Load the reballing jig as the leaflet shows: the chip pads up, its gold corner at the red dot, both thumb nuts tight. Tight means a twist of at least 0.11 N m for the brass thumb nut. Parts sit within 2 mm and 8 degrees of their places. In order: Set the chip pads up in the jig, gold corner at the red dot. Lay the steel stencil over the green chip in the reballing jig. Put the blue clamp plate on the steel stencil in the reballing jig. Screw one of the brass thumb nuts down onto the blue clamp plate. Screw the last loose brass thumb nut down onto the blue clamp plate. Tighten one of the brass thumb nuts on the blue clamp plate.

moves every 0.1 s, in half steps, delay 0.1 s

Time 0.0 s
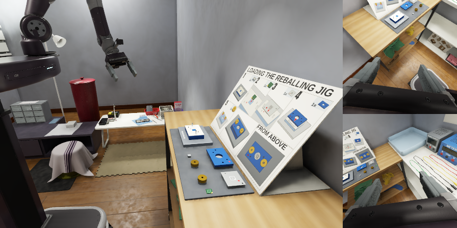C521 R424522309582553478471505404094e372424336 L445538478548574453425507434094e402429494

hold
L498498499 B504500500
B515499500
R502500501 L502500501 B529497500
B543495500
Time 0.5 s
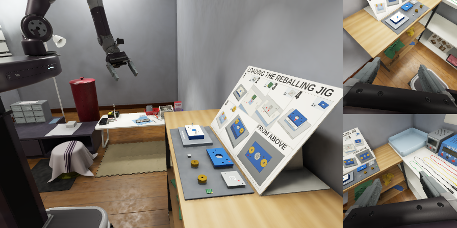C521 R427522309582552478471505404094e375424335 L448538478548574453425508434094e405428494

B553494500
R508502497 B560494501
B562494501
B560494500
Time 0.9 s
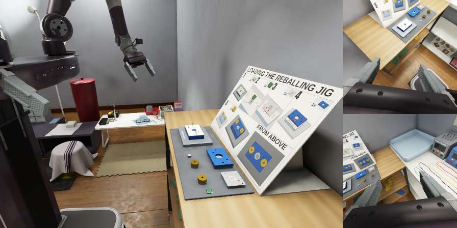C521 R451523307582553478471505404094e395424333 L472539476548574453425507434094e425429492

B554495500
B545496500
B533497500
B518498500
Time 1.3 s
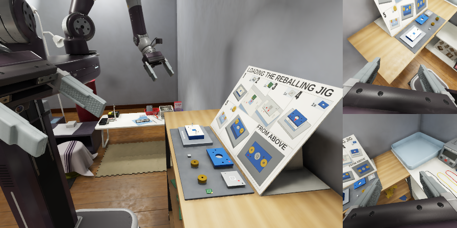C521 R473523305582553478471505404094e418424332 L493539474548575453425507434094e448428490

hold
hold
hold
hold
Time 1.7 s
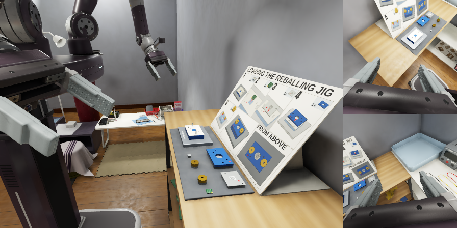C521 R474522305582552478471505404094e422424331 L494538474548574453425507434094e452428490

hold
hold
hold
hold
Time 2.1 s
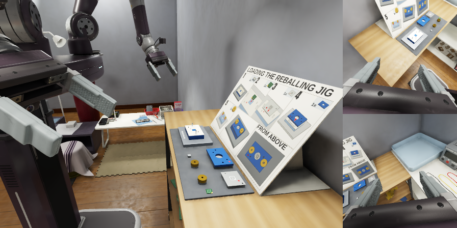C521 R475522305582553478471505404094e422424331 L496539474548574453425507434094e452429490

hold
hold
L498500504500498500500
R499500502503502499497 L497500510500496500500
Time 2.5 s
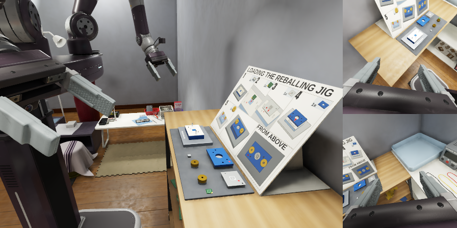C521 R474522305582553478471505404094e422424331 L495538474548574453425507434094e452429490

R501500503509504500500 L492498528500492500500
R505502507515506501495 L487498545500486500500
R511506510523512503500 L480500564500478500500
R516512513534518504497 L473500576500472500500
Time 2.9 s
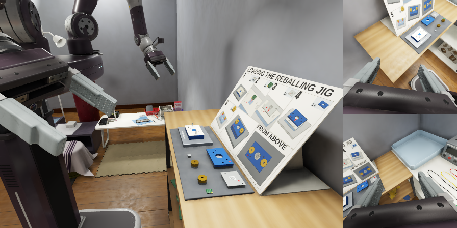C521 R475523306581555479468512406088e423424331 L493538481552574457430507429094e450429493

R520516517545524505500 L468500583500470500500
R526520520553530507497 L463500582500470500500
R530524525559538508500 L457500581502468501500
R533528527562546510497 L454500580502468501500
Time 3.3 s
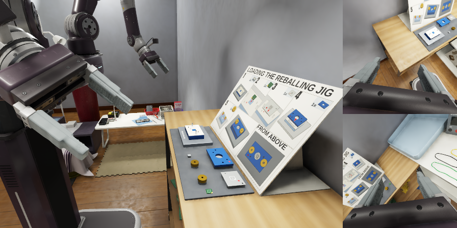C521 R480527309575565484450539423082e428422332 L487538497560574469447507416094e442429500

R535532528563552513500 L448498577502468501500
R535532528561554514496 L446500573500470500500
R533532527558558515500 L441500569501470503500
R533532527553562515497 L441500564501470503500
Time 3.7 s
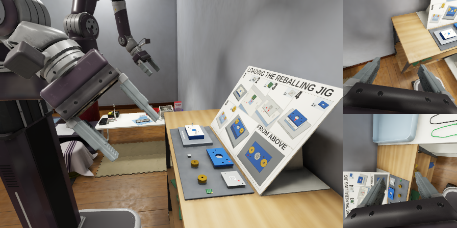C521 R488534315563577490424558469075e438422333 L476538513565574483467507406094e432429506

R533532527550566513500 L445500552502474501500
R533534527547566514497 L456500540500480500500
R532536526544568514500 L471500525500488500500
R533536524542570515497 L486498513502494501500
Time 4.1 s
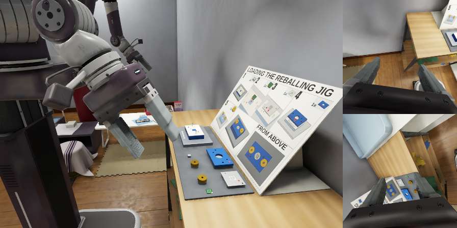C521 R495541321550586492418550528069e449424335 L466538523567574494483507402094e423429508

R533536524538574513500
R531536523534574513496 L498498499
R531536523530576511500
R531536523528576510497
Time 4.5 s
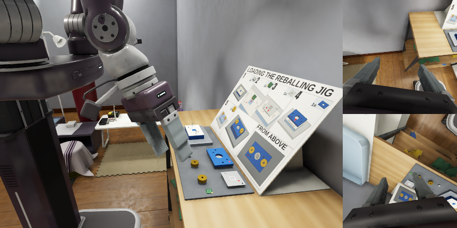C521 R501549325536593493443528577062e460428338 L465538524567574495484508402094e422429509

R529538522526576511500
R527538521524578510497
R526534518519572508500
R522530518515564506500
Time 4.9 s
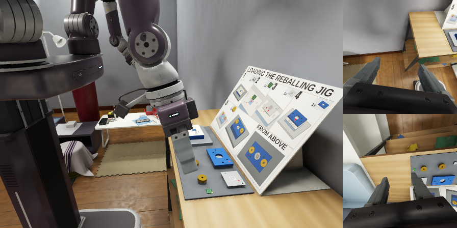C521 R508557330524597492493510599056e470435342 L465538524567574495484508402094e422429509

R519530519515562506497
R522532518515570506500
R526536520514576507496
R527540521514580507500
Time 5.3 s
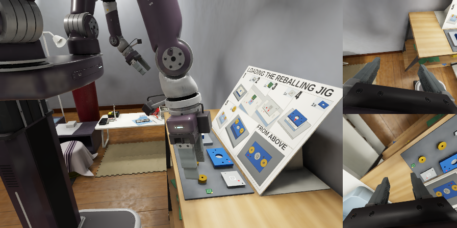C521 R513564334515599493540501592048e476443345 L465538524567574495484508402094e422429509

R527540521512582507497
R527540521512580504500
R526538520512578504497
R522534518509572505500
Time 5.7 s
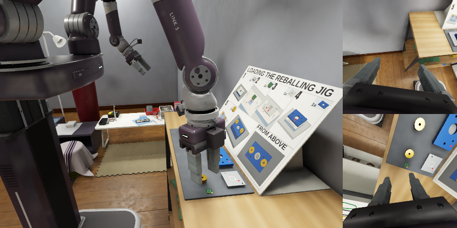C521 R519573339506600495584498554042e482453348 L465539524567574495484508402094e422429509

R521530516509562505497
R518526514508552502500
R512520511506540501497e500534504 Le499500502
R508512506504528502500
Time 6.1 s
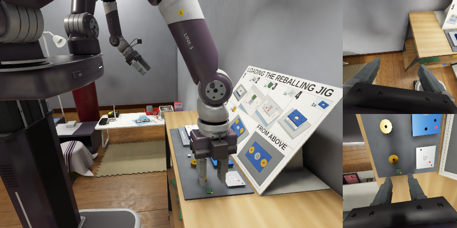C521 R523579342501600499599499514036e486462349 L465538524567574495484508402094e422429509

R504508505502518501500
hold
R500502500501504498500
hold
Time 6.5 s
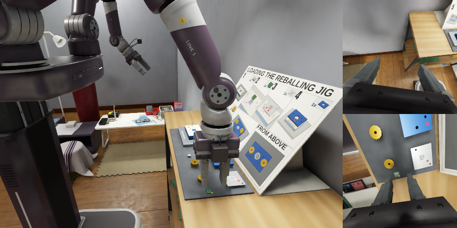C521 R524581343500600500600500503037e486466350 L465538524567574495484508402094e422429509

hold
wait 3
R496498498 L496498498
hold
hold
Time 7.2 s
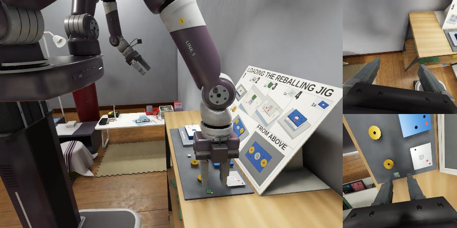C521 R524581343500600500600500502037e486466350 L465539524567574495484508402094e422429509

hold
R496500498500500500483
R496504500499500502500
R493510501
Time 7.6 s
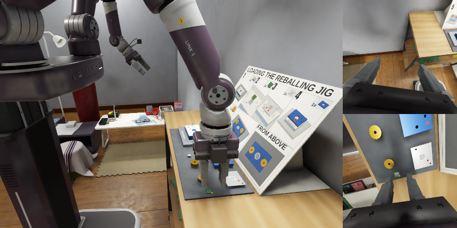C521 R524581343500600500600500502021e486466350 L465538524567574495484508402094e422429509

R490516502
R491518500499498502500
R491518500
R496518500
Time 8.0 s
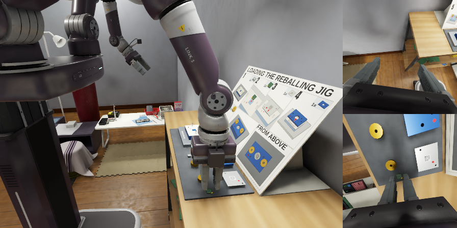C521 R523585343499600499600501502020e486468350 L465538524567574495484508402094e422429509

R496518500
R498512499
R498508499
hold
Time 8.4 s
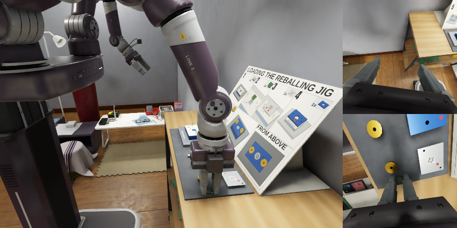C521 R522588343498600499600502502020e487471350 L465538524567574495484508402094e422429509

hold
hold
R498498499500500500496
hold
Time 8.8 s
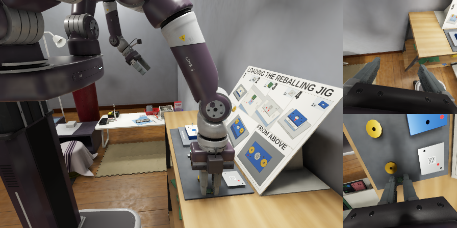C521 R522588343498600499600502502019e487472350 L465538524567574495484508402094e422429509

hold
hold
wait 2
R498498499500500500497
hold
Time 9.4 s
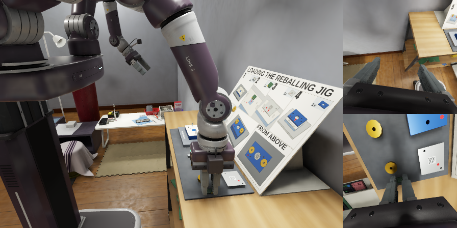C521 R522588343498600499600502502016e487472350 L465538524567574495484508402094e422429509

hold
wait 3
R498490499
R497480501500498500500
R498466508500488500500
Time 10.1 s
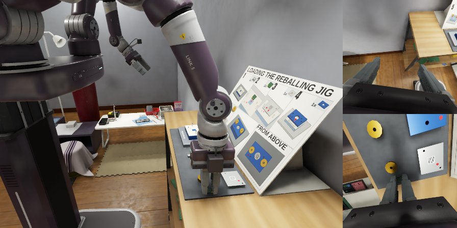C521 R522587343498600499600502502015e487471350 L465538524567574495484508402094e422429509

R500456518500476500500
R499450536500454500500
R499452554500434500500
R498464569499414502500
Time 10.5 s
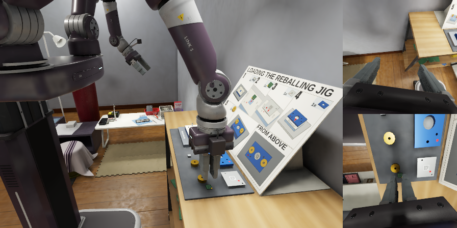C521 R522578349499600499596501527015e485464353 L465538524567574495484508402094e422429509

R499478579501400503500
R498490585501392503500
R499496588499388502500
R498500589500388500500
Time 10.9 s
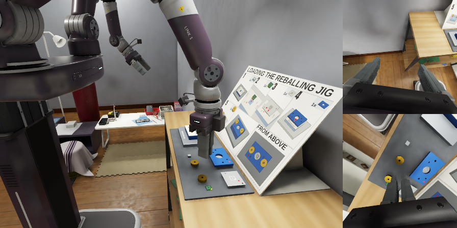C521 R522574365499600498554502584013e484459364 L465539524567574495484508402094e422429509

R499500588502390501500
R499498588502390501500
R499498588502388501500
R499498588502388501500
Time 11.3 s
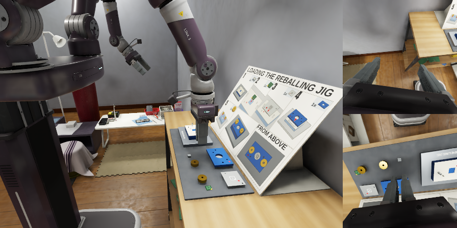C521 R523574384500600498477502597013e484460376 L465539524567574495484508402094e422429509

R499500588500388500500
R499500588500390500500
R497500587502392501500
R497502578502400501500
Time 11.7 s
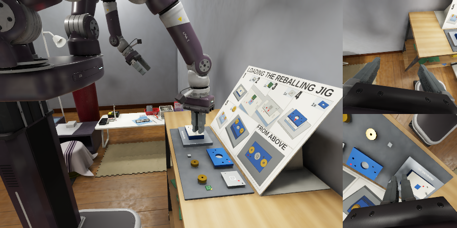C521 R523575402500600498414501551013e482462387 L465539524567574495484508402094e422429509

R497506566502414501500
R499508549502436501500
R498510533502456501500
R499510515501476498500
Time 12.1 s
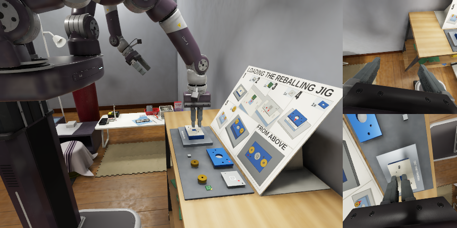C521 R523576415499600499400499497013e481467395 L465539524567574495484508402094e422429509

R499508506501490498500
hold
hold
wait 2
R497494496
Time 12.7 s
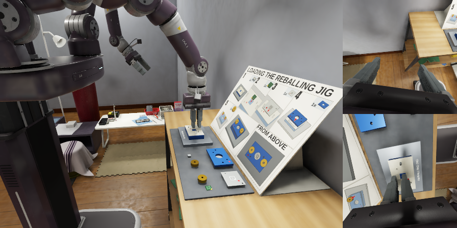C521 R523578417500600500401500489013e481469397 L465539524567574495484508402094e422429509

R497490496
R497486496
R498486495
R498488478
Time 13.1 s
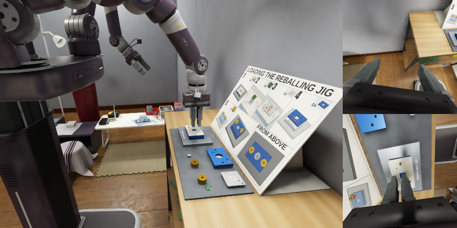C521 R523576417500600500401500489013e481467396 L465539524567574495484508402094e422429509

R499492459500500500505
R501494430
R498498404500498500505
R499498391 L497496496500498500500
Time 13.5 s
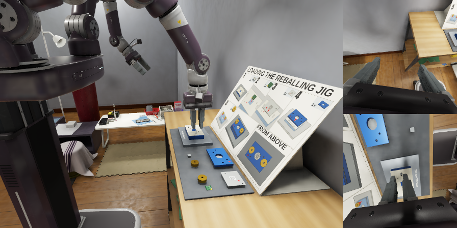C521 R523575406500600500401500489023e481464392 L465539524567574495484507402094e422429509

R497498385500498500505
R498498384
R498502384497496501505
R499508382
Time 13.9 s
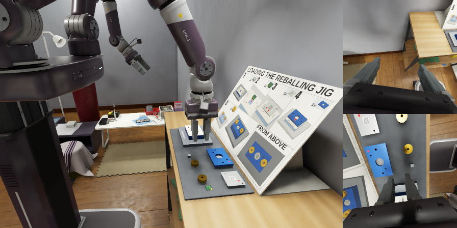C521 R522575383500600501401500488033e483460378 L465538524567574496485507401094e421428508

R499514382
R497522385500498500500
R498528388
R498530402498498499500
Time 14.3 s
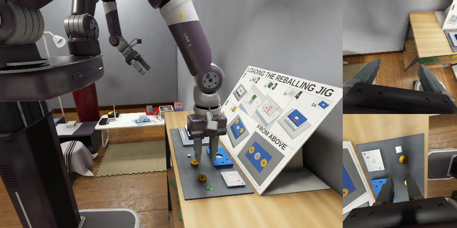C521 R522579360499600501401500486033e485461363 L465538524567574496485507401094e421428508

R499528420
R500522448
R501514473
R498506490
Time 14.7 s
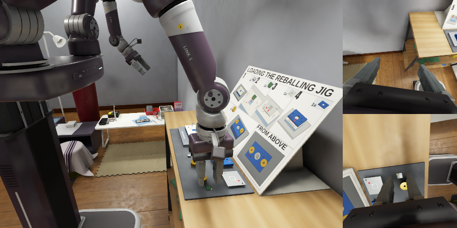C521 R522584346500600501401500485033e486467352 L465538524567574496485507401094e421428508

R497502496
hold
L498498499
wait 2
R498500499500500500487
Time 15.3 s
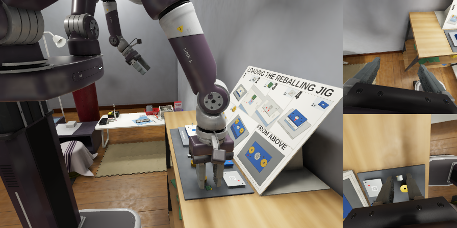C521 R522585345500600500401500485033e486468351 L465538524567574496485507401094e422428508

R498502499
R500506500497498501500
R500510500
R498512499
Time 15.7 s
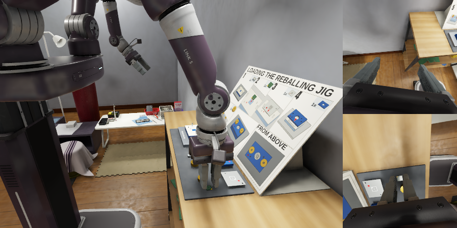C521 R522585346500600500401499485020e486469352 L465538524567574496485507401094e422428508

R498512499
R498508499
R498504499
R498502499
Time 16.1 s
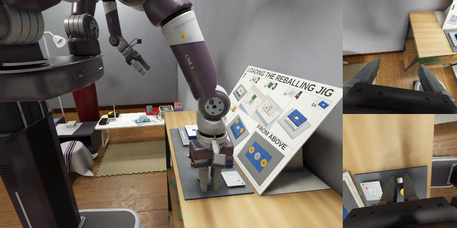C521 R522588346499600499401499484020e487471352 L465538524567574496485507401094e422428508

hold
hold
hold
R498498499500500500496
hold
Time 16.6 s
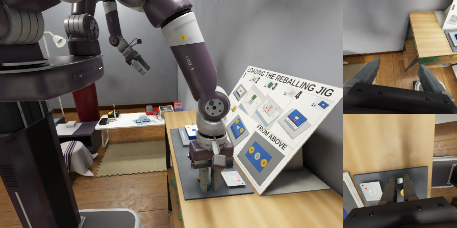C521 R522588346499600499401499484020e487472352 L465538524567574496485507401094e422428508

hold
hold
R498500499500500500497
hold
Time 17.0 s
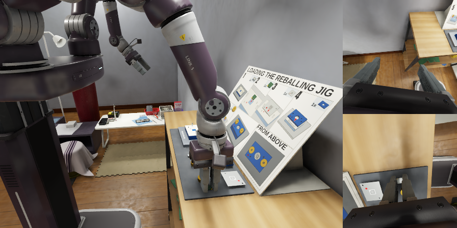C521 R523588346499600499401499484016e487472352 L465538524567574496485507401094e422428508

hold
hold
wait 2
R498496499
R498494499
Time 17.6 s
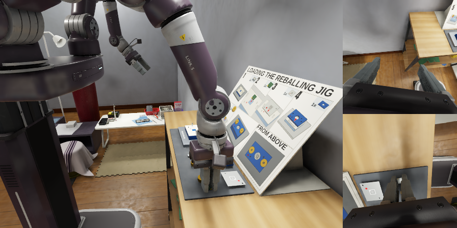C521 R523588346499600499401499484013e487472352 L465538524567574496485507401094e422428508

R498492499
R498490499500500500511
R499490497
R499490497
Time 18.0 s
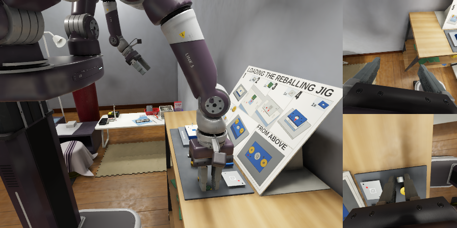C521 R522587346499600499401499484023e487470352 L465538524567574496485507401094e422428508

hold
hold
hold
R498500499501500498496
R498502499
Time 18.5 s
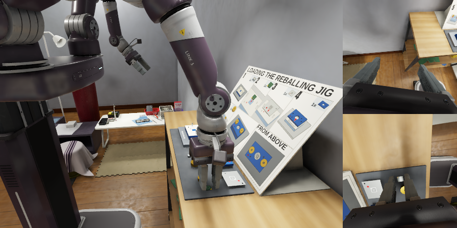C521 R522586346499600499401499484024e486470352 L465538524567574496485507401094e422428508

R496504500
R496506500503502499500
R496508498
R498508499
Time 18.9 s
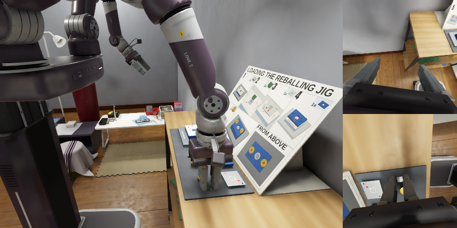C521 R522587346500600500401500485020e486470352 L465538524567574496485507401094e422428508

R498506499
hold
hold
hold
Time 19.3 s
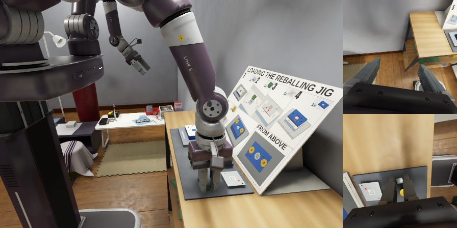C521 R522589346500600500401500485020e486471351 L465538524567574496485507401094e422428508

R498500499500500500496
hold
hold
hold
R501498498500500500497
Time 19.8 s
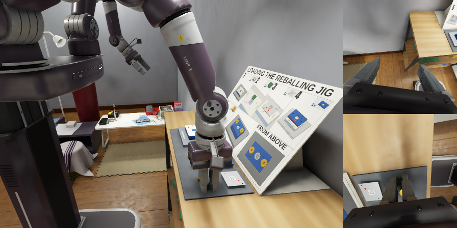C521 R522589346500600500401500485016e487472351 L465538524567574496485507401094e422428508

R501498498501500498507
R498500499
R496500498500500500500
hold
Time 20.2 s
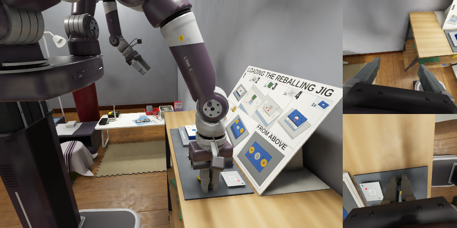C521 R522589346500600501401500485013e486471351 L465538524567574496485507401094e422428508

hold
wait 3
R498496499
R498494499
R498490499
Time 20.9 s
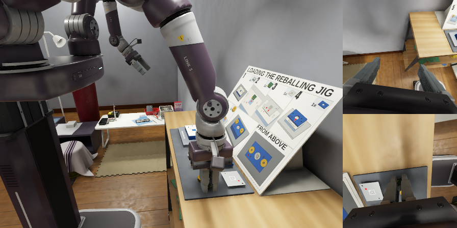C521 R522588346500600500401500485013e486471351 L465538524567574496485507401094e422428508

R498490499500500500511
R498490499
R498492499
hold
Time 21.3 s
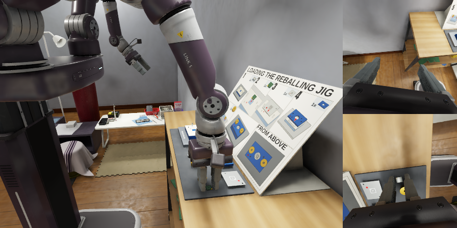C521 R522587346500600500401500485024e486470351 L465538524567574496485507401094e422428508

hold
hold
R498500499500500500496
R500502500
R500504500498500499500
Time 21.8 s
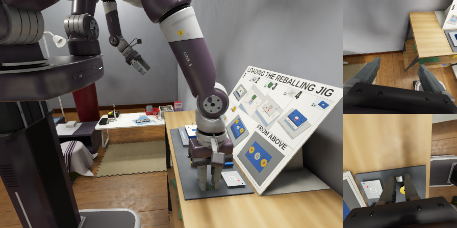C521 R522586346500600500401500485022e486470351 L465538524567574496485507401094e422428508

R501504498
R501506498
R500506500
R498504499
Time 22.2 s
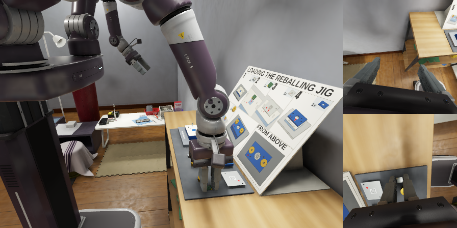C521 R523588346500600499401500485020e486471352 L465538524567574496485507401094e422428508

R498502499
hold
hold
R498498499499500502496
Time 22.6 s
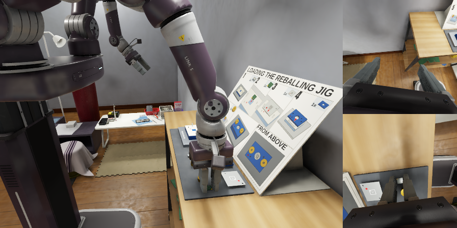C521 R523589346500600499401500485020e487472352 L465538524567574496485507401094e422428508

hold
hold
hold
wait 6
R498500499501500498497
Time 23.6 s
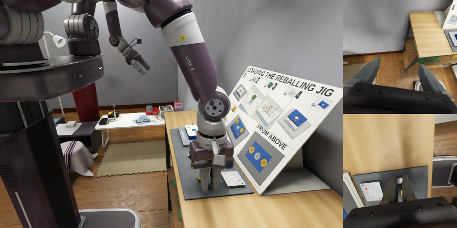C521 R523588346499600499401499485016e487472352 L465538524567574496485507401094e422428508

hold
hold
hold
R498492499
R498482499500502500500
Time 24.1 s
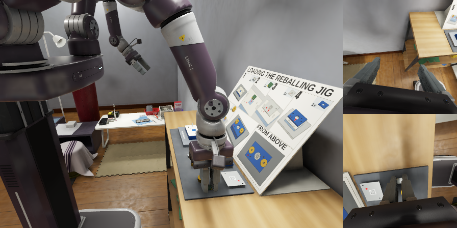C521 R523589346500600499401500485015e487472352 L465538524567574496485507401094e422428508

R499468502500506500500
R498458508500512500500
R496454520500526500500
R496456534500542500500
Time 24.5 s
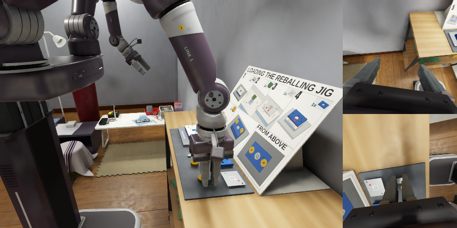C521 R522583347500600499401500490015e486467352 L465538524567574496485507401094e422428508

R496464550502564501500
R494474562502582501500
R494486571502592501500
R493494578502600501500
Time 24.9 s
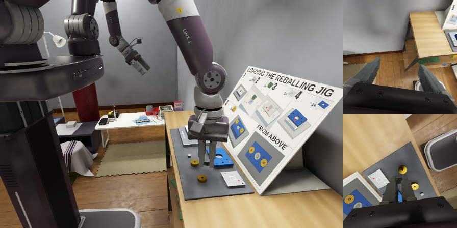C521 R522576356500600499405500532015e484460359 L465538524567574496485507401094e422428508

R493498582502604501500
R493498582503604499500
R494498580503604499500
R492500579503604499500
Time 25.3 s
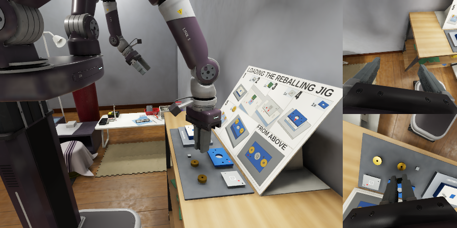C521 R521575373499600499451501587015e484459370 L465538524567574496485507401094e422428508

R492500579503606499500
R494500580503606499500
R494498580503604499500
R494498580503604499500
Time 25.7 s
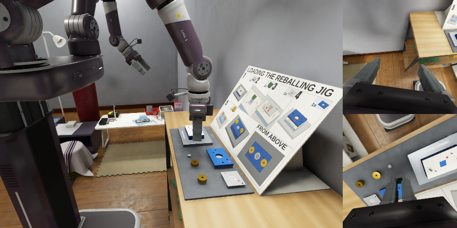C521 R520575390499600499523501597015e482460381 L465538524567574496485507401094e422428508

R493498578503602499500
R494500576503600499500
R493502569503590499500
R496506559503578499500
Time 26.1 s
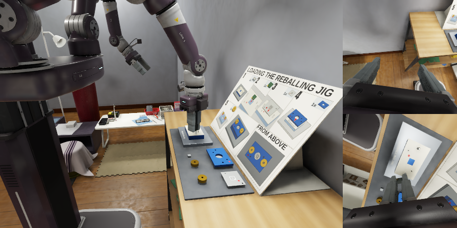C521 R519575406499600499583501556015e480462391 L465538524567574496485507401094e422428508

R497510544503560499500
R496512529503542499500
R499508515501522498500
R497504505501508498500
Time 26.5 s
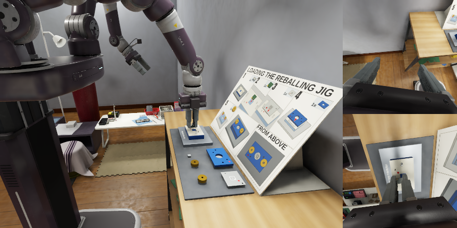C521 R518577416500600500599500514015e479466397 L465538524567574496485507401094e422428508

hold
R498500499
hold
R499498497
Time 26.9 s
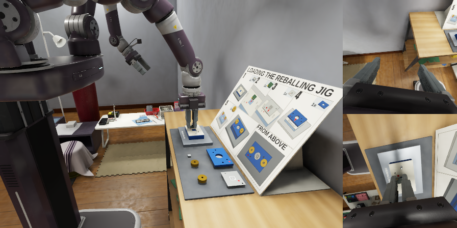C521 R518578417500600500599500511015e479467397 L465538524567574496485507401094e422428508

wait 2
R497500496
hold
R498502495
R498504495
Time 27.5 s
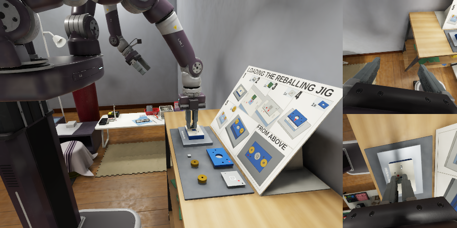C521 R518578417500600500599500511015e479467397 L465538524567574496485507401094e422428508

R498506495
R498506495
R499506497
R498506499
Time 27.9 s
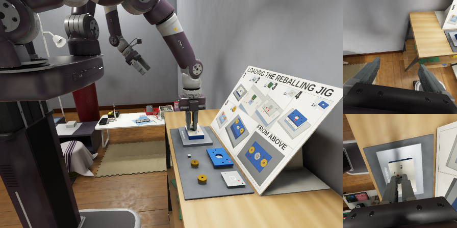C521 R518580416500600500599500511015e479468397 L465538524567574496485507401094e422428508

R498504499
hold
R499500497500500500500
hold
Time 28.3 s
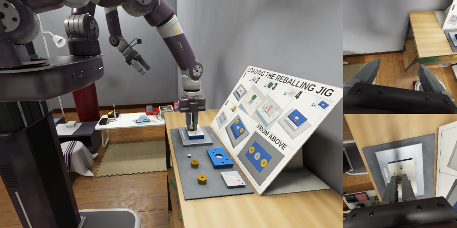C521 R518581416500600500599500511015e480469397 L465538524567574496485507401094e422428508

hold
R499500497500500500505
hold
hold
hold
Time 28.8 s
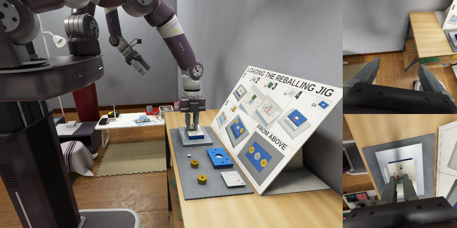C521 R518581416500600500599500511020e480469397 L465538524567574496485507401094e422428508

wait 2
R499500497500498500500
hold
R501500498500496500500
R503500499500494500500
R504500497
R505500498
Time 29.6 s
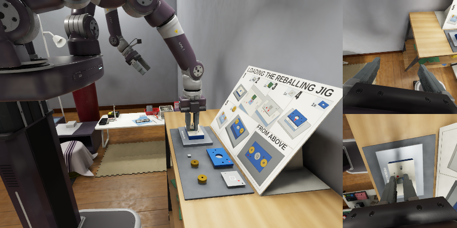C521 R519581416499600500599501513020e480469397 L465538524567574496485507401094e422428508

hold
R504500500
R504500500498502499500
R505500498500506500500
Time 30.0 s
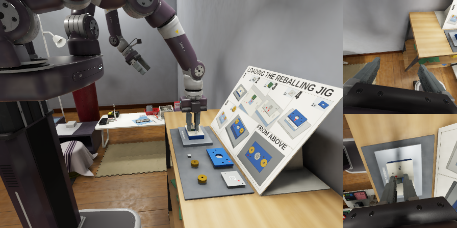C521 R520581416499600500599501514020e480470397 L465538524567574496485507401094e422428508

R505500498501506498500
R505500498501504498500
R504500500
R504500500
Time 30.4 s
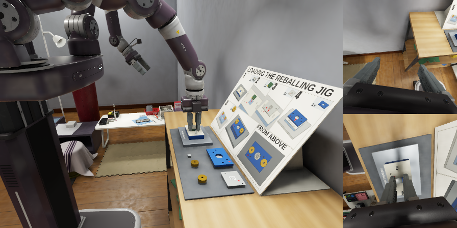C521 R521581416499600499599501511020e481471397 L465538524567574496485507401094e422428508

R504500502
R502500501
hold
hold
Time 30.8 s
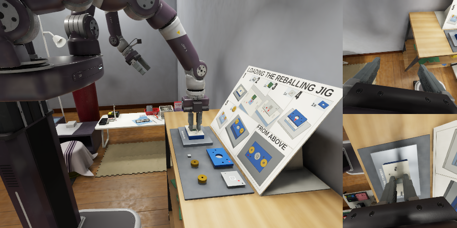C521 R521581417499600499599501510020e481471397 L465538524567574496485507401094e422428508

R500494500
R501486498
R501478494501494498500
R502474488500486500500
R504476475500468500500
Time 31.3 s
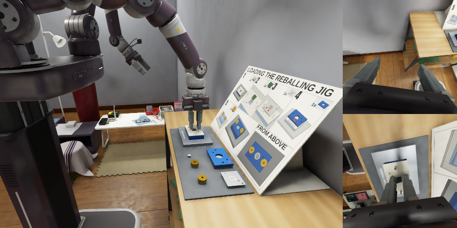C521 R522579417499600500599501512020e480469396 L465538524567574496485507401094e422428508

R509482462498448499510
R514490444498426499500
R518496432497410501520
R520498424499398502500
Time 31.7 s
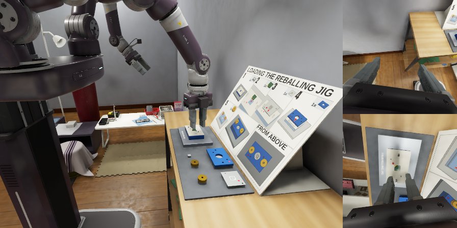C521 R524575409500600499589500546030e481465392 L465538524567574496485507401094e422428508

R520498423499392502510
R520498420497390501500
R520498420497390501510
R521498418497390501500
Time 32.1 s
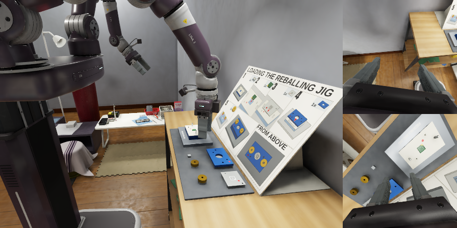C521 R528575394499600499533501594050e485465383 L465538524567574496485507401094e422428508

R522498419498390499500
R521498421500390500500
R520498420499390502500
R520502420497390501500
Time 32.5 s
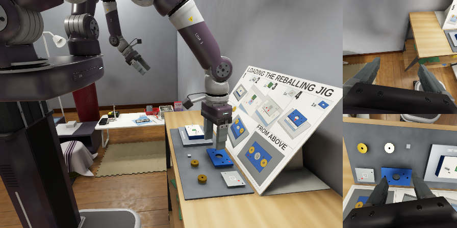C521 R533575377500600499456500590060e487466372 L465538524567574496485507401094e421428508

R520506420497390501500
R519514426497396501500
R518520432500408500500
R513526446500428500500
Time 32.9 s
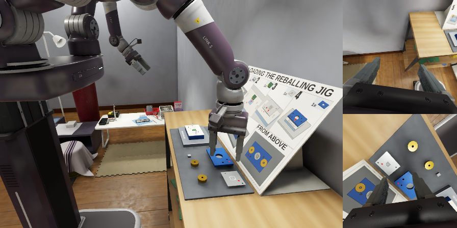C521 R537577362499600499406499533060e489470363 L465538524567574496485507401094e421428508

R510526460498446499500
R503520477498468499500
R501512489500484500500
hold
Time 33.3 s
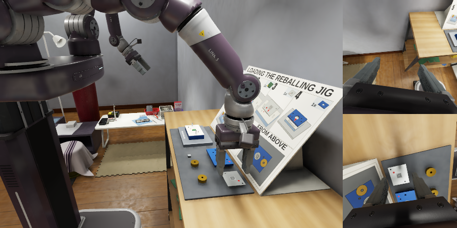C521 R540582353499600499400499492060e490477357 L465538524567574496485507401094e421428508

hold
R498498499
hold
hold
hold
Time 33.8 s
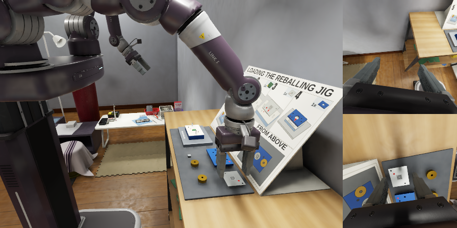C521 R540583353499600499401499490060e490478357 L465538524567574496485507401094e421428508

R498502499500500500495
R500504500
R500508500501500498500
R500512500
R497516501
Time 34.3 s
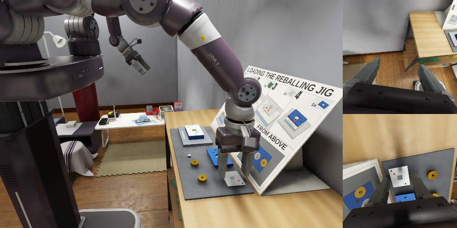C521 R540584353499600499401499490055e490479357 L465538524567574496485507401094e421428508

R498514499
R498510499
R498506499
hold
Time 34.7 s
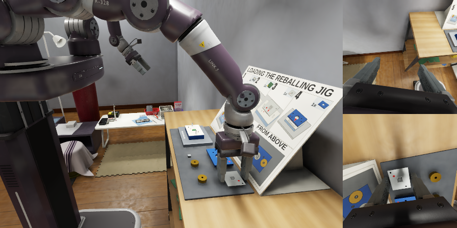C521 R540587353499600500401499490055e490481357 L465538524567574496485507401094e421428508

hold
hold
R499498497500500500497
R499498497500500500496
R498500499500500500497
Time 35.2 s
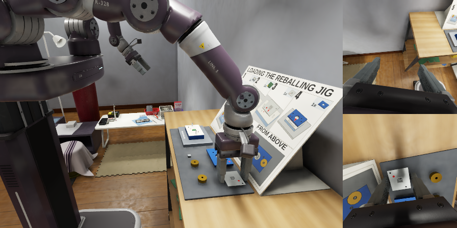C521 R540587353499600500401499490051e490482357 L465538524567574496485507401094e421428508

hold
R498498499500500500497
hold
hold
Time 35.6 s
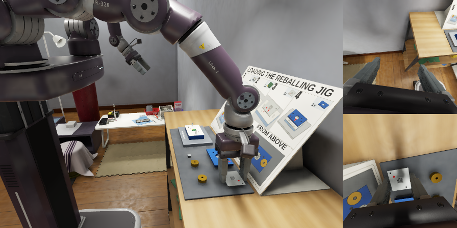C521 R540587353499600499401499490048e490482357 L465538524567574496485507401094e421428508

hold
R497492501
R496482503500506500500
R494470511500518500500
R492460520503532499500
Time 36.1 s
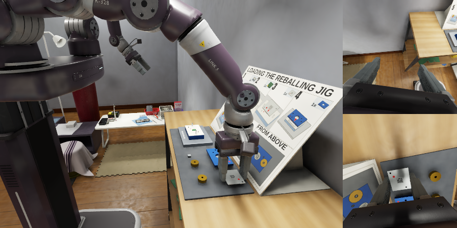C521 R540586353499600499400499491048e490480357 L465538524567574496485507401094e421428508

R486456535503552499500
R481458549502570501500
R479468561501586503500
R478480568502596501500
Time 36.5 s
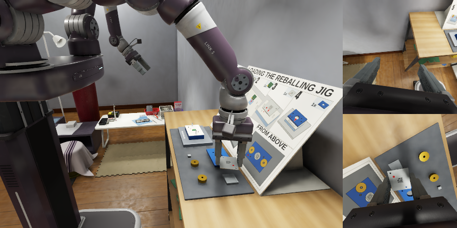C521 R538578360500600500403500526048e489471361 L465538524567574496485507401094e421428508

R478490572502602501500
R476496571502604501500
R476498571502604501500
R475498573502604501500
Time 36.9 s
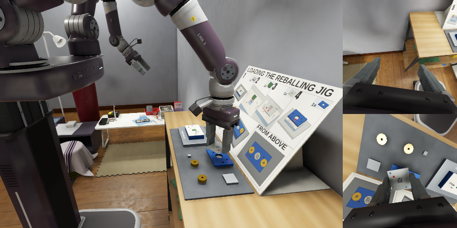C521 R533575375500600500444500583048e487466370 L465538524567574496485507401094e422428508

R475498573502606501500
R476500571502606501500
R476500571502604501500
R476498571502604501500
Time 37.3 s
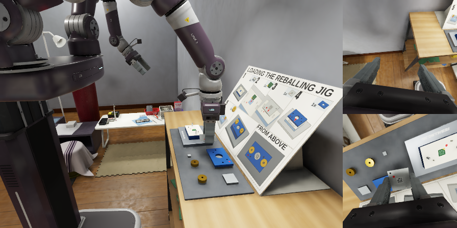C521 R529575390499600500517500599048e485465380 L465538524567574496485507401094e422428508

R474498570502604501500
R475498568502602501500
R477500565500596500500
R482502556500584500500
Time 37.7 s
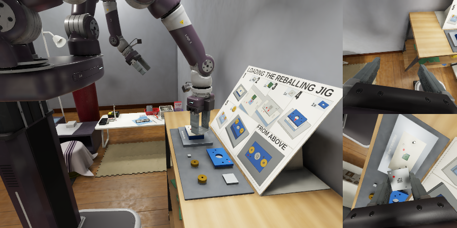C521 R524575405499600500579501561048e482465389 L465538524567574496485507401094e422428508

R484506543500566500500
R489506530503546499500
R493504517503528499500
R496502507500514500500
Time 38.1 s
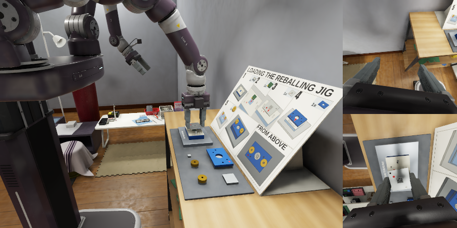C521 R521577415499600499599501516048e480467395 L465538524567574496485507401094e422428508

R496502503500504500500
hold
hold
hold
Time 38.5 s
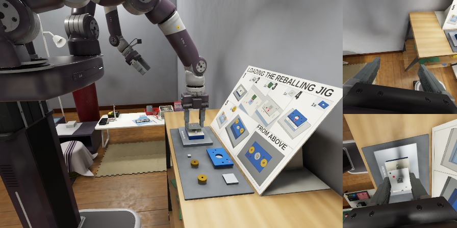C521 R521577416499600499599501510048e480468396 L465538524567574496485507401094e422428508

hold
R499500497
R499502497
R499504497
R499504497498500499500
R497504496
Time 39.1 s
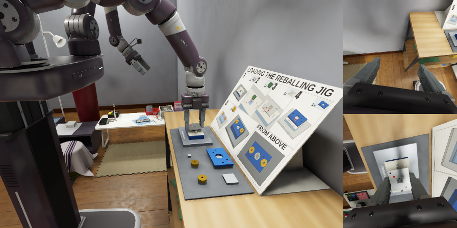C521 R521578416499600499599501510048e480468396 L465538524567574496485507401094e422428508

R496504498
R496506498
R498506499
R499504497
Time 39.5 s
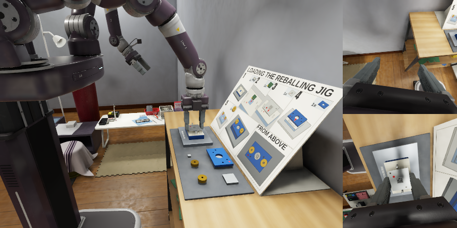C521 R521579416499600499599501510048e480469397 L465538524567574496485507401094e422428508

R499502497
R498502499
R498502499
hold
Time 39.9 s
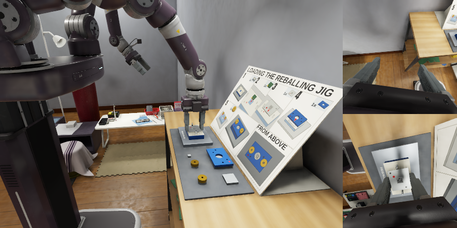C521 R521581416499600499599501510048e480470397 L465538524567574496485507401094e422428508

hold
hold
R499498497500500500508
hold
hold
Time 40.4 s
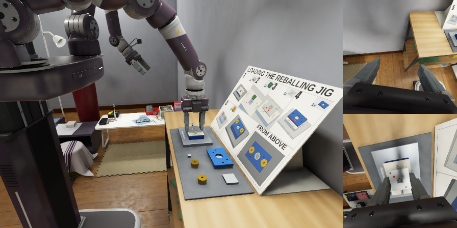C521 R521581416499600498599501510055e481471397 L465538524567574496485507401094e422428508

hold
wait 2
R498494499
R498488499
R497480496
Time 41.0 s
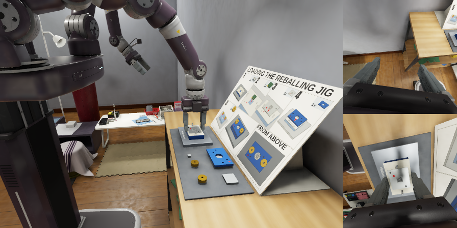C521 R521580416499600498599501510056e481470397 L465538524567574496485507401094e422428508

R500476491
R510476469
R520478445500500500503
R529486420
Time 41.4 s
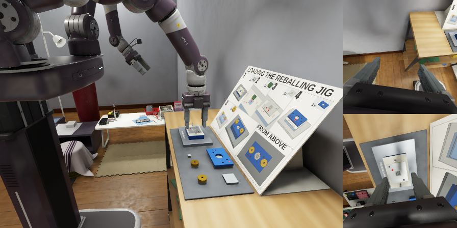C521 R522576412499600499599501510057e480467395 L465538524567574496485507401094e422428508

R536494406500500500504
R539502401
R539508401500500500504
R537512404501500498500
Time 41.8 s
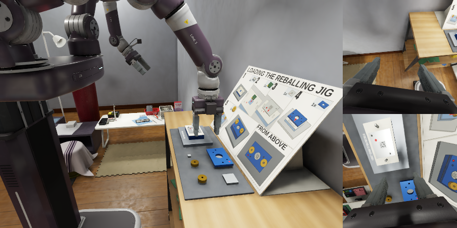C521 R530575393499600499599502510067e485466384 L465538524567574496485507401094e422428508

R533518411501500498504
R524520438
R511520465
R505514487
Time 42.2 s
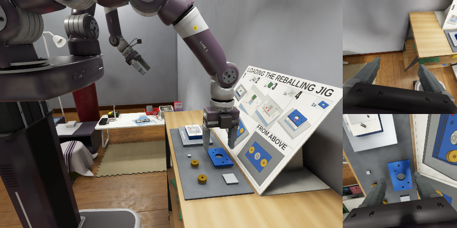C521 R536579378499600500599501511071e488471373 L465538524567574496485507401094e421428508

R500510496
hold
hold
hold
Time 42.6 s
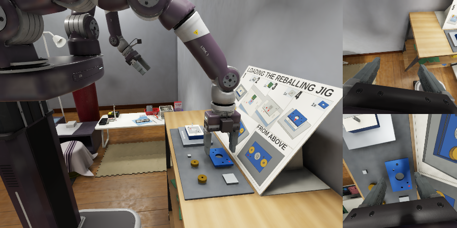C521 R537581377499600500599501511071e489474372 L465538524567574496485507401094e421428508

R498500499500500500495
R498502499
R496508498
R496512498
R497512496
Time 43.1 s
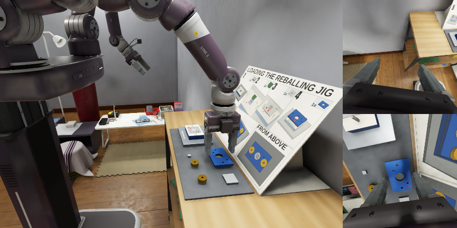C521 R536582377499600500599501511066e489475372 L465538524567574496485507401094e421428508

R499512497
R499512497
R498512499
R498508499
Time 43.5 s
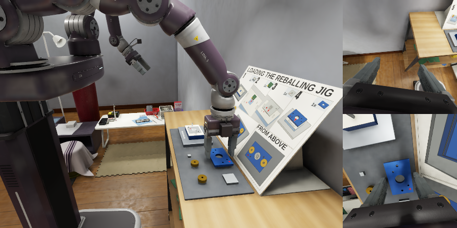C521 R536585377499600500599501510066e489477372 L465538524567574496485507401094e421428508

R498504499
hold
hold
hold
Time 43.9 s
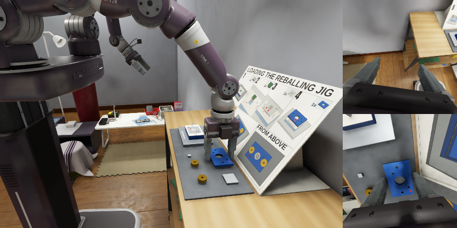C521 R536587377499600500599501511066e489479372 L465538524567574496485507401094e421428508

R498500499500500500496
hold
R498498499500500500496
R497498496500500500496
R497498496500500500496
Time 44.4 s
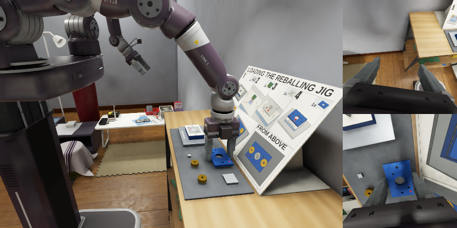C521 R536587377499600500599501511060e489479372 L465538524567574496485507401094e421428508

R499498497500500500496
R498498499
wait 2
R498492499501498498500
R497482501501494498500
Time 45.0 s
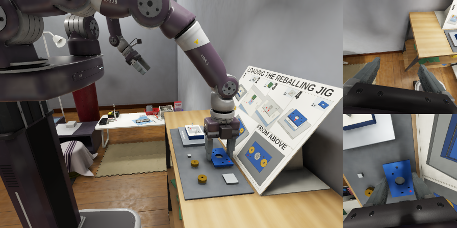C521 R536587377499600500599501510058e489479372 L465538524567574496485507401094e421428508

R494470506500482500500
R493460512499468502500
R491456522499448502500
R485458528499430502500
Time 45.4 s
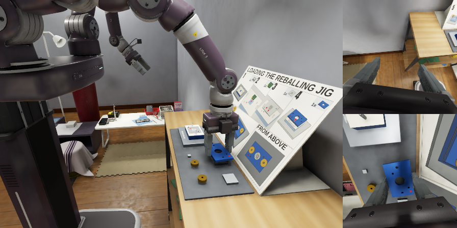C521 R536582379499600500597501523058e489474373 L465538524567574496485507401094e421428508

R481468535500414500500
R479480539501404503500
R480490542501398503500
R482494543500398500500
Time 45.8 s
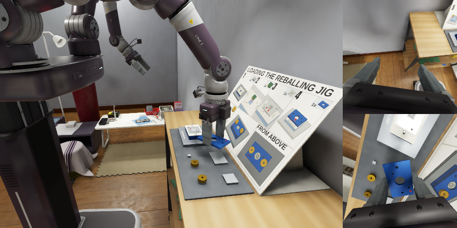C521 R532575386499600499568501573058e486467377 L465538524567574496485507401094e421428508

R479498543500396500500
R479498543500396500500
R480498542500396500500
R480498542500396500500
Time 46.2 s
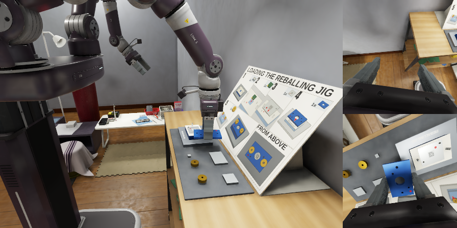C521 R529575395499600499500501600058e484465383 L465538524567574496485507401094e422428508

R479498543499396502500
R479498543502396501500
R480498542502398501500
R480498542502398501500
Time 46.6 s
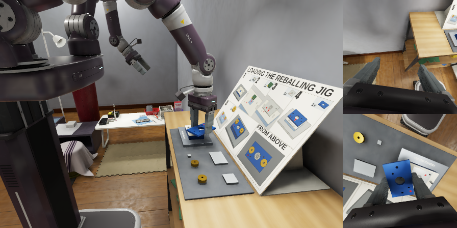C521 R525575404499600499432500573058e482465389 L465538524567574496485507401094e422428508

R483500541500406500500
R484502535501416498500
R487502525503436499500
R491502518502454501500
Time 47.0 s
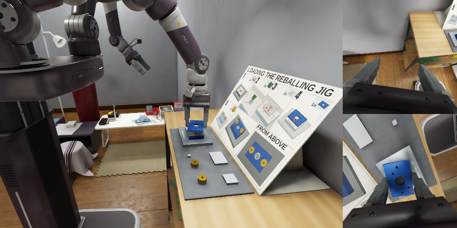C521 R522575413499600500401499513058e480465394 L465538524567574496485507401094e422428508

R494502511500474500500
R495502504501486498500
hold
hold
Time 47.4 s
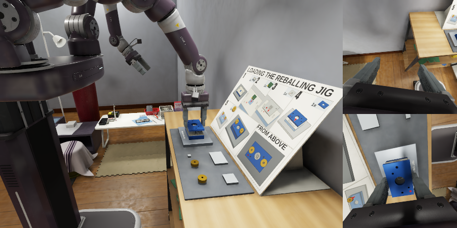C521 R521576416499600500401499490058e480466396 L465538524567574496485507401094e422428508

hold
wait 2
R500498500
hold
R500500500
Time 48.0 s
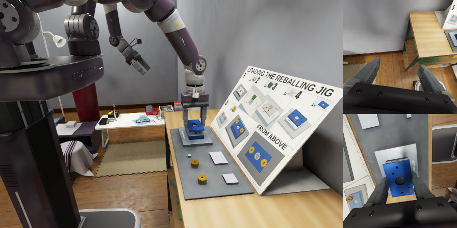C521 R521576416499600501401499489058e480466396 L465538524567574496485507401094e422428508

R499500497500500500500
R499502497
R499504497
R498506499
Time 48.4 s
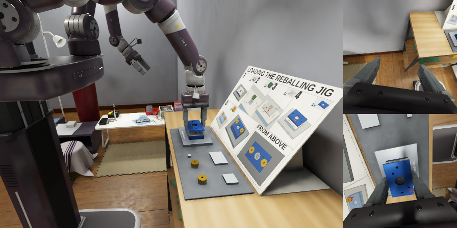C521 R521577416499600500401499489058e480467396 L465538524567574496485507401094e422428508

R498508499
R498510499500500500500
R499508497
R498504499
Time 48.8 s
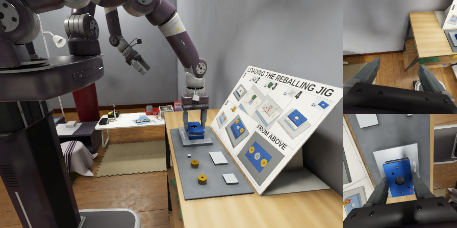C521 R521579416499600500401499489058e480469396 L465538524567574496485507401094e422428508

R498504499
R498502499
R499502497
hold
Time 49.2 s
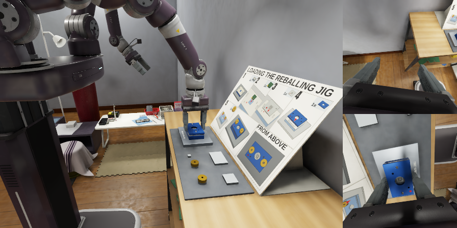C521 R521580416499600500401499489058e480470396 L465538524567574496485507401094e422428508

hold
hold
R498498499500500500514
R498498499500500500507
hold
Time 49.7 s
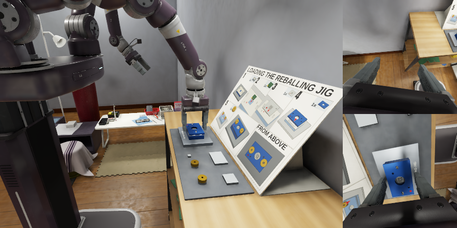C521 R521580416499600500401499490071e481470396 L465538524567574496485507401094e422428508

hold
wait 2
R497494496
R497488496
R498482495500498500500
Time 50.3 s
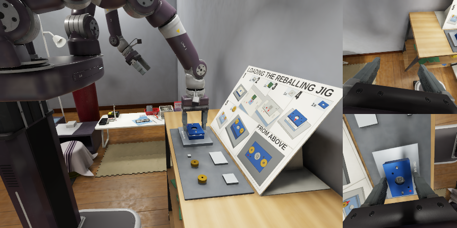C521 R521580416499600500401499489065e480470396 L465538524567574496485507401094e422428508

R498478487500496500500
R495478463500490500500
R492482435500482500493
R491488409500474500500e511464454 Le499500502
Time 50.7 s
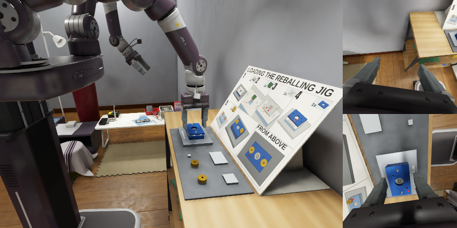C521 R520576411499600500401499484065e480465394 L465538524567574496485507401094e422428508

R489496397498470499488
R489502392498468499500
R488508390497468501494
R489510392497470501500
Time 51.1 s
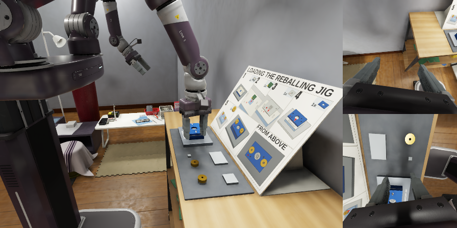C521 R518575390499600500407499463045e482459383 L465538524567574496485507401094e422428509

R489516397497470501493
R491520418500476500500
R491522443500484500500
R495516470498492499500
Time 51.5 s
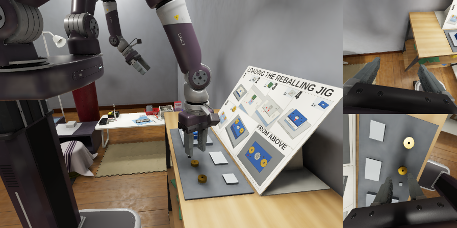C521 R516579372499600500415499447038e484460370 L465538524567574496485507401094e422428509

R498508487
R497504496
hold
hold
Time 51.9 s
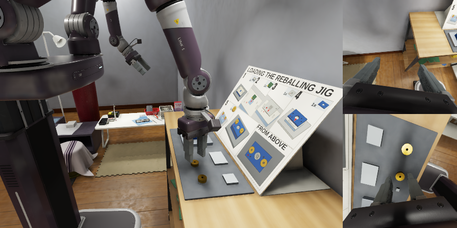C521 R516581370499600499417499445038e485462368 L465538524567574496485507401094e422428509

hold
R498500499500500500494
R498502499
R498508499
R498512499
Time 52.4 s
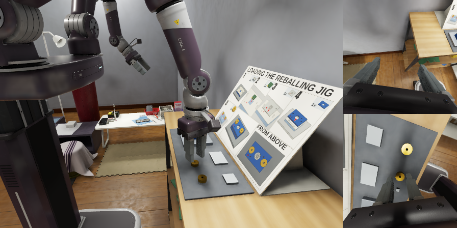C521 R516581370499600499417499445032e485462368 L465538524567574496485507401094e422428509

R498512499
R498512499
R496514498
R496514498
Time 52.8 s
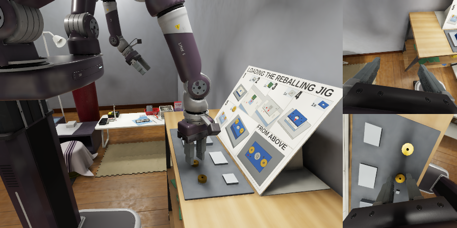C521 R516584370499600499417499445032e485464368 L465538524567574496485507401094e422428509

R499508497
R499504497
hold
R498500499
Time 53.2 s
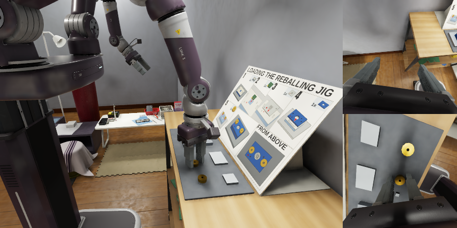C521 R516587370499600499417499445032e486466368 L465538524567574496485507401094e422428509

hold
hold
R498498499500500500497
hold
R498498499500500500497
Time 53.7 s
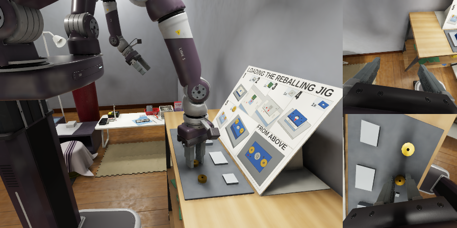C521 R516587370499600499417499445029e486467368 L465538524567574496485507401094e422428509

hold
R499498497500500500497
hold
R498500499502500501497
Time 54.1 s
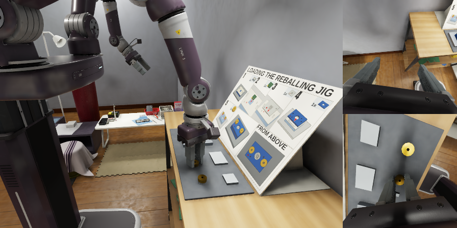C521 R516587370499600499417498445024e486466368 L465538524567574496485507401094e422428509

hold
hold
hold
R498492499
R498484499500498500500
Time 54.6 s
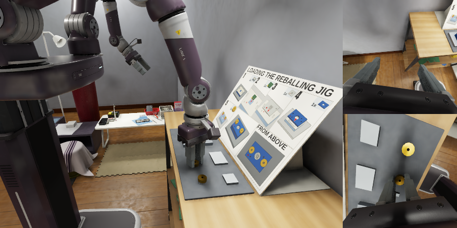C521 R516587370498600500417498445024e486467368 L465538524567574496485507401094e422428509

R499470506500494500500
R500460518500488500500
R502454544500470500500
R503454572500452500500
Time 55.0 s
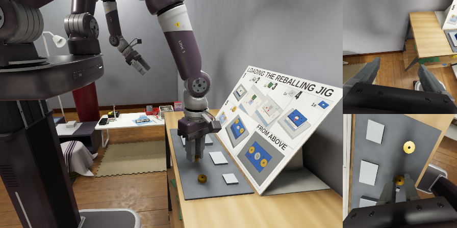C521 R516582372498600499419498441024e485462369 L465538524567574496485507401094e422428509

R503462592500440500500
R505472602502434501500
R507484607502430501500
R507494607502428501500
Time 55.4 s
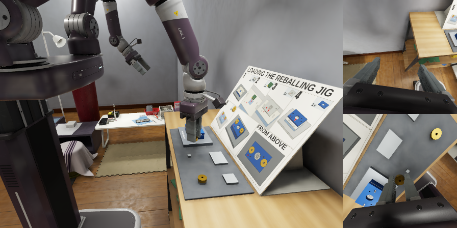C521 R517574389499600499448498414024e482457381 L465538524567574496485507401094e422428509

R504500608502428501500
R505502607502430501500
R505504598503436499500
R504506583503444499500
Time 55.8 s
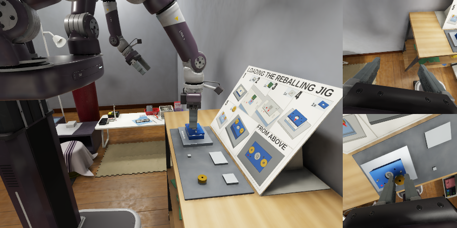C521 R519573412498600498497498400024e480462394 L465538524567574496485507401094e422428508

R501504557503462499500
R500502530503480499500
R499502511
hold
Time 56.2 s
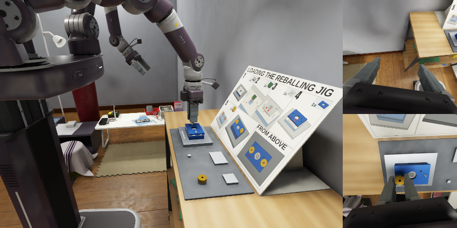C521 R520575425499600499526499403024e478467401 L465538524567574496485507401094e422428508

hold
hold
hold
R497498496
R497500496
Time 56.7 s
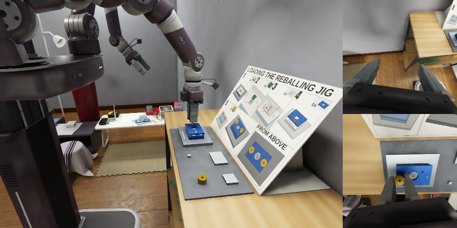C521 R520575425499600499527500404024e478467401 L465538524567574496485507401094e422428508

R497502496
R497504496
R499504497
hold
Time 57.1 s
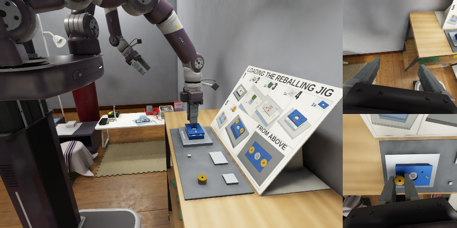C521 R520576425499600499527500404024e479468401 L465538524567574496485507401094e422428508

R498502499
hold
hold
hold
R498502499500518500500
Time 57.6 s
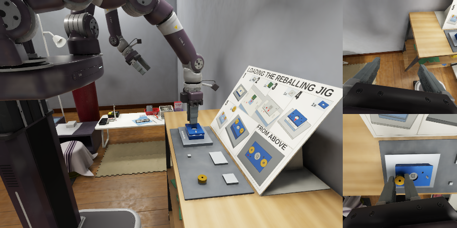C521 R520576425499600499527500404024e479468401 L465538524567574496485507401094e422428508

R498502499500542500500
R498502499501574498500
R498502499501600498500
R498502499500614500500
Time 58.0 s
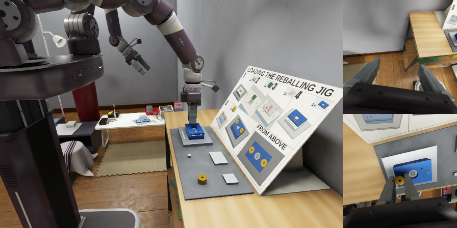C521 R520576425499600499498499400024e479468401 L465538524567574496485507401094e422428508

R499502497502618501500
R499502497502620501500
R499502497500618500500
R499502497500618500500
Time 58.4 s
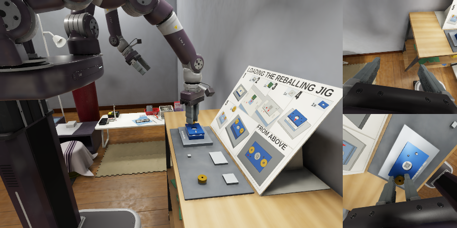C521 R520576425499600500425499433024e479468401 L465538524567574496485507401094e422428508

R499500497500616500500
R499500497500616500500
R499500497500618500500
R499500497502618501500
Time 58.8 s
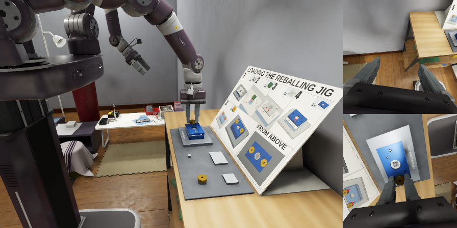C521 R520576425499600499401499511024e479468401 L465538524567574496485507401094e422428508

R499500497502616501500
R499500497500616500500
R497500496500616500500
R497500496500616500500
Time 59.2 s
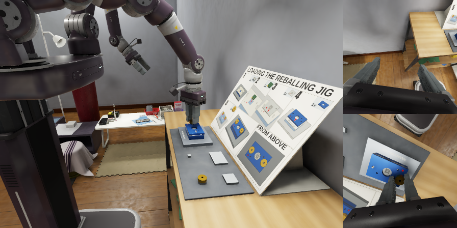C521 R520576425499600500442500582024e479469401 L465538524567574496485507401094e422428508

R497500496500616500500
R497500496500616500500
R497500496500616500500
R496500498502616501500
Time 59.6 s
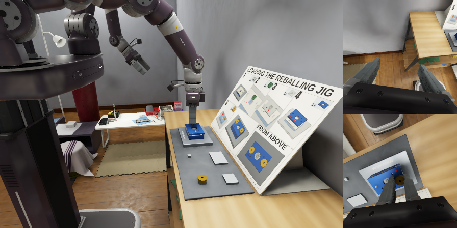C521 R520576425499600499521501598024e479469401 L465538524567574496485507401094e422428508

R496500498500616500500
R496500498500616500500
R496500498500616500500
R496500498501616498500
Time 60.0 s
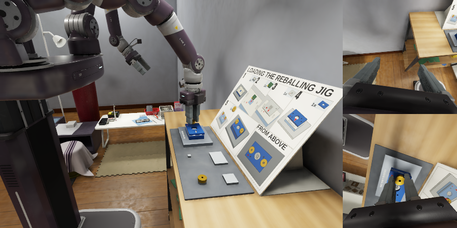C521 R520576425499600499587501549024e479469401 L465538524567574496485507401094e422428508

R496500498501616498500
R498500499500616500500
R498500499502610501500
R498500499500588500500
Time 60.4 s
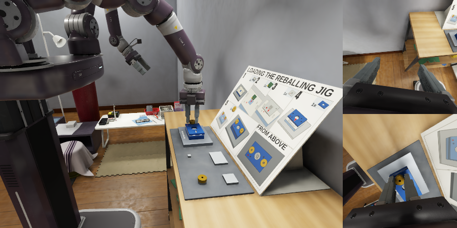C521 R520576425499600499595501468024e478469401 L465538524567574496485507401094e422428508

R498500499500560500506
R498500499500530500500
R498500499501506498500
R500498500501482498500
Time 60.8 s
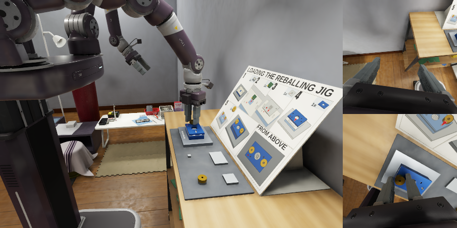C521 R520577425499600499570500428030e479469401 L465538524567574496485507401094e422428508

R498498499500458500500
R499498497500426500500
R499498497500400500500
R499498497500388500500
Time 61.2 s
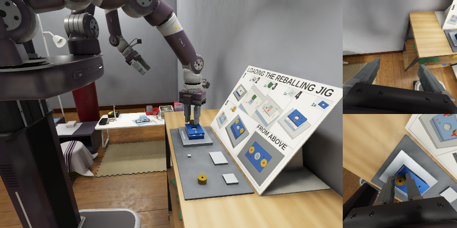C521 R520577425499600499587500451030e478469401 L465538524567574496485507401094e422428508

R498498499500384500500
R498498499500384500500
R498498499500384500500
R498498499500384500500
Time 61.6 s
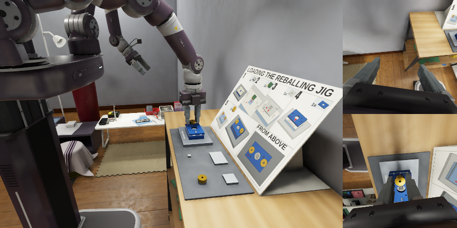C521 R520577425499600499595501531030e478469401 L465538524567574496485507401094e422428508

R499498497500384500500
R499498497500384500500
R499498497500384500500
R498498499500384500500
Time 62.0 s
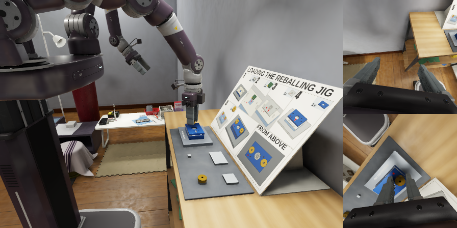C521 R520577425499600499541501591030e478469401 L465538524567574496485507401094e422428508

R498498499500384500500
R496498498500384500500
R496498498500384500500
R499498497500384500500
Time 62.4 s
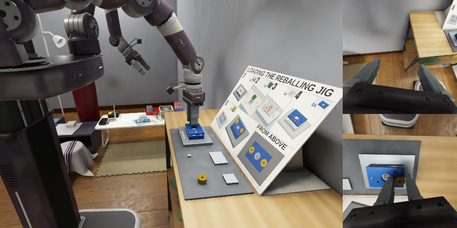C521 R520577425499600500460500591030e478469401 L465538524567574496485507401094e422428508

R499498497500384500500
R499498497498384499500
R498498499498384499500
R498498499500384500500
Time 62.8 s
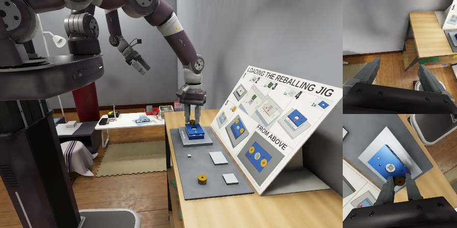C521 R520577425499600500405499531030e479469401 L465538524567574496485507401094e422428508

R498498499500382500500
R497498496500384500500
R496498498500384500500
R498498499501386498500
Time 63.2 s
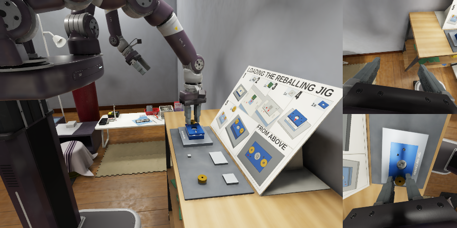C521 R520577425499600499413499450030e478469401 L465538524567574496485507401094e422428508

R498498499501384498500
R499498497500384500500
R499498497500388500500
R499498497500412500500
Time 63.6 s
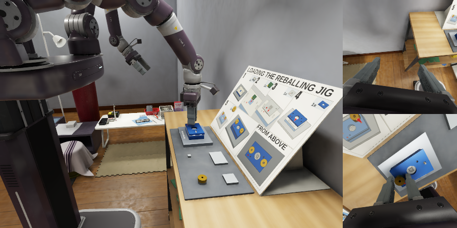C521 R520577425499600499479499402030e478469401 L465538524567574496485507401094e422428508

R496498498500438500500
R498498499500468500500
hold
hold
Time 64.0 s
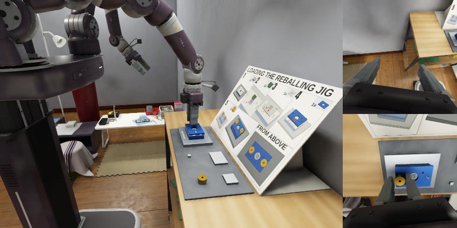C521 R520577425499600499527499404030e478469401 L465538524567574496485507401094e422428508

hold
R496500498500502500497
R496500498501506498500
R496498498503520499500
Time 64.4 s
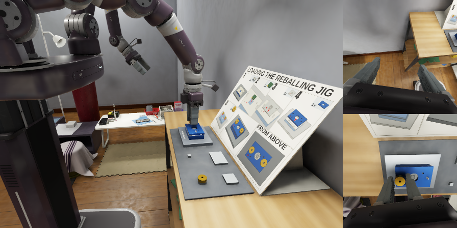C521 R520577425499600499526499404027e478469401 L465538524567574496485507401094e422428508

R499498497502540501497
R499498497500572500500
R499498497500600500497
R499498497500614500500
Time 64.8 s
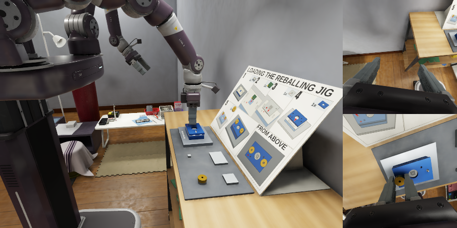C521 R520577425499600500488500401024e478469401 L465538524567574496485507401094e422428508

R497498496500616500500
R496498498500616500500
R496498498500616500500
R496498498500616500500
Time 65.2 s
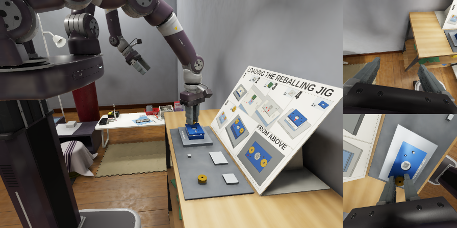C521 R520577425500600500418499442023e478469401 L465538524567574496485507401094e422428508

R496498498502616501500
R496498498502616501500
R496498498502616501500
R496498498499616502500
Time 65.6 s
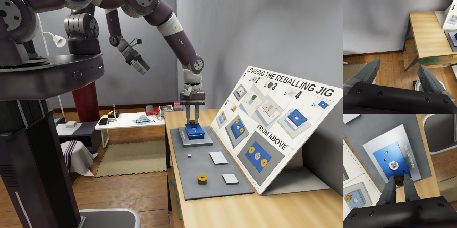C521 R520577425500600500403500522023e478469401 L465538524567574496485507401094e422428508

R496498498499616502500
R496498498502616501500
R497498496502616501500
R497498496502616501500
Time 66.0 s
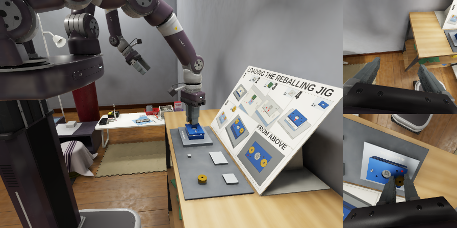C521 R520577425499600500451500587023e478469401 L465538524567574496485507401094e422428508

R499498497500616500500
R499498497500616500500
R499498497500616500500
R497498496502616501500
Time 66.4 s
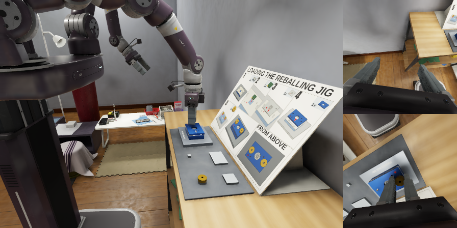C521 R520577425499600499532501595023e478469401 L465538524567574496485507401094e422428508

R497500496502616501500
R497500496500616500500
R497500496500616500500
R497500496500616500500
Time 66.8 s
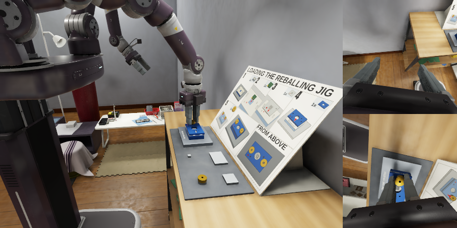C521 R520577425499600500592501540023e478469401 L465538524567574496485507401094e422428508

R497500496500616500500
R497500496500616500500
R497500496500610500500
R497500496500588500500
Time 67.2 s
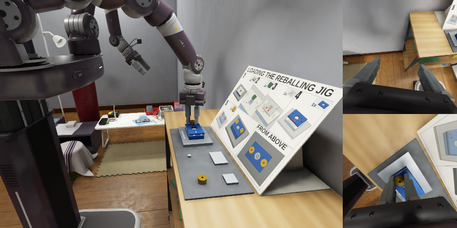C521 R520577425499600500591501458023e478469401 L465538524567574496485507401094e422428508

R497500496500560500507
R497500496500532500500
R498498499500506500500
R498496499500482500500
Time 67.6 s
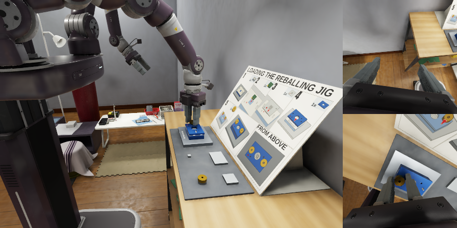C521 R520577424499600500569500427030e478469401 L465538524567574496485507401094e422428508

R498496499500458500500
R498498499500426500500
R498498499500400500500
R498498499500388500500
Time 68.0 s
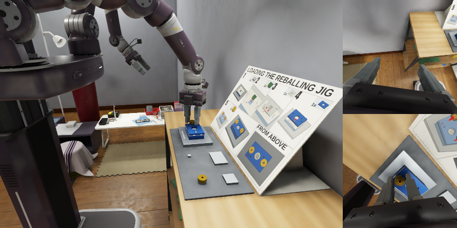C521 R520577425499600500591501459030e478469401 L465538524567574496485507401094e422428508

R499498497501384498500
R499498497501382498500
R499498497500384500500
R498498499500384500500
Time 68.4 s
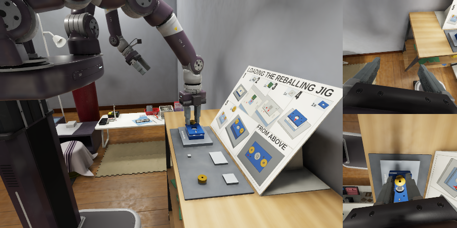C521 R520577424499600500592501540030e478469401 L465538524567574496485507401094e422428508

R498498499500384500500
R496498498500384500500
R496498498500384500500
R499498497500384500500
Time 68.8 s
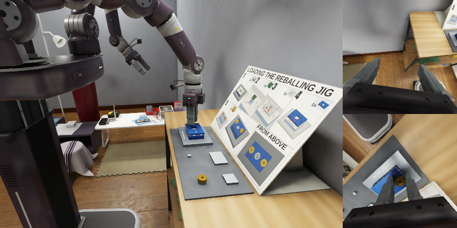C521 R520577425499600500532500595030e478469401 L465538524567574496485507401094e422428508

R499498497500384500500
R498498499500384500500
R498498499501384498500
R498498499499384497500
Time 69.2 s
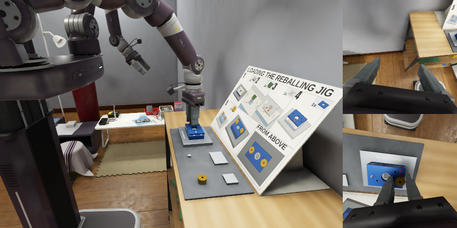C521 R520577425499600500451499587030e478470401 L465538524567574496485507401094e422428508

R499498497498384499500
R498498499500384500500
R499498497500384500500
R499498497500384500500
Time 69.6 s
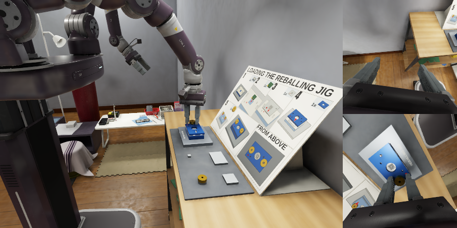C521 R520577425499600500402499522030e478470401 L465538524567574496485507401094e422428508

R496498498500384500500
R498498499501384498500
R498498499501384498500
R499498497501384498500
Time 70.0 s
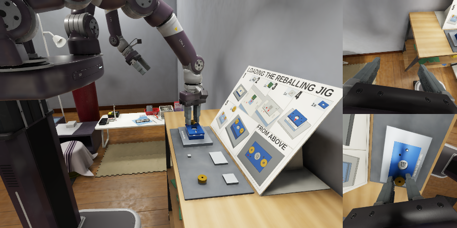C521 R520577425499600500419499441030e478470401 L465538524567574496485507401094e422428508

R499498497500386500500
R499498497498384499500
R498498499501388498500
R498498499501410498500e504494505 Le501500498
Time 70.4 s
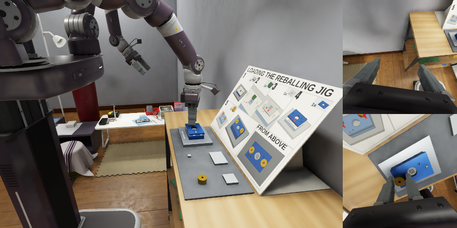C521 R520577425499600499489499401030e478470401 L465538524567574496485507401094e422428508

R496498498500438500500
R496500498500468500500
hold
hold
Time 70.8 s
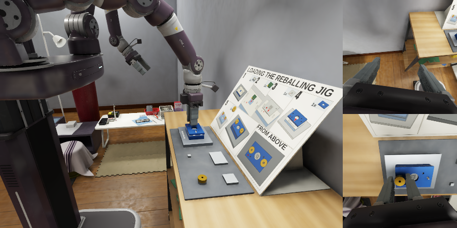C521 R520577425499600500527500404030e479469401 L465538524567574496485507401094e422428508

hold
R499496497500502500497
R499496497500504500500
R498496499500520500497
R498498499500542500500
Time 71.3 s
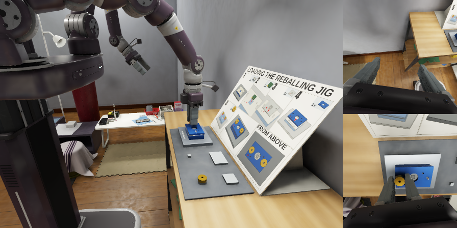C521 R520577425499600500526500403027e479469401 L465538524567574496485507401094e422428508

R499498497500574500497
R497498496500600500500
R497498496500612500500
R497498496500614500500
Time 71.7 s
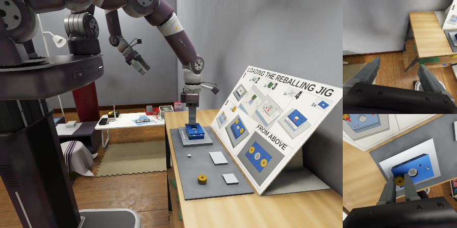C521 R520577425499600500477499403023e479469401 L465538524567574496485507401094e422428508

R496498498500616500500
R496498498500618500500
R496498498500616500500
R497498496500616500500
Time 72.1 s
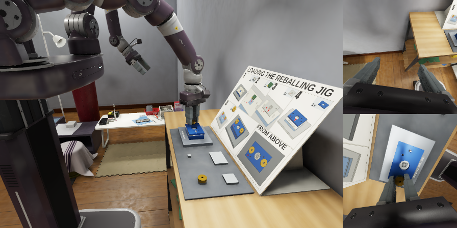C521 R520577425499600500413499452023e479469401 L465538524567574496485507401094e421428508

R497498496500616500500
R497498496500616500500
R497498496502614501500
R496498498502616501500
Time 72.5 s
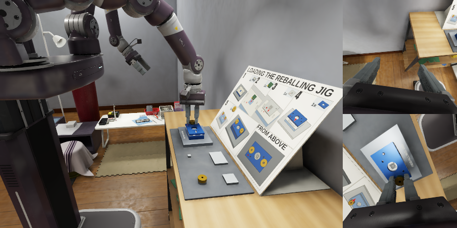C521 R520577425499600499405500532023e479469401 L465538524567574496485507401094e421428508

R496498498500616500500
R497498496500616500500
R497500496500616500500
R497500496502616501500
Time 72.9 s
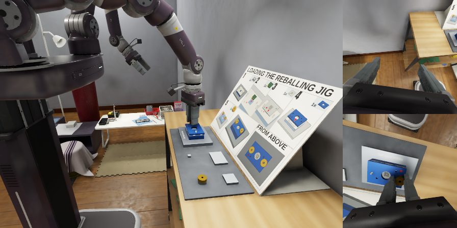C521 R520577425499600499460500592023e479469401 L465538524567574496485507401094e421428508

R497500496502614501500
R497500496500616500500
R497500496500616500500
R496500498500616500500
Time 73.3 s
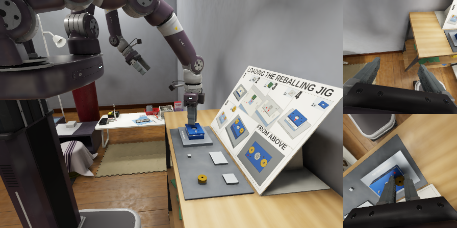C521 R520577425499600500541501591023e479469401 L465538524567574496485507401094e422428508

R496500498502616501500
R497500496502616501500
R497500496500616500500
R497500496500616500500
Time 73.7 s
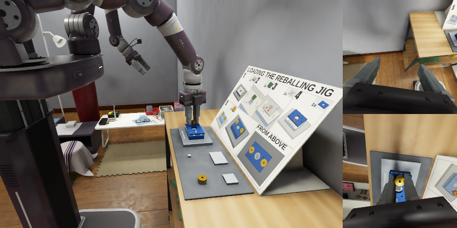C521 R520577425499600500595501530023e479469401 L465538524567574496485507401094e422428508

R497500496500616500500
R497500496500612500500
R496500498500588500500
R496500498500562500507
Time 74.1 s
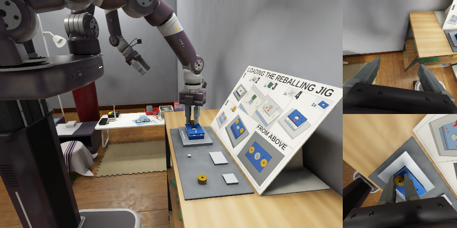C521 R520577425499600500587501450023e479469401 L465538524567574496485507401094e422428508

R496500498500532500500
R498498499500508500500
R500496500500480500500
R501496498500458500500
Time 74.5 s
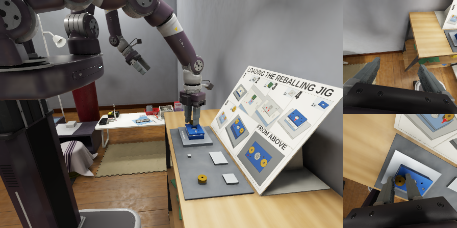C521 R520578425499600500569500428030e479469401 L465538524567574496485507401094e422428508

R499498497500426500500
R499498497501400498500
R498498499501386498500
R498498499500384500500
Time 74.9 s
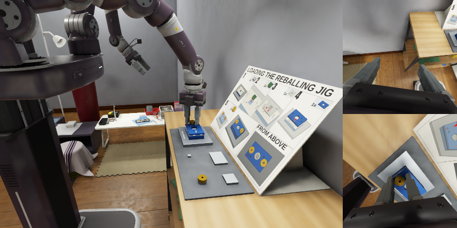C521 R520577425499600500595501469030e479469401 L465538524567574496485507401094e422428508

R498498499500384500500
R498498499500384500500
R499498497500384500500
R497498496500384500500
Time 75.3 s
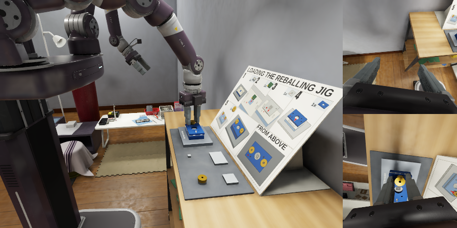C521 R520577425499600500587501549030e479469401 L465538524567574496485507401094e422428508

R497498496500384500500
R498498499500386500500
R498498499498384499500
R498498499498384499500
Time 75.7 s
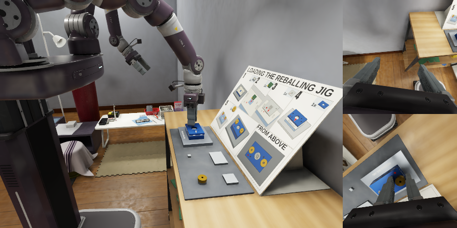C521 R520577425499600500521500598030e479469401 L465538524567574496485507401094e422428508

R498498499500384500500
R499498497500384500500
R499498497500384500500
R498498499500384500500
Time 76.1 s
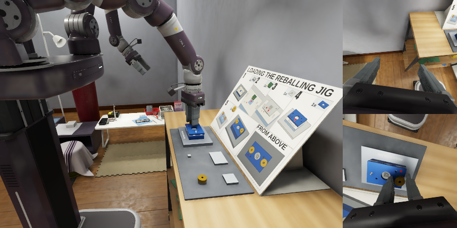C521 R520577425499600500442500581030e479469401 L465538524567574496485507401094e422428508

R498498499500384500500
R496498498500384500500
R497498496500384500500
R499498497501382498500
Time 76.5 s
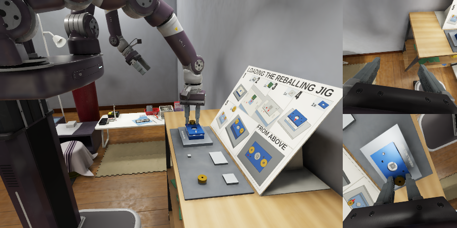C521 R520577425499600500401499512030e479469401 L465538524567574496485507401094e422428508

R499498497501386498500
R498498499498386499500
R498498499498384499500
R498498499500382500500
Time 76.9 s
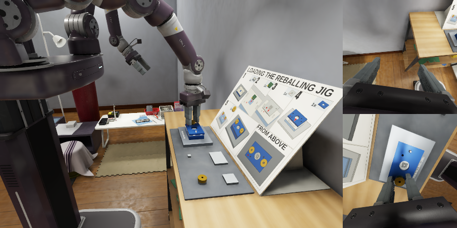C521 R520577425499600500425499434030e479469401 L465538524567574496485507401094e422428508

R497498496500384500500
R497498496501388498500
R498498499501410498500
R498498499500438500500
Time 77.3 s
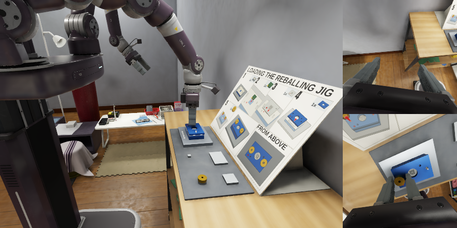C521 R520577424499600499498499400030e478469401 L465538524567574496485507401094e422428508

R498498499500468500500
hold
hold
R499498497500502500497
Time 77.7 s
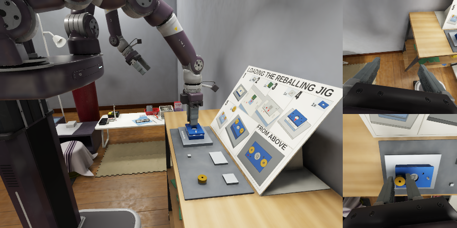C521 R520577425499600500527500404030e478469401 L465538524567574496485507401094e422428508

R499498497500504500500
R498500499500520500497
R496500498500542500500
R497498496500574500497
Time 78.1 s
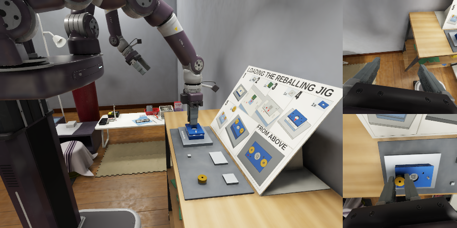C521 R520577425499600500521500402024e479469401 L465538524567574496485507401094e422428508

R497498496502600501500
R499498497500612500500
R499498497500616500500
R499498497500616500500
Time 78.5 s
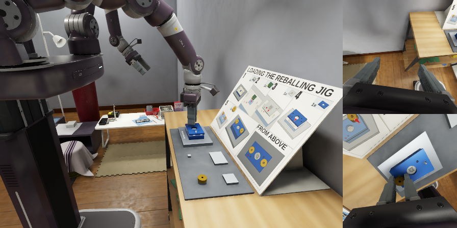C521 R520577425499600500458499409023e479469401 L465538524567574496485507401094e422428508

R497498496500616500500
R497498496500616500500
R497500496500616500497
R497500496500614500500
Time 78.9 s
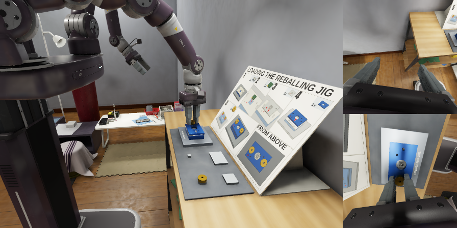C521 R520577425499600500404499471023e478469401 L465538524567574496485507401094e422428508

R497500496500616500500
R497500496500616500500
R497500496502616501500
R497500496502616501500
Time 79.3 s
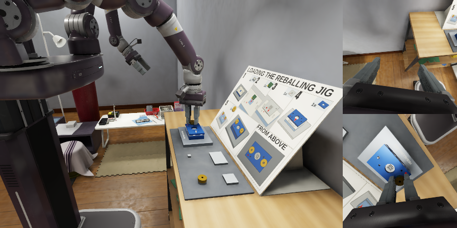C521 R520577425500600500414500551023e478469401 L465538524567574496485507401094e422428508

R497500496500616500500
R497500496500616500500
R497500496502618501500
R496500498502616501500
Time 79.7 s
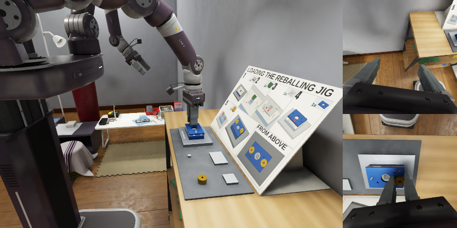C521 R520577425500600500481500598023e478470401 L465538524567574496485507401094e422428508

R496500498502616501500
R496500498500616500500
R496500498500616500500
R496500498502616501500
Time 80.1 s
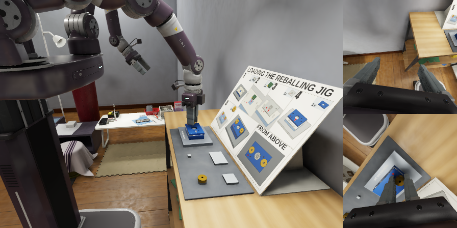C521 R520577425500600500560501580023e478470401 L465538524567574496485507401094e422428508

R496500498502616501500
R496500498502616501500
R496500498500616500500
R496500498500616500500
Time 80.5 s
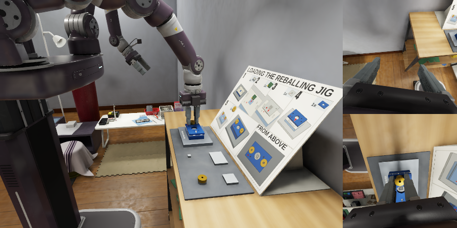C521 R520578425499600500600501509023e478470401 L465538524567574496485507401094e422428508

R498500499502612501500
R498500499502590501500
R498500499500560500507
R498498499500530500500
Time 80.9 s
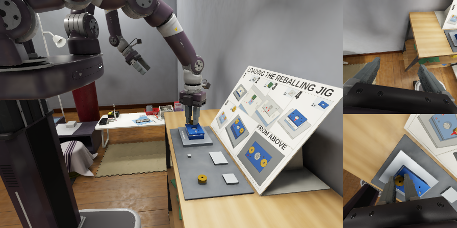C521 R520578425499600500578501437023e479470401 L465538524567574496485507401094e422428508

hold
R499496497
hold
hold
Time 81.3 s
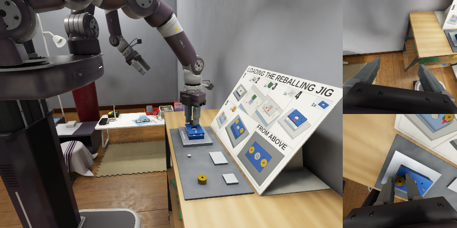C521 R520578425499600500569501427030e478470401 L465538524567574496485507401094e422428508

hold
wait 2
R498494499
R498488499
R497480496
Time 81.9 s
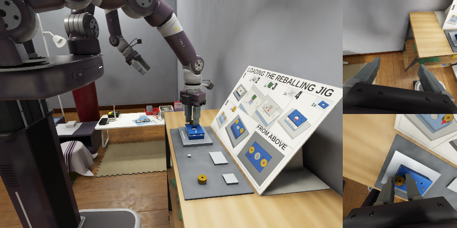C521 R520577425499600500569501428030e478469401 L465538524567574496485507401094e422428508

R498476495500496500500
R499480484500486500500
R498486465500470500505
R498492436500446500500
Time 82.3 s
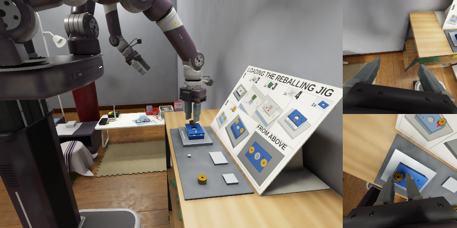C521 R520573423499600500574501433030e478466400 L465538524567574496485507401094e422428508

R499496411498422499500
R498498393498406499500
R496500383497398501500
R496500378497392501500
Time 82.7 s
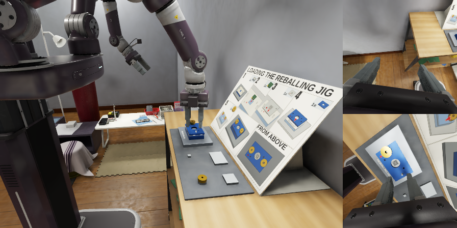C521 R520573404500600500599500484035e480461391 L465538524567574495485507401094e422428508

R497500381499392502503
R497504381499394502500e517488430 Le501500498
R498510379498392499500
R498520379498394499500
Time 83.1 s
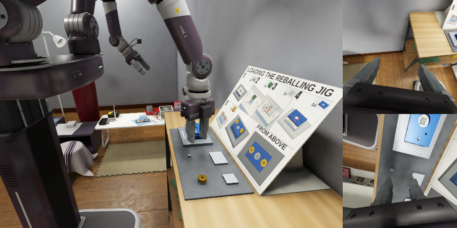C521 R519573380499600500582501557038e482457376 L465538524567574496485507401094e421428508

R498526384497396501500
R499528400497410501500
R498528418498426499500
R499522445498454499500
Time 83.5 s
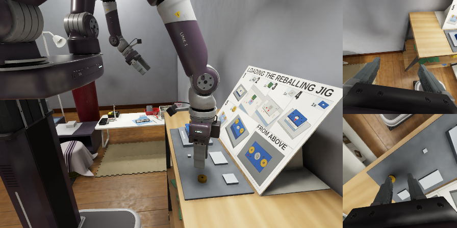C521 R519579358499600500526500597038e485460361 L465538524567574496485507401094e421429508

R498514470498476499500
R498506490498490499500
R497502496
hold
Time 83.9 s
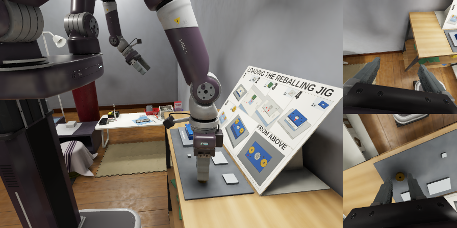C521 R519582352500600500509500600038e485463356 L465538524567574496485507401094e421429508

hold
hold
R500500500500500500494
R500502500
R498506499
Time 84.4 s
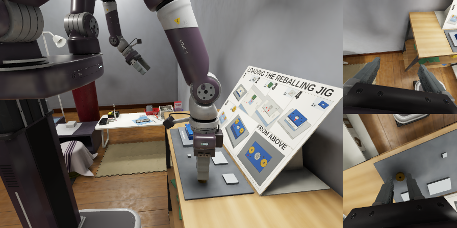C521 R519582352500600500509500600032e485463356 L465538524567574496485507401094e421429508

R498510499
R501512498
R501512498
R498512499
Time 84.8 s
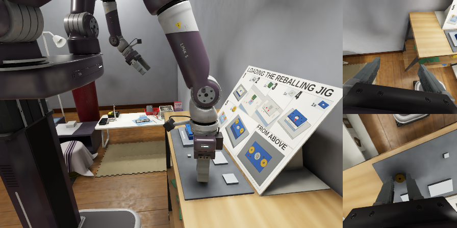C521 R519584353499600500509500600032e486465356 L465538524567574496485507401094e421429508

R498512499500500500500
R498508499
R498504499
hold
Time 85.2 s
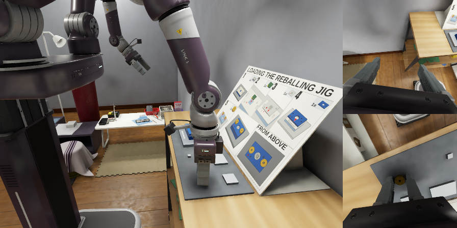C521 R519586353499600500509500600032e486468356 L465538524567574496485507401094e421429508

hold
hold
R499498497500500500497
hold
R498500499500500500497
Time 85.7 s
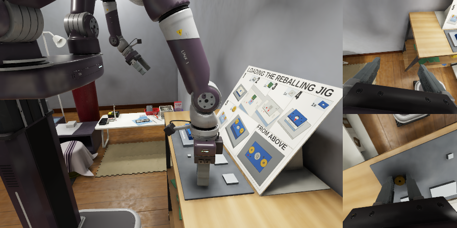C521 R519587352499600500509500600030e486468356 L465538524567574496485507401094e421429508

R498500499500500500497
R498498499500500500497
R498498499500500500497
hold
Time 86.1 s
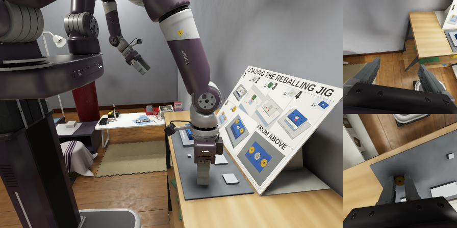C521 R519587352499600499509501600025e486468356 L465538524567574496485507401094e421429508

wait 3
R498490499
R499480502500496500500
R499466506500486500500
R498454512500474500500
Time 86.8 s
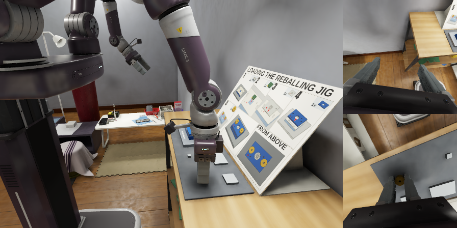C521 R519585353499600499508501600024e486467356 L465538524567574496485507401094e421429508

R500448525500456500500
R501448537500436500500
R500456547499418502500
R501464555499404502500
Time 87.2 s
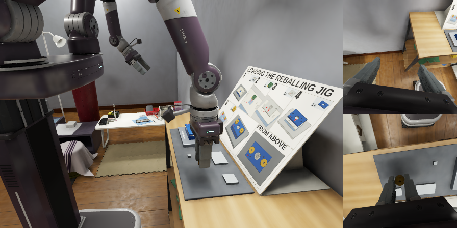C521 R520575358500600499478501597024e484458360 L465538524567574496485507401094e421429508

R501480557499396502500
R501492559500394500500
R502498560502390501500
R502498560502392501500
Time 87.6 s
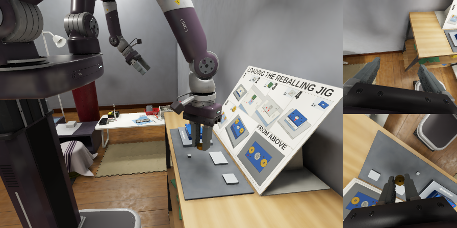C521 R520571370500600498418501558024e483455368 L465538524567574496485507401094e422429508

R502498560500392500500
R500498561500392500500
R500498561500392500500
R501498559500392500500
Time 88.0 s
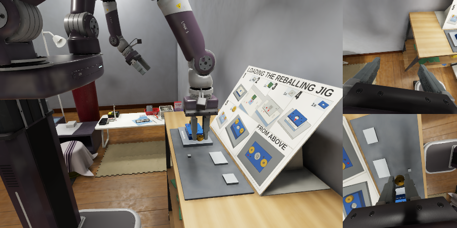C521 R521571382500600499401499483024e483456376 L465538524567574496485507401094e421429508

R501498559500392500500
R502498560502392501500
R501500559502394501500
R501500555502400501500
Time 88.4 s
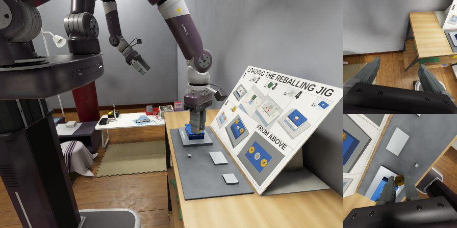C521 R521571395500600499441499419024e482457384 L465538524567574496485507401094e421428508

R501504546500416500500
R501508537500432500500
R499514524503454499500
R498514512503472499500
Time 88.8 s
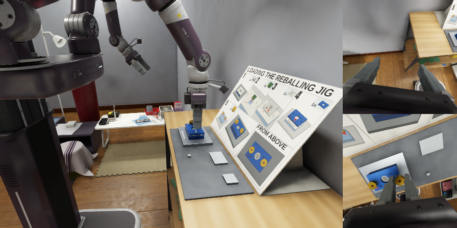C521 R522572405499600499500499400024e481461390 L465538524567574496485507401094e421428508

R500510504
R499506502500496500500
R498504499
hold
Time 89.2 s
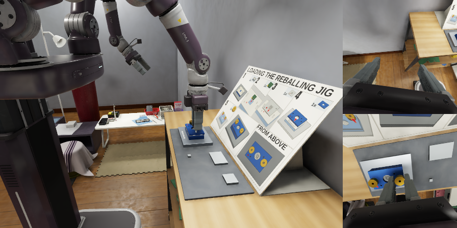C521 R522575407499600499514500401024e482463391 L465538524567574496485507401094e421428508

hold
hold
R496498498
hold
R496500500
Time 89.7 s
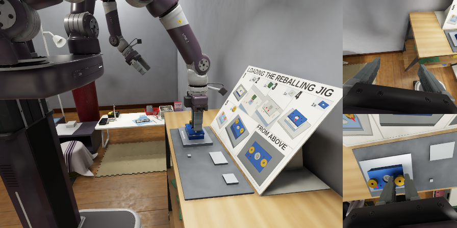C521 R522575407499600499514500401024e482464391 L465538524567574496485507401094e421428508

R496502500
R496504498
hold
R499502497
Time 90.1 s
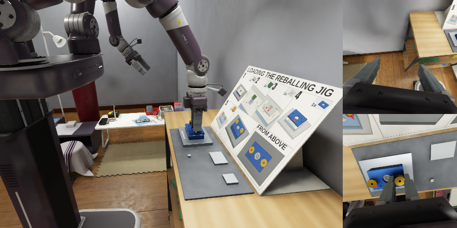C521 R522576407499600499514500401024e482464391 L465538524567574496485507401094e421428508

R498502499
R498502499
hold
hold
R498500499503520499500
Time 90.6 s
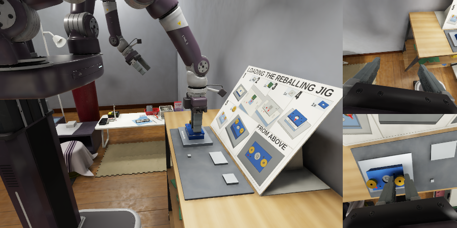C521 R522576407499600499514500401024e482465391 L465538524567574496485507401094e421428508

R498500499503544499500
R499500497500576500500
R499500497500600500500
R499500497500614500500
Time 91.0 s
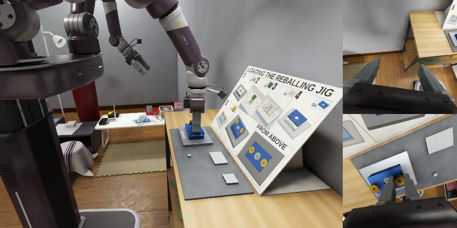C521 R522576407499600500484500401024e482464391 L465538524567574496485507401094e421429508

R499500497502616501500
R499500497502616501500
R499500497500616500500
R497500496500616500500
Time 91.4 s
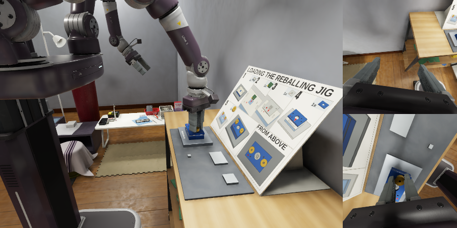C521 R522576407499600501417500445024e482464391 L465538524567574496485507401094e421428508

R497500496500616500500
R496500498502618501500
R496500498502616501500
R496500498501616503500
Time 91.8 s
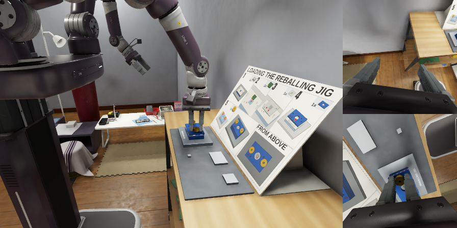C521 R522576407500600500403500525024e482464391 L465538524567574496485507401094e421428508

R496500498499614502500
R496500498499616502500
R496500498502616501500
R496500498502614501500
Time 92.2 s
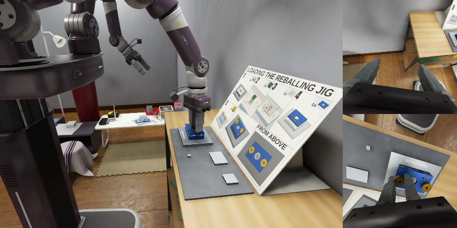C521 R522577407499600499454500589025e482464391 L465538524567574496485507401094e421428508

R496500498500616500500
R496500498500614500500
R496498498502616501500
R498498499502616501500
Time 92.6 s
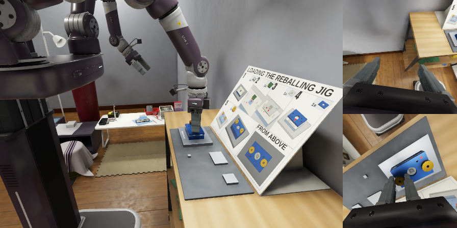C521 R522577407500600499535501594025e482464391 L465538524567574496485507401094e421428508

R498498499502616501500
R498498499500616500500
R498498499500616500500
R498498499500616500500
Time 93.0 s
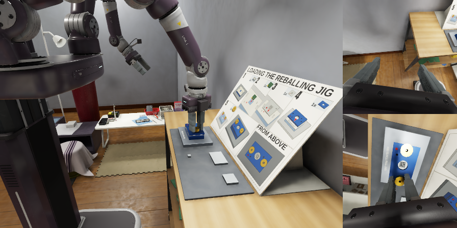C521 R522577407499600500593501537024e482465391 L465538524567574496485507401094e421428508

R498498499503616499500
R498498499503614499500
R498498499500612500500
R498498499499590502500
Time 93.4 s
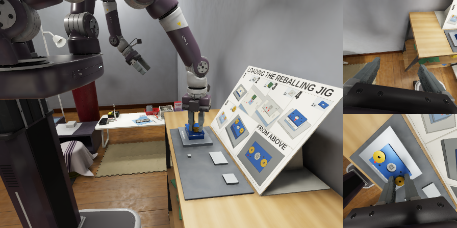C521 R522577407499600500590501456025e482465391 L465538524567574496485507401094e421428508

R498498499500560500506
R496498498501530498500
R496498498500508500500
R499498497500482500500
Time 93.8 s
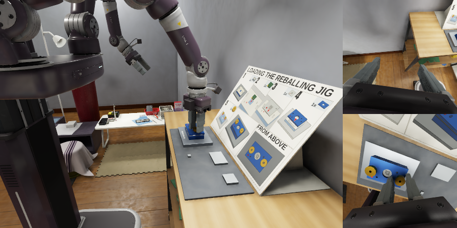C521 R521577407499600500559500419031e482465391 L465538524567574496485507401094e421428508

R499500497500458500500
R499498497500426500500
R498498499500400500500
R498498499500388500500
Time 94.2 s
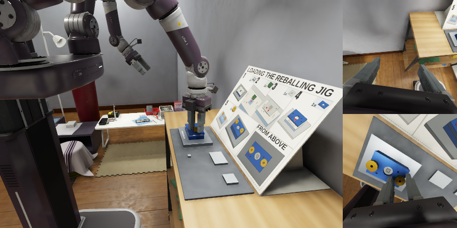C521 R521577407499600500580500439031e482465391 L465538524567574496485507401094e421428508

R498498499500384500500
R499498497500384500500
R499498497500384500500
R497498496500384500500
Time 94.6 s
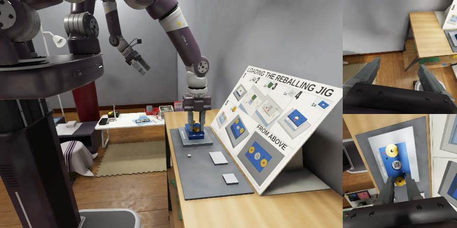C521 R522577407499600499599501517031e482465391 L465538524567574496485507401094e421428508

R496498498500384500500
R498498499500384500500
R498500499500386500500
R498500499500384500500
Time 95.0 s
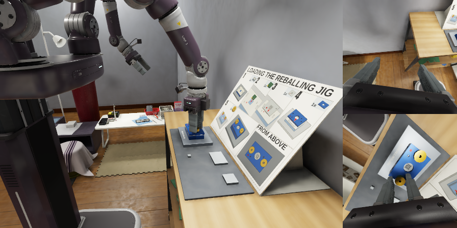C521 R521577407499600500553501585031e482465391 L465538524567574496485507401094e421428508

R497498496500384500500
R499498497500384500500
R498498499500384500500
R498498499500384500500
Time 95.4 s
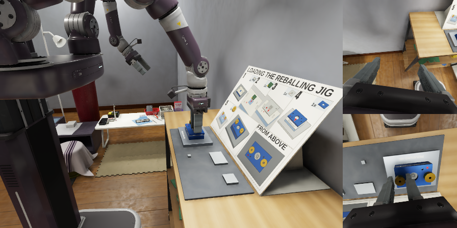C521 R522577407499600500472500596031e482465391 L465538524567574496485507401094e421428508

R498498499500384500500
R497498496498386499500
R497498496499384497500
R498498499501382498500
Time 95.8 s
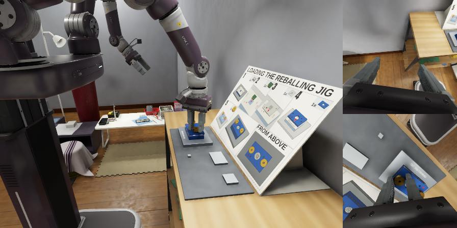C521 R521577407499600500411499545031e482465391 L465538524567574496485507401094e421428508

R498500499500384500500
R499498497500386500500
R499498497500384500500
R498498499500386500500
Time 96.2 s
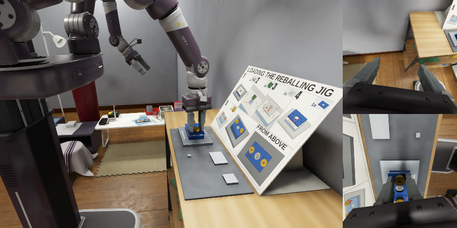C521 R521577407499600500407499462031e482465391 L465538524567574496485507401094e421428508

R498498499499384497500
R498498499501382498500
R498498499500388500500
R497498496500410500500
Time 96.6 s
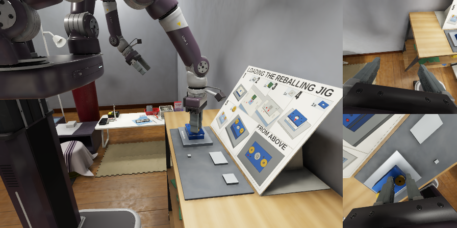C521 R522577407499600500465500406031e481465391 L465538524567574496485507401094e421428508

R499498497501440498500
R499498497501468498500
hold
hold
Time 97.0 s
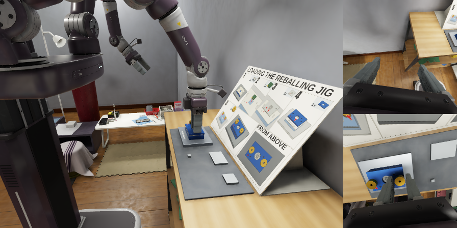C521 R522577407499600500513500401031e481465391 L465538524567574496485507401094e421428508

R496500498500502500497
R496500498500506500500
R498500499500520500497
R498498499500542500500
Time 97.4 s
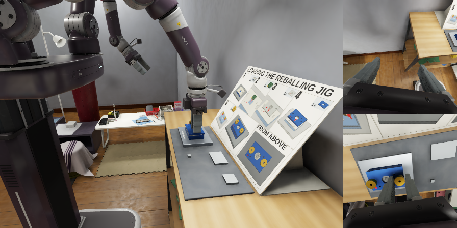C521 R521577407499600500512500401028e481465391 L465538524567574496485507401094e421428508

R498498499500574500497
R498498499500600500500
R498498499502612501500
R498498499502616501500
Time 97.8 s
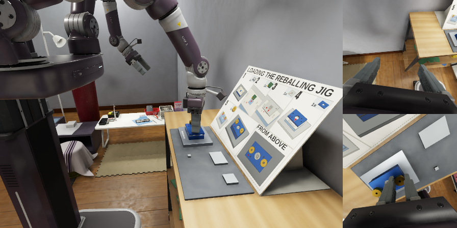C521 R521577407499600500464499407024e481465391 L465538524567574496485507401094e421428508

R499498497500616500500
R497498496500614500500
R497498496500616500500
R496498498502618501500
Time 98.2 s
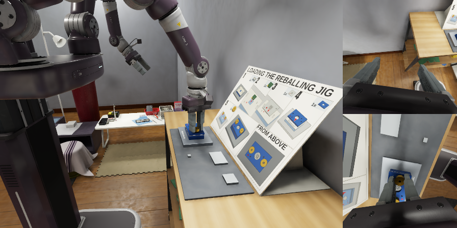C521 R522577407499600500407499463024e481465391 L465538524567574496485507401094e421428508

R496498498502618501500
R496498498500616500500
R496498498499616502500
R496498498501616503500
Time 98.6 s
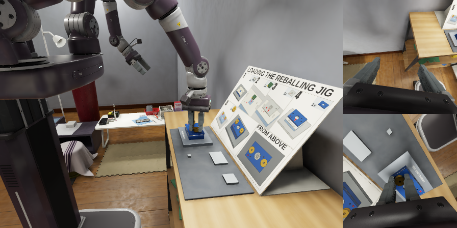C521 R522577407500600500411500545024e481465391 L465538524567574496485507401094e421428508

R496498498502616501500
R496498498502616501500
R496498498502616501500
R496498498502616501500
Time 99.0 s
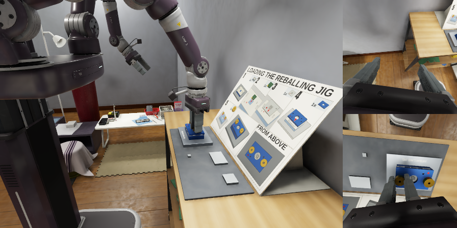C521 R522577407499600500473500596024e481465391 L465538524567574496485507401094e421428508

R496498498500614500500
R496500498500616500500
R496500498502618501500
R496500498502616501500
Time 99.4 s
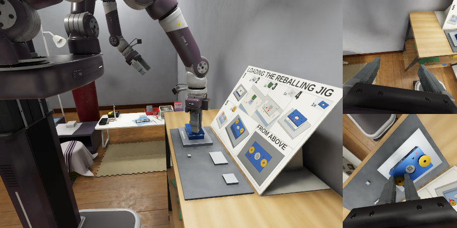C521 R522577407500600500554501584024e481465391 L465538524567574496485507401094e421428508

R496500498502616501500
R496500498502616501500
R496500498502616501500
R496500498500616500500
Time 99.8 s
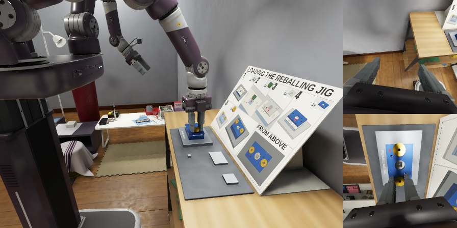C521 R522577407499600500599501516023e481465391 L465538524567574496485507401094e421428508

R496500498499616502500
R496500498502610501500
R496500498502588501500
R496500498500562500507
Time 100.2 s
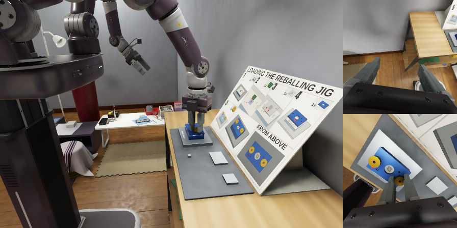C521 R522577407499600500579501439023e481465391 L465538524567574496485507401094e421428508

R498500499500532500500
R498498499500506500500
R501496498500480500500
R499498497500458500500
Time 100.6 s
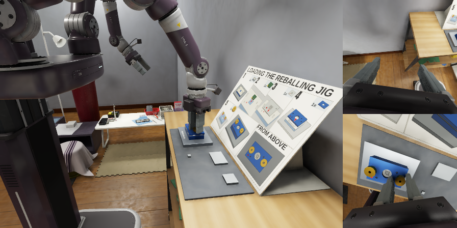C521 R521577407499600500559500419030e481465391 L465538524567574496485507401094e421428508

R498498499500426500500
R498498499500400500500e505496503 Le501500498
R498498499501388498500
R497500496500384500500
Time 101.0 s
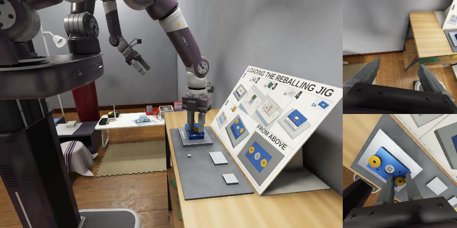C521 R521577407499600500590501456030e482465391 L465538524567574496485507401094e421428508

R499498497500382500500
R498498499500384500500
R498498499500384500500
R498498499500384500500
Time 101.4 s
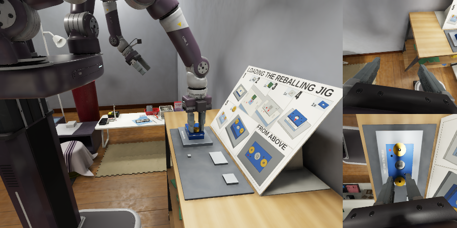C521 R521577407499600500593501537030e482465391 L465538524567574496485507401094e421429508

R499498497500384500500
R497498496501384498500
R496498498501384498500
R498498499500384500500
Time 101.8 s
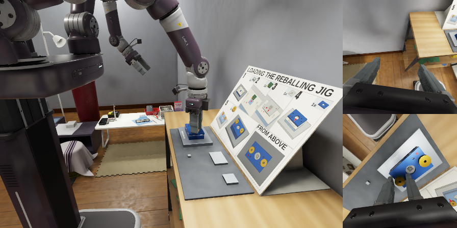C521 R521577407499600500534500594030e482465391 L465538524567574496485507401094e421429508

R498498499498384499500
R499498497498384499500
R499498497500384500500
R498498499500384500500
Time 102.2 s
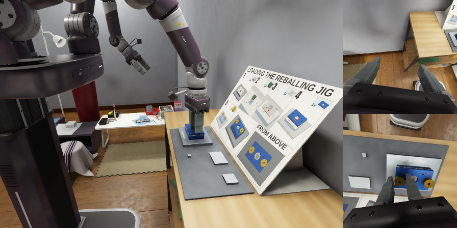C521 R521577407499600500453500588030e482465391 L465538524567574496485507401094e421429508

R498498499500384500500
R498498499498384499500
R499498497500386500500
R496500498501384498500
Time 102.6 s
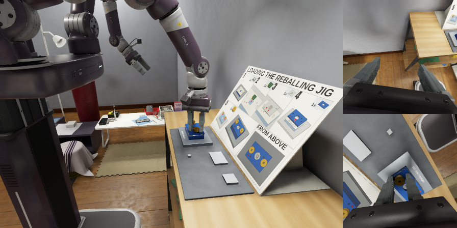C521 R521577407499600500403499524030e482465391 L465538524567574496485507401094e421429508

R497500496501384498500
R497498496498384499500
R499496497498386499500
R498498499500384500500
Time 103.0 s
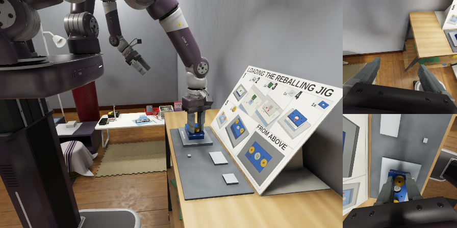C521 R521577407499600500417499444030e482465391 L465538524567574496485507401094e421429508

R498498499500384500500
R498498499501388498500
R498498499501412498500
R498498499500440500500
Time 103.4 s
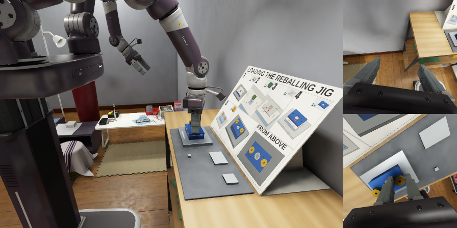C521 R521577407499600500485500401030e482465391 L465538524567574496485507401094e421429508

R499498497500468500500
hold
hold
R498498499
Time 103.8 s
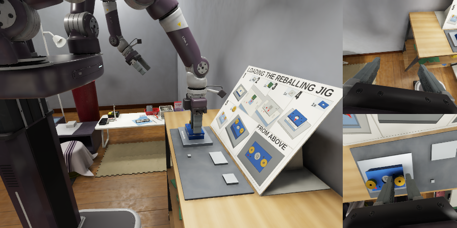C521 R521577407499600500514500401030e482465391 L465538524567574496485507401094e421429508

R498498499500500500497
hold
R498498499500504500500
R498498499500522500497
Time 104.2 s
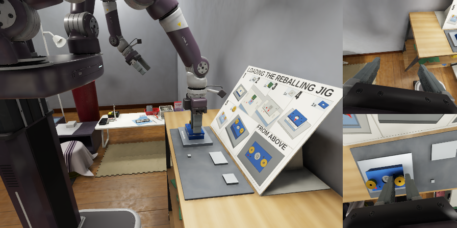C521 R521577407499600500513500401027e482465391 L465538524567574496485507401094e421429508

R498498499500542500500
R498498499500572500497
R498498499501600498500
R498498499501614498500
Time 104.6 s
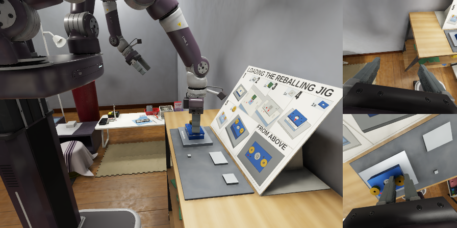C521 R521577407499600500475499403023e482465391 L465538524567574496485507401094e421429508

R498498499500616500497
R498498499502616501500
R498498499502616501500
R498498499502616501500
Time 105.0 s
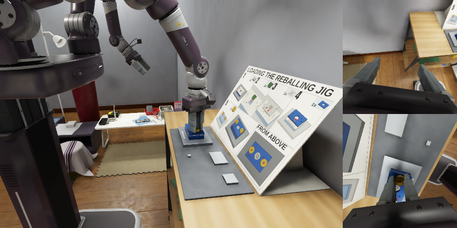C521 R522577407499600500411499454023e482465391 L465538524567574496485507401094e421429508

R496498498500616500500
R496498498500616500500
R496498498502616501500
R496498498502616501500
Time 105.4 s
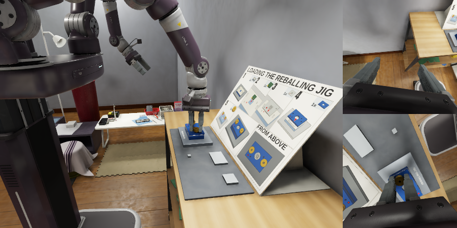C521 R522577407499600499406500535023e482465391 L465538524567574496485507401094e421429508

R496498498502616501500
R496498498500616500500
R496498498500616500500
R496498498502616501500
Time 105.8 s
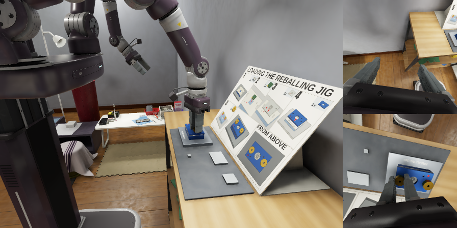C521 R522577407500600499463501593023e482465391 L465538524567574496485507401094e421429508

R496500498502616501500
R496500498502616501500
R496500498502618501500
R496500498502616501500
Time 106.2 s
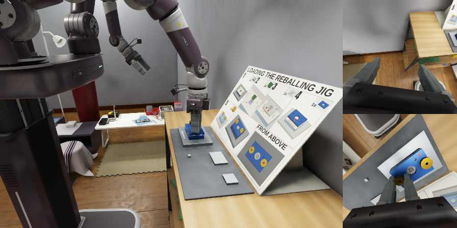C521 R522577407499600499545501590023e482465391 L465538524567574496485507401094e421429508

R496500498500616500500
R496500498500614500500
R498500499501616498500
R498500499503616499500
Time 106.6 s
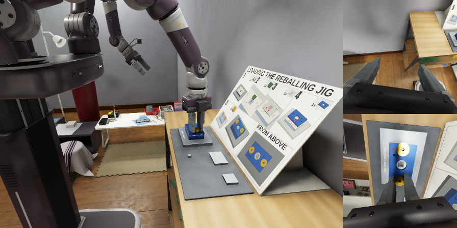C521 R522577407499600499596501527023e482465391 L465538524567574496485507401094e421429508

R498500499503618499500
R498500499502616501500
R498500499500610500500
R498500499500590500500
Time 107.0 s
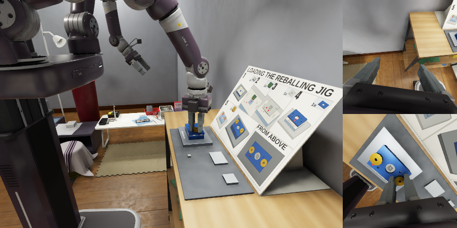C521 R521577407499600500584501446023e482465391 L465538524567574496485507401094e421429508

R498500499500562500507
R498500499500532500500
R498498499501506498500
R498496499501480498500
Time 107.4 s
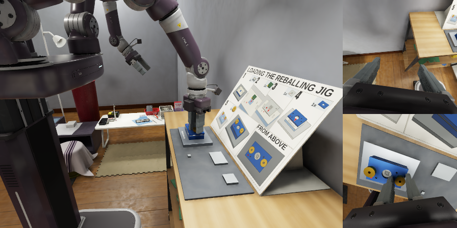C521 R521578407499600499558500419030e482466391 L465538524567574496485507401094e421429508

R498498499500458500500
R498500499500426500500
R499498497500400500500
R499498497500388500500
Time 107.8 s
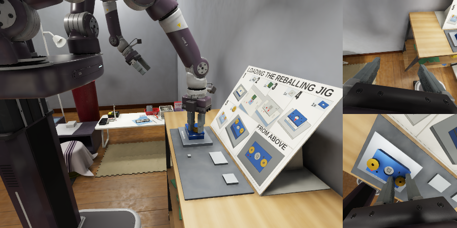C521 R521578408499600500585500448030e482465391 L465538524567574496485507401094e421429508

R499498497500386500500
R496498498500384500500
R496498498500384500500
R498498499500384500500
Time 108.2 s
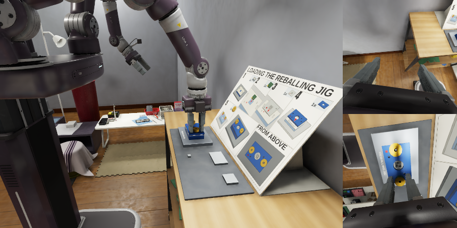C521 R521577407499600500596501527030e482465391 L465538524567574496485507401094e421429508

R499498497500384500500
R499498497500384500500
R498498499500384500500
R498498499500384500500
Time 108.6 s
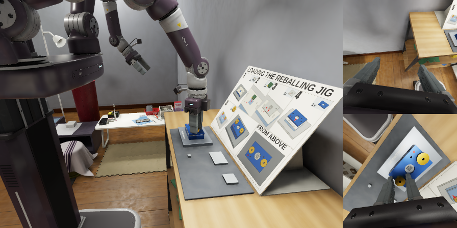C521 R521577407499600500544500590030e482465391 L465538524567574496485507401094e421429508

R498498499498386499500
R499498497498386499500
R498498499500386500500
R496498498500384500500
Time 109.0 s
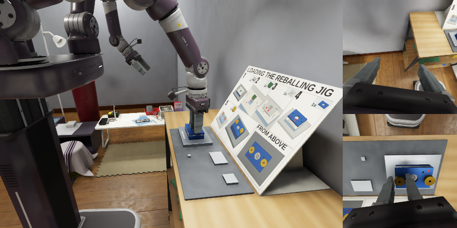C521 R522577407499600499463500593030e482465391 L465538524567574496485507401094e421429508

R497498496500382500500
R499498497500384500500
R498500499500386500500
R498500499500384500500
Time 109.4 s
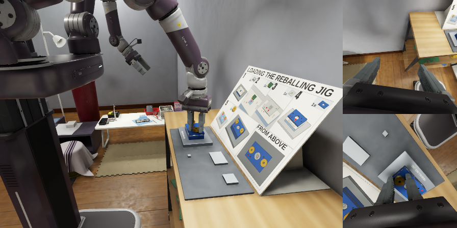C521 R521577407499600500406499534030e482465391 L465538524567574496485507401094e421429508

R498498499498384499500
R499498497499386497500
R499498497501386498500
R499498497500384500500
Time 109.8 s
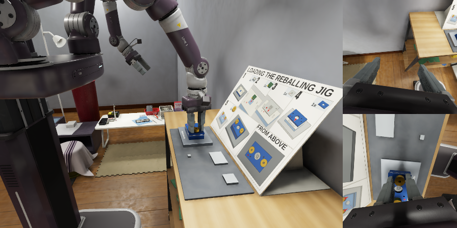C521 R521578407500600500411499454030e481465391 L465538524567574496485507401094e421429508

R498498499500382500500
R498498499500384500500
R498498499500390500500
R498498499500412500500
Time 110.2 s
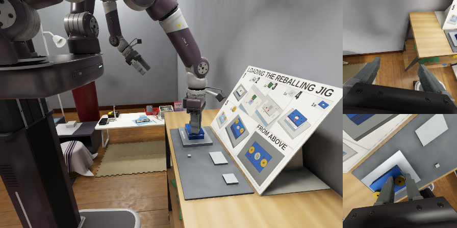C521 R522577407499600500475500403030e482466391 L465538524567574496485507401094e421429508

R496498498501440498500
R499498497501468498500
R499498497
hold
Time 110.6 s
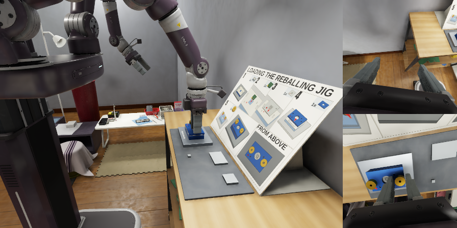C521 R522577407500600500514500401030e481465391 L465538524567574496485507401094e421429508

hold
R496498498500502500497
R496498498500504500500
R498498499500520500497
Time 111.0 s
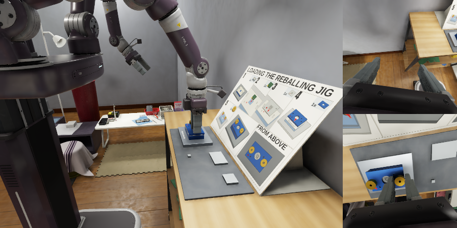C521 R521577407499600500513500401027e481465391 L465538524567574496485507401094e421429508

R499498497500542500500
R498498499500572500497
R498498499500600500500
R498498499502614501500
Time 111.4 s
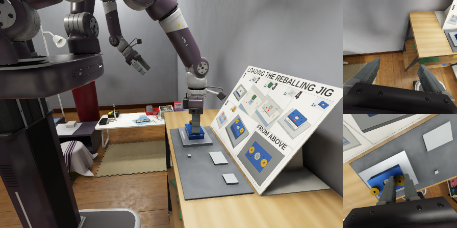C521 R521577407499600499475499403023e481465391 L465538524567574496485507401094e421429508

R499498497502616501500
R499498497500616500500
R499498497500616500500
R497498496500616500500
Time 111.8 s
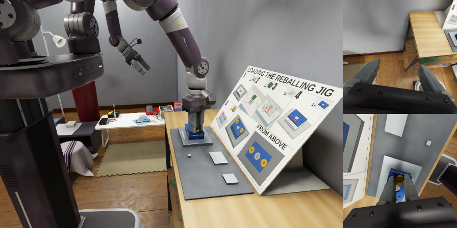C521 R521577407499600500411499454023e482466391 L465538524567574496485507401094e421429508

R497498496500616500500
R497498496500616500500
R496498498500616500500
R496498498500616500500
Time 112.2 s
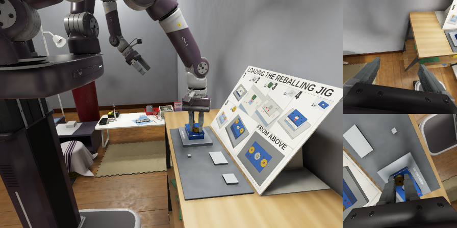C521 R522577407499600500407500536023e481465391 L465538524567574496485507401094e421429508

R496498498502614501500
R496498498502616501500
R496498498500616500500
R496498498500616500500
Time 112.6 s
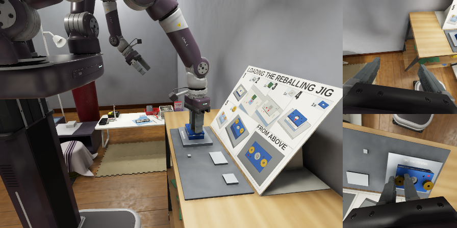C521 R522577407499600500463500593023e481465391 L465538524567574496485507401094e421429508

R496498498502618501500
R496498498502616501500
R496500498502616501500
R496500498500616500500
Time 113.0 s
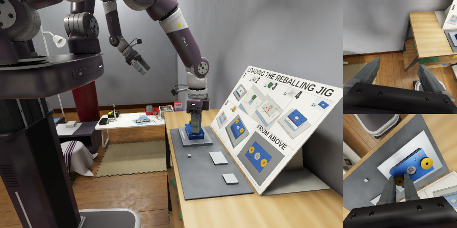C521 R522577407499600500545501589023e481466391 L465538524567574496485507401094e421429508

R496500498500616500500
R496500498502616501500
R496500498502614501500
R496500498500614500500
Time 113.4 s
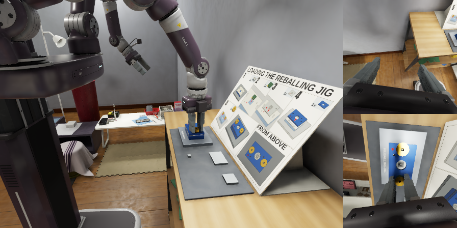C521 R522577407499600500596501526023e481466391 L465538524567574496485507401094e421429508

R498500499500616500500
R498500499501616498500
R498500499501612498500
R498500499500590500500
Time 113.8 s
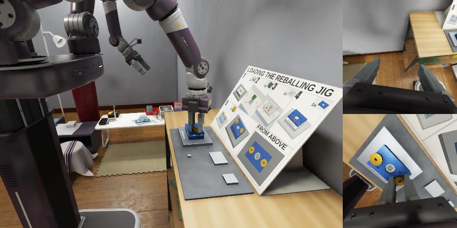C521 R521578407499600500585500447023e481466391 L465538524567574496485507401094e421429508

R498500499502562501507
R498498499500532500500e505496503 Le501500498
R498498499500506500500
R498498499500480500500
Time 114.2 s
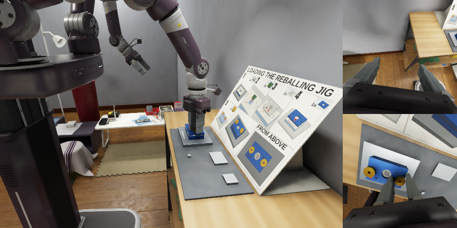C521 R521577407499600499558500419030e482465391 L465538524567574496485508401094e421429508

R498500499501458498500
R499498497501424498500
R499498497500396500500
R499498497500384500500
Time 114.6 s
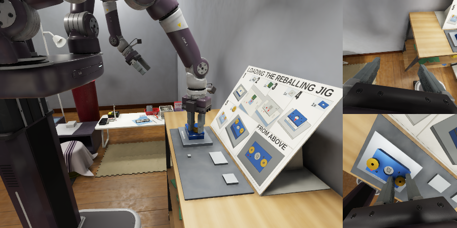C521 R521578407499600500585500448030e482465391 L465538524567574496485507401094e421429508

R498498499500382500500
R498498499500382500500
R498498499500382500500
R496498498500380500500
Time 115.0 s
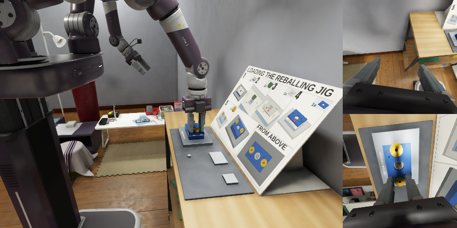C521 R522578407499600500596501529030e482465391 L465538524567574496485507401094e421429508

R497498496500380500500
R499498497500380500500
R498498499500382500500
R498498499500382500500
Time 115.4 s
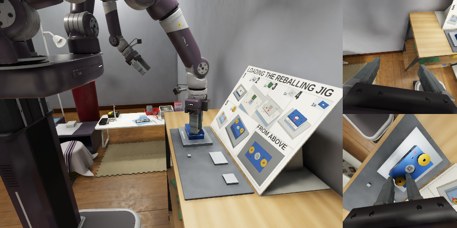C521 R522578407499600500540500592030e482465391 L465538524567574496485507401094e421429508

R498498499500382500500
R499498497500380500500
R497500496498380499500
R497500496498380499500
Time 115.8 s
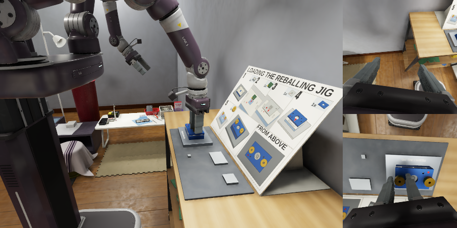C521 R522578407499600500457500590030e482465391 L465538524567574496485507401094e421429508

R498498499500382500500
R498498499500382500500
R498498499500382500500
R498498499500380500500
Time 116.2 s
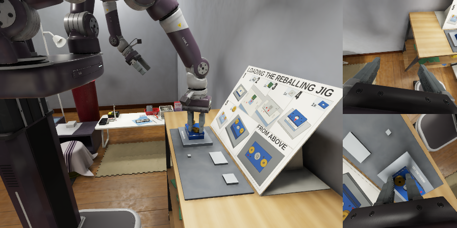C521 R521578407499600500404499526030e482465391 L465538524567574496485507401094e421429508

R498498499500382500500
R497498496501382498500
R499498497501382498500
R499498497500382500500
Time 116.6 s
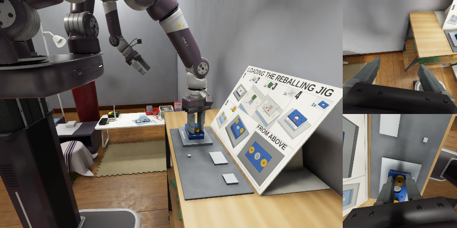C521 R521578407499600500417499444030e482465391 L465538524567574496485507401094e421429508

R498498499500388500500
R498498499500408500500
R498498499501436498500
R498498499501468498500
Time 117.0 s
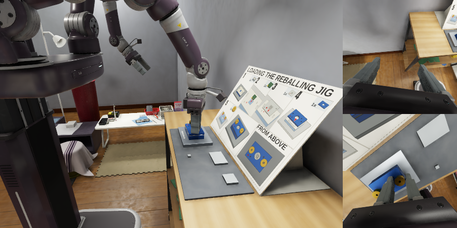C521 R521578407499600500475499403030e482466391 L465538524567574496485507401094e421429508

hold
hold
R499498497500500500470
R499496497500504500500
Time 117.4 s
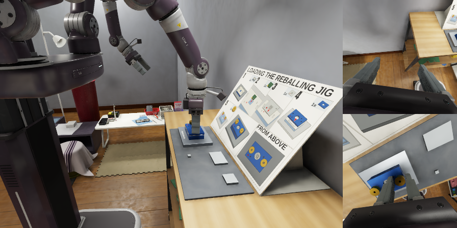C521 R521578407499600500484500401030e482465391 L465538524567574496485507401094e421429508

R499496497500520500500
R499496497500542500500
R499498497500572500500
R499498497500600500500
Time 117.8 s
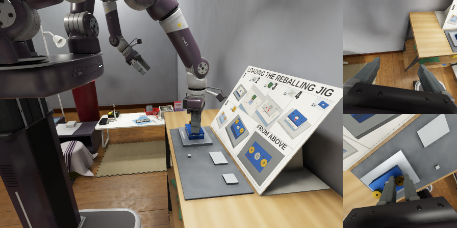C521 R521578407499600500463500407022e482465391 L465538524567574496485507401094e421429508

R499498497500612500500
R499498497500616500500
R499498497500614500500
R497498496500614500500
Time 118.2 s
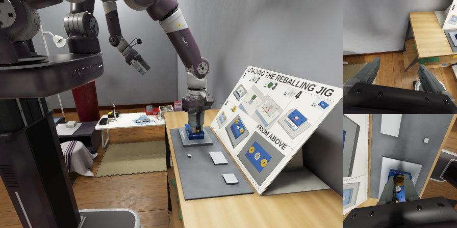C521 R521578407499600500408499461022e482465391 L465538524567574496485507401094e421429507

R497498496500616500500
R497498496500614500500
R496498498500614500500
R496498498500614500500
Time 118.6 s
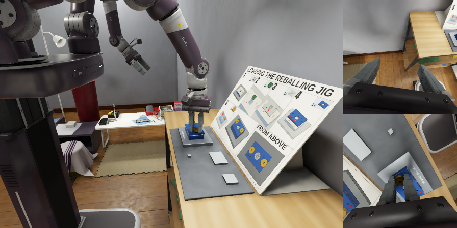C521 R522578407499600499409500541022e482465391 L465538524567574496485507401094e421429507

R496498498500616500500
R496498498500614500500
R496498498501614498500
R496498498501614498500
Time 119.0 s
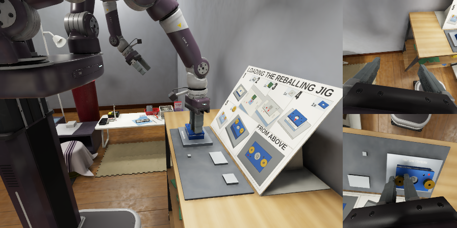C521 R522578407499600499469500595022e482466391 L465538524567574496485507401094e421429507

R496498498502616501500
R496498498502614501500
R496498498503616499500
R496498498501612498500
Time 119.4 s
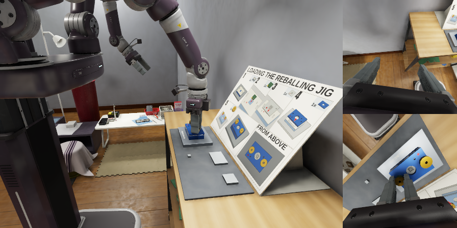C521 R522578407499600499549501587022e482466391 L465538524567574496485507401094e421429508

R496498498501594498500
R496498498502572501500
R496498498502556501500
R498498499501546498500
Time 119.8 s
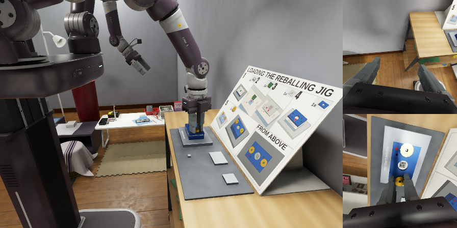C521 R522578407499600499591501542022e482466391 L465538524567574496485507401094e421429508

R498498499500536500500
R498498499500526500500
R498498499500514500500
hold
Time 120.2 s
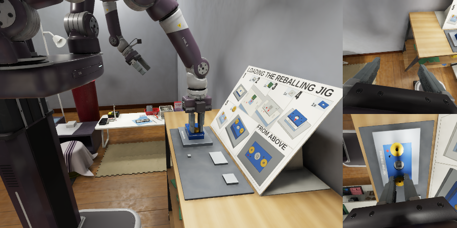C521 R522578407499600499598501520022e482466391 L465538524567574496485507401094e421429508

hold
R498498499501502498515
R498498499501502498509
hold
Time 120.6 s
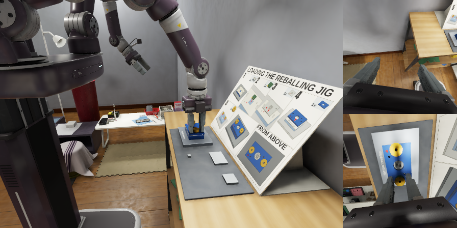C521 R522578407500600500598501519037e482466391 L465538524567574496485507401094e421429508

hold
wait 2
R496494498500498500500
R496488498500496500500
R498484499500490500500
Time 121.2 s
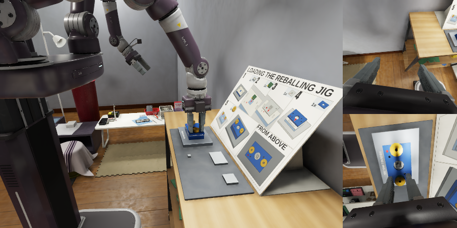C521 R521577407500600500598500519031e482465391 L465538524567574496485507401094e421429508

R497482501500482500500
R498484504500468500500
R498488504500454500500
R499494506499438502500
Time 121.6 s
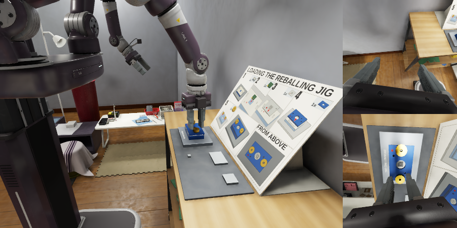C521 R521574408500600500593500536031e481463391 L465538524567574496485507401094e421429508

R498498508497422501500
R497500510498410499500
R496498512500400500500
R496498512500396500500
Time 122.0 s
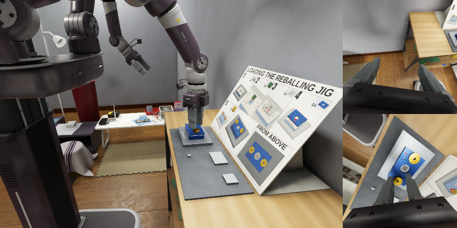C521 R521574410500600499558501581031e480463393 L465538524567574496485507401094e421429508

R496498512500394500500
R497498514498394499500
R497498514498392499500
R498498512498392499500
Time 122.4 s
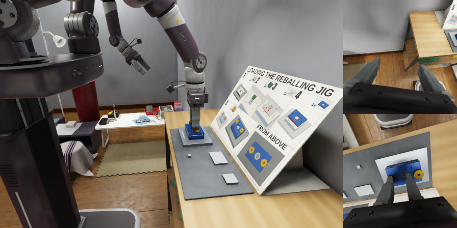C521 R521574413500600499485501599031e480463395 L465538524567574496485507401094e421429508

R496498512499392502500
R496498512499392502500
R495498513500394500500
R497498514500394500500
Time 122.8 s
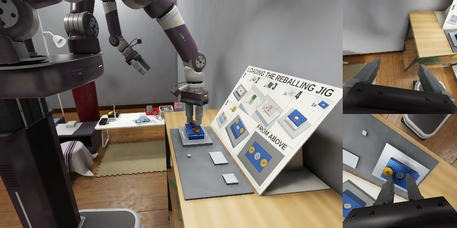C521 R521574416500600499420501560031e479464396 L465538524567574496485507401094e421429507

R498498512498392499500
R498498512498392499500
R496498512500392500500
R495498513500394500500
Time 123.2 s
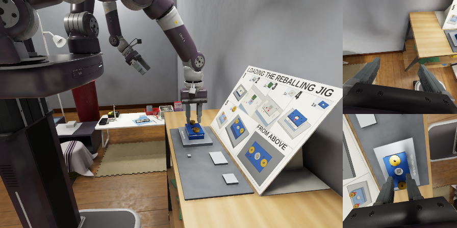C521 R520574419500600499401500486031e479464398 L465538524567574496485507401094e421429507

R495498513500394500500
R496498512500396500500
R497498510499402502500
R497498510500412500500
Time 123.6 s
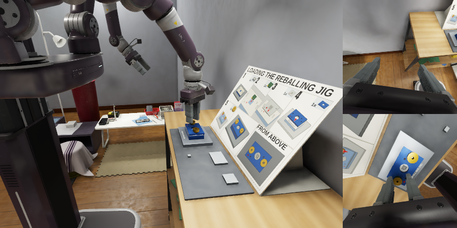C521 R520574422500600500438500422031e478465399 L465538524567574496485507401094e421429507

R497500510500422500500
R496504507500438500500
R497508505500452500500
R497512501500468500500
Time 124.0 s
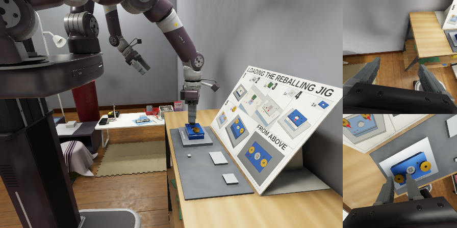C521 R520575424499600499485499401031e478466401 L465538524567574496485507401094e421429507

R498512499500482500500
R500510500501492498500
R498508499
hold
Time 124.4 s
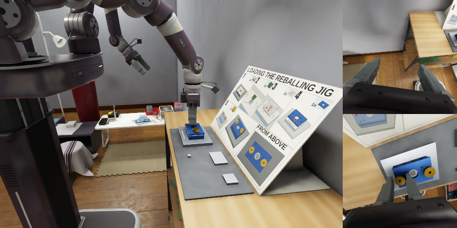C521 R520577425499600500497499400031e479469401 L465538524567574496485507401094e421429507

hold
hold
R499496497500500500469
R499496497502504501500
R499496497502520501500
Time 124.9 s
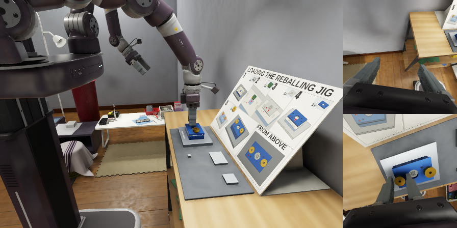C521 R520578425499600500497499400030e479469401 L465538524567574496485507401094e421429507

R499498497500542500500
R499498497500572500500
R499498497500598500500
R499498497500612500500
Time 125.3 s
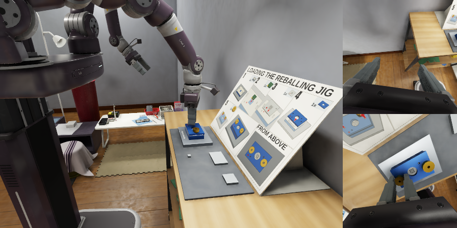C521 R520577425499600500469500405022e479469401 L465538524567574496485507401094e421429507

R499498497500614500500
R499498497500616500500
R499498497500616500500
R499498497502614501500
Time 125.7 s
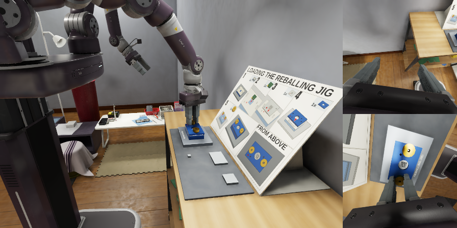C521 R520578425499600500409499458022e479469401 L465538524567574496485507401094e421429507

R497498496502614501500
R497498496501614503500
R497498496499614502500
R497498496499616502500
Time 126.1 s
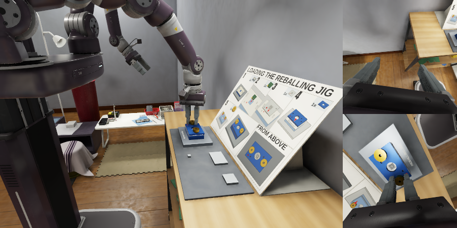C521 R520578425499600500408499538022e479469401 L465538524567574496485507401094e421429507

R496498498502616501500
R496498498502614501500
R496498498502616501500
R496498498502616501500
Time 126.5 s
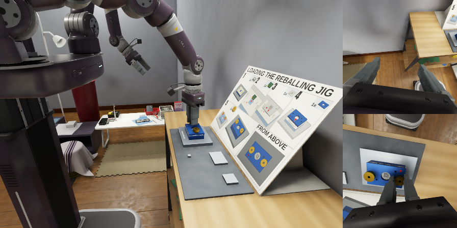C521 R520578425499600500466500594022e479469401 L465538524567574496485507401094e421429507

R496498498502616501500
R496498498502616501500
R496498498502612501500
R496498498502594501500
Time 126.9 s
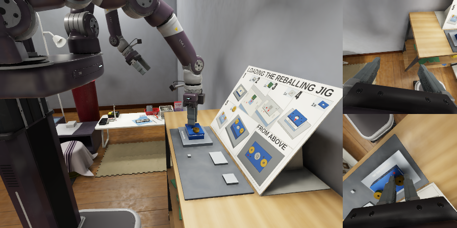C521 R520578425499600499546501589022e479469401 L465538524567574496485507401094e421429507

R496498498502572501500
R496498498502558501500
R496498498500546500500
R498498499500536500500
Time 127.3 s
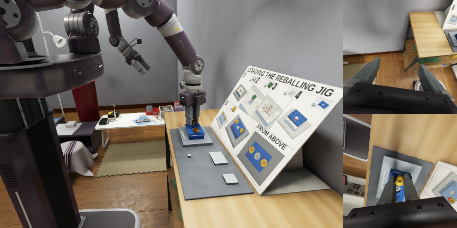C521 R520578424499600500587501550022e479469401 L465538524567574496485507401094e421429507

R498498499500526500500
R498498499500516500500
hold
hold
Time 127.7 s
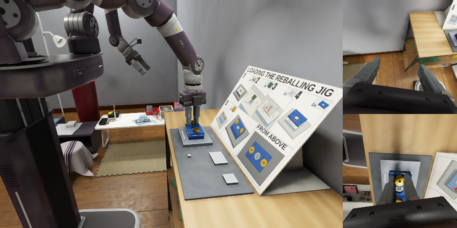C521 R520578424499600500594501533022e479470401 L465538524567574496485507401094e421429507

R498498499500512500500
R498498499502522501500
R498498499502526501500
R498498499500524500500
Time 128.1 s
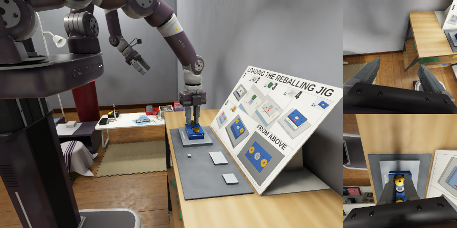C521 R520578424499600500597501526022e479470401 L465538524567574496485507401094e421429508

hold
hold
hold
R498498499500504500514
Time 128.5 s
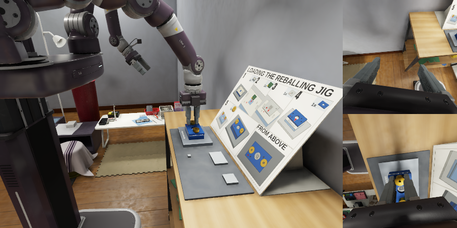C521 R520578424499600500599501516022e479470401 L465538524567574496485507401094e421429508

R498498499500502500509
hold
hold
hold
hold
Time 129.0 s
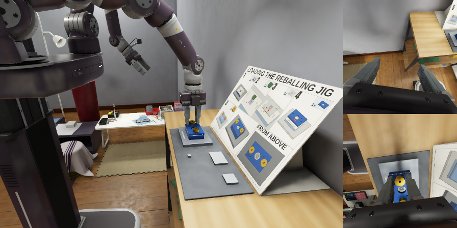C521 R520578425499600499599501515031e479470401 L465538524567574496485507401094e421429508

hold
R498494499
R498486499
R496472498
R497458496501500498507
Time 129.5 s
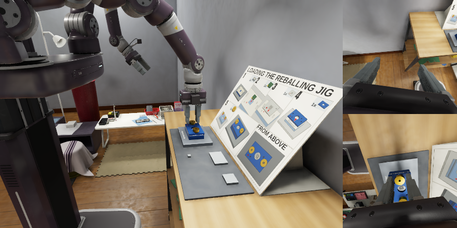C521 R520576425499600499599501515031e479469401 L465538524567574496485507401094e421429507

R496448495505500496500
R493444496507500490508
R491442495510500481500
R488444493515500472508
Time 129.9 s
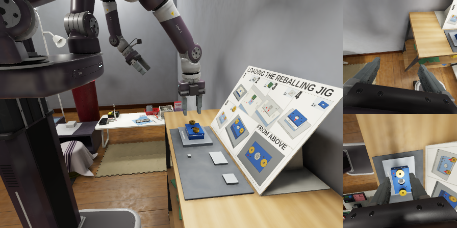C521 R519566424505600503599495515046e476459399 L465538524567574496485507401094e421429508

R487446491519500469500
R485448490519500469506
R485462490519500469500
R485476490518502466500
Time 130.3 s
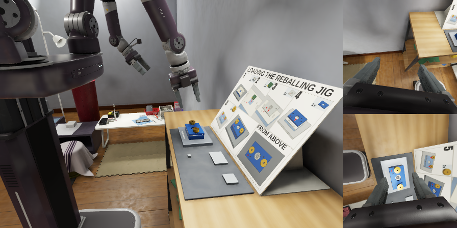C521 R517555423527595516595471513060e468444395 L465538524567574495485507401094e421429508

R487488491517500468500
R489492492517500473500
R489496494513500480500
R494496494508500489500
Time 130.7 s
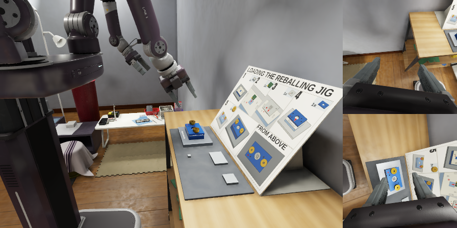C521 R514553421546585526586450508060e463440392 L465538524567574496485507401094e421429508

hold
hold
hold
hold
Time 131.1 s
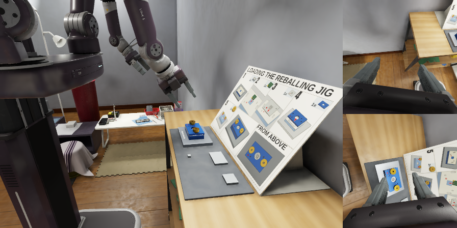C521 R514552421549582528585447507060e462441391 L465538524567574496485507401094e421429508

hold
hold
hold
hold
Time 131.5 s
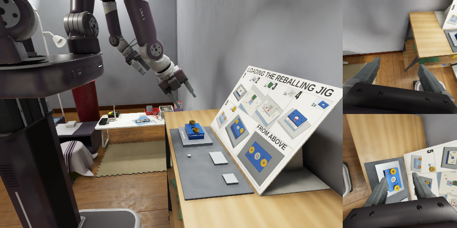C521 R514552421549583528585447507060e462441391 L465538524567574496485507401094e421429508

hold
hold
hold
hold
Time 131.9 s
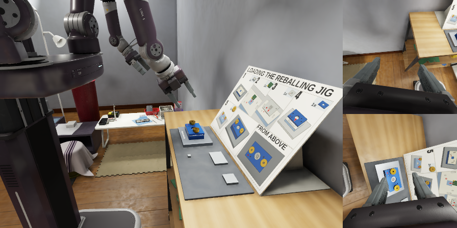C521 R514552421549583528585447507060e462441391 L465538524567574496485507401094e421429508

done
